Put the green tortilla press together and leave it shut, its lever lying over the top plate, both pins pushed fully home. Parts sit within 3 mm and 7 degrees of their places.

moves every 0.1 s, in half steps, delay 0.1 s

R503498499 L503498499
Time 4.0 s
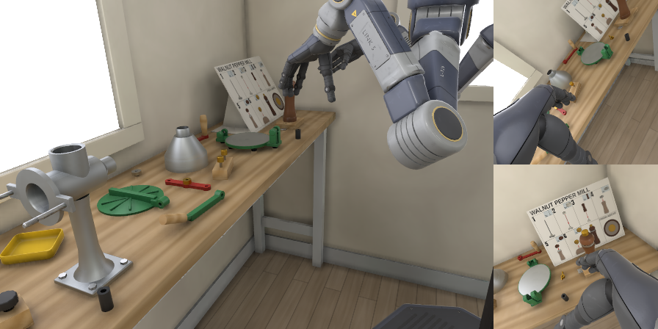C523 R572550587437564456452513587096t515488623i521606624m504606625r487607622l472604602e653572547 L532548460500600500558500419096t515512623i521394624m504394625r487393622l472396602e568554392

Lm500502500
Li498500500m500519499r500511501l500502501
Li496500500m500544485r500542494l502524507
Li495500500m502555462r502563467l506554496
Lm502541456r503551448l507561468
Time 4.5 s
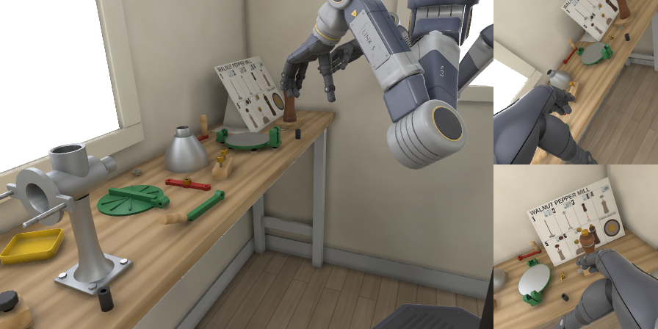C523 R572550587437564456452513587096t515488623i521606624m504606625r487607622l472604602e653572547 L532548460500600500558500419086t515512623i518395624m504427617r487422620l473411608e568554392

Li498500500m502518469l504538454
Ll502511463
Lm500501494l500500484
Lm500500495r500500495l501499494
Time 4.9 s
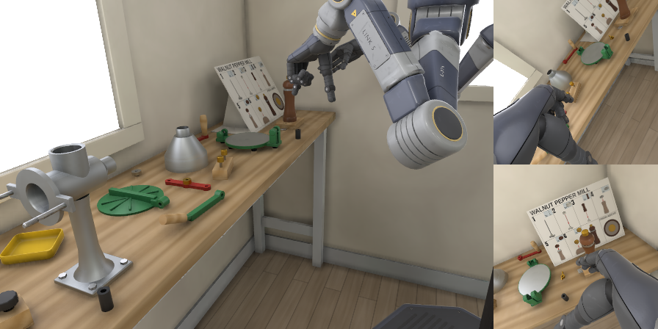C523 R572550587437564456452513587096t515488623i521606624m504606625r487607622l472604602e653572547 L532548460500600500558500419072t515512623i516395624m506456579r490460571l479461563e568554392

Rm500498500 Ll500500498
Ri498500500m500481499r500489501l500498501 Lr500499497
Ri496500500m500456485r500458494l502476507
Ri495500500m502445462r502437467l506446496
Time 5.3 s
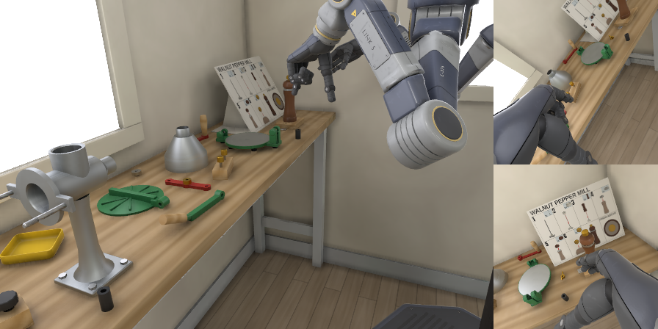C523 R572550587437564456452513587096t515488623i520606624m504594625r487600622l472602603e653572547 L532548460500600500558500419072t515512623i515394624m506456574r490460567l479461560e568554392

Rm502459456r503449447l507439468
Ri498500500m502482469r502476456l505461455
Rr501496479l501489465
Rm500499494l500501484
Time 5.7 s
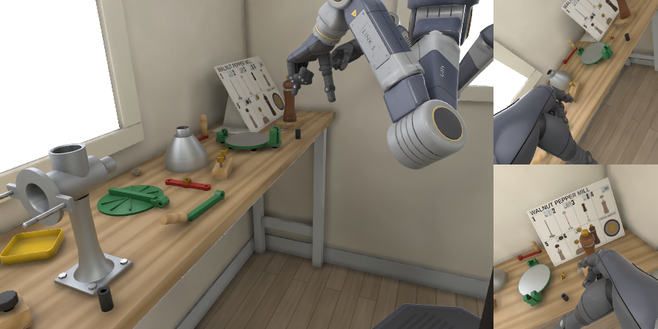C523 R572550587437564456452513587072t515488623i516604624m506544580r490539572l479538570e653572547 L532548460500600500558500419072t515512623i515394624m506456574r490460567l478461560e568554392

Rt500501500i500499500m500500495r500501495 Lt500499500i500501500
Rt500509501i500491501r500501496l501500497 L505500512504502502500t500491502i500509502
Rt500513501i500489501 L510500530507504504500t500488501i500512501
Rt500515501i500485501 L518500558512508508500t500485501i500515501
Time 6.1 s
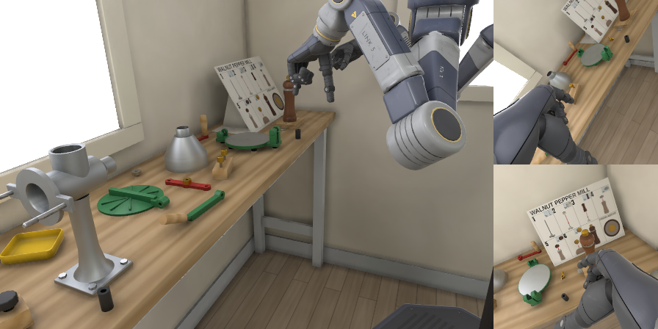C523 R572550587437564456452513587064t515493624i516599625m506544574r490540566l479539561e653572547 L532548462499600502558502418064t515507624i516400625m506456574r490460567l478461560e568555393

Ri500492501l500500499 L527500585519512512500t500489500i500512500
Rt500511501i500488501m500500499r500500499l500500498 L532500601525516513500t500496500i500505500e479538546
Rt500505500i500497500m501500500r500501500l500500499 L534500609527516514500t500495500i500503500e477542554
Rt500510500i500491500m500500499r500500499 L535502612527516514500t500492500i500507500m500500499r500500499l500500499e484542559
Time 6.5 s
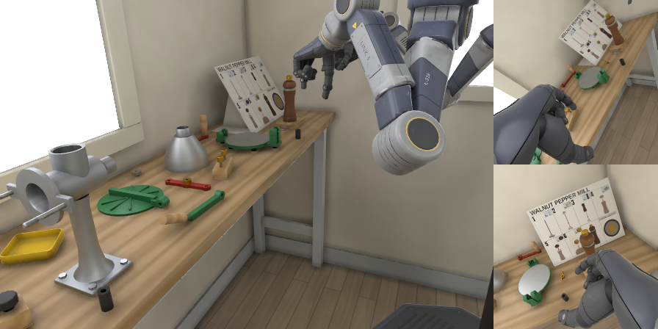C523 R572550587437564456452513587042t515508625i516585626m506544574r490540566l479539559e653572547 L537548483492598517548519414046t515495625i516413625m506456574r490460567l478461560e564560399

Rt501522497i501480497m500500497r500500497l500501498 L534504609526518515500t500497500i500501500m501500500l501500500e495548563
Rt500504500i500495500m499500500r499500500l500500501 L530520596524516514500t500494500i500507500m500500499l500500499
Rt499492500i499508500m500500502r500500501 L527544576523514512500t500502500i500497500m500500501l500500501
Rm500500502l500500501 L519552552518510509500
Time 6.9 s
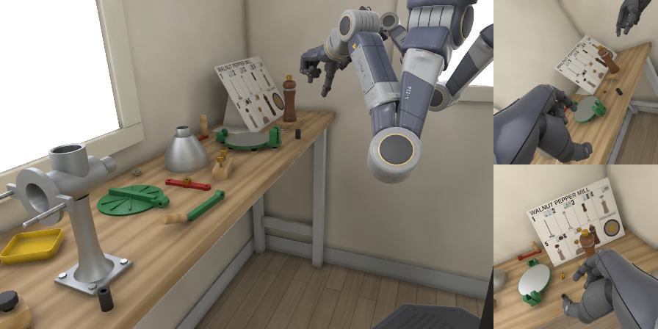C523 R571550587437564456452513587024t516520624i516574625m506544573r490540565l479539559e653572547 L544552506486592536534539414036t515489625i516419626m506456574r490460566l479461559e564570412

Rt500491500 L512546529512506506500
L507532513507504504500
Ri500501500l501500500 L501512503
Ll500500499
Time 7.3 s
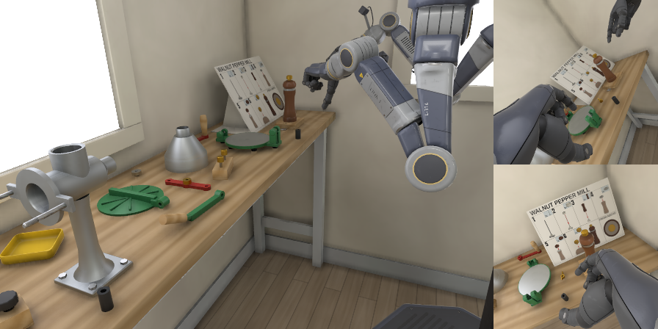C523 R572550587437564456452513587041t515508624i515585626m506544574r490540566l478539559e653572547 L546560513484588544529547417041t515491625i516415625m506456575r490460566l478461560e586582420

hold
hold
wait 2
R505498498 L506498496
hold
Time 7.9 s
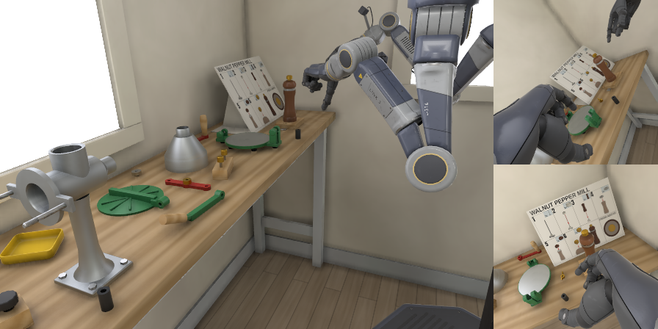C523 R572550587437564456452513587042t515508624i515585626m506544574r490540566l479539559e653572547 L546560512485588544529547417042t515492625i516415625m506456575r490460566l478461559e587582420

R504498497
hold
hold
B501501501
B504505506
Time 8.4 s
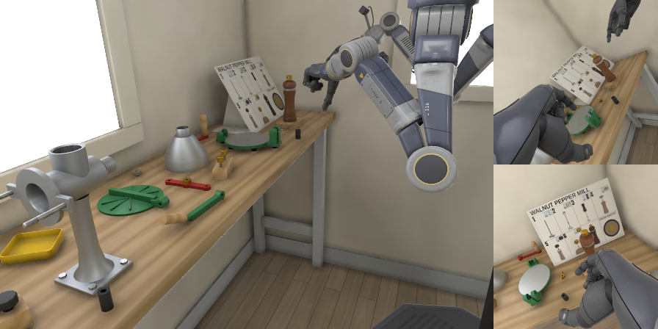C523 R572550587437564456452513587042t515508624i515585626m506544574r490540566l479539559e653572547 L546560512485588544529547417042t515492625i516415625m506456575r490460566l478461559e587582420

B509513514
B516523523
B522532532
B526539540
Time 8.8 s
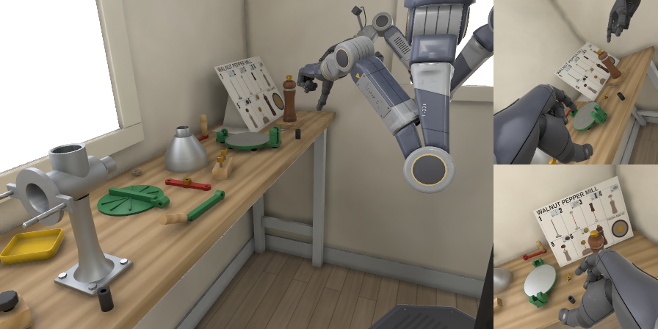C523 R562550584439563453448513585042t515508624i515585626m506544574r490540566l479539559e643572547 L539560508482588544532547418042t515492625i516415625m506456575r490460566l478461559e582582417

B530545546
B533550550
B534553552
B534553554
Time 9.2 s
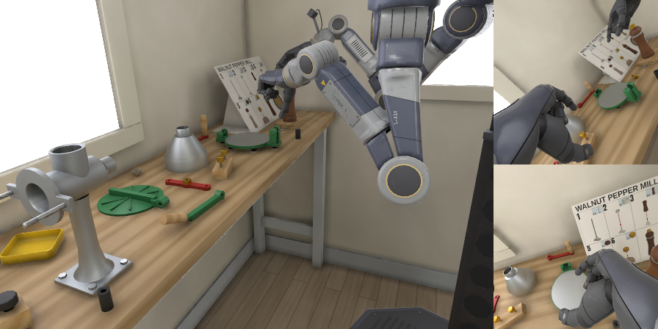C523 R521550569446564445437513577042t515508624i515585626m506544574r490540566l479539559e607572544 L509560491477588541544547423042t515492625i516415625m506456575r490460566l478461559e565582407

B534553554
B533551552
B531547548
B528541543
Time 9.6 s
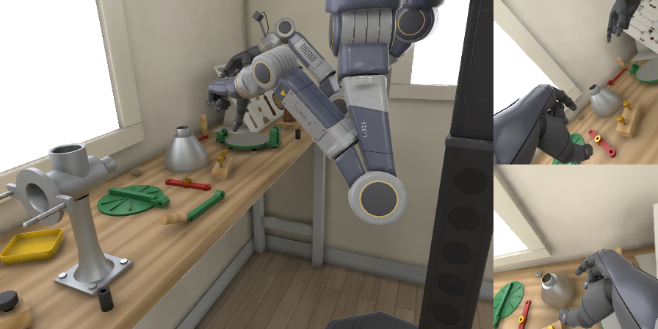C523 R477550543456564437425513565042t515508624i515585626m506544574r490540566l479539559e567572533 L478560464471588537556547432042t515492625i516415625m506456575r490460566l478461559e548582391

L506498501 B524535536
B518527528
B513519519
B507510510
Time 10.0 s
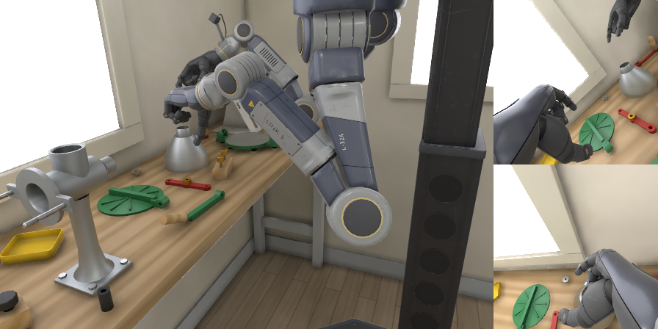C523 R449550522464564432418513556042t515508624i515585626m506544574r490540566l479539559e540572522 L459560443467588533563547438042t515492625i516415625m506456575r490460566l478461559e538582379

hold
hold
hold
hold
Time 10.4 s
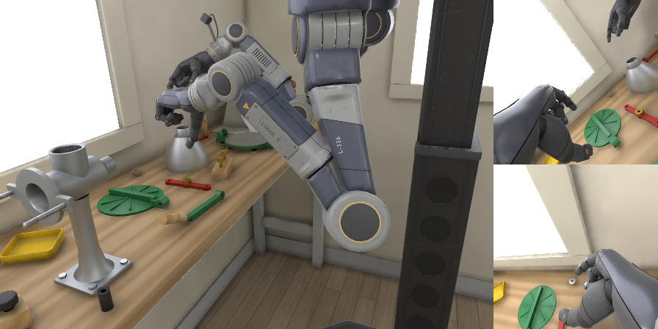C523 R446550518465564432417513555042t515508624i515585626m506544574r490540566l479539559e536572520 L457560440466588532564547439042t515492625i516415625m506456575r490460566l478461559e536582377

hold
hold
hold
hold
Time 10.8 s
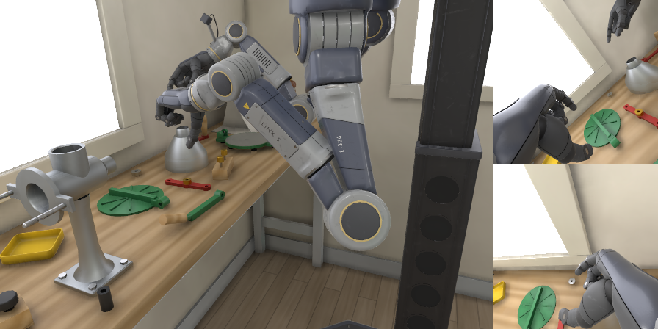C523 R445550518465564432417513555042t515508624i515585626m506544574r490540566l479539559e536572520 L457560440466588532564547439042t515492625i516415625m506456575r490460566l478461559e536582377

hold
hold
Re504498511
Re511498528
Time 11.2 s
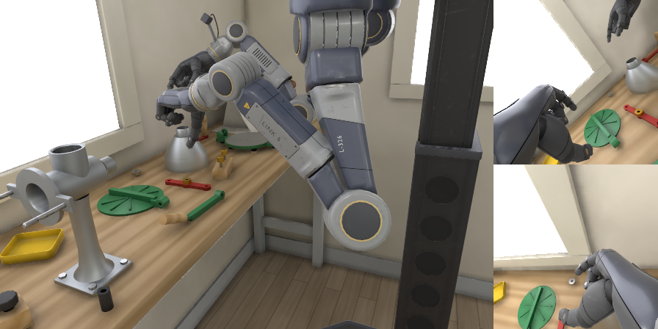C523 R446550518465564432417513555042t515508624i515585626m506544574r490540566l479539559e536572520 L457560440466588532564547439042t515492625i516415625m506456575r490460566l478461559e536582377

Re516496539
Re519494543
Re520490546
Re520488546
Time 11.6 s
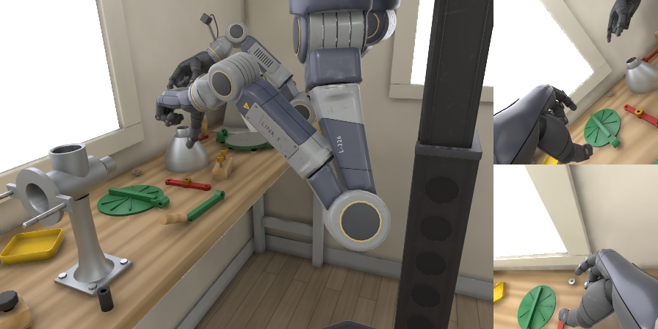C523 R445550518465564432417513555042t515508624i515585626m506544574r490540566l479539559e539571528 L457560440466588532564547439042t515492625i516415625m506456575r490460566l478461559e536582377

Re519486543
Re518484545
Re517482542
hold
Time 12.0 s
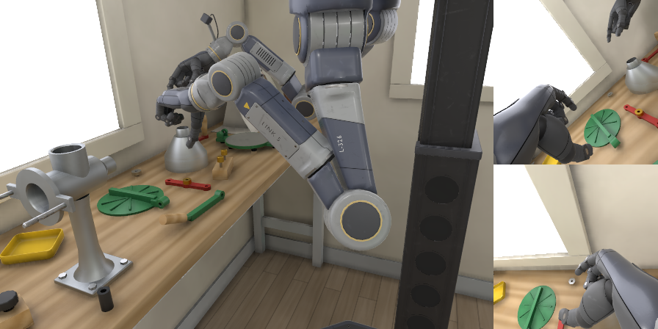C523 R445550518465564432417513555042t515508624i515585626m506544574r490540566l479539559e543569538 L457560440466588532564547439042t515492625i516415625m506456575r490460566l478461559e536582377

hold
hold
R506504510507492504500 L512504517497504501500
R511512523515484505500 L523508543494510504500
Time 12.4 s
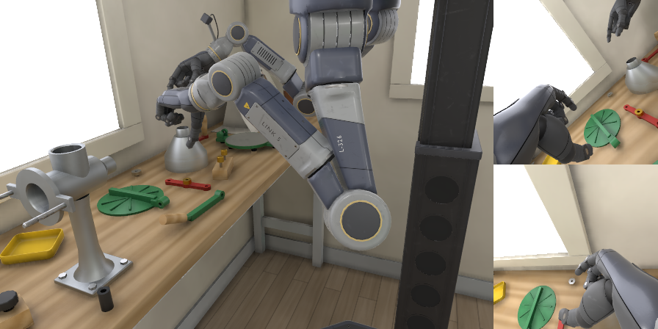C523 R446550518465564432417513555042t515508624i515585626m506544574r490540566l479539559e545567541 L457560440466588532564547439042t515492625i516415625m506456575r490460566l478461559e536582377

R515522537524476510500e520498519 L537514573489518508500
R519528547531466514500 L549520594488524510500
R520530553536462514500 L555522604486528511500
R520532553538460514500 L557522609484528510500
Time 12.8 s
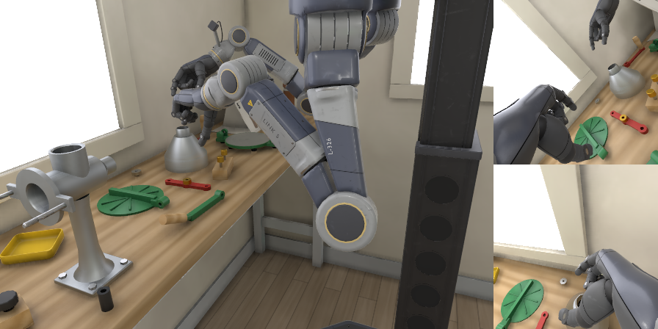C523 R448555526472573438408498539042t515508624i515585626m506544574r490540566l479539559e549567544 L464564455466589530554545429042t515492625i516415625m506456575r490460566l478461559e533583379

R520534553539460515500 L557524609486528511500
R522534554539460515500 L557524609485528512500
R523534552539460515500 L557524609485528512500
R523534552539460515500 L557524609484530510500
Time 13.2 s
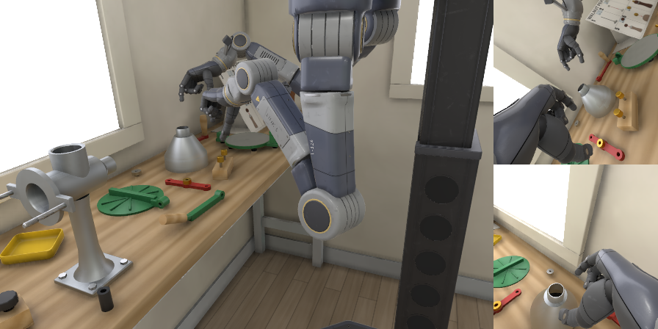C523 R453563539480587454402481507042t515508624i515585626m506544574r490540566l479539559e553566548 L477569479464590527533539414042t515492625i516415625m506456575r490460566l478461559e531588397

R523536552539460515500 L557524609484530510500
R523536552539458515500 L558524608486528511500e544484590
R524534550540458514500 L556524607486528511500
R524534550540460514500 L556524607486528511500
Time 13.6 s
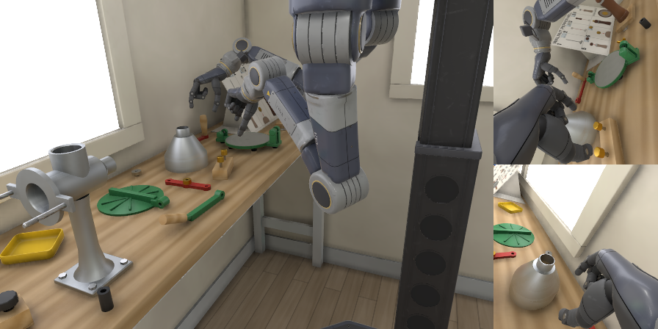C523 R458572552480595475409473469042t515508624i515585626m506544574r490540566l479539559e555564551 L489575504463590523510529405042t515492625i516415625m506456575r490460566l478461559e541586419

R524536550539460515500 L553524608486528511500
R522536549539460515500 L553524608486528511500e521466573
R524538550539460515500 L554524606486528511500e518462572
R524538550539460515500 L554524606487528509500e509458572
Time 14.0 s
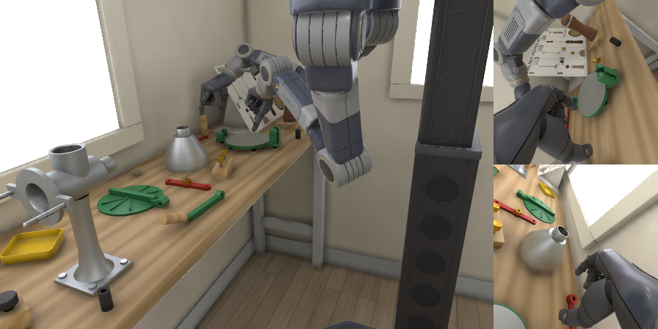C523 R463580565474596497426478436042t515508624i515585626m506544574r490540566l479539559e557562554 L502581529460589520486516402042t515492625i516415625m506456575r490460566l478461559e547580437

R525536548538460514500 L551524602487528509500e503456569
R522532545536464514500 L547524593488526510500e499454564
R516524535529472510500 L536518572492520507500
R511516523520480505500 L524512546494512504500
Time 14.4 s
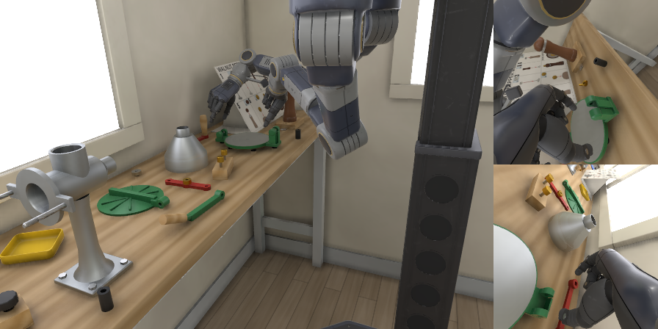C523 R468589577461591514451493413042t515508624i515585626m506544574r490540566l479539559e560561556 L514586553457588519465503406042t515492625i516415625m506456575r490460566l478461559e548569453

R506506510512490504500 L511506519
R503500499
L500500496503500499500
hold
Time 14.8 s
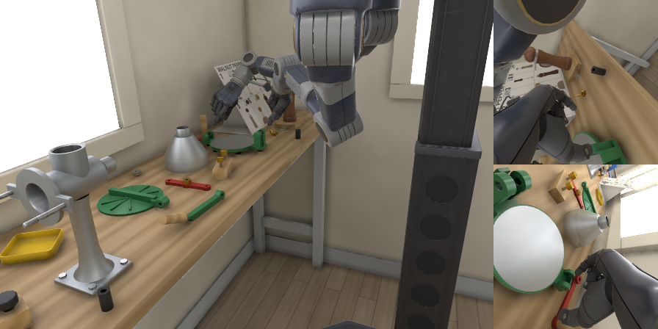C523 R469591581457588519459500409042t515508624i515585626m506544574r490540566l479539559e561560556 L517587559456588519460499409042t515492625i516415625m506456575r490460566l478461559e547566457

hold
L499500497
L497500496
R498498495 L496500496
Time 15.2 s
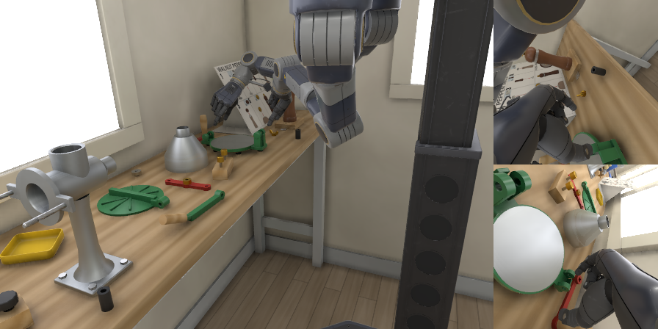C523 R469591581457588519459500409042t515508624i515585626m506544574r490540566l479539559e561560556 L517588559457588519459500409042t515492625i516415625m506456575r490460566l478461559e547566457

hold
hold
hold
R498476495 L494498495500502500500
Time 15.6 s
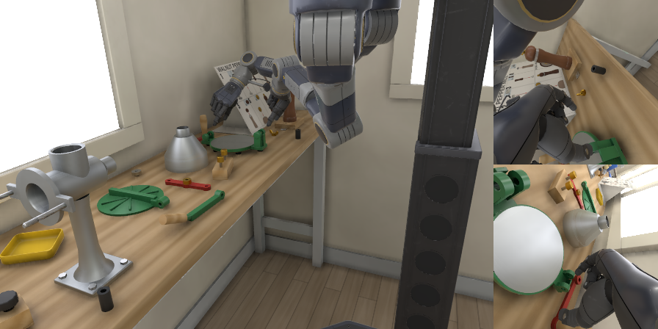C523 R468591580457588519459500409042t515508624i515585626m506544574r490540566l479539559e560560556 L516588559457588519460500409042t515492625i516415625m506456575r490460566l478461559e547566457

R494450495 L487498491
R490418493e488464523 L480498486
R483402489500502500500e482456527 L475498483500502500500
R465430480 L470496480
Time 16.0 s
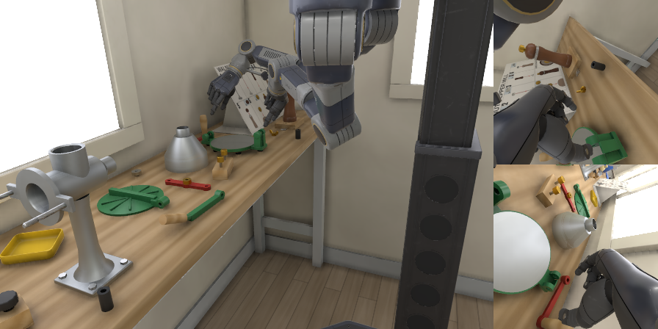C523 R466578580457588520459500409042t515508624i515585626m506544574r490540566l479539559e559556559 L513588557457588520458500409042t515492625i516415625m506456575r490460566l478461559e546567456

R450480470500502500500 L467498477498502499500
R458544477500502500500 L469498478
R476588486500502500500 L473496482500502500500
R489586490 L480496486
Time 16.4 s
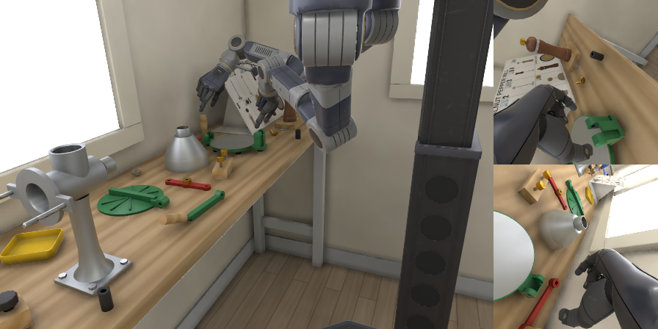C523 R457580575458588520457500410042t515508624i515585626m506544574r490540566l479539559e553553559 L505587553458588520457500410042t515492625i516415625m506456575r490460566l478461559e543568456

R496558494 L488498489500502500500
R500528496
L497498496
hold
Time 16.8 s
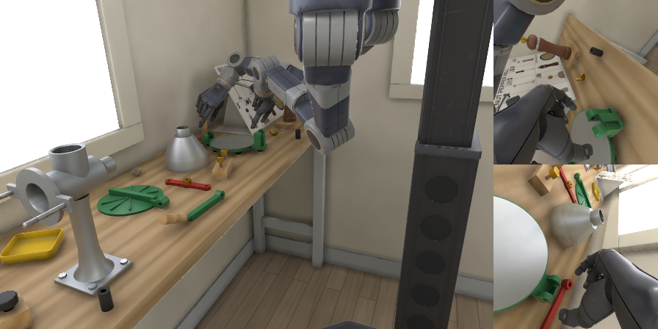C523 R456591575458588520457500410042t515508624i515585626m506544574r490540566l479539559e553558555 L503587552458588520456500410042t515492625i516415625m506456575r490460566l478461559e542569455

hold
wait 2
L504496497
hold
hold
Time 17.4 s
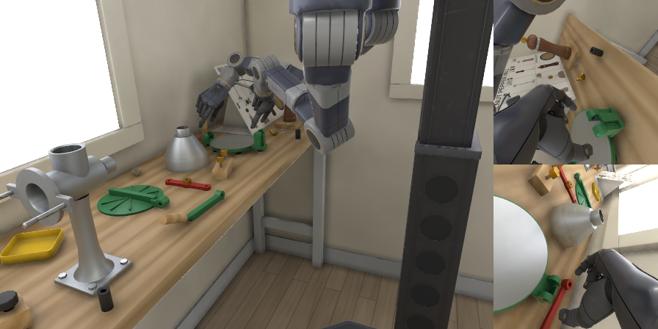C523 R456591575458588520457500410042t515508624i515585626m506544574r490540566l479539559e553558555 L503587552458588520456500410042t515492625i516415625m506456575r490460566l478461559e542569456

L502498496
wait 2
R501518498500502500500 L502518496
R501536498 L504536497
R501542498 L503542499e504508488
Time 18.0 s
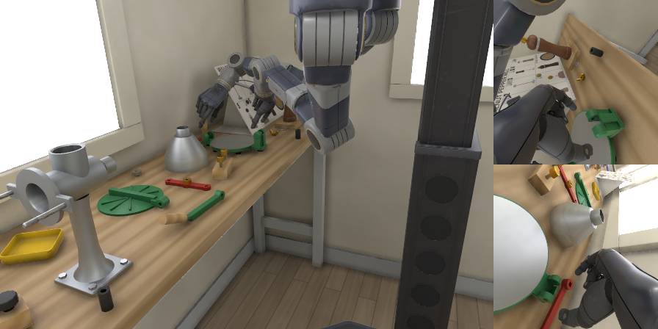C523 R456592575458588520456500410042t515508624i515585626m506544574r490540566l479539559e553558555 L503588552458588520456500410042t515492625i516415625m506456575r490460566l478461559e542569455

R501538498 L503540499
R502534496 L502536496
R502528496 L502528496
R501516498 L499514497503500499500
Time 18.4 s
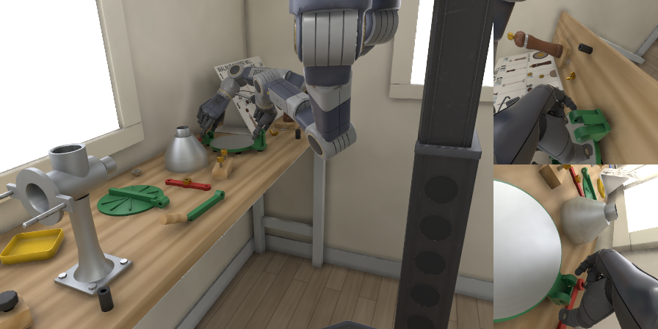C523 R456601575458588520456500410042t515508624i515585626m506544574r490540566l479539559e552561553 L504598552458588520456499410042t515492625i516415625m506456575r490460566l478461559e542571452

L499504497
hold
Rt500504500i500497500 Lt500497500i500504500
Rt500505500i500496500 Lt500496500i500505500
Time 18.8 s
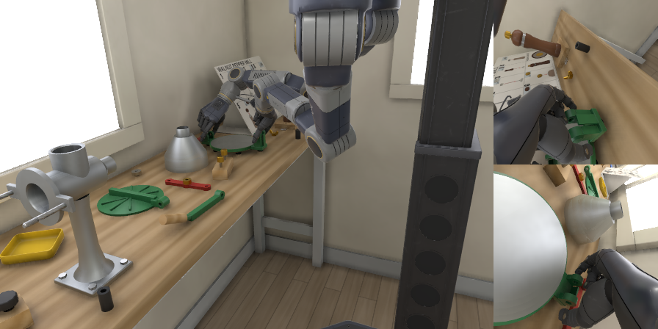C523 R456604575458588520456500410042t515508624i515585626m506544574r490540566l479539559e552561552 L503600552458588521456501410041t515492625i516415625m506456575r490460566l478461559e542572451

Ri500496500
Rt500504500i500496500 Lt500497500i500505500
Rt500503500i500495500 Lt500497500i500505500
Rt500503500i500495500 Lt500497500i500505500
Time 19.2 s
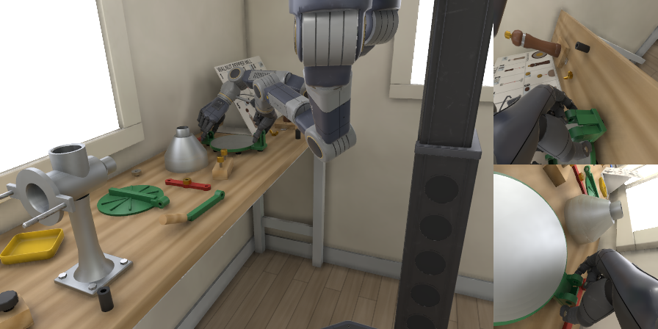C523 R456604575458588520456500410034t515513624i515580626m506544574r490540566l479539559e552561552 L503600552458588521456501410034t515488625i516421626m506456575r490460566l478461559e542572451

Rt500504500i500498500 Lt500496500i500505500
Rt500504500i500500499 Lt500496500i500505500
Rt500504500 Lt500496500i499500500
Rt500501500i500498500 Lt500494499i500507499m500500499
Rt501512498i502484498m500500499r500500499l500500499 Lt501480496i502520495m500500497r500500498l501499498
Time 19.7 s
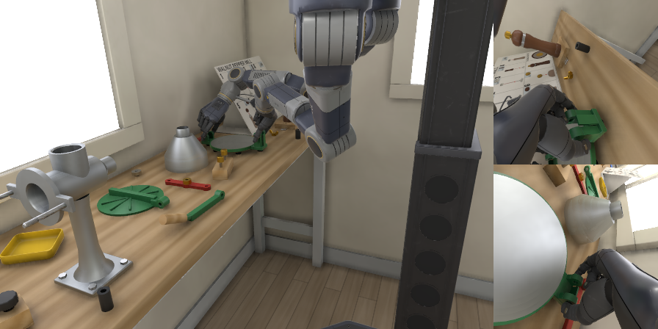C523 R456604575458588520456500410029t515517625i515579625m506544574r490540566l479539559e552561552 L503600552458588521456501410029t515484625i515425626m506456574r490460566l478461559e542572451

Rt502525494i503471494m500500497r500500497l500500497 Lt502468491i504532489r500500497
Rt503534489i505464488 Lt503466490i505535488m500500497l501499497
Ri504465489m500500497r500500497 Lt502465489i505536487m500500497r500500497
Rt502534489i504464488m500500497r500500497l501501498 Lm500500497r500500497l500500498
Rm500500497l501501498 L507500495497500501500m500500497l500500498
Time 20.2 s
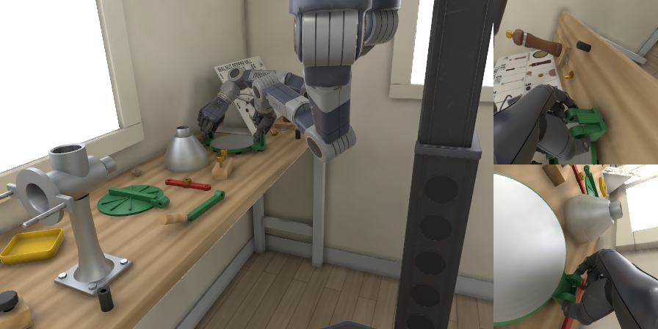C523 R456603575458588521456500410025t516521624i516576625m506544571r490540563l479539556e552561552 L503599552458588522457502410025t518481624i521426626m506456571r490460562l479460556e542572451

R501498498500500500500m500500497r500500497l500501498 Lm500500497r500500497l500500498
hold
R502500496t502533489i503463487m500500497r500501497l500500498 Lm500500497r500499497l500499498
R504500497
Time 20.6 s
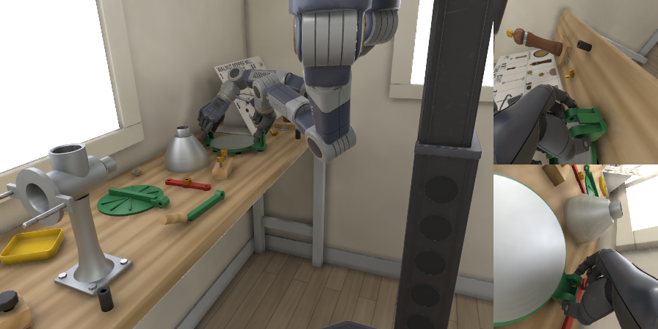C523 R456603575458588521455500410025t516521624i517576625m506544567r490540560l479541554e552561552 L503599552458588522457502410025t518481624i520426626m506456567r491460559l479460554e542572451

R508498502500504500500m500500497l500501498e508498506 L506498492497508501500m500500497l500499498
R512496506500510500500t504533489i506464488r499501498 L506498488497514501500t501466490m500499498r499499499
R520496510500514500500 L509498482496516500500
R526496511499516502500m500501499r500501499l500501499 L513498479496518500500
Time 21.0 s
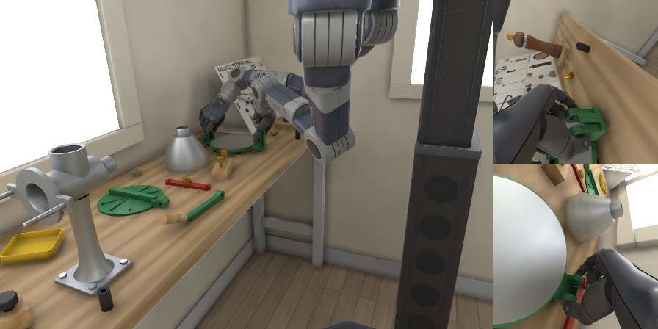C523 R457604575459589522453501412024t514521624i514577625m506544564r490541557l478541552e555562553 L503599552459588524453502412025t518481624i520425626m506456564r490459557l478459552e541573450

R534494513499520502500 L515498474497522501500r500499499
R541494512500524500500r500502499 L518498469497526501500
R548496511501528498500 L520498465496530500500
R554496509500532500500 L520498461496534500500
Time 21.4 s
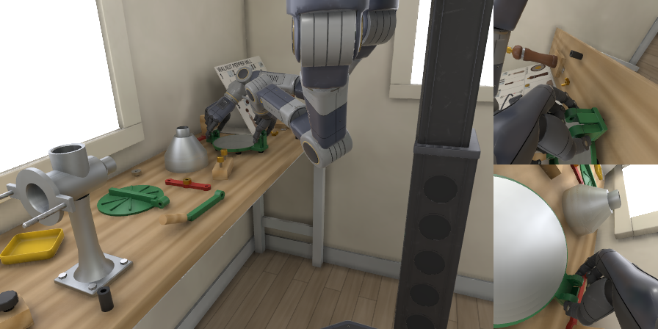C523 R462604579463588528440500420024t513522624i513577625m506545563r490542556l478542551e561567550 L503599548463588529441502419025t518481624i520425626m506455563r490458556l478459551e540575448

R559496507500536500500 L515498456497538501500
R563496505500538500500 L513498453497540501500e487502500
R565496499500540500500 L509496451496542500500
R565496495500540500500 L506496452496544500500
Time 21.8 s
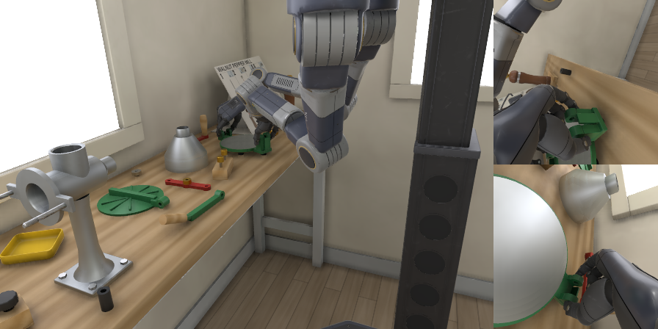C523 R474604582471588537421500438024t514522624i513577625m506545563r490543556l478542551e572574543 L505599541471588538422502437026t518481624i520425626m506455563r490458556l478459551e537577446

R563496491500540500500 L505496451497542501500
R563496487500538500500 L500496451497540501500
R557496484500536500500 L496496455497540501500
R552496481498534499500 L494496459497536501500t502467489
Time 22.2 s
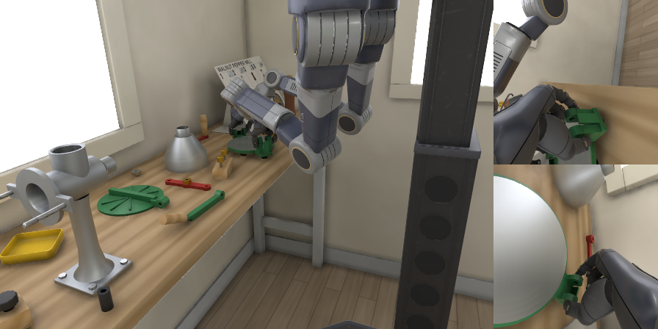C523 R487604581483588544407500464024t514522624i514577625m506545563r490543556l478542551e579582529 L505599533484588545407502463026t518481624i520426626m506455563r490458556l478459551e532577447

R546496480498530499500 L494496463496532503500
R540496482501526498500 L495496466496528503500
R534496481501522498500 L494494468497524501500
R529496483500518500500 L494494472497520501500
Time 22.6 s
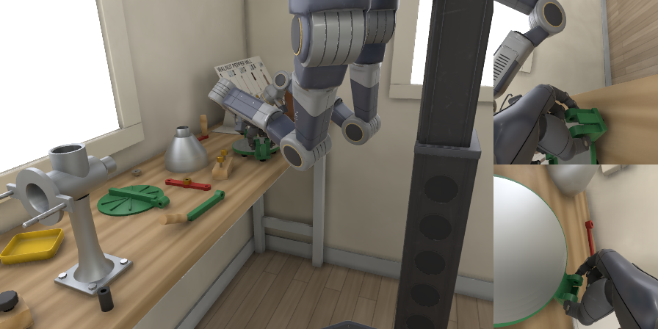C523 R497604578494589546401500486024t514522624i514577625m506545563r490543556l478542551e581586517 L504599528495588547401502485025t518481624i520426626m506455563r490458556l478459551e527575449

R523496485500516500500 L495494475497516501500
R521496486500514500500 L496494478498514504500
L497494483498508504500
R504496496501500498500 L502494487
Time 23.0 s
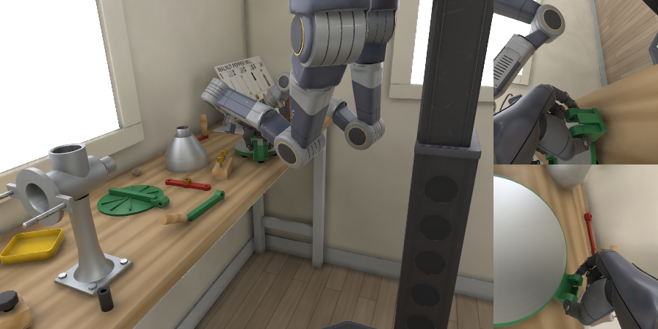C523 R501603576499589546400500498024t514522624i514577625m506545563r490543556l478542551e581588509 L502599525501588547400502497025t518481624i520426626m506455563r490458556l478459551e524574450

R493498501501492498500 L507494495499494502500t503467490
R486498506502486501500 L510496503499488502500e515500501
R487498507 L510496503499492502500
Lt503465489
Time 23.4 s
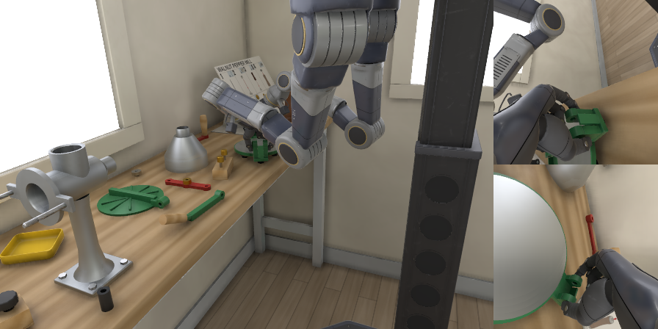C523 R500603576498588547400501493025t517520624i515575625m506545563r490543556l478542551e581587512 L503599524499589546400503493026t519482624i521427626m506455563r490458556l478459551e525574450

hold
L501496498
R501500498500500500500
hold
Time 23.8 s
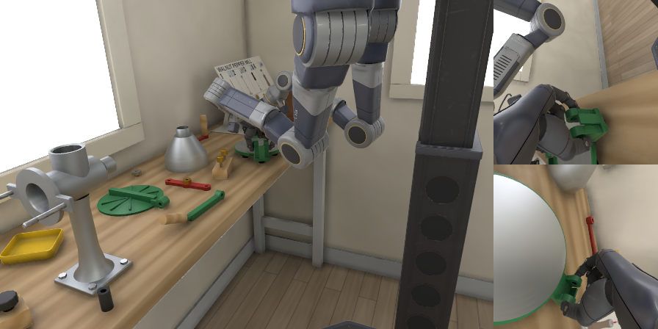C523 R500603576498589546400501492026t517519624i515574625m506545563r490543556l478542551e581587513 L503599525498589546400503492026t519482624i521427626m506455563r490458556l478459551e526574450

hold
hold
R501498498500500500500
hold
hold
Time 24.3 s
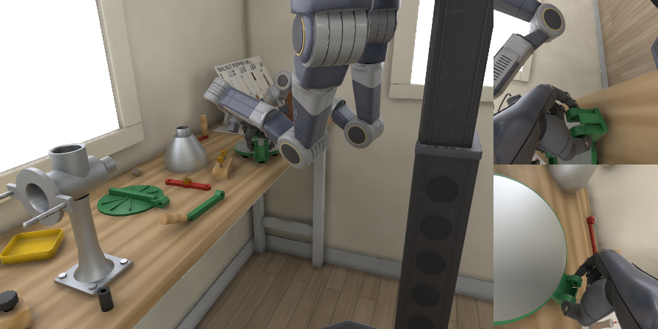C523 R500603576499589546400502492025t516520624i515575625m506545563r490543556l478542551e581587513 L503599525499589546400503492026t520482624i522427626m506455563r490458556l478459551e526574450

hold
R501498498t501533490i505467489 Lt502467490
Rt500516497i502483497 Lt501483497i498518495
Rt500499500i499500500 Lt500501500i500499500
Rt500498500i500501500 Lt500502500i501498500
Rt500497500i500502500 Lt500502500i501498500
Rt500497500i500503500 L501498498t500503500i501497500
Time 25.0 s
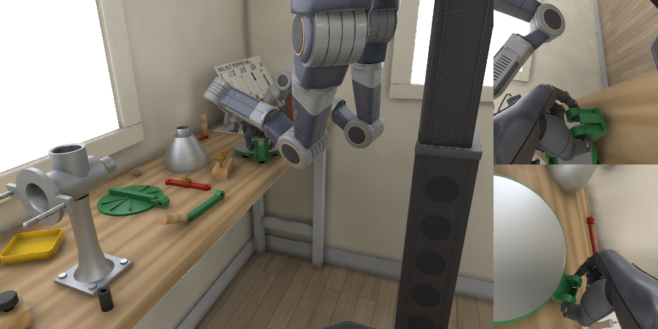C523 R500603576498589546400502492029t517517624i514576626m506545563r490543556l478542551e581587513 L503599525498589546400502492030t520484625i522425626m506455563r490458556l478459551e526574450

Rt499492500i500508500m500499503r500498502l500499502 Lt498509499i498491500m500501503r500501502l500501502
Rt499491500i500509500m500499507r500499504 Lt496509500i496490500m500501507r500501504l501503503
Rt499494500i501505499m500498507r500498507l501498505 Lt496505500i495494500m500502507r500503505l500502505
Ri500501500m500500506l501497504 Li496499499m500500506r500501506
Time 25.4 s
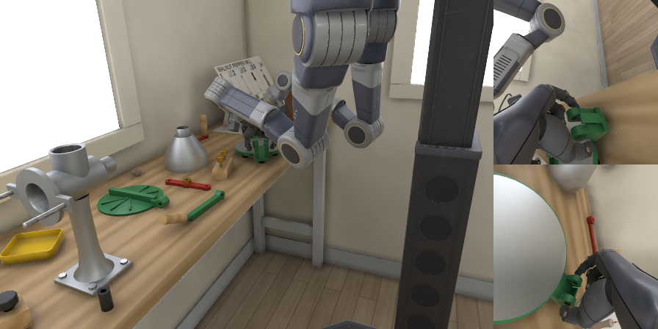C523 R500603576498589546400502492039t516510624i514584626m506544566r490542557l478542552e581587513 L503599525498589546400502492041t519492624i520416626m506456566r490459558l478460553e526574450

Rm500500504r500499503l501498505 Lt498498500i497500499m500500504l500500502
Rm500501503r500500502l500499504 Lm500499503r500499503l501500502
Rm500500502r500500502l500500502 Lm500500502r500500502
Rr500500502l500500501 Li499500500r500500502l501500502
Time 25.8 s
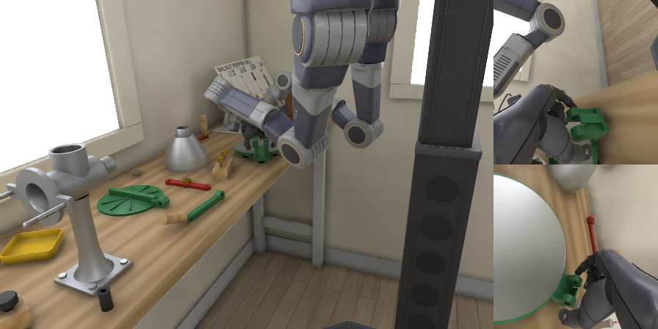C523 R500603576498589546400502492042t515508624i515585626m506543573r490541563l479539558e581587513 L503599525498589546400502492042t515492624i516415625m506457573r490460564l478461557e526574450

Rm500500501r500500502 Ll500500502
Rt500502501 Li500502500
R502486496501500503500t500510501i501492500 L502486496t500491500i500510500
R502468496502498505500t500512500i501489500 L502466496t500489500i500513500
R503446495i500489500 L501440494501494498500t500489500i500512500
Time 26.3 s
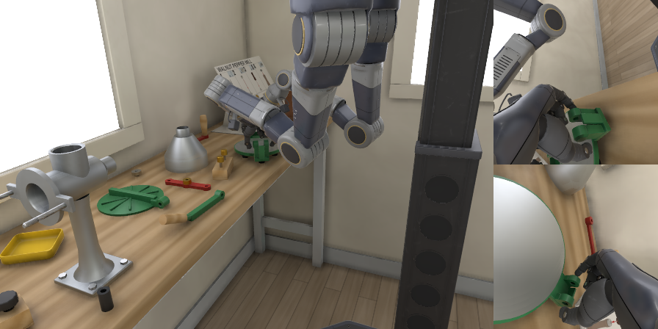C523 R500601576497589546400501492035t515513625i515581626m506544574r490541566l478539559e581587513 L503597525498589546400502492034t515488625i515420625m506457574r490460566l478461559e526574450

R502424492500496500500t500498500i500496500 L497416487503486495500t500501500i500500501
R501416471498490499500t500508499i501489498m500500499r500500499 L492402476505470487500t501487498i502514498m500500499r500500499l500500499
R502422443496482498500t501521495i502478494m500500497r500500497l501501498 L485396463505452480500t502473493i503527492m500500497r500500497l501500497e519492512
R503446414496478498500t500504500i500497500m500500501r500499501l500500501 L477412448506442474500t500498500i500503500m500500501r500500501l501500500
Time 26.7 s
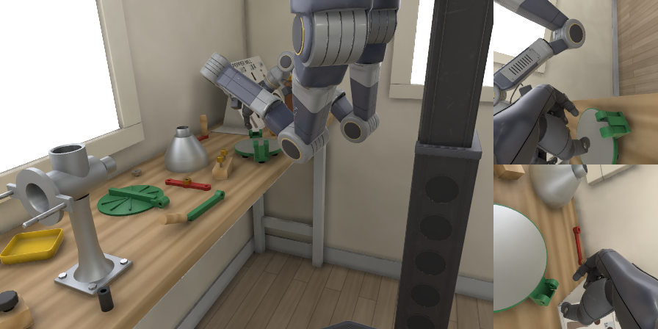C523 R500585571493589546401500486021t515520624i516569625m506544574r490541565l478539559e580585521 L502578521496588547404509474018t516478624i516433625m506457573r490460565l478461559e526572453

R503476392496474496500t499498500i499503501m500500501l500500501 L469442433507436472500t499503501i499496501r500500501
R503496383496472496500t499494502i499510503r500500502 L462470420507432472500t499510503i498486504
R501500382495472497500 L460490415509430473500l500500501e534532446
R500500384495474497500 L458498414509432473500
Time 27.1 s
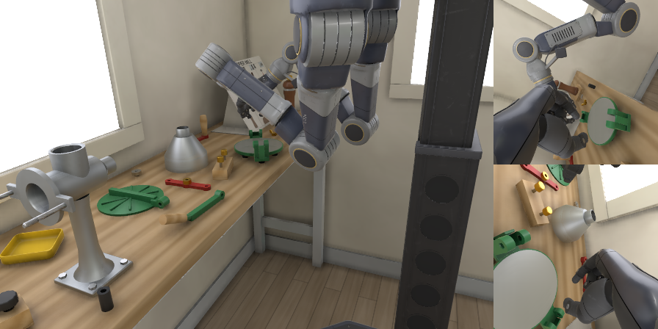C523 R500581548487590541406501466017t515524624i516568625m506544574r490540566l478539560e579586518 L494567506490586549432530433015t515475624i515433625m506457575r490460566l479461559e532576448

R500500384496474496500 L457500416507432472500
R489500385494472495500 L457500416507432472500e528532422
R475500389493472496500 L459502417507432472500e529528412
R458498396495474497500e470488559 L453500420506436474500e520520425
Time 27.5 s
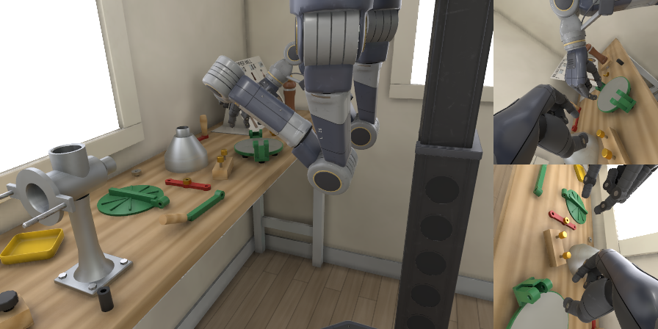C523 R498581522482592534415503447017t515525624i516569626m506544574r490540566l478539560e579587511 L484567487483586547483545412016t515475624i515431626m506457575r490460566l479461560e539583432

R440498405495476497500 L442498424505442478500e512506468
R436500427496482498500 L442500442499458484500e496498512
R448498452496488498500 L450500466496478491500e473494536
R457498465497490501500 L454500477496490496500e460492549
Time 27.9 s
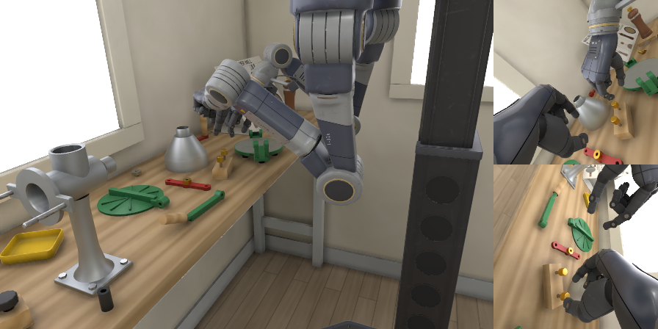C523 R485581503479593529425503434017t515525624i516569626m506544574r490540566l478539560e568583526 L472567473479588542523546414016t515475624i515431626m506457575r490460566l479461560e541585424

R461498467497492501500 L457500478495494497500
R461496467497492501500 L454498481494498499500
R453496460497490501500 L440498490490508502500
R447498455498488499500 L428498497487518504500
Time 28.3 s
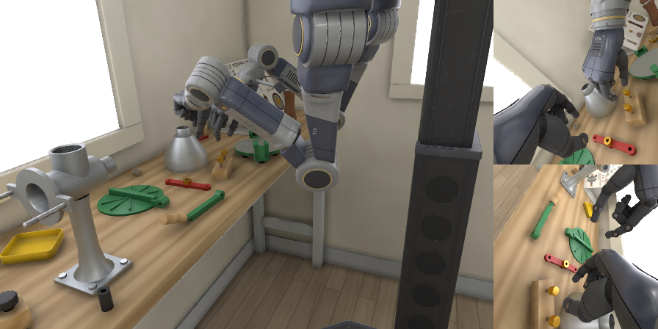C523 R476580495478594526429502429017t515525624i516569626m506544574r490540566l478539560e558579531 L461567469480591537526542413016t515475624i515431626m506457575r490460566l479461560e532582436

R439498451498488499500 L420498500485522508500
R429498442496484498500 L403498501482528509500e388448535
R418498432496482498500 L387498501478534512500e376436523
R414496427496482500500 L380500502478538513500
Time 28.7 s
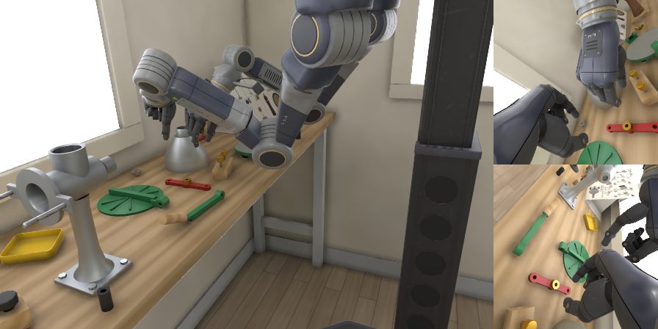C523 R461580483477595522438503422017t515525624i516569626m506544574r490540566l478539560e542571532 L440567469481594529505530405016t515475624i515431626m506457575r490460566l479461560e509573447

R412498426496480500500 L383512501478538513500
R412502426496480500500 L395538503478536513500
R416510431496482500500 L411564504478534512500
R432530443497484501500 L436586503482530509500
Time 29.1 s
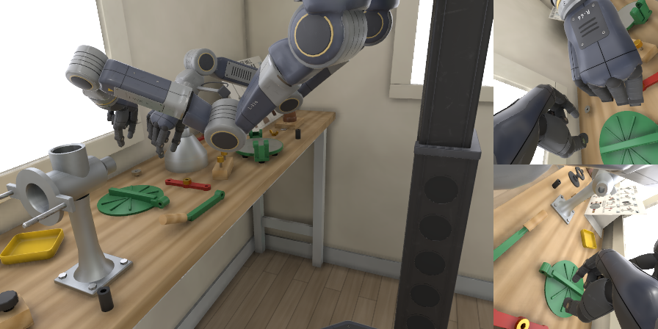C523 R440581467476596515450501414017t515525624i516569626m506544574r490540566l478539560e524560525 L415573470479596517475512404016t515475624i515431626m506457575r490460566l479461560e484559444

R451548460497486501500 L460594504487522509500
R473550478497490501500 L479578505492514507500
R488540492499494502500 L490552506496510504500
R498524499 L498524504
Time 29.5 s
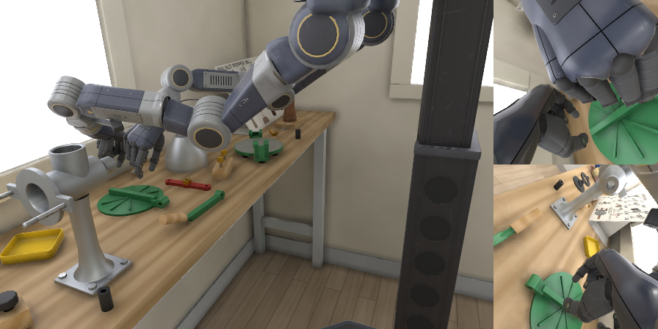C523 R430591458476596512458501409017t515525624i516569626m506544574r490540566l478539560e517555516 L405591470477597511459501409016t515475624i515431626m506457575r490460566l479461560e477556437

hold
L504500502
L504500502499500502500
hold
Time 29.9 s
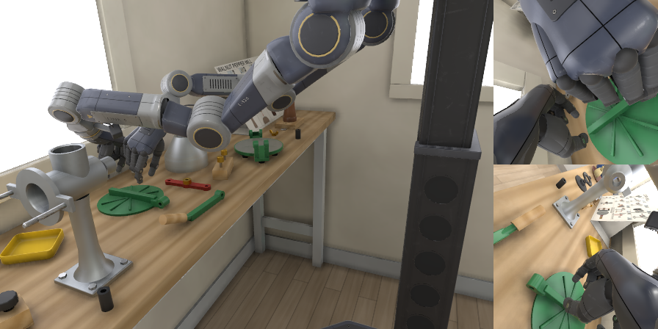C523 R430593458475596512458500409017t515525624i516569626m506544574r490540566l478539560e517555515 L405593470477597511458500409016t515475624i515431626m506457575r490460566l479461560e476556436

L504498502
hold
R503498504 L504496504
R504498504
hold
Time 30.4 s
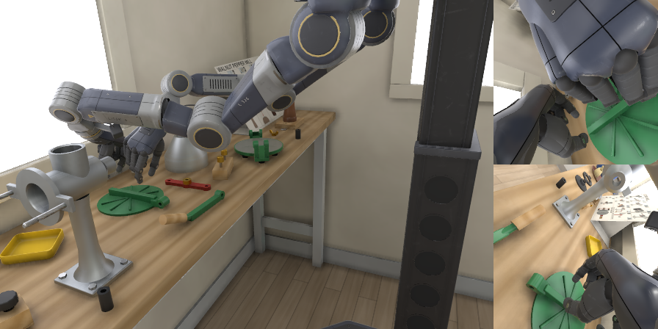C523 R429593459475596512458500409017t515525624i516569626m506544574r490540566l478539560e517555515 L405593470476597511458500409016t515475624i515431626m506457575r490460566l479461560e477556437

L504498502
hold
hold
R501522503498500499500 L504522502
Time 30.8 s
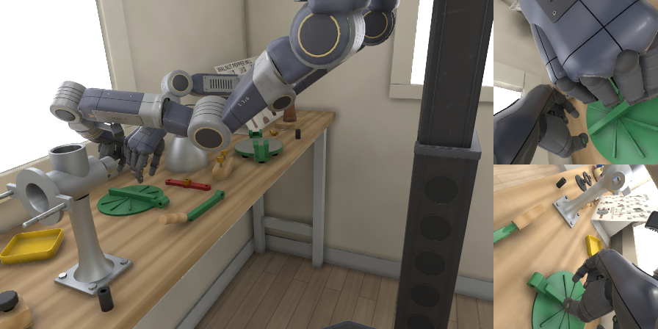C523 R430593459475596512458500409017t515525624i516569626m506544574r490540566l478539560e517555515 L405592471476597511458500409016t515475624i515431626m506457575r490460566l479461560e477556437

R499544506497500496500 L503544504501500498500
R497550505 L503550504e499502497
R499546502 L503544504
R502540501500502500500 L503538504
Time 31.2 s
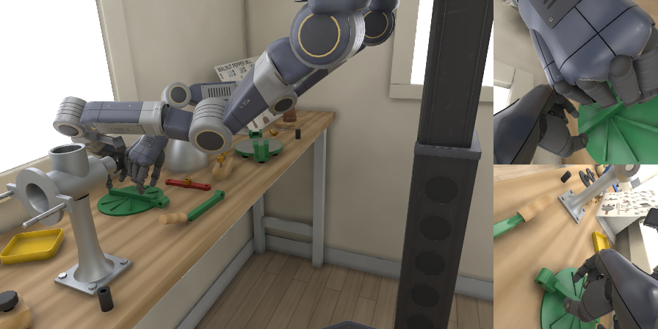C523 R429602460477597511458500409017t515525624i516569626m506544574r490540566l478539560e518557514 L405602471477597511458501409016t515475624i515431626m506457575r490460566l479461560e477557436

R504530502 L503530499
R504516500 L504516500
L504504500
hold
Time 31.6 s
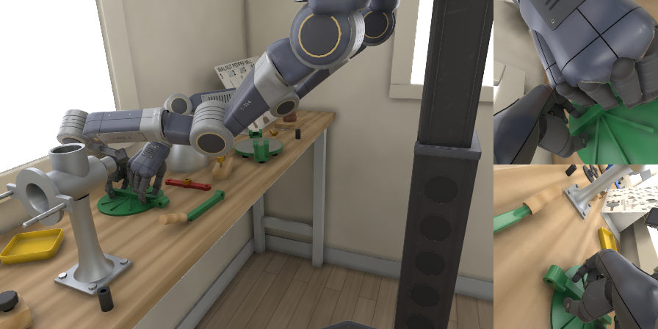C523 R429608459477597511457500409017t515525624i516569626m506544574r490540566l478539560e519559512 L405607471477597511458501409016t515475624i515431626m506457575r490460566l479461560e477558435

Rt500504500i499496500 Lt500496500i500505500
Rt500505500i500495500 Lt500495500
Rt500505500i500494500 Lt500495500i500506500
Rt500504500i500494500 Lt500495500i500506500
Rt500503500i500494500 Lt500496500i501507500
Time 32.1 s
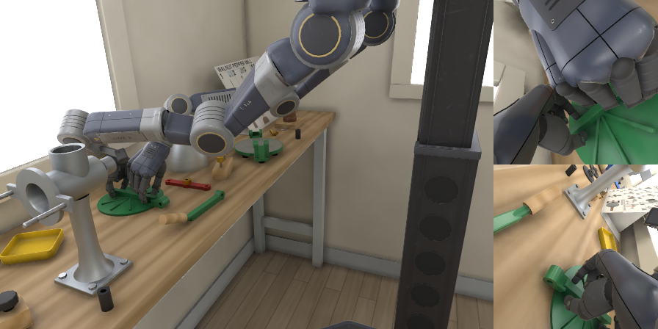C523 R429608460477597511457500410010t515529624i515564626m506543574r490540566l478539560e519559512 L405607471477597511458501409011t515471624i515435626m506457575r490460566l479461560e477558435

Rt500503500i501494500 Lt500496500i501507500
R502500501t500504500i501494500 Lt500501500i501508499
Rt500504500i500499499 Lt500501500i501508499
Rt500505499i501492498
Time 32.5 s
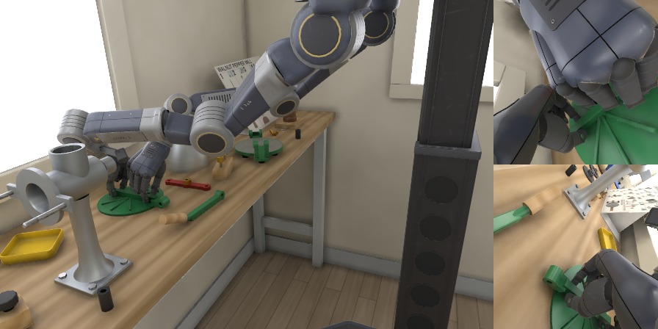C523 R429608459477597511457500409004t515533624i516559626m506543574r490540566l478539560e519559512 L405607471477597512458501409005t515469625i516441626m506457575r490460566l479461560e477558435

Rt501517494i503480492m500500498r500500498l501500498 Lt501485496i502514495m500500498r500500499l500500499
Rt503529487i506468484m500500497r500500497 Lt503472489i505524488m500500497r500500497l500500497
Rt504532484i507465481m500500497l501500497 Lt505463483i507532481m500500497l501500497
R504498502t504533484i507465481m500500497r500500497 Lt504464483m500500497r500500497
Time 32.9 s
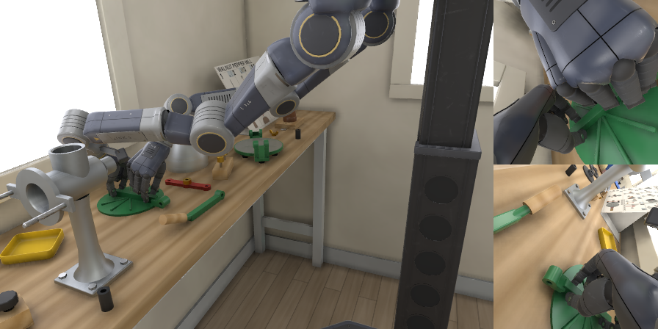C523 R429608460477597511457500409001t515534624i516557626m506544572r490540564l479539558e519559512 L405607471477597511458501409003t515468624i516445626m506457573r490460565l479461559e477558435

Rm500500497r500500497l501500497 Li507532482m500500497r500500497l501499497
Rm500500497r500500497 Lm500500497
Rm500500497r500500497l500500498 Lm500500497r500500497l500500498
Rm500500497r500500497l500500498 Lm500500497r500500497l500500498
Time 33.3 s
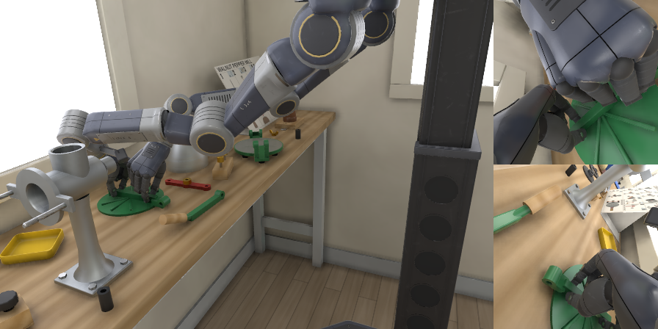C523 R429608460477597511457500409001t515535624i516557626m506544569r490540561l480539555e519559512 L405607471477597512458501409002t515467624i516445625m506456569r490460561l479460555e477558435

R502496501 L504498502
R502480501m500500497r500501498l500501498 L504484502m500500497r500499498l500499498
R504462500 L504464502
R503444499e489480512 L502446501
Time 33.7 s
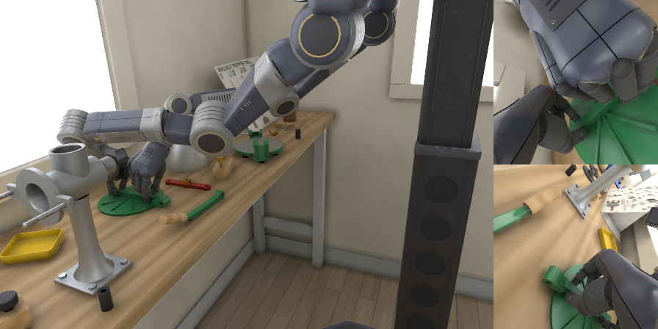C523 R429607460478597511457501409001t516534624i516557626m506544566r491540558l479539553e519559512 L405607471478597511458501409002t515467624i516445626m506456566r491460558l479460553e477558435

R509432500m500501498r499501499l500501499 L506436501m500499498r499499499l500499499
R515424505500496500500 L513422505501496503500
R519418512500492500500 L516414508501492503500
R524412519500488500500r500501499l500501499 L519410512500490500500r500499499l500499499
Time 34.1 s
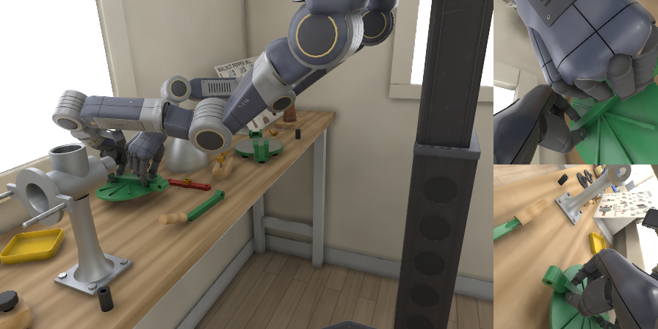C523 R430594460477597511459500409002t516534624i516557626m506545563r490541557l479541551e517555516 L406595472477597511459501409002t516467624i516445625m506455564r490458557l478459551e478557437

R530408524500486500500 L524406514500488500500
R542412532500484500500 L535410520500484500500e514490534
R554420540500482500500 L547420526499482502500e525496539
R567442554500480500500 L562440536499480502500e539510538
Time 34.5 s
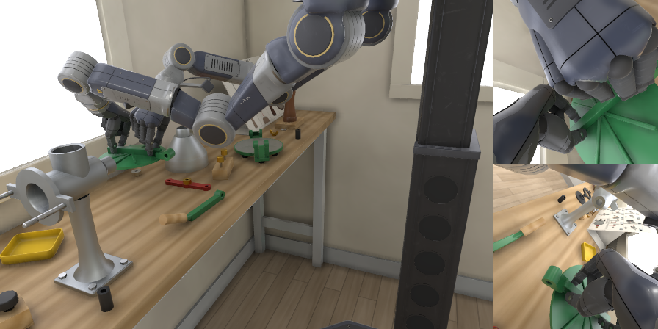C523 R435576466476597508468500405002t516534624i516557626m506545563r490542556l478542551e517552522 L410576474476597509468501405002t516467624i516445625m506455563r490458556l478458551e480556443

R577462561500478500500 L572462543498478499500e553520533
R581480566501478498500 L578480546498478499500e560528528
R582490568501478498500e547522548 L578490546500478500500e565532522
R582496568500478500500e552524544 L579496547500478500500e568532516
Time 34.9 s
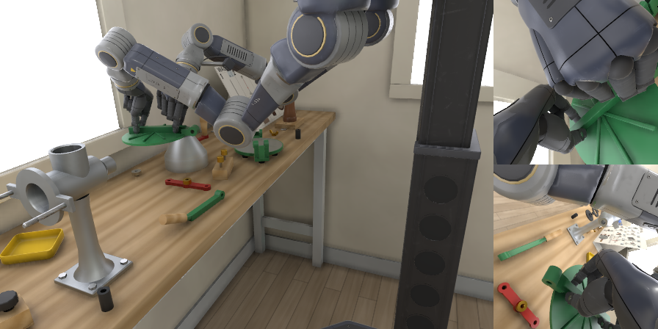C523 R451567479475597504484500401002t516534624i516557626m506545563r490542556l478542551e524555533 L425567483474597505484500401002t516467624i516445625m506455563r490458556l478458551e492560451

R581496566500478500500e551522537 L580494545500478500500e568528512
R579496565501478498500e549520531 L580494545500478500500e565524508
R578496566501478498500e548516529 L580494545500478500500e561522504
R577496566501478498500e552506540 L579494544499478502500e558520500
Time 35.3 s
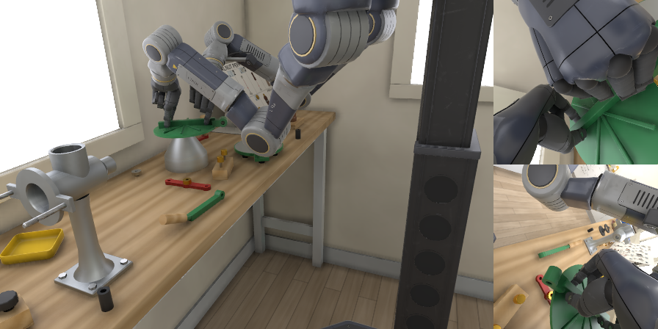C523 R469567494474596500501500400002t516534624i516557626m506545563r490542556l478542551e536561541 L442567494474597501501501400002t516467624i516445625m506455563r490458556l478458551e508567453

R574496562501478498500e556490553 L577496543499480502500e554516500
R562496551501482498500e550482552 L565496535500484500500
R546496537501488498500e538484539 L548494524500488500500
R522496518501494498500e520488522 L524494510
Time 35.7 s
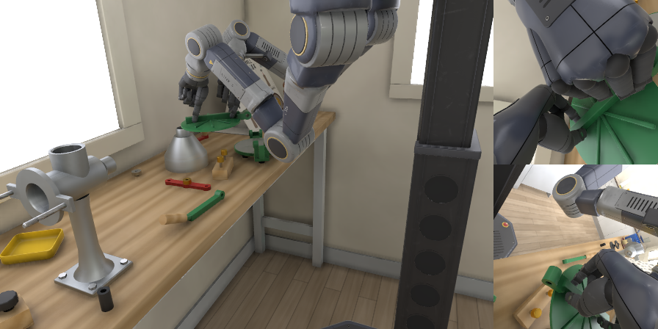C523 R484567507474596496517500401002t516534624i516557626m506545563r490542556l478542551e549561551 L458567503474596496517501401002t516467624i516445626m506455563r490458556l478458551e520571452

R505496503e504494506 L507494499500498500500
Re497498501
L500496496
hold
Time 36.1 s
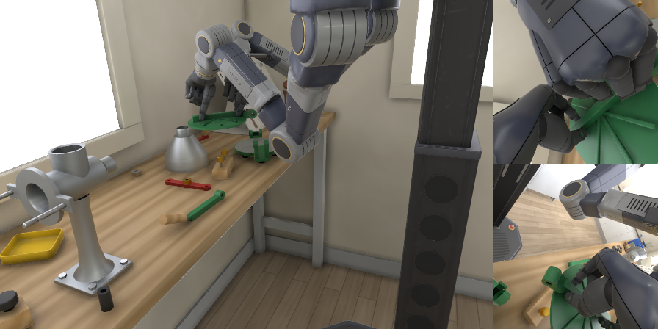C523 R487568510475597495520500402002t515534624i516557626m506545563r490542556l478542551e551560553 L461567505474596496520501402002t516467624i516445626m506455563r490458556l478458551e522572452

hold
R504494496 L503494495
L502494492
R503496495 L502496492
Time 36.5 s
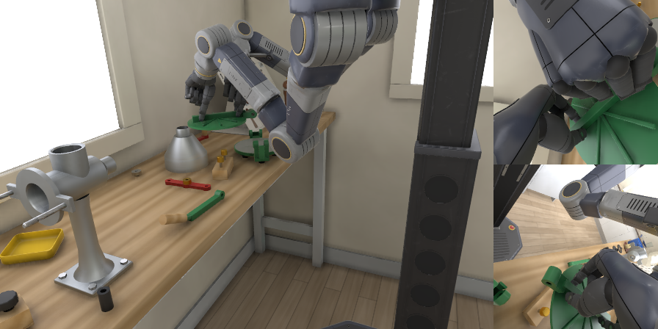C523 R487568510475597495519500402002t515534624i516557626m506545563r490542556l478542551e551560553 L461567505474596496520501402002t516467624i516445626m506455563r490458556l478458551e522572452

hold
hold
hold
Rt505534483i507466481r500501500 B499498503
B497494510
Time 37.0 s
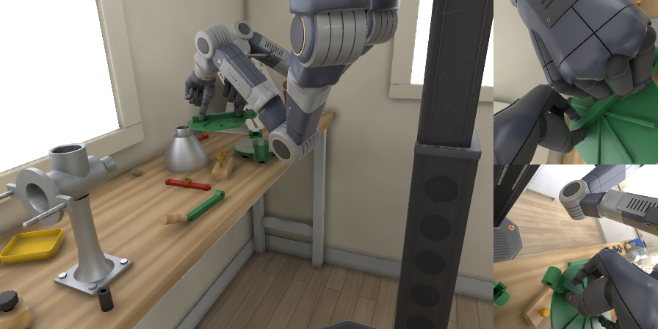C523 R487568510475597495519500402002t515534624i516557626m506545563r490542556l478542551e551560553 L461568504474596496520501402002t516467624i516445626m506455563r490458556l478458551e522572452

B495487521
B492480532
B490474543
B488468551
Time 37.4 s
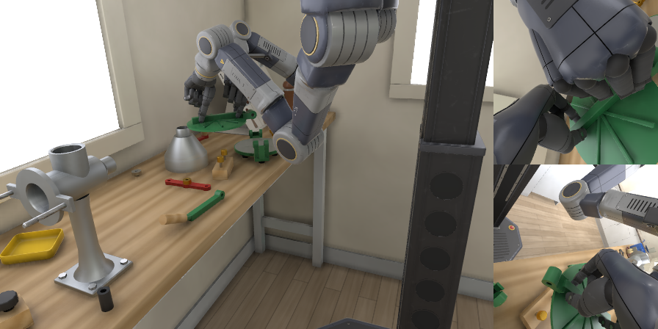C523 R487568508476597494525500403002t515534624i516557626m506545563r490543556l478542551e549560555 L461568501475597494526501403002t516467624i516445626m506455563r490458556l478458551e525572453

B486463559
B485459565
B485456571
R503494499 B484454574
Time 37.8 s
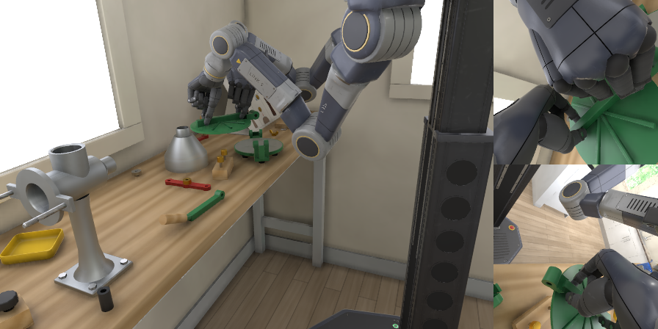C523 R490568504477597489542500409002t515534624i516557626m506545563r490543556l478542551e542560562 L466568492476596490543501410002t516467624i516445626m506455563r490458556l478458551e537572456

B483453576
B483453576
B484454574
B485456570
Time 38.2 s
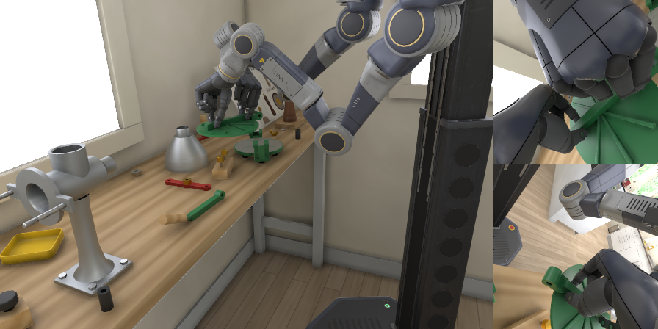C523 R493568499480597484562500422002t515534624i516557626m506545563r490543556l478542551e530560567 L473568483479596484563501422002t516467624i516445626m506455563r490458556l478458551e550572464

B485459566
B486463560
B488468552
B490473543
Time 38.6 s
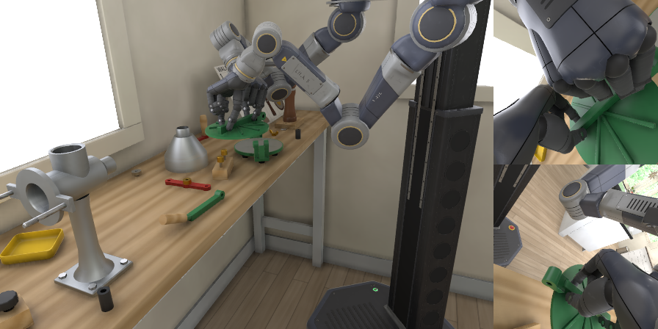C523 R497568497484597480577500436002t515534624i516557626m506545563r490543556l478542551e519560570 L480568476483596480577501437002t516467624i516445626m506455563r490458556l478458551e560572474

L504494497 B492479534
B494486524
B497493512
hold
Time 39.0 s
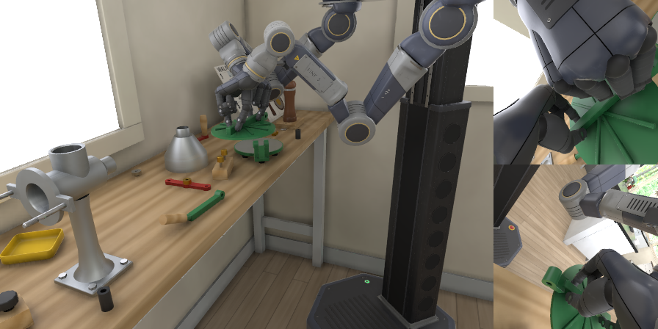C523 R499568495486597479584500445002t515534624i516557626m506545563r490543556l478542551e513560571 L485568473485596478584501446002t516467624i516445626m506455563r490458556l478458551e565572479

hold
hold
hold
hold
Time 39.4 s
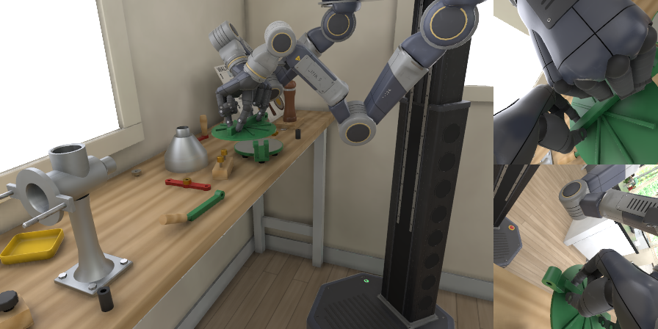C523 R499568494486597479584500446002t515534624i516557626m506545563r490543556l478542551e513560571 L485568472485596478584501446002t516467624i516445626m506455563r490458556l478458551e565572479

hold
hold
hold
R504494522500496500500e501492521 L508494520500496500500
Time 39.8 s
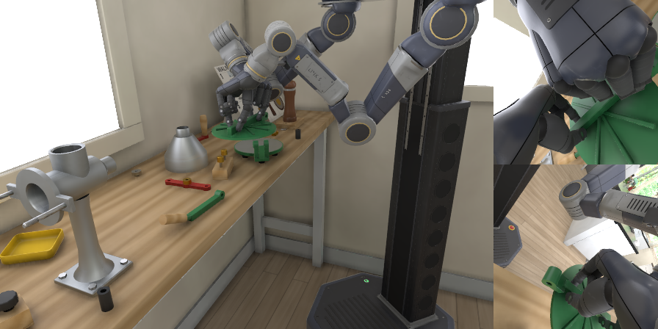C523 R500568495486597479584500446002t515534624i516557626m506545563r490543556l478542551e513560571 L485568473485596478584501446002t516467624i516445626m506455563r490458556l478458551e565572480

R506494550500490500500e505484547 L515494546500490500500
R508492578499486502500e509472572 L520492571500486500500
R507492593499482502500e512460587 L522492585500482500500
R507494598500480500500e516450589 L522494590497480501500t502466484m500500499
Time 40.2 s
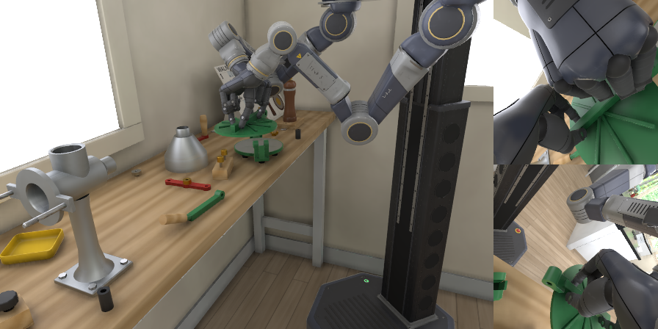C523 R500568505488597477587500452002t515534624i516557626m506545563r490543556l478542551e515557581 L487568481487597478588501452002t516467624i516445626m506455563r490458556l478458551e568572483

R505496597503480499500e521442587 L523494588497480501500
R504494594503480499500e525434584 L524494586500480500500
R505494592500480500500e530430578 L522494585502480501500
R507494593500480500500e534426571 L523494588500480500500
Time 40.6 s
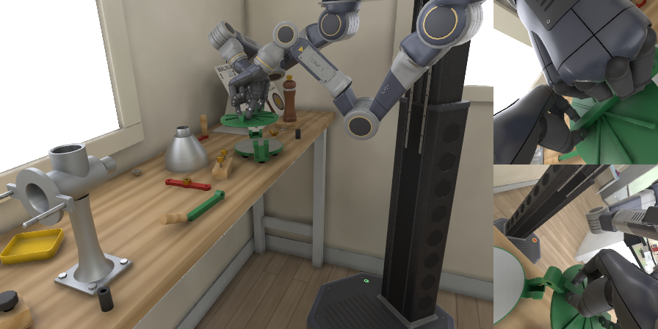C523 R501568526491597476594500465002t515534624i516557626m506545563r490543556l478542551e520545600 L492567502490596475594500466002t516467624i516445626m507455563r490458556l478458551e573572490

R506494595500480500500e536420563 L525494589500480500500
R504500594501480498500e533420550 L525502589500480500500
R504512589503480499500e533422541 L522512585500480500500
R502530580502480501500e528430530 L520530575500480500500
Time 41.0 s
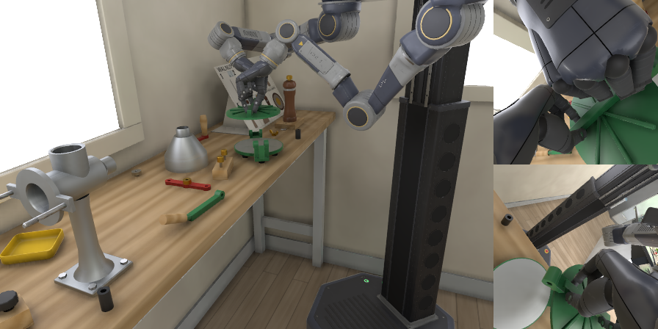C523 R501568548496597474598499480002t515534624i516557626m506545563r490543556l478542551e529529615 L496568522495596474598500481002t515467624i516445626m507455563r490458556l478458551e576567498

R502546568500480500500e515450514 L520546566500482500500
R502562555500482500500e508482506 L517562551502484501500
R500570540502486501500e501518498 L512570538502486501500
R501560525502488501500e499524497 L511562523501488498500
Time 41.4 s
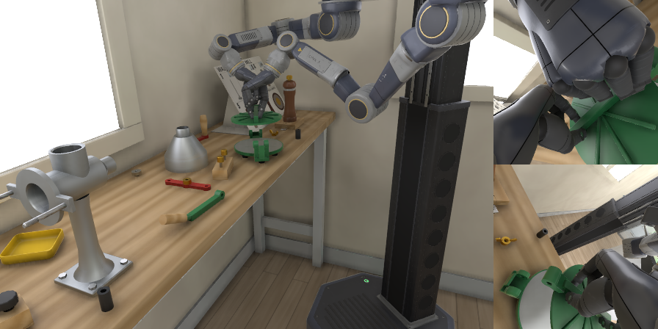C523 R502580564500596474600499495002t515534624i516557626m506545563r490543556l478542551e533518619 L500579537498596473600501495002t515467624i516445626m507455563r490458556l478458551e579565502

R501542516501492503500e497516496 L509544513501492498500
R504520506e499514497 L506522505
Re498504499
hold
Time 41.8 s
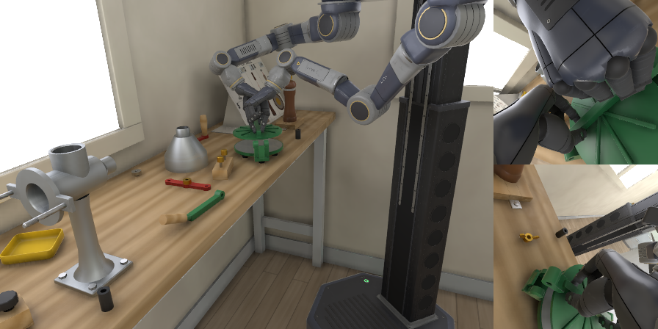C523 R501591568501597474600499501002t515534624i516557626m506545563r490543556l478542551e533523619 L501591542501596473600500502002t515467624i516445626m507455563r490458556l478458551e580566502

hold
R503492499500500500500 L504494497
Ri507467482
L504494497
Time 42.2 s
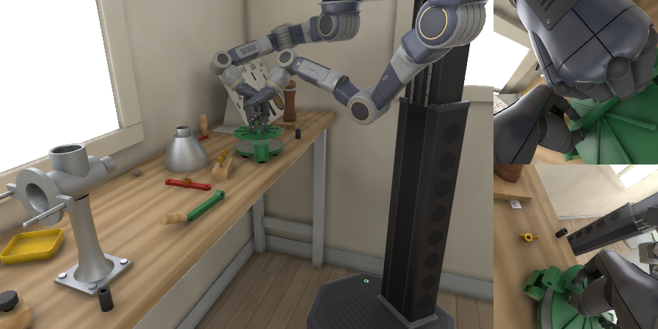C523 R501591568501597474600499501002t515534624i516557626m506545563r490543556l478542551e533524619 L501591541501596473600500501002t515467624i516445625m507455563r490458556l478458551e580566502

L503494495
R504494500
hold
hold
R503496499 L504496496
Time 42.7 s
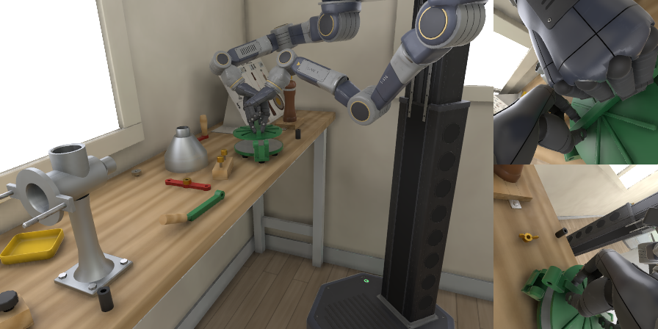C523 R501591568501597474600499501002t515535624i516557626m506545563r490543556l478542551e533524618 L501591541501596473600500501002t516467624i516445625m507455563r490458556l478458551e580566501

R502500496 L503500495
R502502496502498501500 L502504492499498502500
R502504496 L502504492
R503504495 L504502493
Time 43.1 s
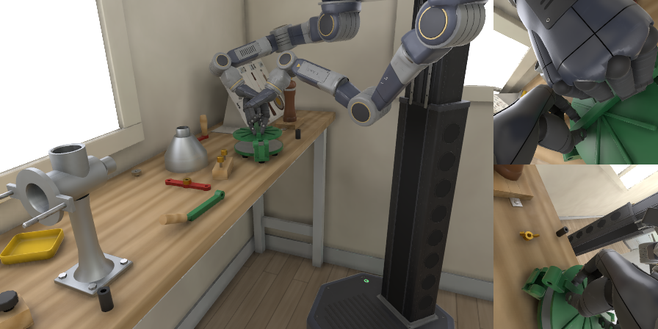C523 R501592567501597474600499502002t515535624i516557626m506545563r490543556l478542551e533524618 L501592540500596473600500502002t516467624i516445625m507455563r490458556l478458551e580567501

R503502495499498502500 L503504490
R502504496 L502504492
R502504496 L504504493500498500500
R505502498e496498498 L507502495
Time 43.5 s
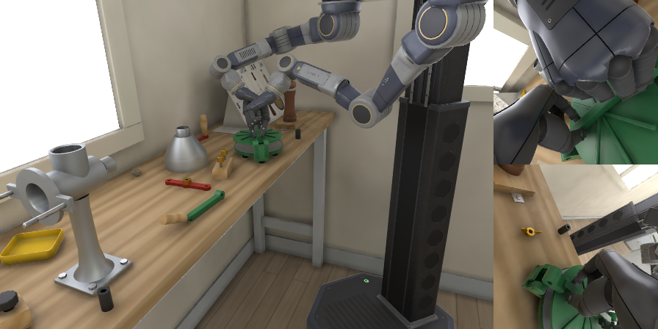C523 R501594566501597474600499503002t515535624i516557626m506545563r490543556l478542551e532526617 L501594539500596473600500502002t515467624i516445625m507455563r490458556l478458551e581568500

R512498499e500498500 L511500496
R513496502e504500502 L513498497
R510496503e504500502 L510496498
R504496500e498500499 L505496498
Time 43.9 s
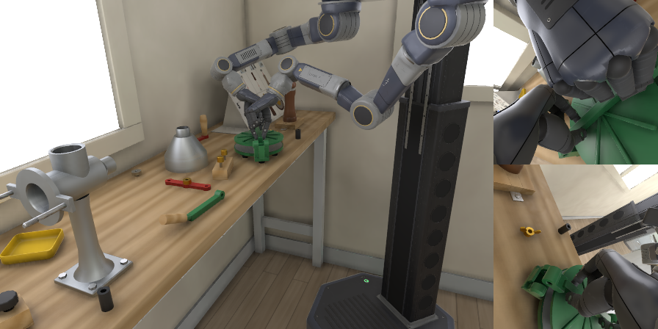C523 R502596566501597474600499503002t515535624i516557626m506545563r490543556l478542551e532526617 L502595539501596473600500503002t516467624i516445625m507455563r490458556l478458551e581569499

R498498499e495500497 L497498496
R493498501e493498496 L493498496
R493500501e493498496 L493496496
R499502502 L499498497
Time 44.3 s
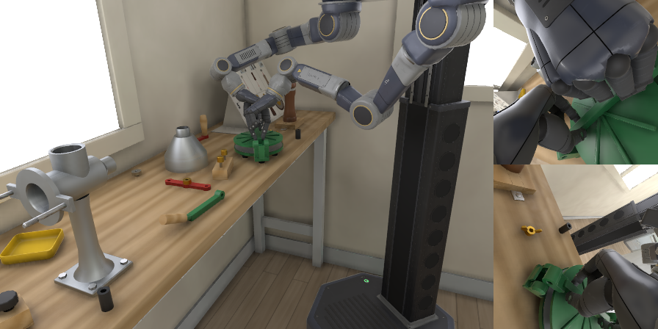C523 R501596565501597474600499503001t515535624i516557626m506545563r490543556l478542551e532526617 L501596539501596473600500503002t515467624i516445625m507455563r490458556l478458551e581569499

R504502500 L505502498
R506506501 L509504500
R507508504 L509502500
R505506503 L507504499
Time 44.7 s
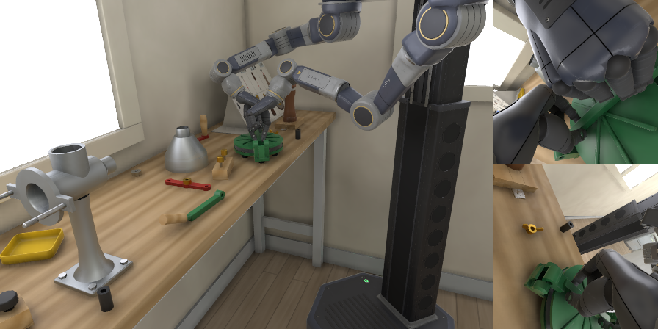C523 R501598565501597474600499503001t515535624i516557626m506545563r490543556l478542551e532527617 L502598539501596473600500503002t515467624i516445625m507455563r490458556l478458551e581569499

R504504500 L504504497
R504504500 L504506497
R504502500 L504504497
R504502500 L504504497
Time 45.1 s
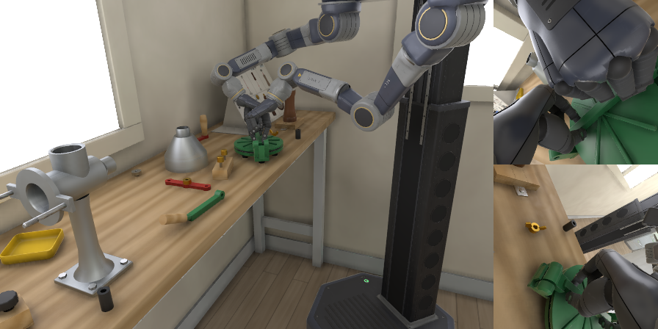C523 R501600566501597474600499503002t515535624i516557626m506545563r490543556l478542551e532528617 L502600539501596473600500503002t515467624i516445625m507455563r490458556l478458551e582570498

R504502500 L504502497
L504500497
hold
hold
R503494499 L503494499
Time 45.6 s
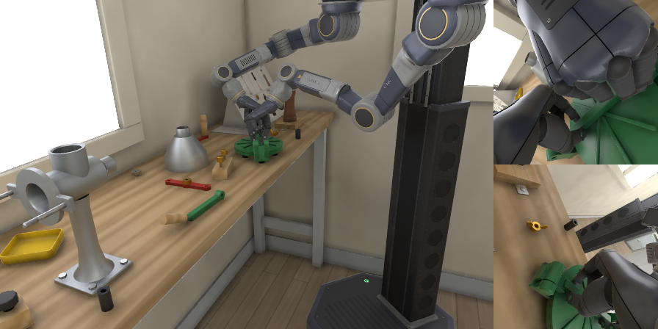C523 R501601565501597474600500503002t515535624i516557626m506545563r490543556l478542551e532529616 L502601539500596473600500503002t515467624i516445625m507455563r490458556l478458551e582570498

hold
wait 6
R503498499t505530487i507469484 L504498497t502469487i506529484
Rt502514495i502485494 Lt501485495i503514494
Rt500499500i500501500 Lt500501500i500499500
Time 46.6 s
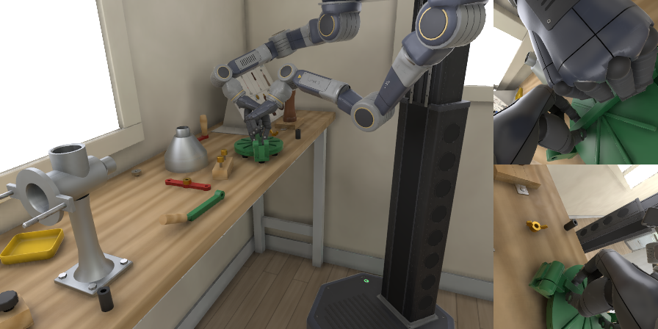C523 R501601565501597474600499503002t515535624i516557626m506545563r490543556l478542551e532529616 L502601539500596473600500503002t515467624i516445626m507455563r490458556l478458551e582570498

Rt500499500i500502500 Lt500502500i500499500
Rt500498500i500503500 Lt500503500i499498500
Rt500497500i499503500 Lt500503500i499497500
Rt500491499i499510499m500500502r500499502l500499501 Lt500508500i499489499m500500502r500502502l500501501
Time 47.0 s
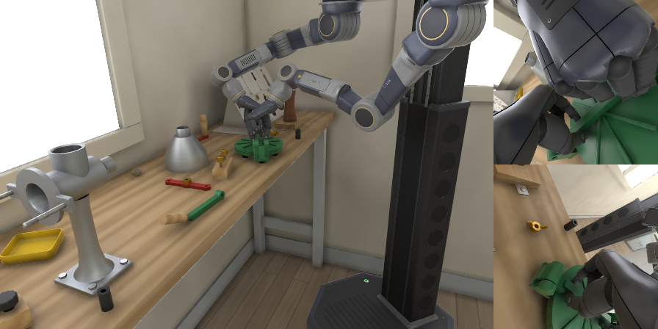C523 R501601566501597474600500503006t515532624i516560626m506545563r490543556l478542551e532529616 L502601539501596473600500503007t516470624i516442626m507455562r490458556l478458551e582570498

Rt500492500m500500504r500500504l501498505 Lt499507500i499489499m500501507r500502506l501502505
Rt500495500m500499505r500499504l500498504 Lt499503500i499492500m500500506l500502504
Ri500502500m500499507r500498506l500500505 Lm500503505l501502504
Rm500500504r500498505l500499504 Lt500499500m500502504r500500502l500501504
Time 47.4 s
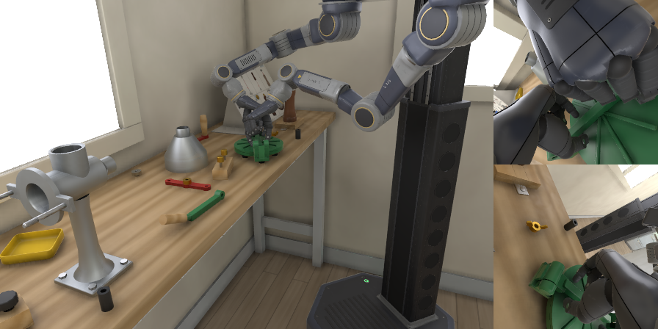C523 R501601566501597474600500503018t515524624i515569625m506544567r490542560l478540555e532529616 L502601539501596473600500503018t515476624i515431625m507456568r490460561l478460555e582570498

Rt500501500m500501504r500500503l501499504 Li500501500m500501504r500500502
R504498497i500499500m500500502r500500502 Lr500500502l500500503
Rm500500502r500500502 Lr500500502
Rm500500502l500500501 Lm500499502r500500502
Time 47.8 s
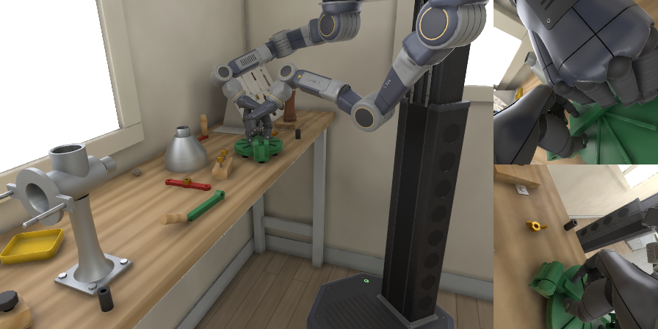C523 R501601565501597474600500503017t515525624i515569625m507544572r490541565l479539559e532529616 L502601539501596473600500503017t515476624i515431626m507458572r490460564l478461559e581570498

Rm500500502 Lr500500502
hold
hold
R501498498
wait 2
R503478499 L503478499t500501500i500499500
R503454499 L504452497t500503500i500497500
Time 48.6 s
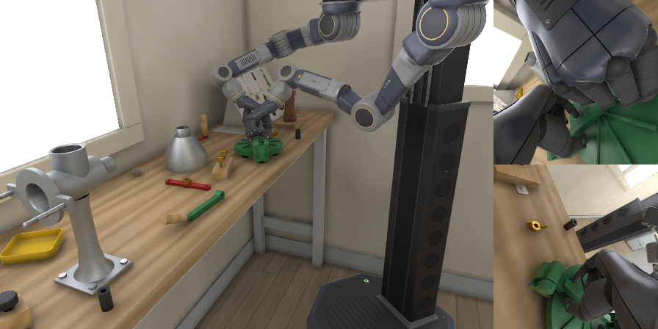C523 R501601565501597474600500503017t515525624i515569625m507544574r490541566l479539560e532529616 L502601539501596473600500503017t515476624i515431626m507457574r490460566l478461559e581570498

R503430495500502500500e501468507 L502426492503504504500
R499414484498504499500e496462504 L496414480505508507500
R489426452496508500500e479474492 L483428449512518513500
R479448418495514502500e461492476 L470454413518526518500
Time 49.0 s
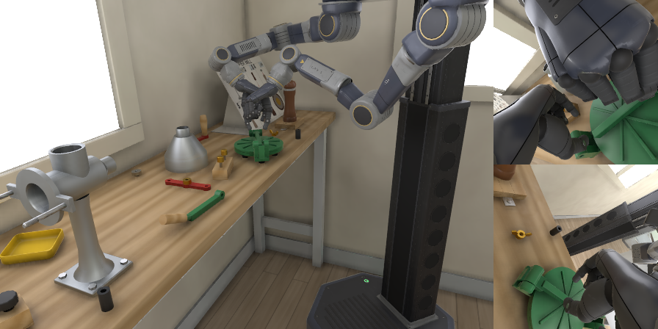C523 R500585563500596473600500501017t515525624i515569625m507544574r490541566l479539560e532523618 L501584536495597477600504498021t515478624i515428626m507457574r490460566l478461559e581569499

R473474394495516502500e447506462 L460480388520530522500
R471492385495516502500e441514452 L455496381521532524500
R470498382493516501500e443516449 L456500379521532524500
R469500384492516503500e444514443 L457500382520530523500
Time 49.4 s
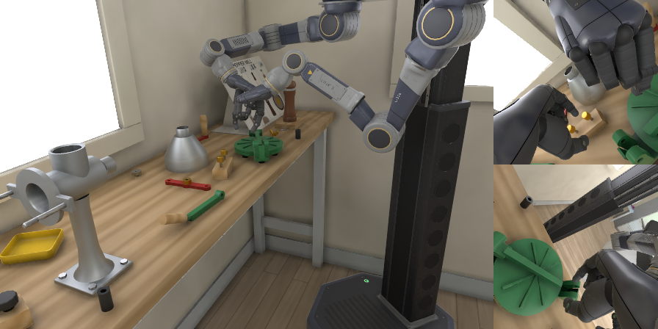C523 R494580539496595470599500489017t515525624i515569625m507544574r490541566l479539560e521523610 L490581512476597495595523477021t515478624i515428626m507457574r490460566l478461559e585580483

R469500384492516503500e447516437 L457500384516528522500
R469500384494516504500e452514435 L456500384513528518500
R469500384494518504500e453510429 L454498383504522513500
R469500384492518503500e458510427 L453498384494516508500
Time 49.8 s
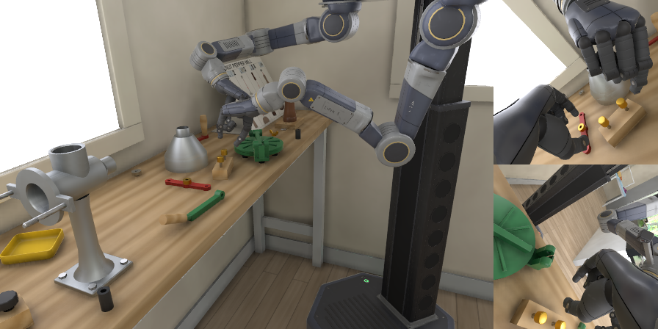C523 R486580513491594466597501477017t515525624i515569625m507544574r490541566l479539560e509526596 L479581486463592512584539462021t515478624i515428626m507457574r490460566l478461559e586584470

R469500384492516503500e463510423 L452498391482510500500
R466498384494516504500e467510418 L451498392473502495500
R466500384494516504500e472508414 L453498393468498493500
R469502384491516504500e475502411 L453498393465498489500
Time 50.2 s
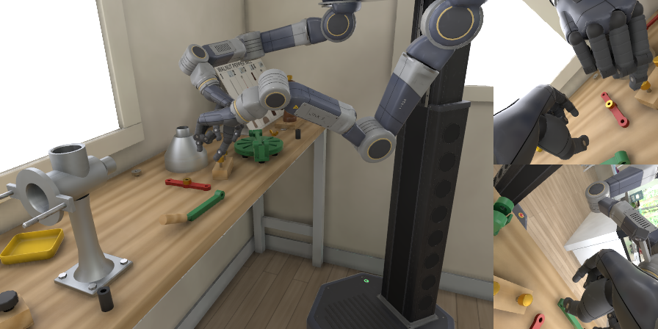C523 R478580487486592463593500465017t515525624i515569625m507544574r490541566l479539560e500527579 L468581461464593500582532452021t515478624i515428626m507457574r490460566l478461559e571580467

R469508384493518505500 L452498391463496488500
R471518389494518504500 L453502393462496490500
R476540410494514504500 L458520410466498492500
R481558435494512504500 L469538428470498494500
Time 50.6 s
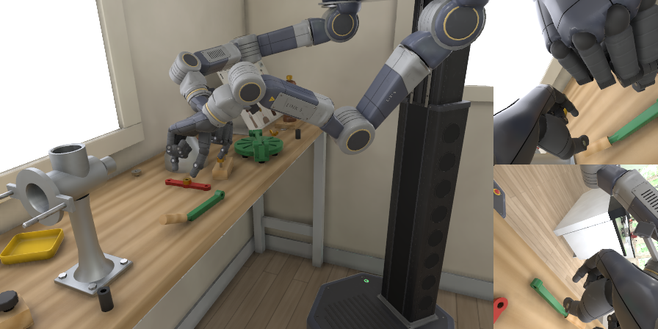C523 R471583462480590461588499453017t515525624i515569625m507544574r490541566l479539560e496529558 L457582436472592474585511448021t515478624i515428626m507457574r490460566l478461559e556571461

R489556461496510503500e510526458 L481544457479498496500
R496544482498506504500e506516474 L491540482487498498500
R500524496 L498522495
hold
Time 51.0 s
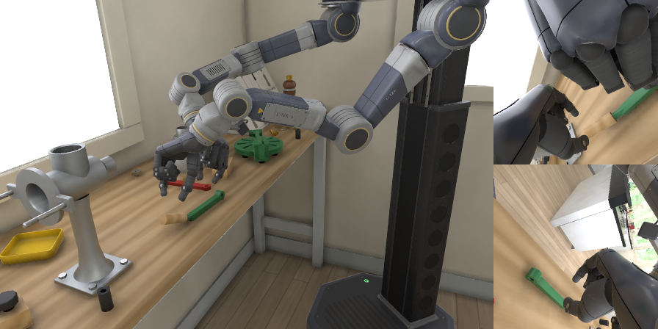C523 R468594453476589461585500448017t515525624i515569625m507544574r490541566l479539560e497534548 L452591427476589461585500448021t515478624i515428626m507457574r490460566l478461559e553569457

L504500502
hold
hold
hold
L501498503
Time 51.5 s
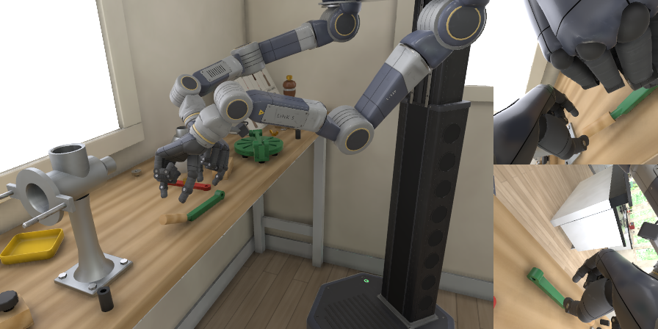C523 R468595454476589460585500448017t515525624i515569625m507544574r490541566l479539560e497535548 L452591427476589461585501448021t515478624i515428626m507457574r490460566l478461559e554569457

R501498503 L502498505
hold
hold
hold
R504522500 L503520499498500499500
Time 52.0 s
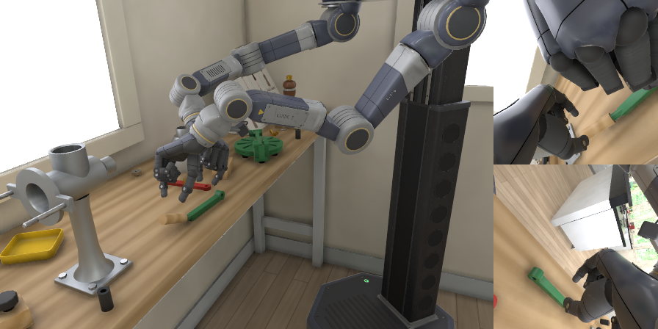C523 R468595454476589460585500448017t515525624i515569625m507544574r490541566l479539560e497535548 L452591428476589461585501448021t515478624i515428626m507457574r490460566l478461559e554569457

R506544501498500499500 L502542501
R504548500 L502548501
R504544502 L503542499
R504540502 L504538500
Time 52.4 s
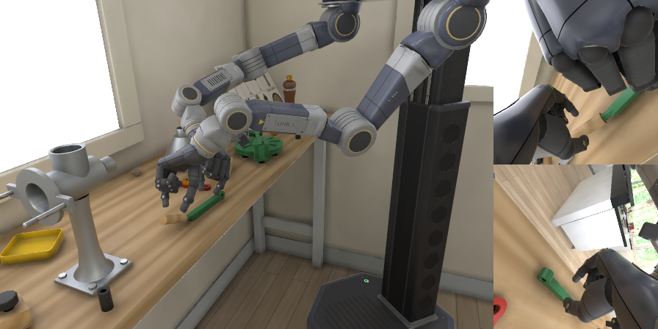C523 R469602454476588460585499448017t515525624i515569625m507544574r490541566l479539560e499539546 L452598428476588460585500448021t515478624i515428626m507457574r490460566l478461559e556571457

R504532502 L504530502
R504518502 L502516501
hold
hold
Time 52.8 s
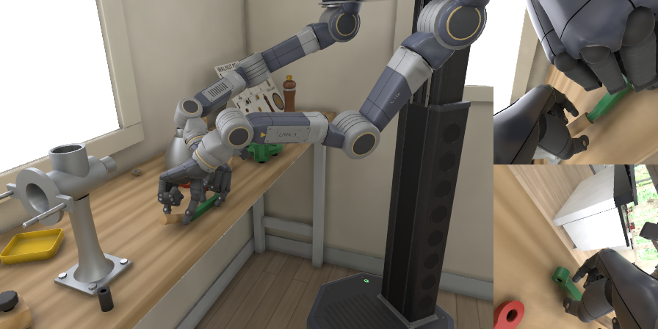C523 R469610454476588460585499448017t515525624i515569625m507544574r490541566l479539560e501543544 L452605428476588460586500448021t515478624i515428626m507457574r490460566l478461559e557572457

Rt500503500i500496500 Lt500495500i500505500
Rt500504500i500495500 Lt500494500i500506500
Rt500504500i500495500 Li500506500
Rt500504500i500495500 Lt500496500i500506500
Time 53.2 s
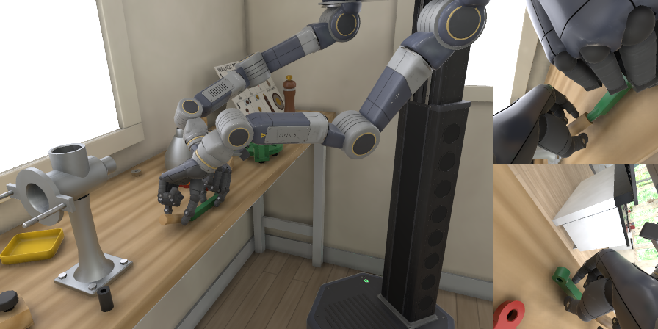C523 R469610454476588460585499448012t515528624i515565625m507544574r490541566l479539560e501543544 L452605428476588460585500448015t515474624i515432626m507457574r490460566l478461559e557572457

Rt500504500i501495500 Lt500496500i500506500
Ri501495500 Lt500496500i501507500
Rt500503500i501495500 Lt500499500i500503500
Rt500499500i500499500 Lt501488496i502514495m500500499r500500499l501500499
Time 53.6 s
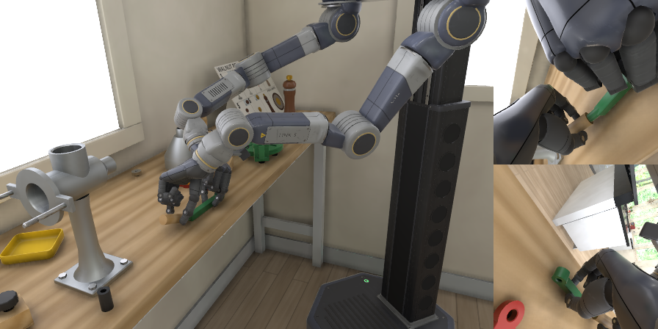C523 R469610454476588460585499448006t515531624i516561626m507544574r490541566l479539560e501543544 L452605428476588460585500448009t515471625i515438626m507457574r490460566l478461559e557572457

Rt501512496i502488495m500499499r500500499l500500499 Lt503475491i505525489m500500497r500500497l501500497
Rt502525490i504476489m500500497r500500497l501500497 Lt504465485i507533483
Rt504534484i506469483 Lt504466485m500500497r500500497
Rt504532485m500500497r500500497l501501497 Li507533483m500500497r500500497l501499498
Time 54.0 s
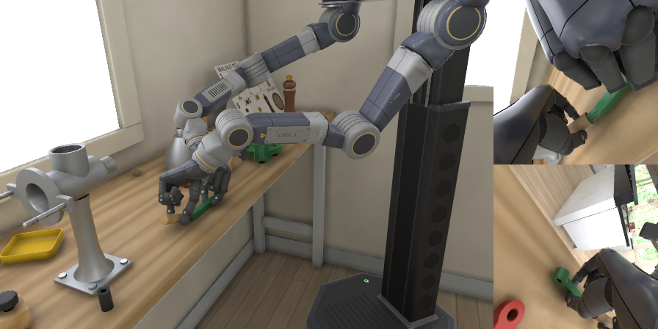C523 R469610454476588460585499448003t515533624i516558625m507544572r490541564l479539558e501543544 L452605428476588460585500448007t516470624i516440625m507457572r490460563l479461557e557572457

Rm500500497r500500497l501501497 Lm500500497l501499498
Ri506469484m500500497 Lm500500497r500500497l500499498
Rm500500497r500500497l500500498
R502494501e496490494 L502494501m500500497r500499497l500500498
R502480501i506469483m500500497r499500497l500500498 L502480501
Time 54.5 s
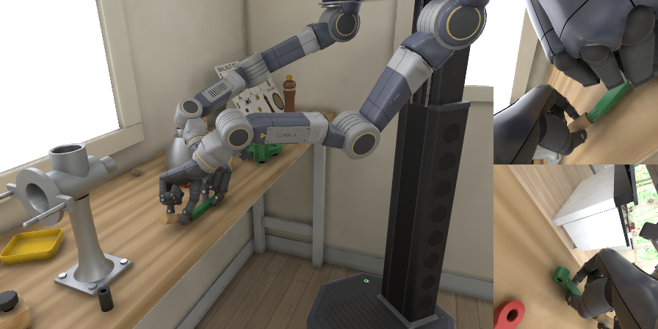C523 R469610454477588460585499448002t515534623i516558625m507544568r491541560l479540554e501543544 L452605428476588460585500448007t516469624i516440625m507456568r490460560l479460554e557572457

R502464501 L502462501m500500497r500499498l500499498
R504450502 L501448503
R504438502500504500500m500500497r500501498l500501499 L498438504500504500500m500499498r499499498
R503428504500514500500e486466529 L490430511500514500500e467470499
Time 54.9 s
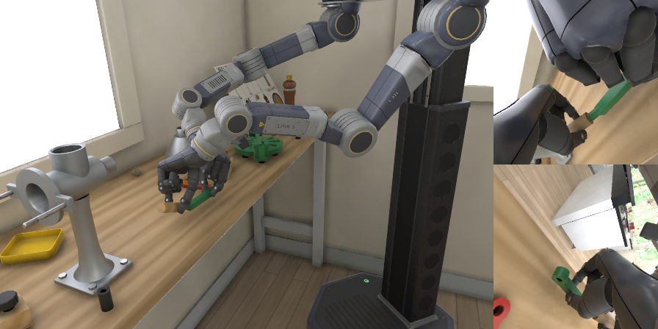C523 R469601454476588460585499448003t516534623i516558625m507544565r490540558l479540552e499539547 L452597428476588460585500448007t516469624i516440625m507456564r490459557l478459552e556571457

R502426505500524500500e486460540 L481426520500524500500e457460496
R501426507500530500500m500501499r500502499l500501499e487456543 L476424526500530500500
R502424505500532500500 L475424528500532500500
R504424506500532500500 L476424530500532500500
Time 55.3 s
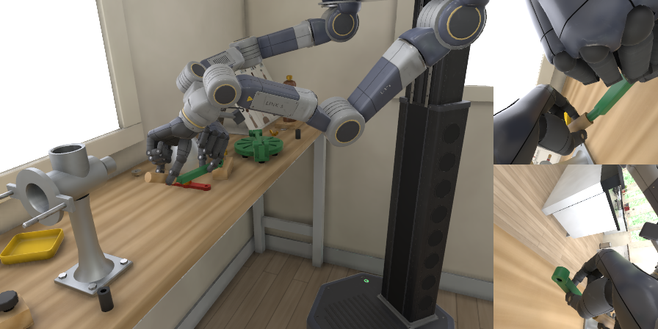C523 R468585455469588465574499432003t516534623i516558625m507545563r490542556l478541551e496531556 L447581432468588465574500432007t516469624i516440625m507455564r490458556l478459552e548564456

R506430505500532500500 L482428531500532500500
R514446507500534500500 L492444534500534500500
R521462506500534500500e499438524 L501462534502532501500
R528478507500530500500 L510478534502530501500
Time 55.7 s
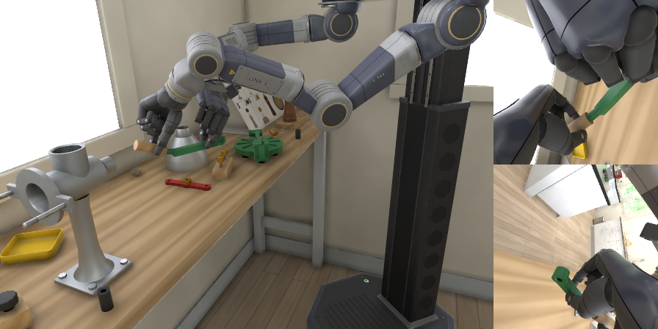C523 R469572457461588474554499416003t515534623i516558625m507545562r490543556l478542551e495519563 L443567440461588475554499416007t516469624i516440625m507455564r490458556l478459552e540553453

R529488505500526500500 L514488530500526500500
R521496504500516500500 L512496517500516500500
hold
hold
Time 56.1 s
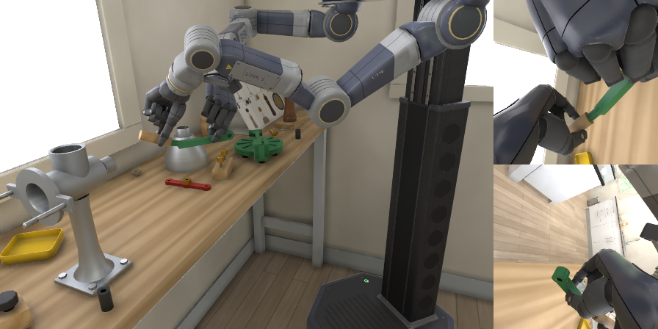C523 R473570458457588481540500409003t515534623i516558625m507545562r490543556l478542551e495508565 L445565446457588481539500408007t516469624i516440625m507455564r490458556l478459552e539551453

hold
hold
B500502496
B500505489
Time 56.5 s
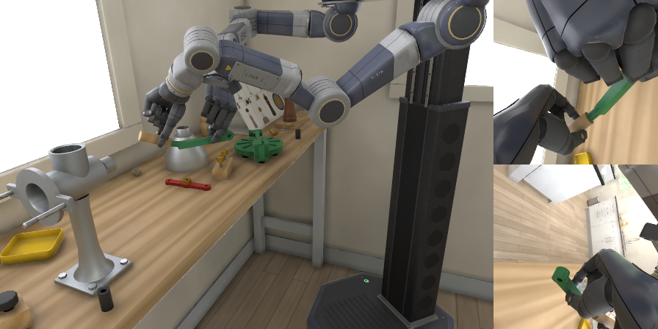C523 R473570458457588481540499408003t515534623i516558625m507545562r490543556l478542551e495508565 L445565446457589482540500408007t516469624i516440625m507455564r490458556l478459552e539551453

B500509481
B500513474
B500517467
B500520460
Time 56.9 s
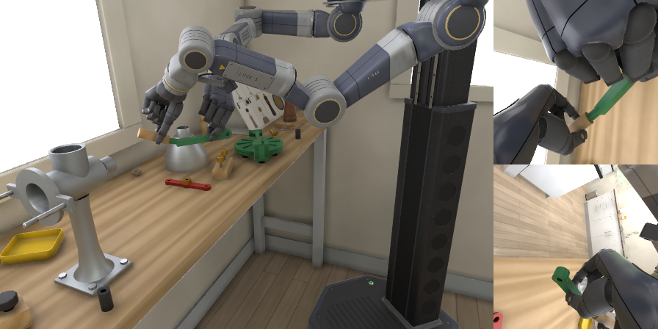C523 R471570463456588483534499406003t515534623i516558625m507545562r490543556l478542551e499508568 L442565452456589484534500406007t516469624i516440625m507455564r490458556l478459552e537551453

B500523453
B500527447
B500529441
B501531436
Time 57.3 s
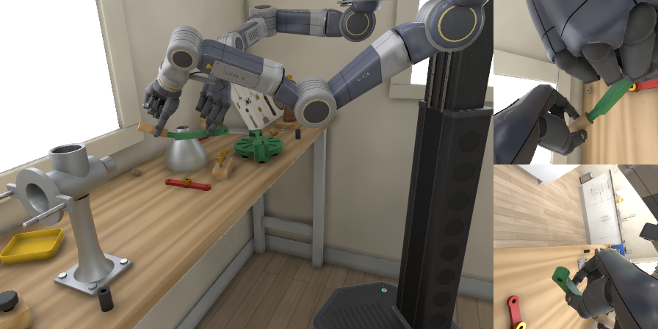C523 R469570473454588490519499402003t515534623i516558625m507545562r490543556l478542551e512508573 L438565467454589491519500402007t516469624i516440625m507455564r490458556l478459552e533551453

B501534432
B501536428
B502537425
B502538423
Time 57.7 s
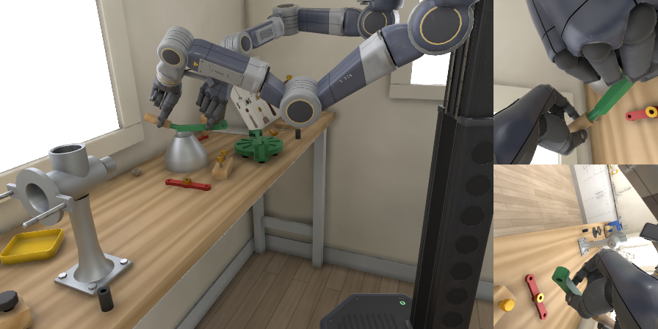C523 R468570489453588501498499400003t515534623i516558625m507545562r490543556l478542551e531508576 L437565490453589501497500400007t516469624i516440625m507455564r490458556l478459552e526551455

B501539421
B501540419
L503496499 B502540419
B502539420
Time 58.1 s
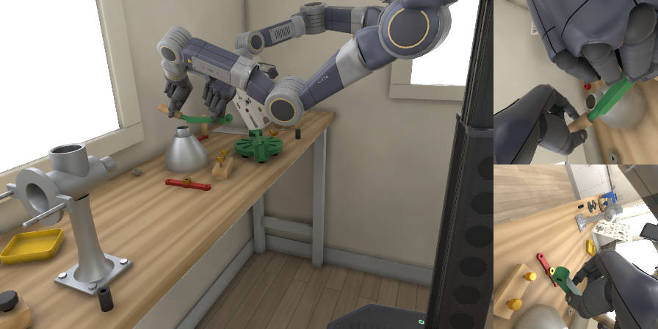C523 R471570506455588512473499404003t515534623i516558625m507545562r490543556l478542551e554508575 L442565515455589513472500404007t516469624i516440625m507455564r490458556l478459552e519551460

R502498496 B502539421
B502538423
B501537425
B501535429
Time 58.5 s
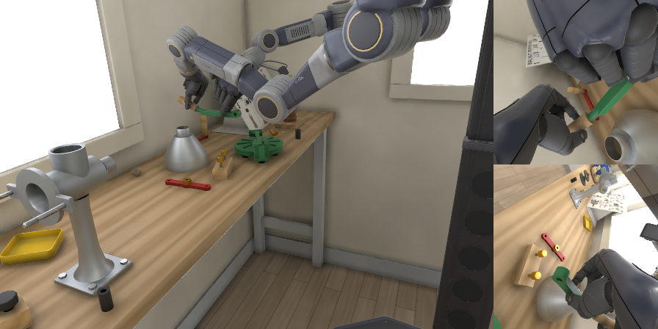C523 R478570522459588523450499413003t515534623i516558625m507545562r490543556l478542551e575508569 L451565538460589523450500414007t516469624i516440625m507455564r490458556l478459552e514551465

B501533433
Lt502466485m500500499r500499499l500499499 B501531437
B500528442
B500526448
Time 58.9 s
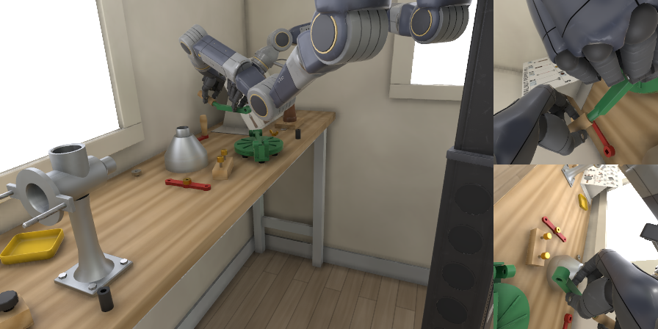C523 R487570533465588531434499425003t515534623i516558625m507545562r490543556l478542551e593508560 L464565555465589531433500426007t516469624i516440625m507455563r490458556l478458551e510551471

B500523454
B500519461
B500515468
B500512475
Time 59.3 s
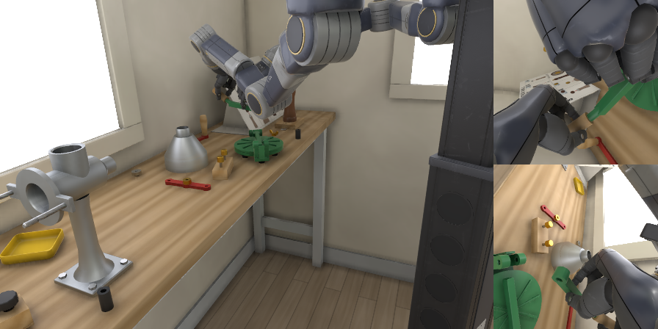C523 R494570540469588535424500435003t515534623i516558625m507545562r490543556l478542551e603508551 L474565564470589536424500435007t515469624i516440625m507455563r490457556l478458551e509551476

B500509483
B500505490
hold
hold
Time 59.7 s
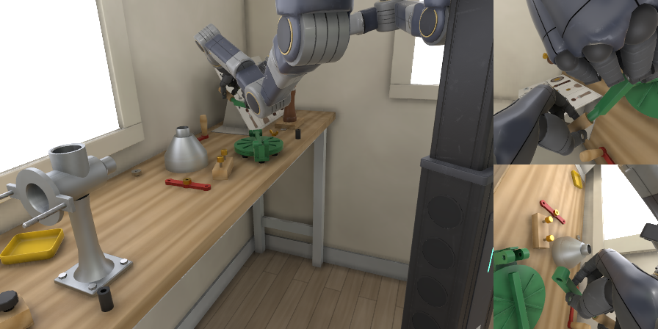C523 R497570542471588537421500439003t515534623i516558625m507545562r490543556l478542551e607508547 L478565567472589537421500439007t515469624i516440625m507455563r490457556l478458551e508551477

hold
hold
hold
R504510493500512500500 L514510498500512500500
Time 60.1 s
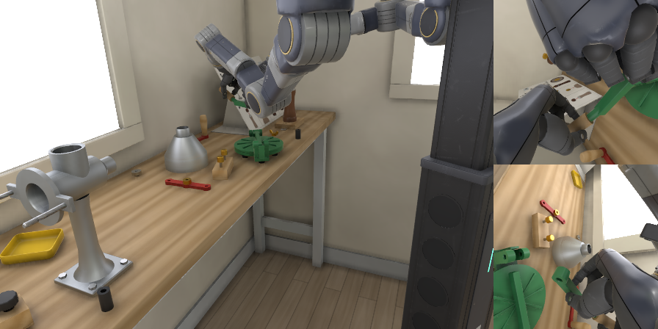C523 R497570542471588537421499439003t515534623i516558625m507545562r490543556l478542551e607508547 L479565567472589537421500439007t515469624i516440625m507455563r490457556l478458551e508551477

R506524488500526500500 L528524503500524500500
R508528484502530501500 L537530503500530500500
R510530480500532500500e477472493 L541530498502532501500
R511532479500532500500e484520501 L543532495502534501500
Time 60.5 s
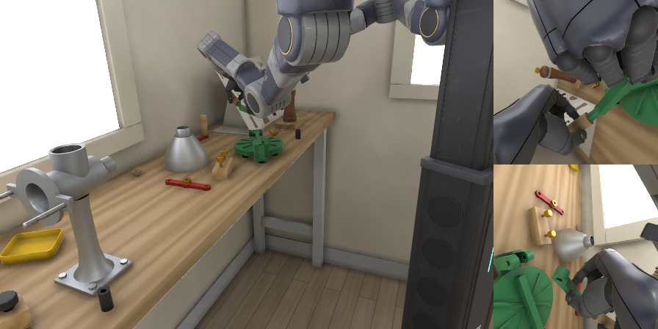C523 R499575540478588542411500454003t515534623i516558625m507545562r490543556l478542551e604500546 L485571568479588541411500454007t515469624i516440625m507455563r490457556l478458551e508551477

R511534479500534500500e490554506 L544532493499534502500
R510532480499534502500e485560504 L542530492499534502500
R508530479501534503500e484558501 L544532489500534500500
R509530478502532501500e479554496 L543530486500530500500e499504502
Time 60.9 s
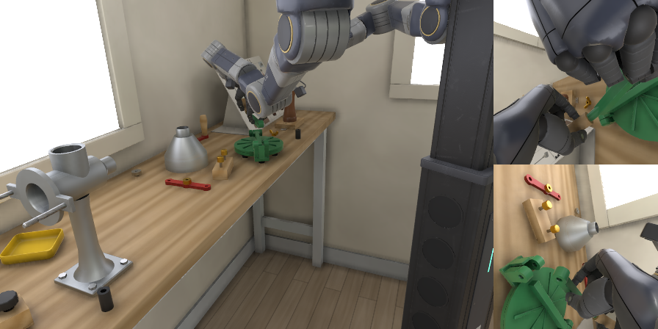C523 R501583537489588546403499478003t515534623i516558625m507545562r490543556l478542551e601508547 L495578567489588546402499479007t515469624i516440625m507455563r490457556l478458551e509551477

R508526479500528500500e479546496 L537526485500526500500e503498504
R504512488500518500500e488526496 L521510490500516500500
R504504493500506500500e495512497 L509502496500506500500
Re500502500
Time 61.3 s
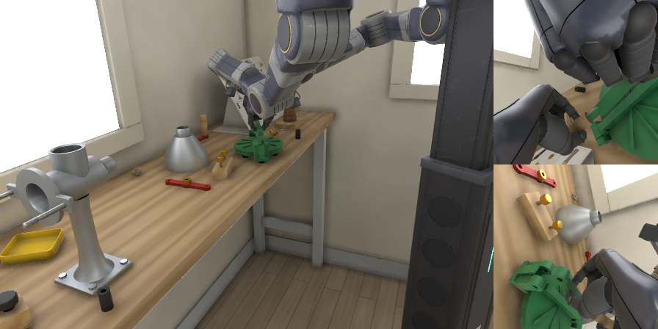C523 R503587534496588547400498494003t515534623i516558625m507545562r490543556l478542551e598518546 L501583565497588547400499495007t515469624i516440625m507455563r490457556l478458551e510551477

L501498498
hold
hold
R500504496 L499502497
R498508495 L499506497
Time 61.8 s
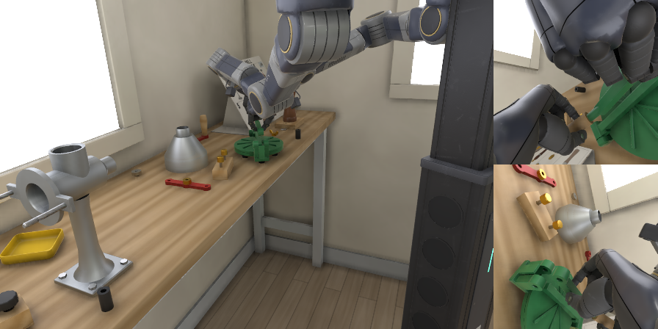C523 R503587534496588547400498494003t515534623i516558625m507545562r490543556l478542551e598518546 L501583565497588547400499495007t515469624i516440625m507455563r490457556l478458551e510551477

R498510495503500499500 L499508497503500499500
R500510496 L499508497
R500510496 L500508496
R501508494 L503508495
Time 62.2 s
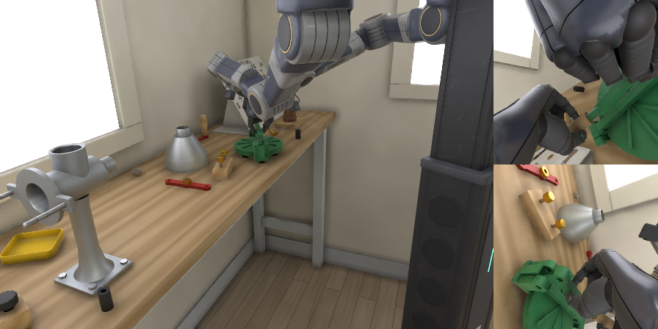C523 R502590534496587548400499495003t515534623i516558625m507545562r490543556l478542551e597520545 L501585565497588548400499495007t515469624i516440625m507455563r490457556l478458551e510552477

R505504494 L506506496
R509502496 L508502497
R506502496 L505500498
R501502498 L501500498
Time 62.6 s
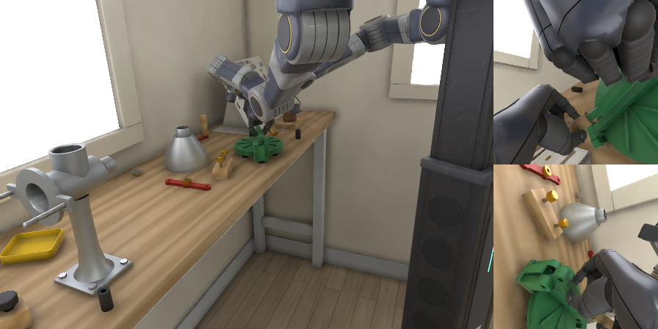C523 R503591534496587548400499495003t515534623i516558625m507545562r490543556l478542551e597521545 L502587565497588548400499495007t515469624i516440625m507455563r490457556l478458551e510553476

R495502497 L495500497
R493504496e487496498 L493502496
R497508496 L497504496
R502508496 L501506498
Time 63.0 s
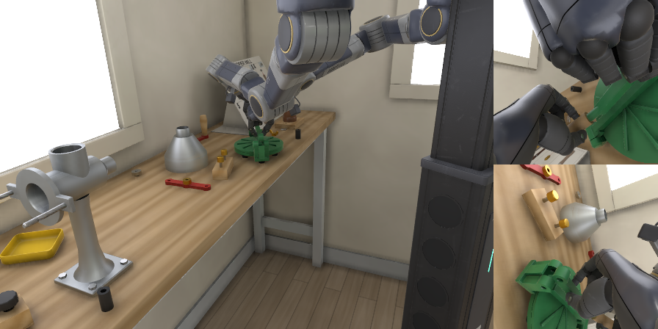C523 R502592534496588548400499495003t515534623i516558625m507545562r490543556l478542551e596521545 L501588565497588548400499495007t515469624i516440625m507455563r490457556l478458551e510553476

R504508497 L505506498
R504508497 L505508498
R504508497 L504508497
R502508496 L502508496
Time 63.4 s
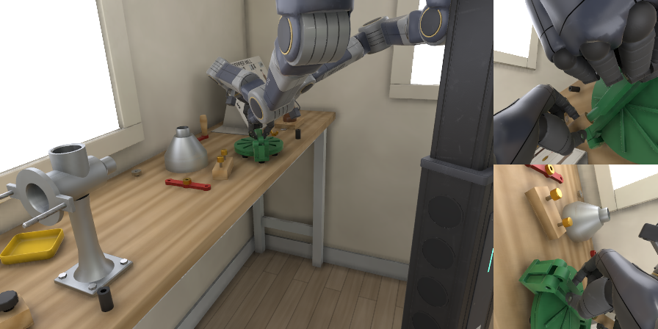C523 R503594534496587548400499494003t515534623i516558625m507545562r490543556l478542551e597522545 L501590565497588548400499495007t515469624i516440625m507455563r490457556l478458551e510554476

R502510496 L501508498
R502510496 L501508498
R502508496 L501508498
R502506496t505531486 L502506496
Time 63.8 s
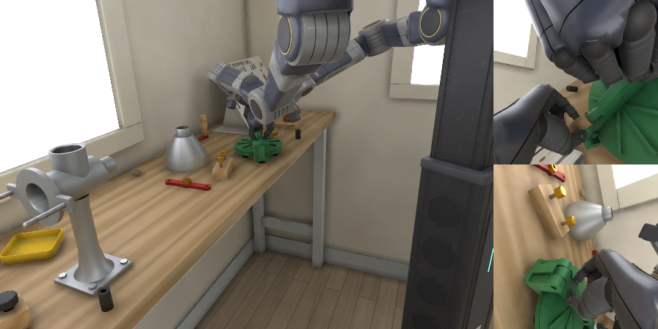C523 R503597534496587548400499495003t515534623i516558625m507545562r490543556l478542551e597524545 L501592565497588548400499495007t515469624i516440625m507455563r490457556l478458551e510555475

hold
hold
hold
R502498496 L502496496
R502494496 L500492496
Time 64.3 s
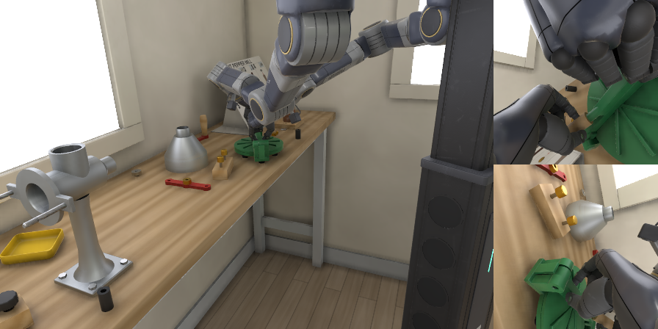C523 R503597534496587548400498494003t515534623i516558625m507545562r490543556l478542551e597525545 L502593565497588548400499495007t515469624i516440625m507455563r490457556l478458551e510555475

R501494494 L500492496502500501500
L500494496
R503498495 L502498496
R502500496 L502500496
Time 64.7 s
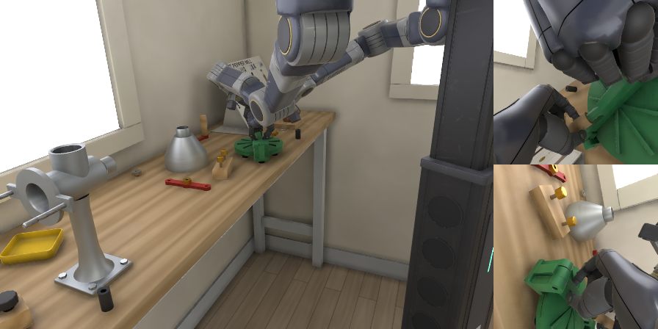C523 R503597533496588548400499494003t516534623i516558625m507545562r490543556l478542551e597525545 L501593564497588548400499495007t515469624i516440625m507455563r490457556l478458551e510556475

hold
hold
hold
R502498496503500499500t503516494i503483493 Lt502482494i503518493
Rt500499500i500499500 Lt500501500i500501500
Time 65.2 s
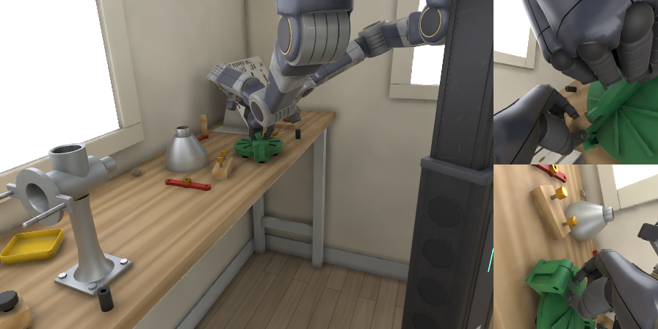C523 R503597533496588548400499494003t516534623i516558625m507545562r490543556l478542551e597525545 L502593564497588548400499495007t515469624i516440625m507455563r490457556l478458551e510556475

Rt500498500i500501500 Lt500501500i500499500
Rt500497500i499502500 Lt500502500i500497500
Rt500497500i500503500 L501498498t500503500i500497500
Rt500494500i500507499m500500502r500499502l500499501 Lt500507500i500492500m500500502r500501502l500501501
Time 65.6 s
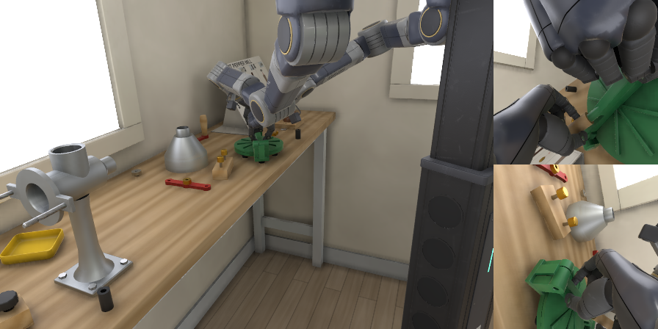C523 R503597533497587549400499494007t516531624i516561626m507545562r490543556l478542551e596525545 L501593564497587548400499495011t515472624i515437626m507455563r490457556l478458551e510556475

Ri499507500m500497504r500497503l501497503 Lt500507500i500492500m500503504r500502506l501503503
Rt500496501m500498507r500498506l501498505 Lt500504500m499501509r500501505l501502506
Rm500498508r500499504 Lm499501507r500501503l501501503
Rm499500506l500500502 Lm499499506r500501505l500500502
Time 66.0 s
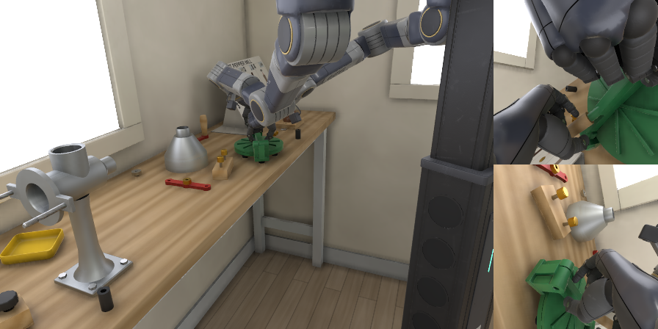C523 R503597533497587549400499494015t515526624i515568625m507543567r490540559l479539554e596525545 L501593565497587548400499495021t515479624i515429626m507457567r490459560l478460554e510556475

Rm499501504r500500502l500500502 Lm500500502r500501505l500500502
R501500498m500501502 Lm500500502
Rm500501502r500500502 Lm500500502
Rr500500502l501500502 Ll500500502
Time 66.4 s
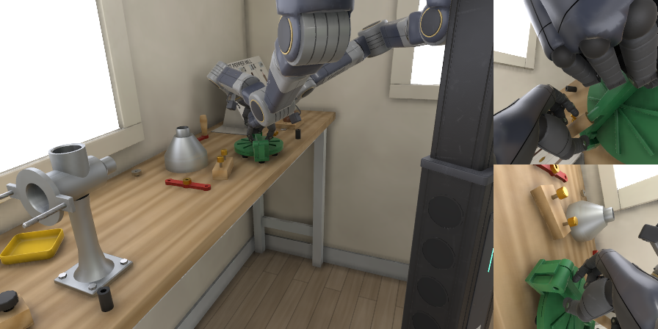C523 R503597533497587549400499494016t515525625i515569626m506543573r490540563l478539557e596525545 L501593564497588548400499495021t515479624i515428626m506457573r490460565l478460557e510556475

Rr500500502 Lm500499501
R501488498r500500502l500500502 L502488496
R501468498499500502500l500500501 L502468496l501500501
R510452489501494503500e516466508 L502442496
R529446470506484505500e530460511 L501418498
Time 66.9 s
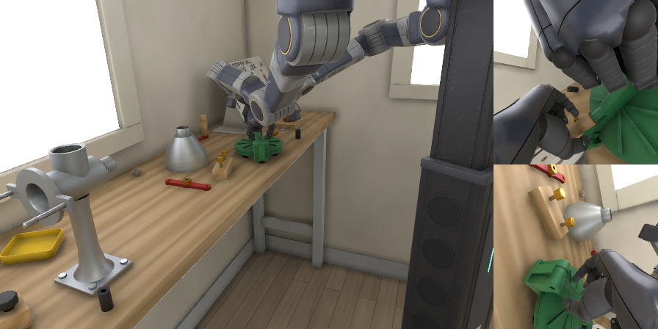C523 R503594533496587549400499494017t515525625i515569626m506544574r490540565l479539559e597523545 L502590564497588548400499495022t515479624i515428626m506456574r490460566l478460559e510555475

R553460448516474508500 L502402496
R575484426523462512500 L502388496
R570500410529452514500 L501380498
R541504406531446518500e536538496 L501380498
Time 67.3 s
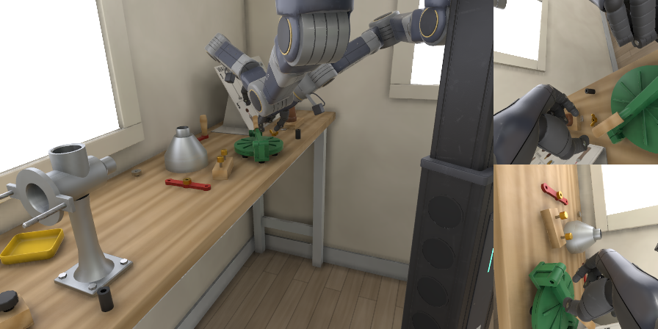C523 R513586523480581556404494474017t515525625i515569626m506544574r490540566l479539559e607520547 L502569564497587549400499495022t515479624i515428626m506456574r490460566l479460559e510549479

R490502414529450517500e488526496 L499384497
R435502434525458513500 L497388496
R400504450521462511500 L496404498
R389502458520466510500 L497432496
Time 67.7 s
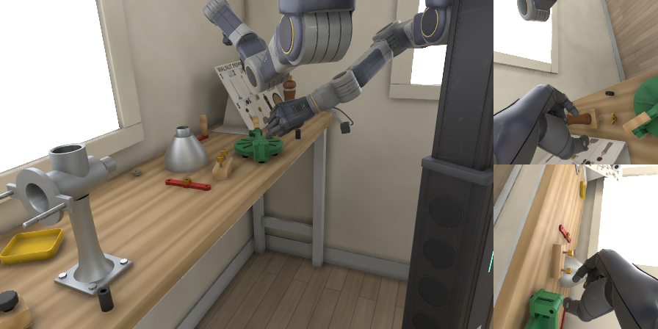C523 R511586505450563559421493439017t515525625i515569626m506544574r490540566l479539559e606527546 L502543564496587548400499495022t515479624i515428626m506456574r490460566l479460559e507534485

R392502461518470509500e414502479 L500460496
R399504465515472510500e423504475 L502482496
R421514474513476509500e447518476
R454526486508484506500e477528484
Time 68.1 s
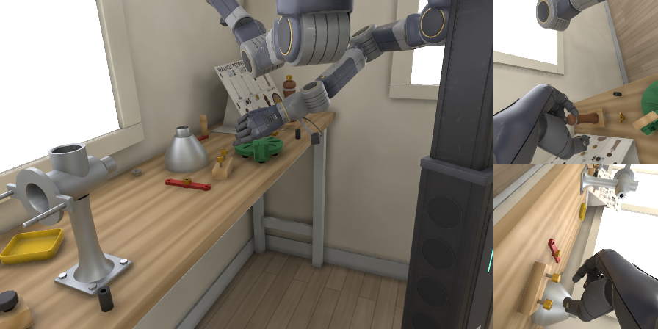C523 R486586496432551552438498422017t515525625i515569626m506544574r490540566l479539559e587528541 L501532564497588548400499495022t515479624i515428626m506456574r490460566l479460559e506527486

R480524495503492504500e497528492
R496510498e503520495
hold
R500498500
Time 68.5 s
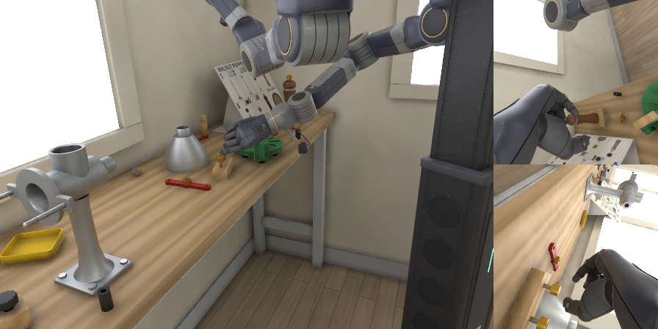C523 R480591494427547549444500417017t515525625i515569626m506544574r490540566l479539559e584533539 L501533564497588548400499495022t515479624i515428626m506456574r490460566l479460559e506527486

hold
R495504502
R488514505502500501500
R484520510
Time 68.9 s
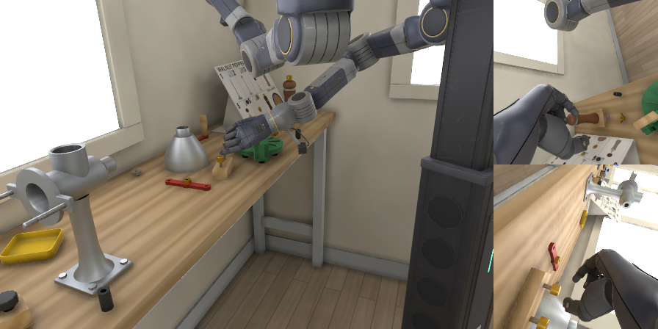C523 R479591495427547549444499417017t515525625i515569626m506544574r490540566l479539559e584534538 L501533564497587548400499495022t515479624i515428626m506456574r490460566l479460559e506527486

R481524511
R483522512
R485518508
R490512506500502500500
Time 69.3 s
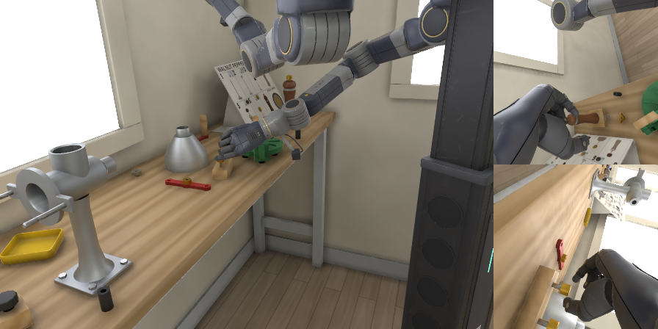C523 R475596497426547549444500417017t515525625i515569626m506544574r490540566l479539559e583539536 L501533564497588548400499495022t515479624i515428626m506456574r490460566l479460559e506527486

R496506503
hold
hold
Rt500506500i500494500
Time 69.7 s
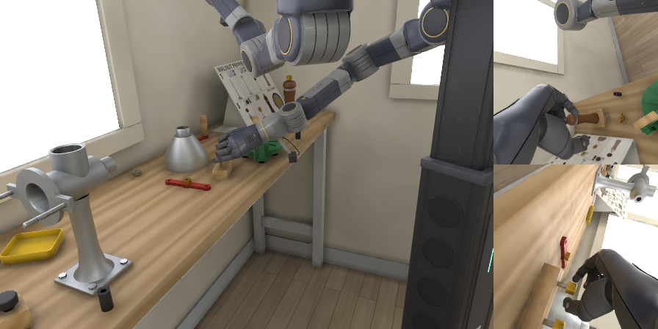C523 R473598499427547550444500417017t515525625i515569626m506544574r490540566l479539559e583541535 L501533564497588548400499495022t515479624i515428626m506456574r490460566l479460559e506527486

hold
Ri500494500
Rt499505500i500494500
Rt500505500i501494500
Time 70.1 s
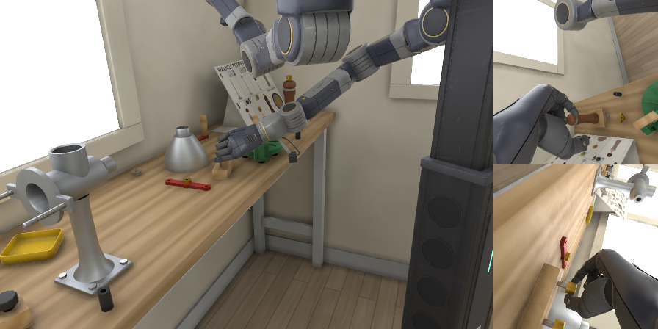C523 R473598498427547550444500417008t516530625i515563626m506544574r490540566l479539559e583541535 L501533564497588548400499495022t515479624i515428626m506456574r490460566l479460559e506527486

Rt500501499i501497499
Rt501514495i502486495m500500498r500500499l500500499
Rt503526489i505474488m500500497r500500497l501500497
Rt504535484i506468483
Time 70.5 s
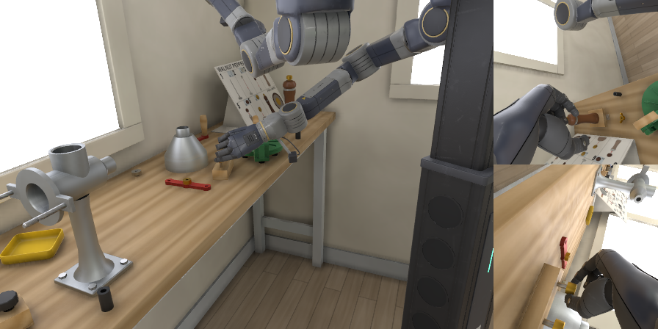C523 R473598498427547550444500417005t515532624i515560625m506544573r490540565l479539559e583541535 L501533564497588548400499495022t515479624i515428626m506456574r490460566l479460559e506527486

Rt504533485m500500497r500500497l501501497
Rm500500497r500500497l501500497
Ri506468484m500500497l500500498
Rm500500497r500500497l500500498
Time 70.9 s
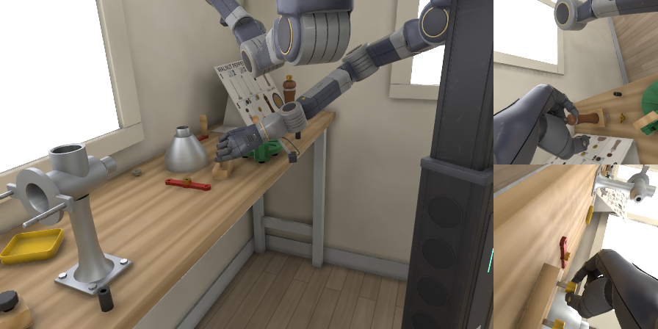C523 R473598498427547550444500417004t516534624i516560625m506544570r490540561l479539555e583541535 L501533564497588548400499495022t515479624i515428626m506456574r490460566l479460559e506527486

hold
Rm500500497r500501497l500501498
R501488498
R501468498i506468483m500500497l500501498
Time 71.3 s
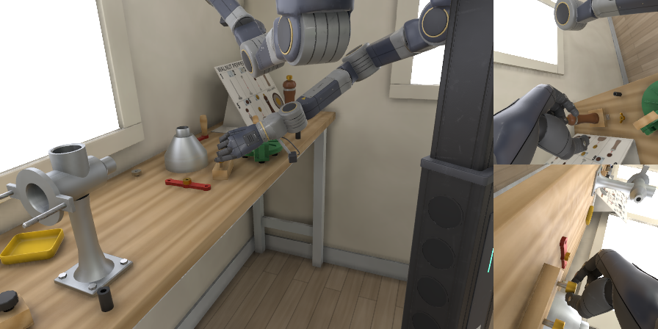C523 R473598498427547550444500417004t516534624i516560625m506544566r491541558l479540553e583541535 L501533564497588548400499495022t515479624i515428626m506456574r490460566l479460559e506527486

R504450500500502500500m500500497r499501498
R512442504496504500500e500446518
R538454517482516504500e541490521
R578476532463536511500m500501499r500502499l500501500e600556519
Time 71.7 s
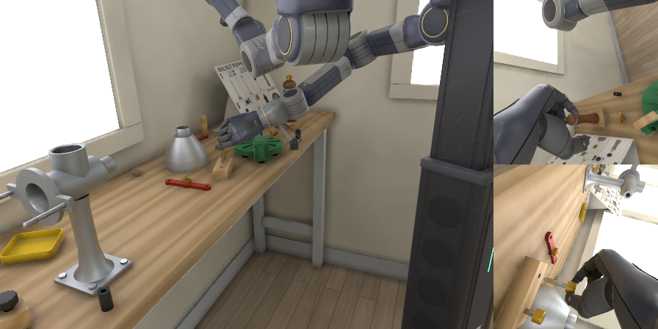C523 R475588499428548550441497419004t516534624i516560625m507544563r490542556l478541551e582532538 L501533564497587548400499495022t515479624i515428626m506456574r490460566l479460559e506527486

R604490546452548516500e640596503
R611494551448552519500e651600480
R611494551446554518500
R612496550445554515500
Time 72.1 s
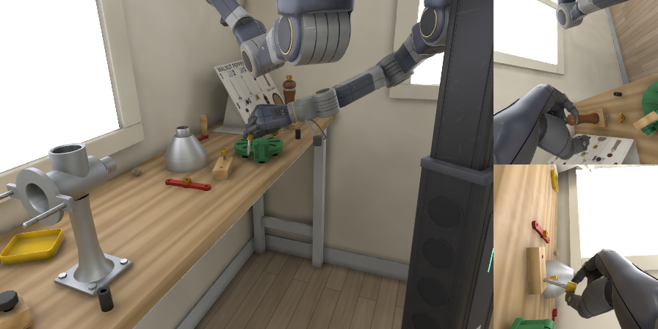C523 R498586510441560554420464452004t516534624i516560625m507545562r490543556l478542551e610548539 L502532564497588548400499495022t515479624i515428626m506456574r490460566l479460559e506527486

R604496550447554516500e631554432
R597496556447554516500e611534431
R581496566447552516500e585522438
R560498577445552515500
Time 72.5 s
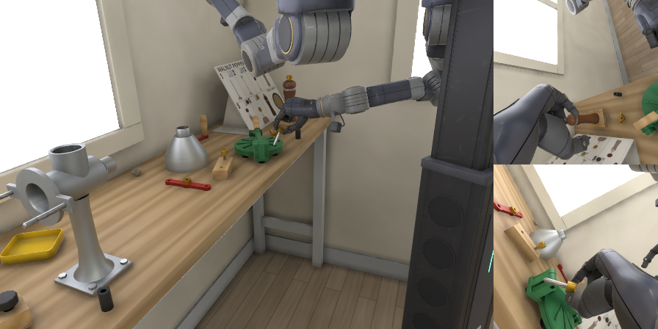C523 R521585522453575547417444506004t516534624i516560625m507545562r490543556l478542551e639560524 L502533564497588548400499495022t515479624i515428626m506456574r490460566l479460559e506527486

R535500590446554513500
R514498601448554514500
R498498606447552516500e462520503
R489498611447552516500e444512521
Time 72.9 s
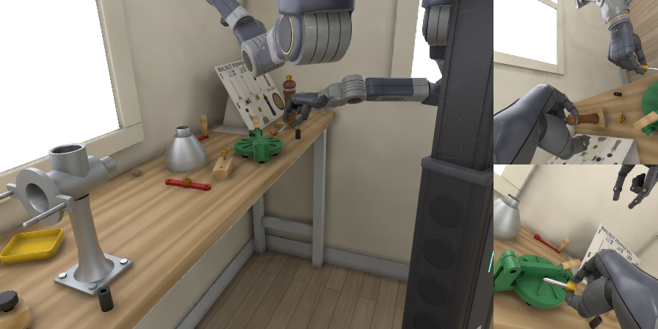C523 R528586543460586530438450560004t516534624i516560625m507545562r490543556l478542551e645565516 L502533564497588548400499495022t515479624i515428626m506456574r490460566l479460559e506527486

R486504612448552514500e436506528
R486518607448552514500e435502527
R488538595452550516500e440502521
R491560576457546514500e447506511
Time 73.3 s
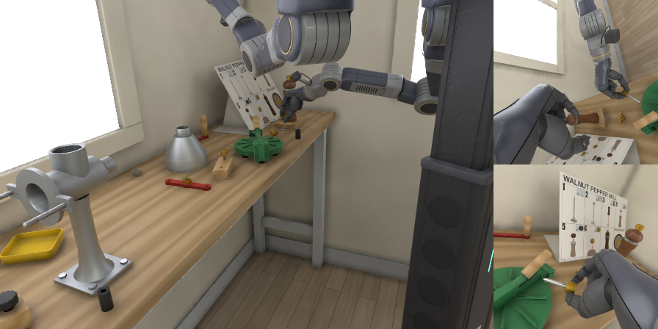C523 R525589567457590510474477594004t516534624i516560625m507545562r490543556l478542551e632566522 L501533564497588548400499495022t515479624i515428626m506456574r490460566l479460559e506527486

R494566553468536511500e458508503
R497556528479524507500e471506499
R499536511489512504500
R501514503497504501500
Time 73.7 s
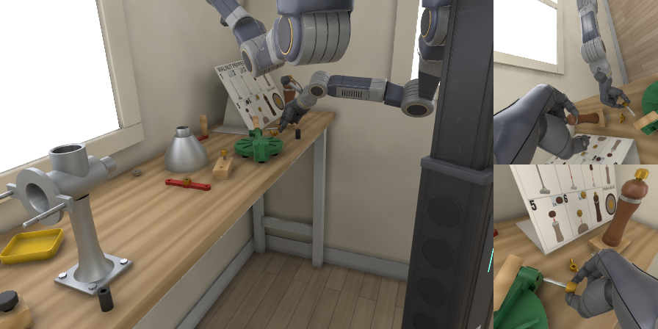C523 R524602577452587499498499600004t516534624i516560625m507545562r490543556l478542551e624568523 L501533564497588548400499495022t515479624i515428626m506456574r490460566l479460559e506527486

hold
Rt505532485
hold
R496498498
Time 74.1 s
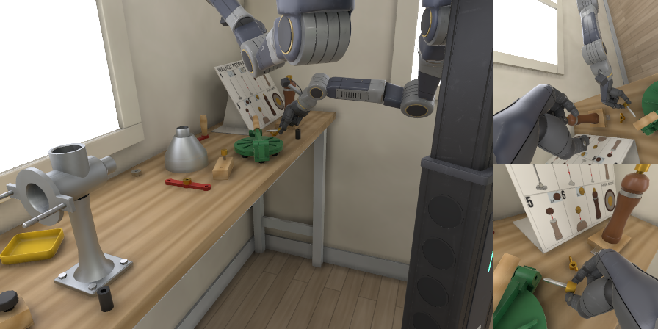C523 R524603577451587499498500600004t516534624i516560625m507545562r490543556l478542551e623568522 L502533564497588548400499495022t515479624i515428626m506456574r490460566l479460559e506527486

R493500496
R490500497
R488500496500498500500
R488498496
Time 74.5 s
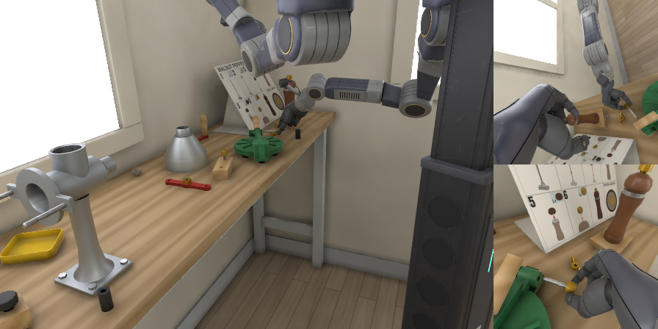C523 R522604577451587499498500600004t516534624i516560625m507545562r490543556l478542551e622568523 L501533564497588548400499495022t515479624i515428626m506456574r490460566l479460559e506527486

R490498497
R490498497
R489498495
R491498495
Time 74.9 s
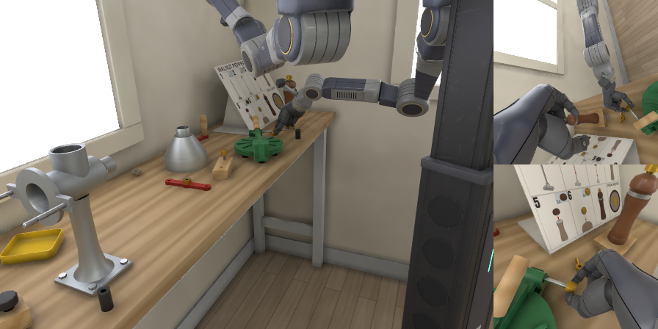C523 R520604577451587499497500600004t516534624i516560625m507545562r490543556l478542551e620567524 L501533564497588548400499495022t515479624i515428626m506456574r490460566l479460559e506527486

R490498497
R490498497
R488498496
R490498497
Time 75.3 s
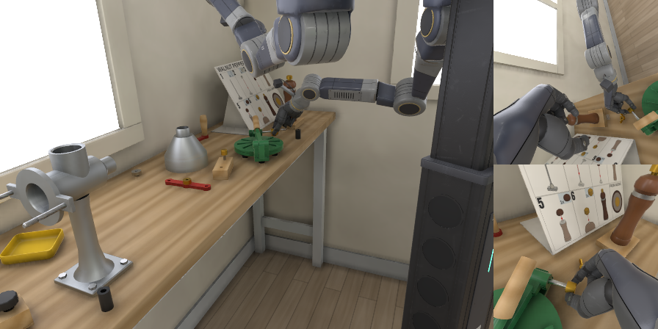C523 R518604577452588499497500600004t516534624i516560625m507545562r490543556l478542551e618567524 L501533564497588548400499495022t515479624i515428626m506456574r490460566l479460559e506527486

R490498497
R490498497
R490498497
R488496496
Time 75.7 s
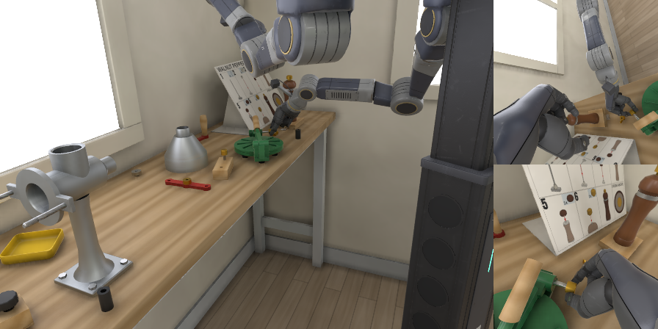C523 R515604577452587499497500600004t516534624i516560625m507545562r490543556l478542551e616566525 L501533564497588548400499495022t515479624i515428626m506456574r490460566l479460559e506527486

R488496496
R490498497
R490498497
R490496497
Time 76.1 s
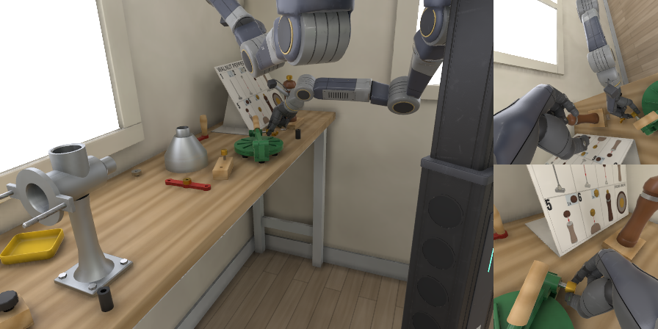C523 R513604577452588499497500600004t516534624i516560625m507545562r490543556l478542551e614566526 L501533564497588548400499495022t515479624i515428626m506456574r490460566l479460559e506527486

R490498497
R490498497
R488496496
R488496496
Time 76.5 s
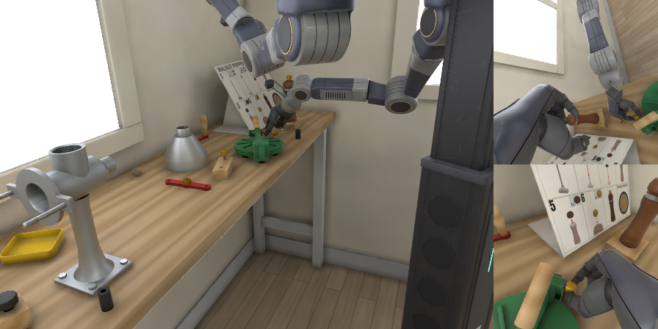C523 R510604576452588499498500600004t516534624i516560625m507545562r490543556l478542551e612565526 L501533564497588548400499495022t515479624i515428626m506456574r490460566l479460559e506527486

R492496498
R495496497
R497496496
hold
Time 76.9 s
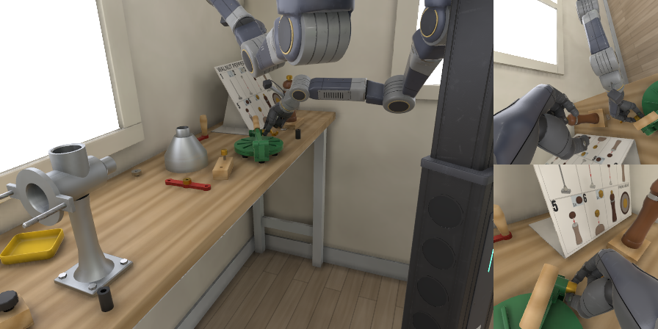C523 R509604576452588499498500600004t515534624i516560625m507545562r490543556l478542551e610565527 L502533564497588548400499495022t515479624i515428626m506456574r490460566l479460559e506527486

hold
Rt504520493i504480492
Rt501504499i501496499
Rt500499500i499501500
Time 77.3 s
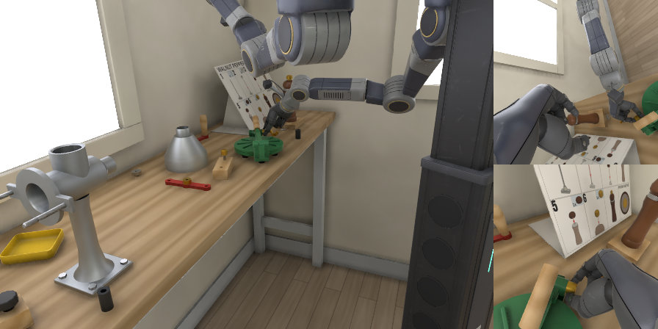C523 R509604577452588499498500600005t516533624i518560625m507545562r490543556l478542551e610565527 L502533564497588548400499495022t515479624i515428626m506456574r490460566l479460559e506527486

Rt499498500i497502500
Rt500497500i499503500
Rt501494500i500505500m500500502r500499501l500499501
Rt501494500i500507499r500499502l500500503
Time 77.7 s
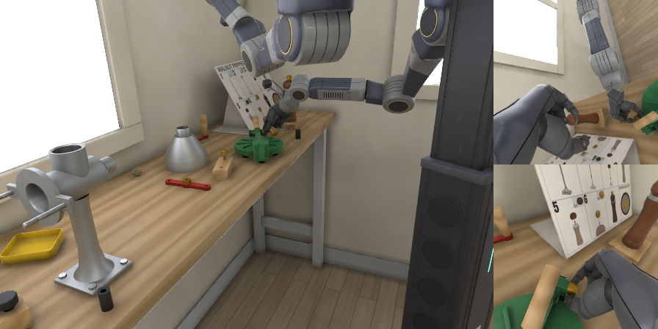C523 R509604576451587499497500600010t515530624i516564626m507545562r490543556l478542551e610565527 L501533564497588548400499495022t515479624i515428626m506456574r490460566l479460559e506527486

Ri499504500m500499507r500498506l500499503
Rm500500506r500499504l501497504
Rt499496500m500500506r500498506l501498505
Rt499496501m500500502r500499505l500500503
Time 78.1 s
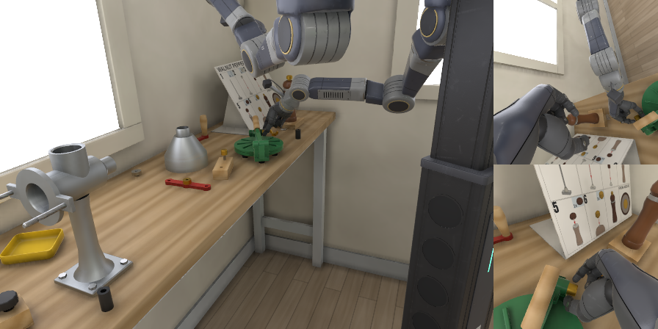C523 R509603576451587499497500600015t516527624i515569626m507544569r490541561l478539555e610565527 L501533564497588548400499495022t515479624i515428626m506456574r490460566l479460559e506527486

Rt498495501m500500502l500501503
Rm500500502r500500502
Rr500500501
Rt498494501m499500502
R506496496l501499501
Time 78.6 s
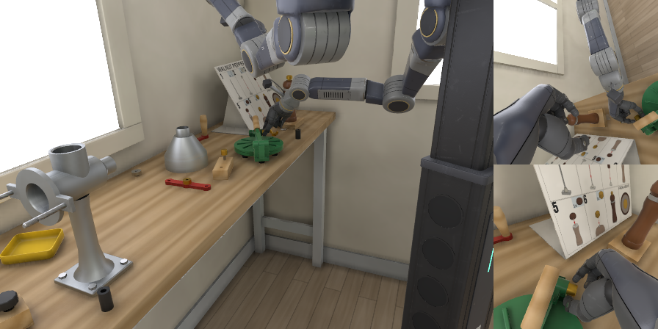C523 R509603577451587499498500600016t516527624i515569626m507544572r490540566l478540559e610565527 L501533564497588548400499495022t515479624i515428626m506456574r490460566l479460559e506527486

R521484497e517494506
R531462496503494499500m500499501
R530430488510482498500t499500500
R523408476517470497500t500503500e543478517
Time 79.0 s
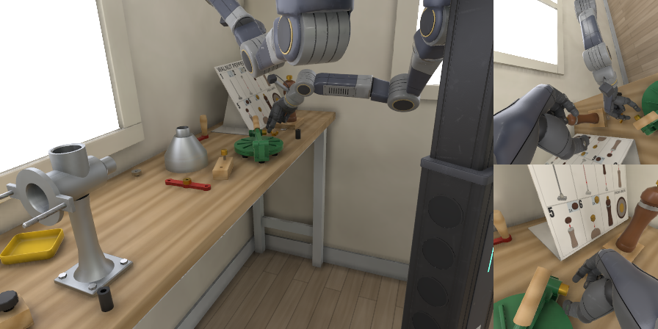C523 R514597576452588499494498600020t514521625i515569626m506544574r490540566l479539560e614564527 L501533564497588548400499495022t515479624i515428626m506456574r490460566l479460559e506527486

R517394466522460496500t501503500e546466525
R515392456527452496500e548460524
R517406439530444497500e556462517
R520428425533438497500e565464508
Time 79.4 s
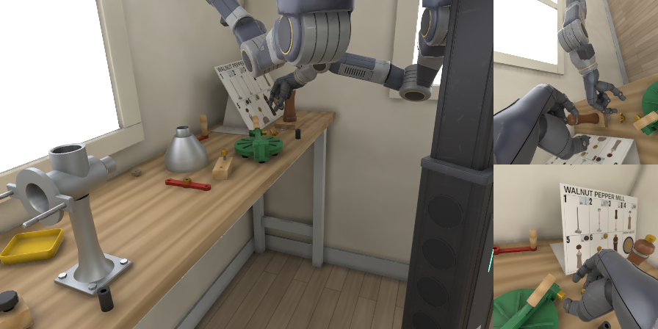C523 R518575568455589500462480590017t515524625i515569626m506543574r490540566l479539560e625558531 L501533564497588548400499495022t515479624i515428626m506456574r490460566l479460559e506527486

R524454412536436496500e569466501
R525476405535436497500e570466495
R525492403535434497500e564458497
R515498404536434496500e549440509
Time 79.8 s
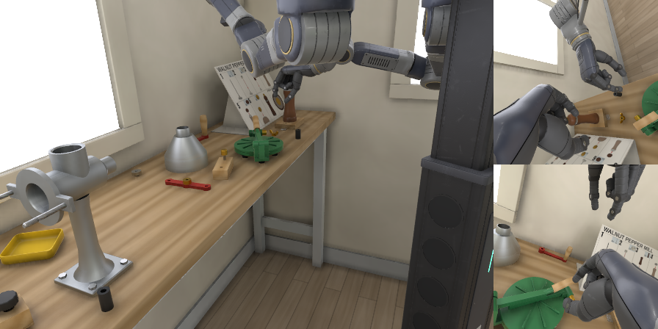C523 R523566548457590503425462554017t515524625i515569626m506543574r490540566l479539560e640550532 L502533564497588548400499495022t515479624i515428626m506456574r490460566l479460559e506527486

R498500411536436496500e524422528
R479500422533436497500
R456502433533434497500
R438502444533436497500
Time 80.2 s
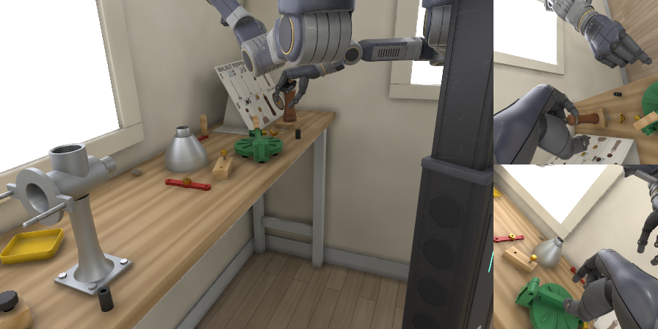C523 R522566530457590506410457500017t515524625i515569626m506543574r490540566l479539560e646534537 L502533564497588548400499495022t515479624i515428626m506456574r490460566l479460559e506527486

R427498459533442497500e402430543
R418496467532446498500
R413500463532442498500
R410506461535438497500
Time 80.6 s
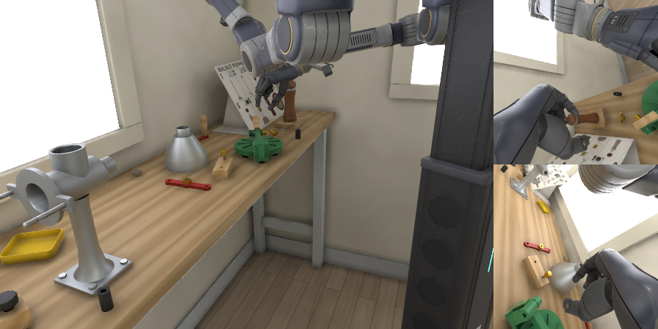C523 R505567522456589510420466451017t515524625i515569626m506543574r490540566l479539560e626520546 L501533564497588548400499495022t515479624i515428626m506456574r490460566l479460559e506527486

R412524462535436497500e370538491
R417542465535436497500e376528480
R433562473534442499500e389530471
R450574479530450499500e410530466
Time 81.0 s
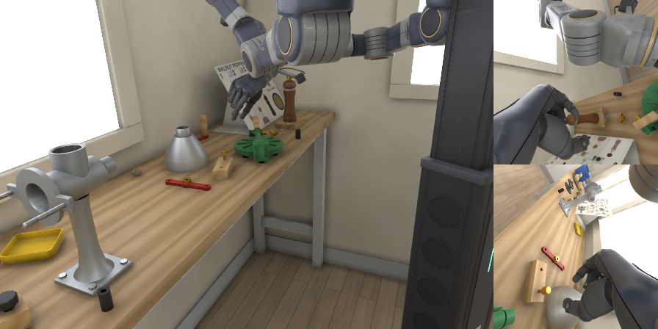C523 R486574515454588511453486413017t515524625i515569626m506543574r490540566l479539560e598529544 L501533564497588548400499495022t515479624i515428626m506456574r490460566l479460559e506527486

R471566487521464499500
R486548493513478500500
R495526497509490500500
hold
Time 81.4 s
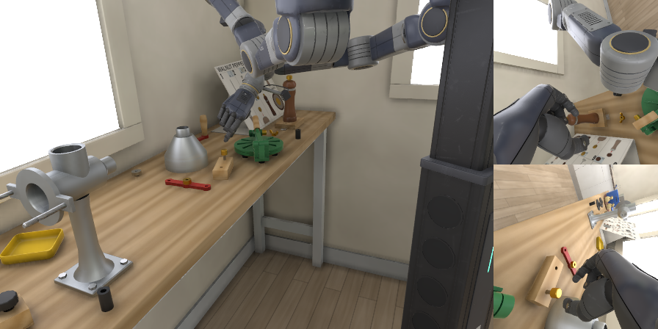C523 R479587512452587511476500403017t515524625i515569626m506543574r490540566l479539560e584534538 L501533564497588548400499495022t515479624i515428626m506456574r490460566l479460559e506527486

hold
R503498499
hold
R498506499
R493518501
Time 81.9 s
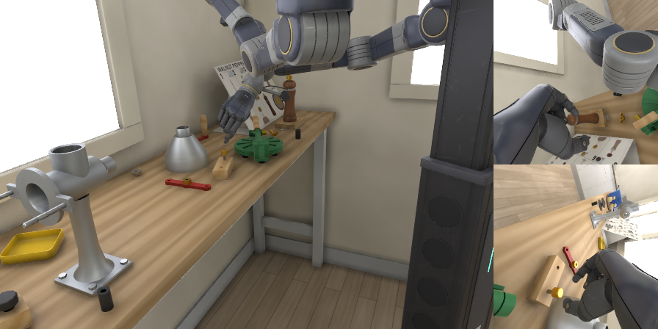C523 R479588513452587512476500403017t515524625i515569626m506543574r490540566l479539560e583534538 L501533564497588548400499495022t515479624i515428626m506456574r490460566l479460559e506527486

R488528501499502502500
R487530503
R490530502
R491526500
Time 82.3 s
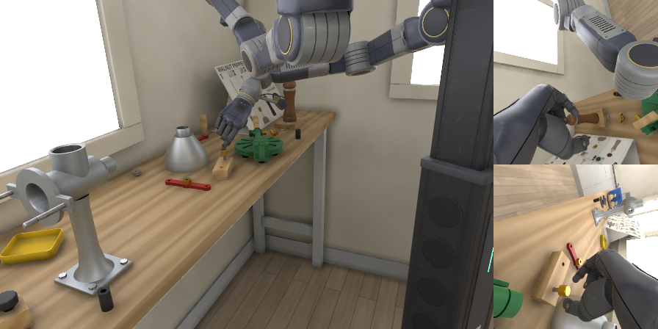C523 R477594514451587512475500403017t515524625i515569626m506543574r490540566l479539560e581538536 L501533564497588548400499495022t515479624i515428626m506456574r490460566l479460559e506527486

R494520499e488504492
hold
hold
hold
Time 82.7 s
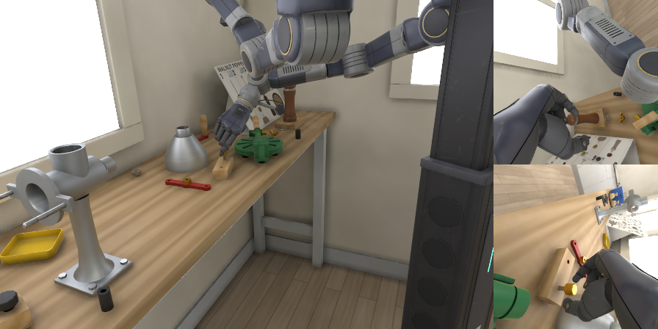C523 R475597514451587512475500403017t515524625i515569626m506543574r490540566l479539560e579539534 L501533564497588548400499495022t515479624i515428626m506456574r490460566l479460559e506527486

Rt500506500i500494500
hold
Rt500506500i501493500
Rt500506500i501493500
Rt500506500i501494500
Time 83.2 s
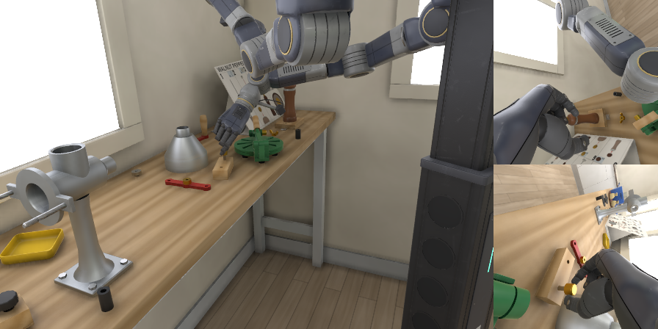C523 R475597514451587512475500403009t515530625i515563626m506543574r490540566l479539560e579539534 L501533564497588548400499495022t515479624i515428626m506456574r490460566l479460559e506527486

Rt501506498i501493498
Rt502519493i503481492m500500498r500500498l500500498
Rt504531486i506470485m500500497r500500497
Rt504535484i506467483m500500497l501500497
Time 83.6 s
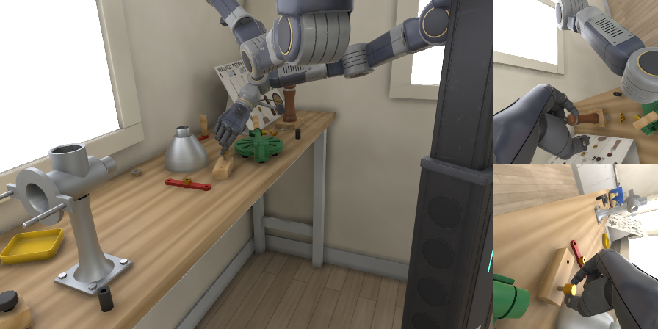C523 R475597514451587512475500403006t515531625i516561626m506543574r490540566l479539560e579539534 L501533564497588548400499495022t515479624i515428626m506456574r490460566l479460559e506527486

Rt504535484i507467483m500500497r500500497l501501497
Rm500500497r500500497
Rm500500497r500500497l500500498
Rm500500497r500500497l500500498
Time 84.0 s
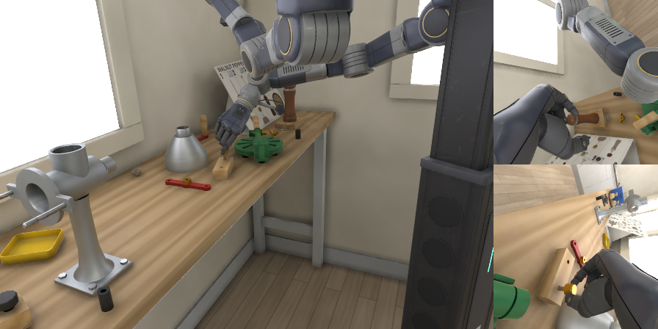C523 R475597514451587512475500403005t515532624i516560625m506544570r490540562l479540556e579539534 L501533564497588548400499495022t515479624i515428626m506456574r490460566l479460559e506527486

R501490498
R501472498m500500497r500501497l500501498
R505456498500502500500
R510446498496504500500m500500497l500501498
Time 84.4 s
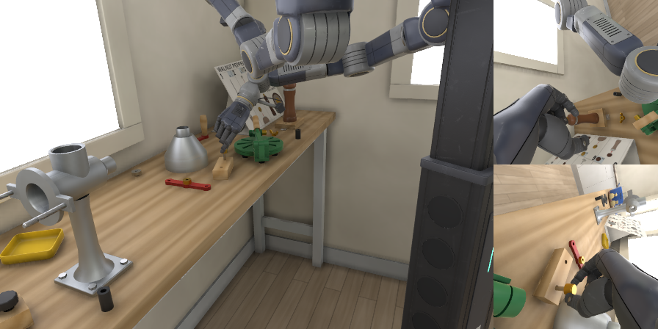C523 R475595514451586512475500403005t515533624i516560625m506544567r491540559l479540554e579538535 L501533564497588548400499495022t515479624i515428626m506456574r490460566l479460559e506527486

R530450499486512502500
R565472499470530503500m500501498r499501499l500501499e590518530
R593492502455544504500e631544524
R605498501450548506500e646560504
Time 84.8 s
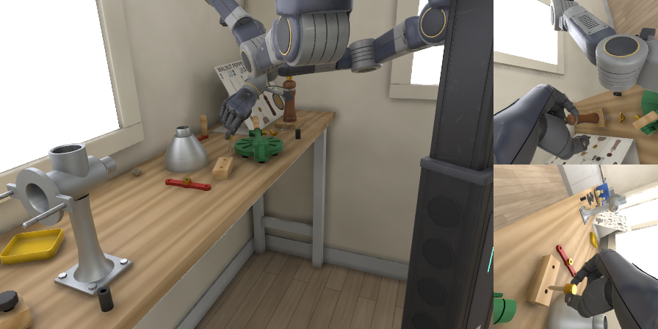C523 R483586514452587508464488408005t515533624i516560625m506544564r490541557l478541552e591537540 L501533564497587548400499495022t515479624i515428626m506456574r490460566l479460559e506527486

R606498498448550505500r500501499l500501499e650562482
R605500497449550503500e648560460
R602502498449550503500e644554441
R602502498449550503500e639548420
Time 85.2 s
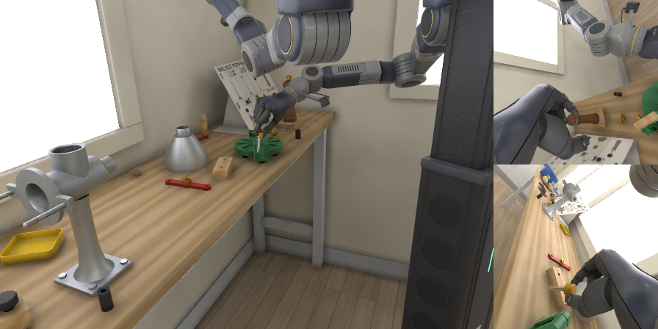C523 R506586513448585493434455439005t515533624i516560625m506545563r490542556l478542551e625550537 L502533564497588548400499495022t515479624i515428626m506456574r490460566l479460559e506527486

R597502499449548503500e626540405
R583502504449548503500e605530398
R566502507449550503500e582520405
R548504511449550503500e560510421
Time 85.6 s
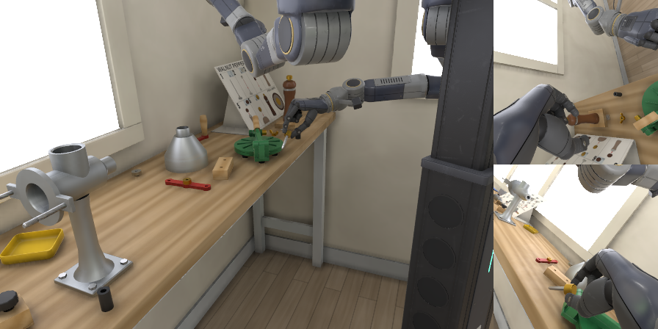C523 R526585513440577481423437490005t515533624i516560625m506545563r490542556l478542551e653560516 L502532564497588548400499495022t515479624i515428626m506456574r490460566l479460559e506527486

R528504516450548502500
R510504521450548502500
R498504521451550504500
R491508522451550504500
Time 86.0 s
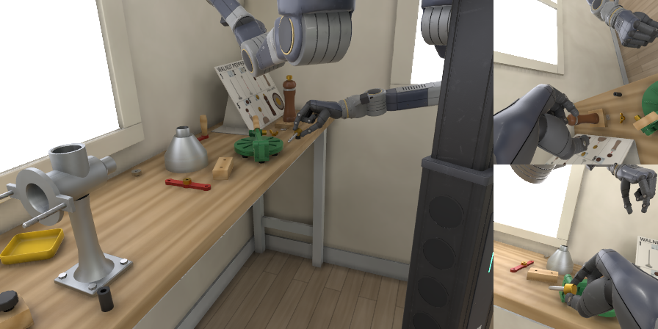C523 R533586517429567478431442544005t515533624i516560625m506545563r490542556l478542551e663560503 L502533564497588548400499495022t515479624i515428626m506456574r490460566l479460559e506527486

R487514521451550504500e482496531
R488522519451550504500e474518512
R490530515449550503500e471534492
R492536512450550502500e464546478
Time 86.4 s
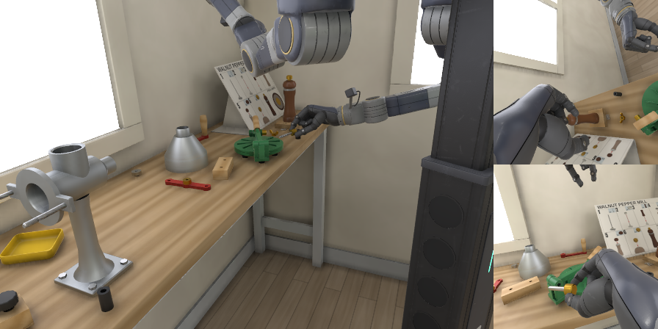C523 R530588522419556483459466584005t515533624i516560625m506545563r490542556l478542551e660561506 L502533564497588548400499495022t515479624i515428626m506456574r490460566l479460559e506527486

R492536507456544503500e463546470
R494532504468534502500e470538471
R496522503479522501500
hold
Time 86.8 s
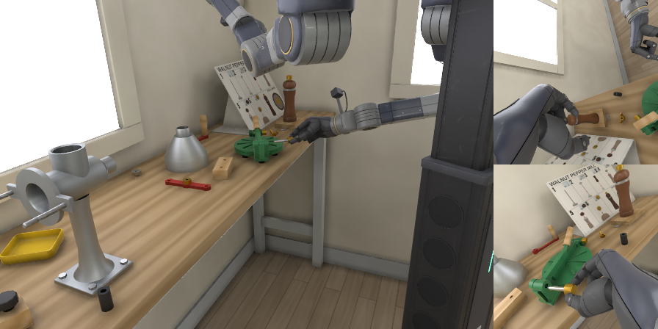C523 R528596525414550493490497599005t515533624i516560625m506545563r490542556l478542551e653570500 L502532564497588548400499495022t515479624i515428626m506456574r490460566l479460559e506527486

hold
hold
hold
R496498498
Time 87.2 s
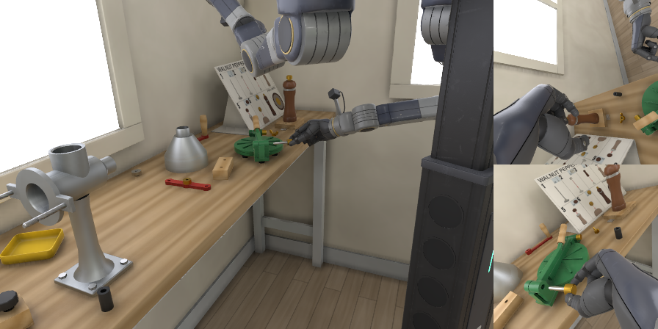C523 R528597525413549495494500600005t515533624i516560625m506545563r490542556l478542551e652571499 L502533564497588548400499495022t515479624i515428626m506456574r490460566l479460559e506527486

R492500498501500503500
R488500496500500504500
R488500496501500503500
R490498497501500503500
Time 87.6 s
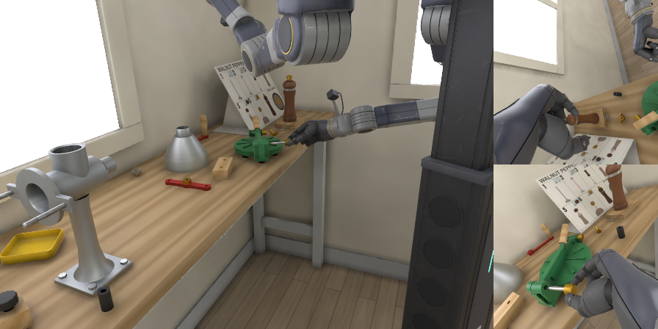C523 R526597525412548494494500600005t515533624i516560625m506545563r490542556l478542551e651573498 L501533564497588548400499495022t515479624i515428626m506456574r490460566l479460559e506527486

R490498497
R490500497502500501500
R490500497
R488498496
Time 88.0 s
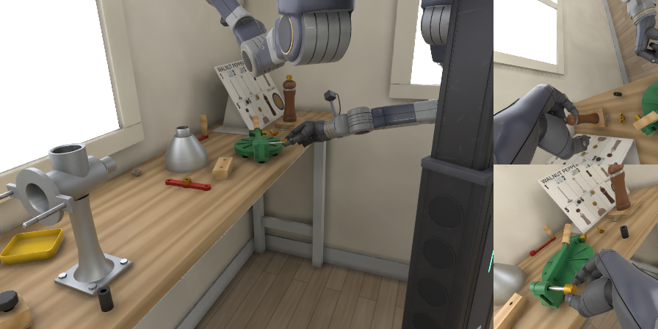C523 R524597525412547495494499600005t515533624i516560625m506545563r490542556l478542551e648574498 L501533564497588548400499495022t515479624i515428626m506456574r490460566l479460559e506527486

R488498496
R490500497
R491500495
R491498495
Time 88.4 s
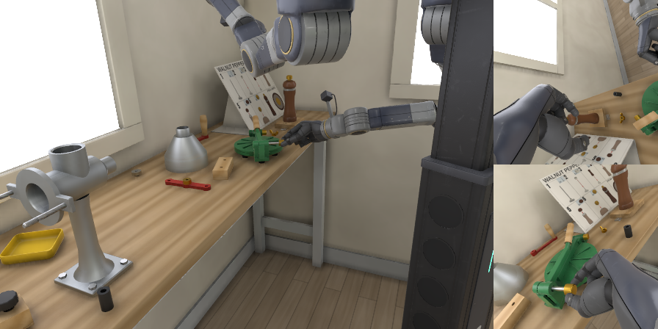C523 R521597525412547495494499600005t515533624i516560625m506545563r490542556l478542551e646576498 L501533564497588548400499495022t515479624i515428626m506456574r490460566l479460559e506527486

R490498497
R490498497
R490498497
R490498497
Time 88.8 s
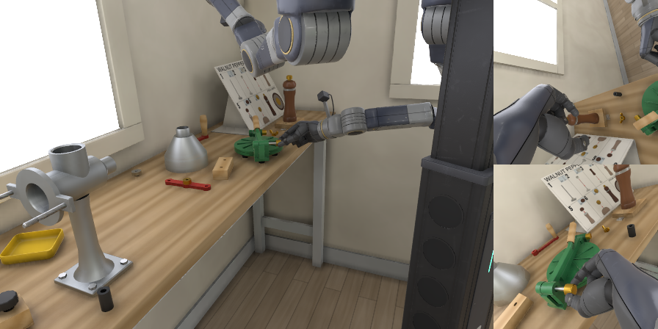C523 R519597525412547495494499600005t515533624i516560625m506545563r490542556l478542551e644577497 L501533564497588548400499495022t515479624i515428626m506456574r490460566l479460559e506527486

R488498496
R488500496
R490500497
R490498497
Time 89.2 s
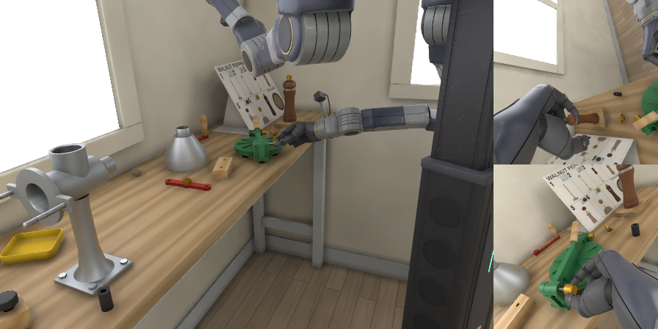C523 R516597525412547495494499600005t515533624i516560625m506545563r490542556l478542551e641578497 L501533564497588548400499495022t515479624i515428626m506456574r490460566l479460559e506527486

R490498497
R490498497
R490498497
R490498497e488508489
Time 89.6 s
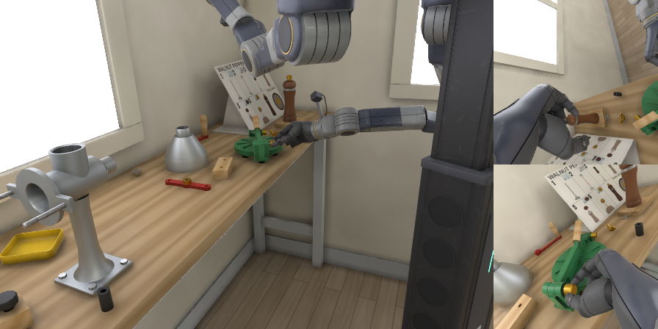C523 R514597524412547495494499600005t515533624i516560625m506545563r490542556l478542551e639579496 L501533564497588548400499495022t515479624i515428626m506456574r490460566l479460559e506527486

R493500496e491508491
Re496504496
hold
hold
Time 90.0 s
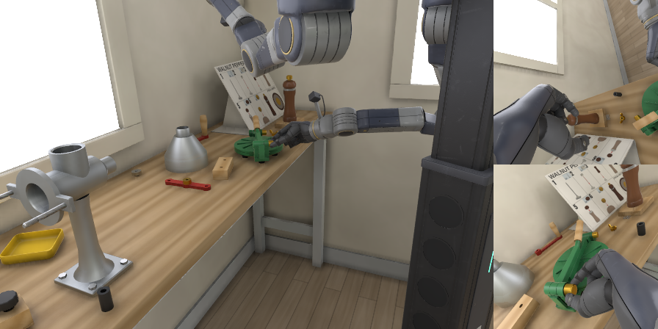C523 R513597524412547495494499600005t515533624i516560625m506545563r490542556l478542551e637581495 L502533564497588548400499495022t515479624i515428626m506456574r490460566l479460559e506527486

Rt505533485i506468484r500501500
Rt502517494i503484494
Rt500499500i499500500r500499500
Rt500498500i499502500r500499500
Rt500498500i499503500
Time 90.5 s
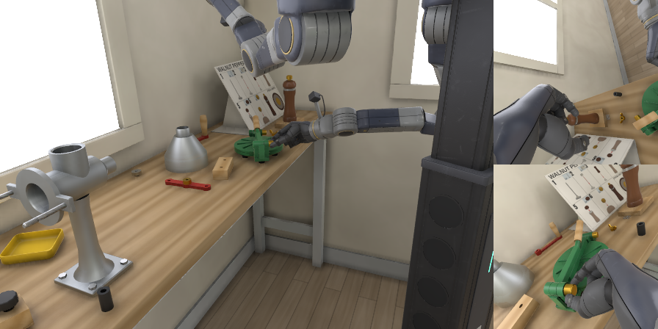C523 R513597524412547495494499600008t514531625i515561626m506545563r490542556l478542551e637581494 L502533564497588548400499495022t515479624i515428626m506456574r490460566l479460559e506527486

Rt501497500i500503500
Rt501493500i500507500m500499503r500499502l500498502
Rt500495500i500506500m500497504r500499506l500499503
Rt500497500i500504500m500499507r500499506l501498506
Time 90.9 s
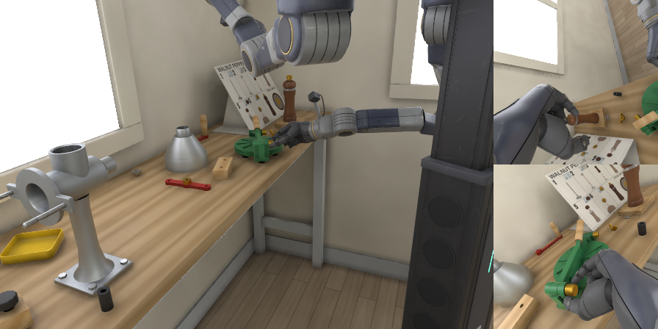C523 R513597524412547495494499600015t515526625i515567626m506544564r490541557l478541552e637581494 L501533564497588548400499495022t515479624i515428626m506456574r490460566l479460559e506527486

Rm500500506l500500504
Rm500501505r500500502l500499502
R512490499m500501504r500500502l500500502
R527478500t500501500m500500502
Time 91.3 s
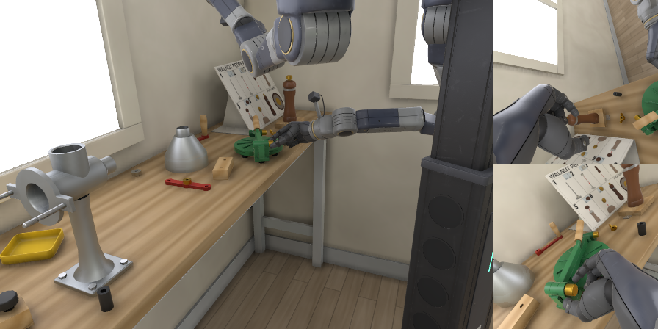C523 R513597524412547495494499600018t515524625i515569626m506543572r490541562l478540556e637581494 L501533564497588548400499495022t515479624i515428626m506456574r490460566l479460559e506527486

R547468501m500500502r500500502
R569458501r500500502l501500501
R584456502e581444521
R589458502l500500501e587426524
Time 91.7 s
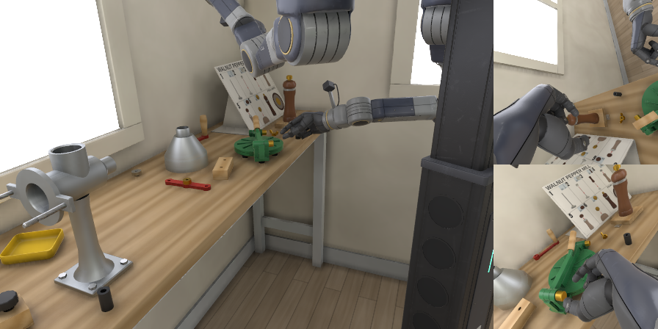C523 R525589525412547495494499600017t515525625i515569626m506543574r490541565l479540558e647574500 L501533564497588548400499495022t515479624i515428626m506456574r490460566l479460559e506527486

R575464502l500499501e572420534
R554474500e551430532
R530486499e528456521 L499500497
R510494498e509482509
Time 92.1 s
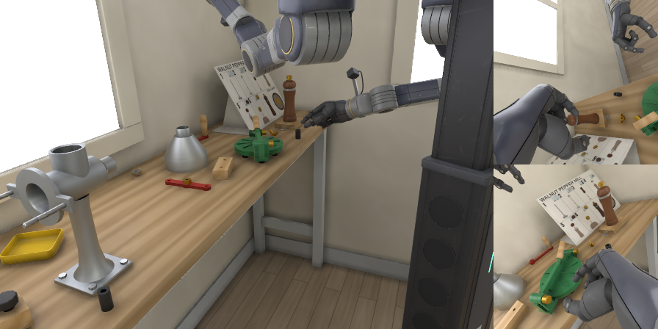C523 R540583526412547495494499600017t515525625i515569626m506543574r490541565l478539559e663558505 L502533564497588548400499495022t515479624i515428626m506456574r490460566l479460559e506527486

Rr500500501e501498503
hold
hold
hold
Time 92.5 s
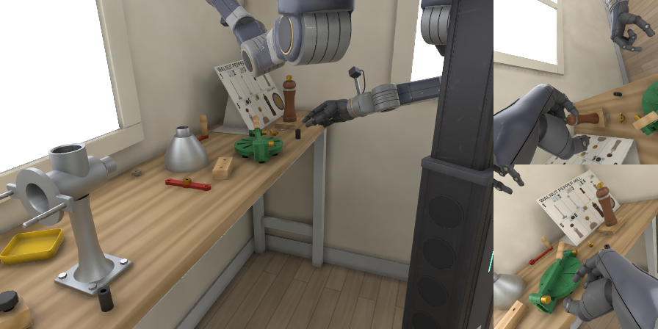C523 R541582526412547495494499600017t515525625i515569626m506543574r490541566l478539559e665556506 L502533564497588548400499495022t515479624i515428626m506456574r490460566l479460559e506527486

hold
hold
hold
hold
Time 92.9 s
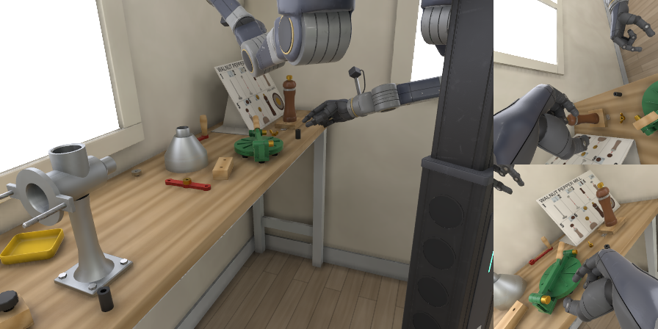C523 R541582526412547495494499600017t515525625i515569626m506543574r490541566l478539559e665556506 L502533564497588548400499495022t515479624i515428626m506456574r490460566l479460559e506527486

done
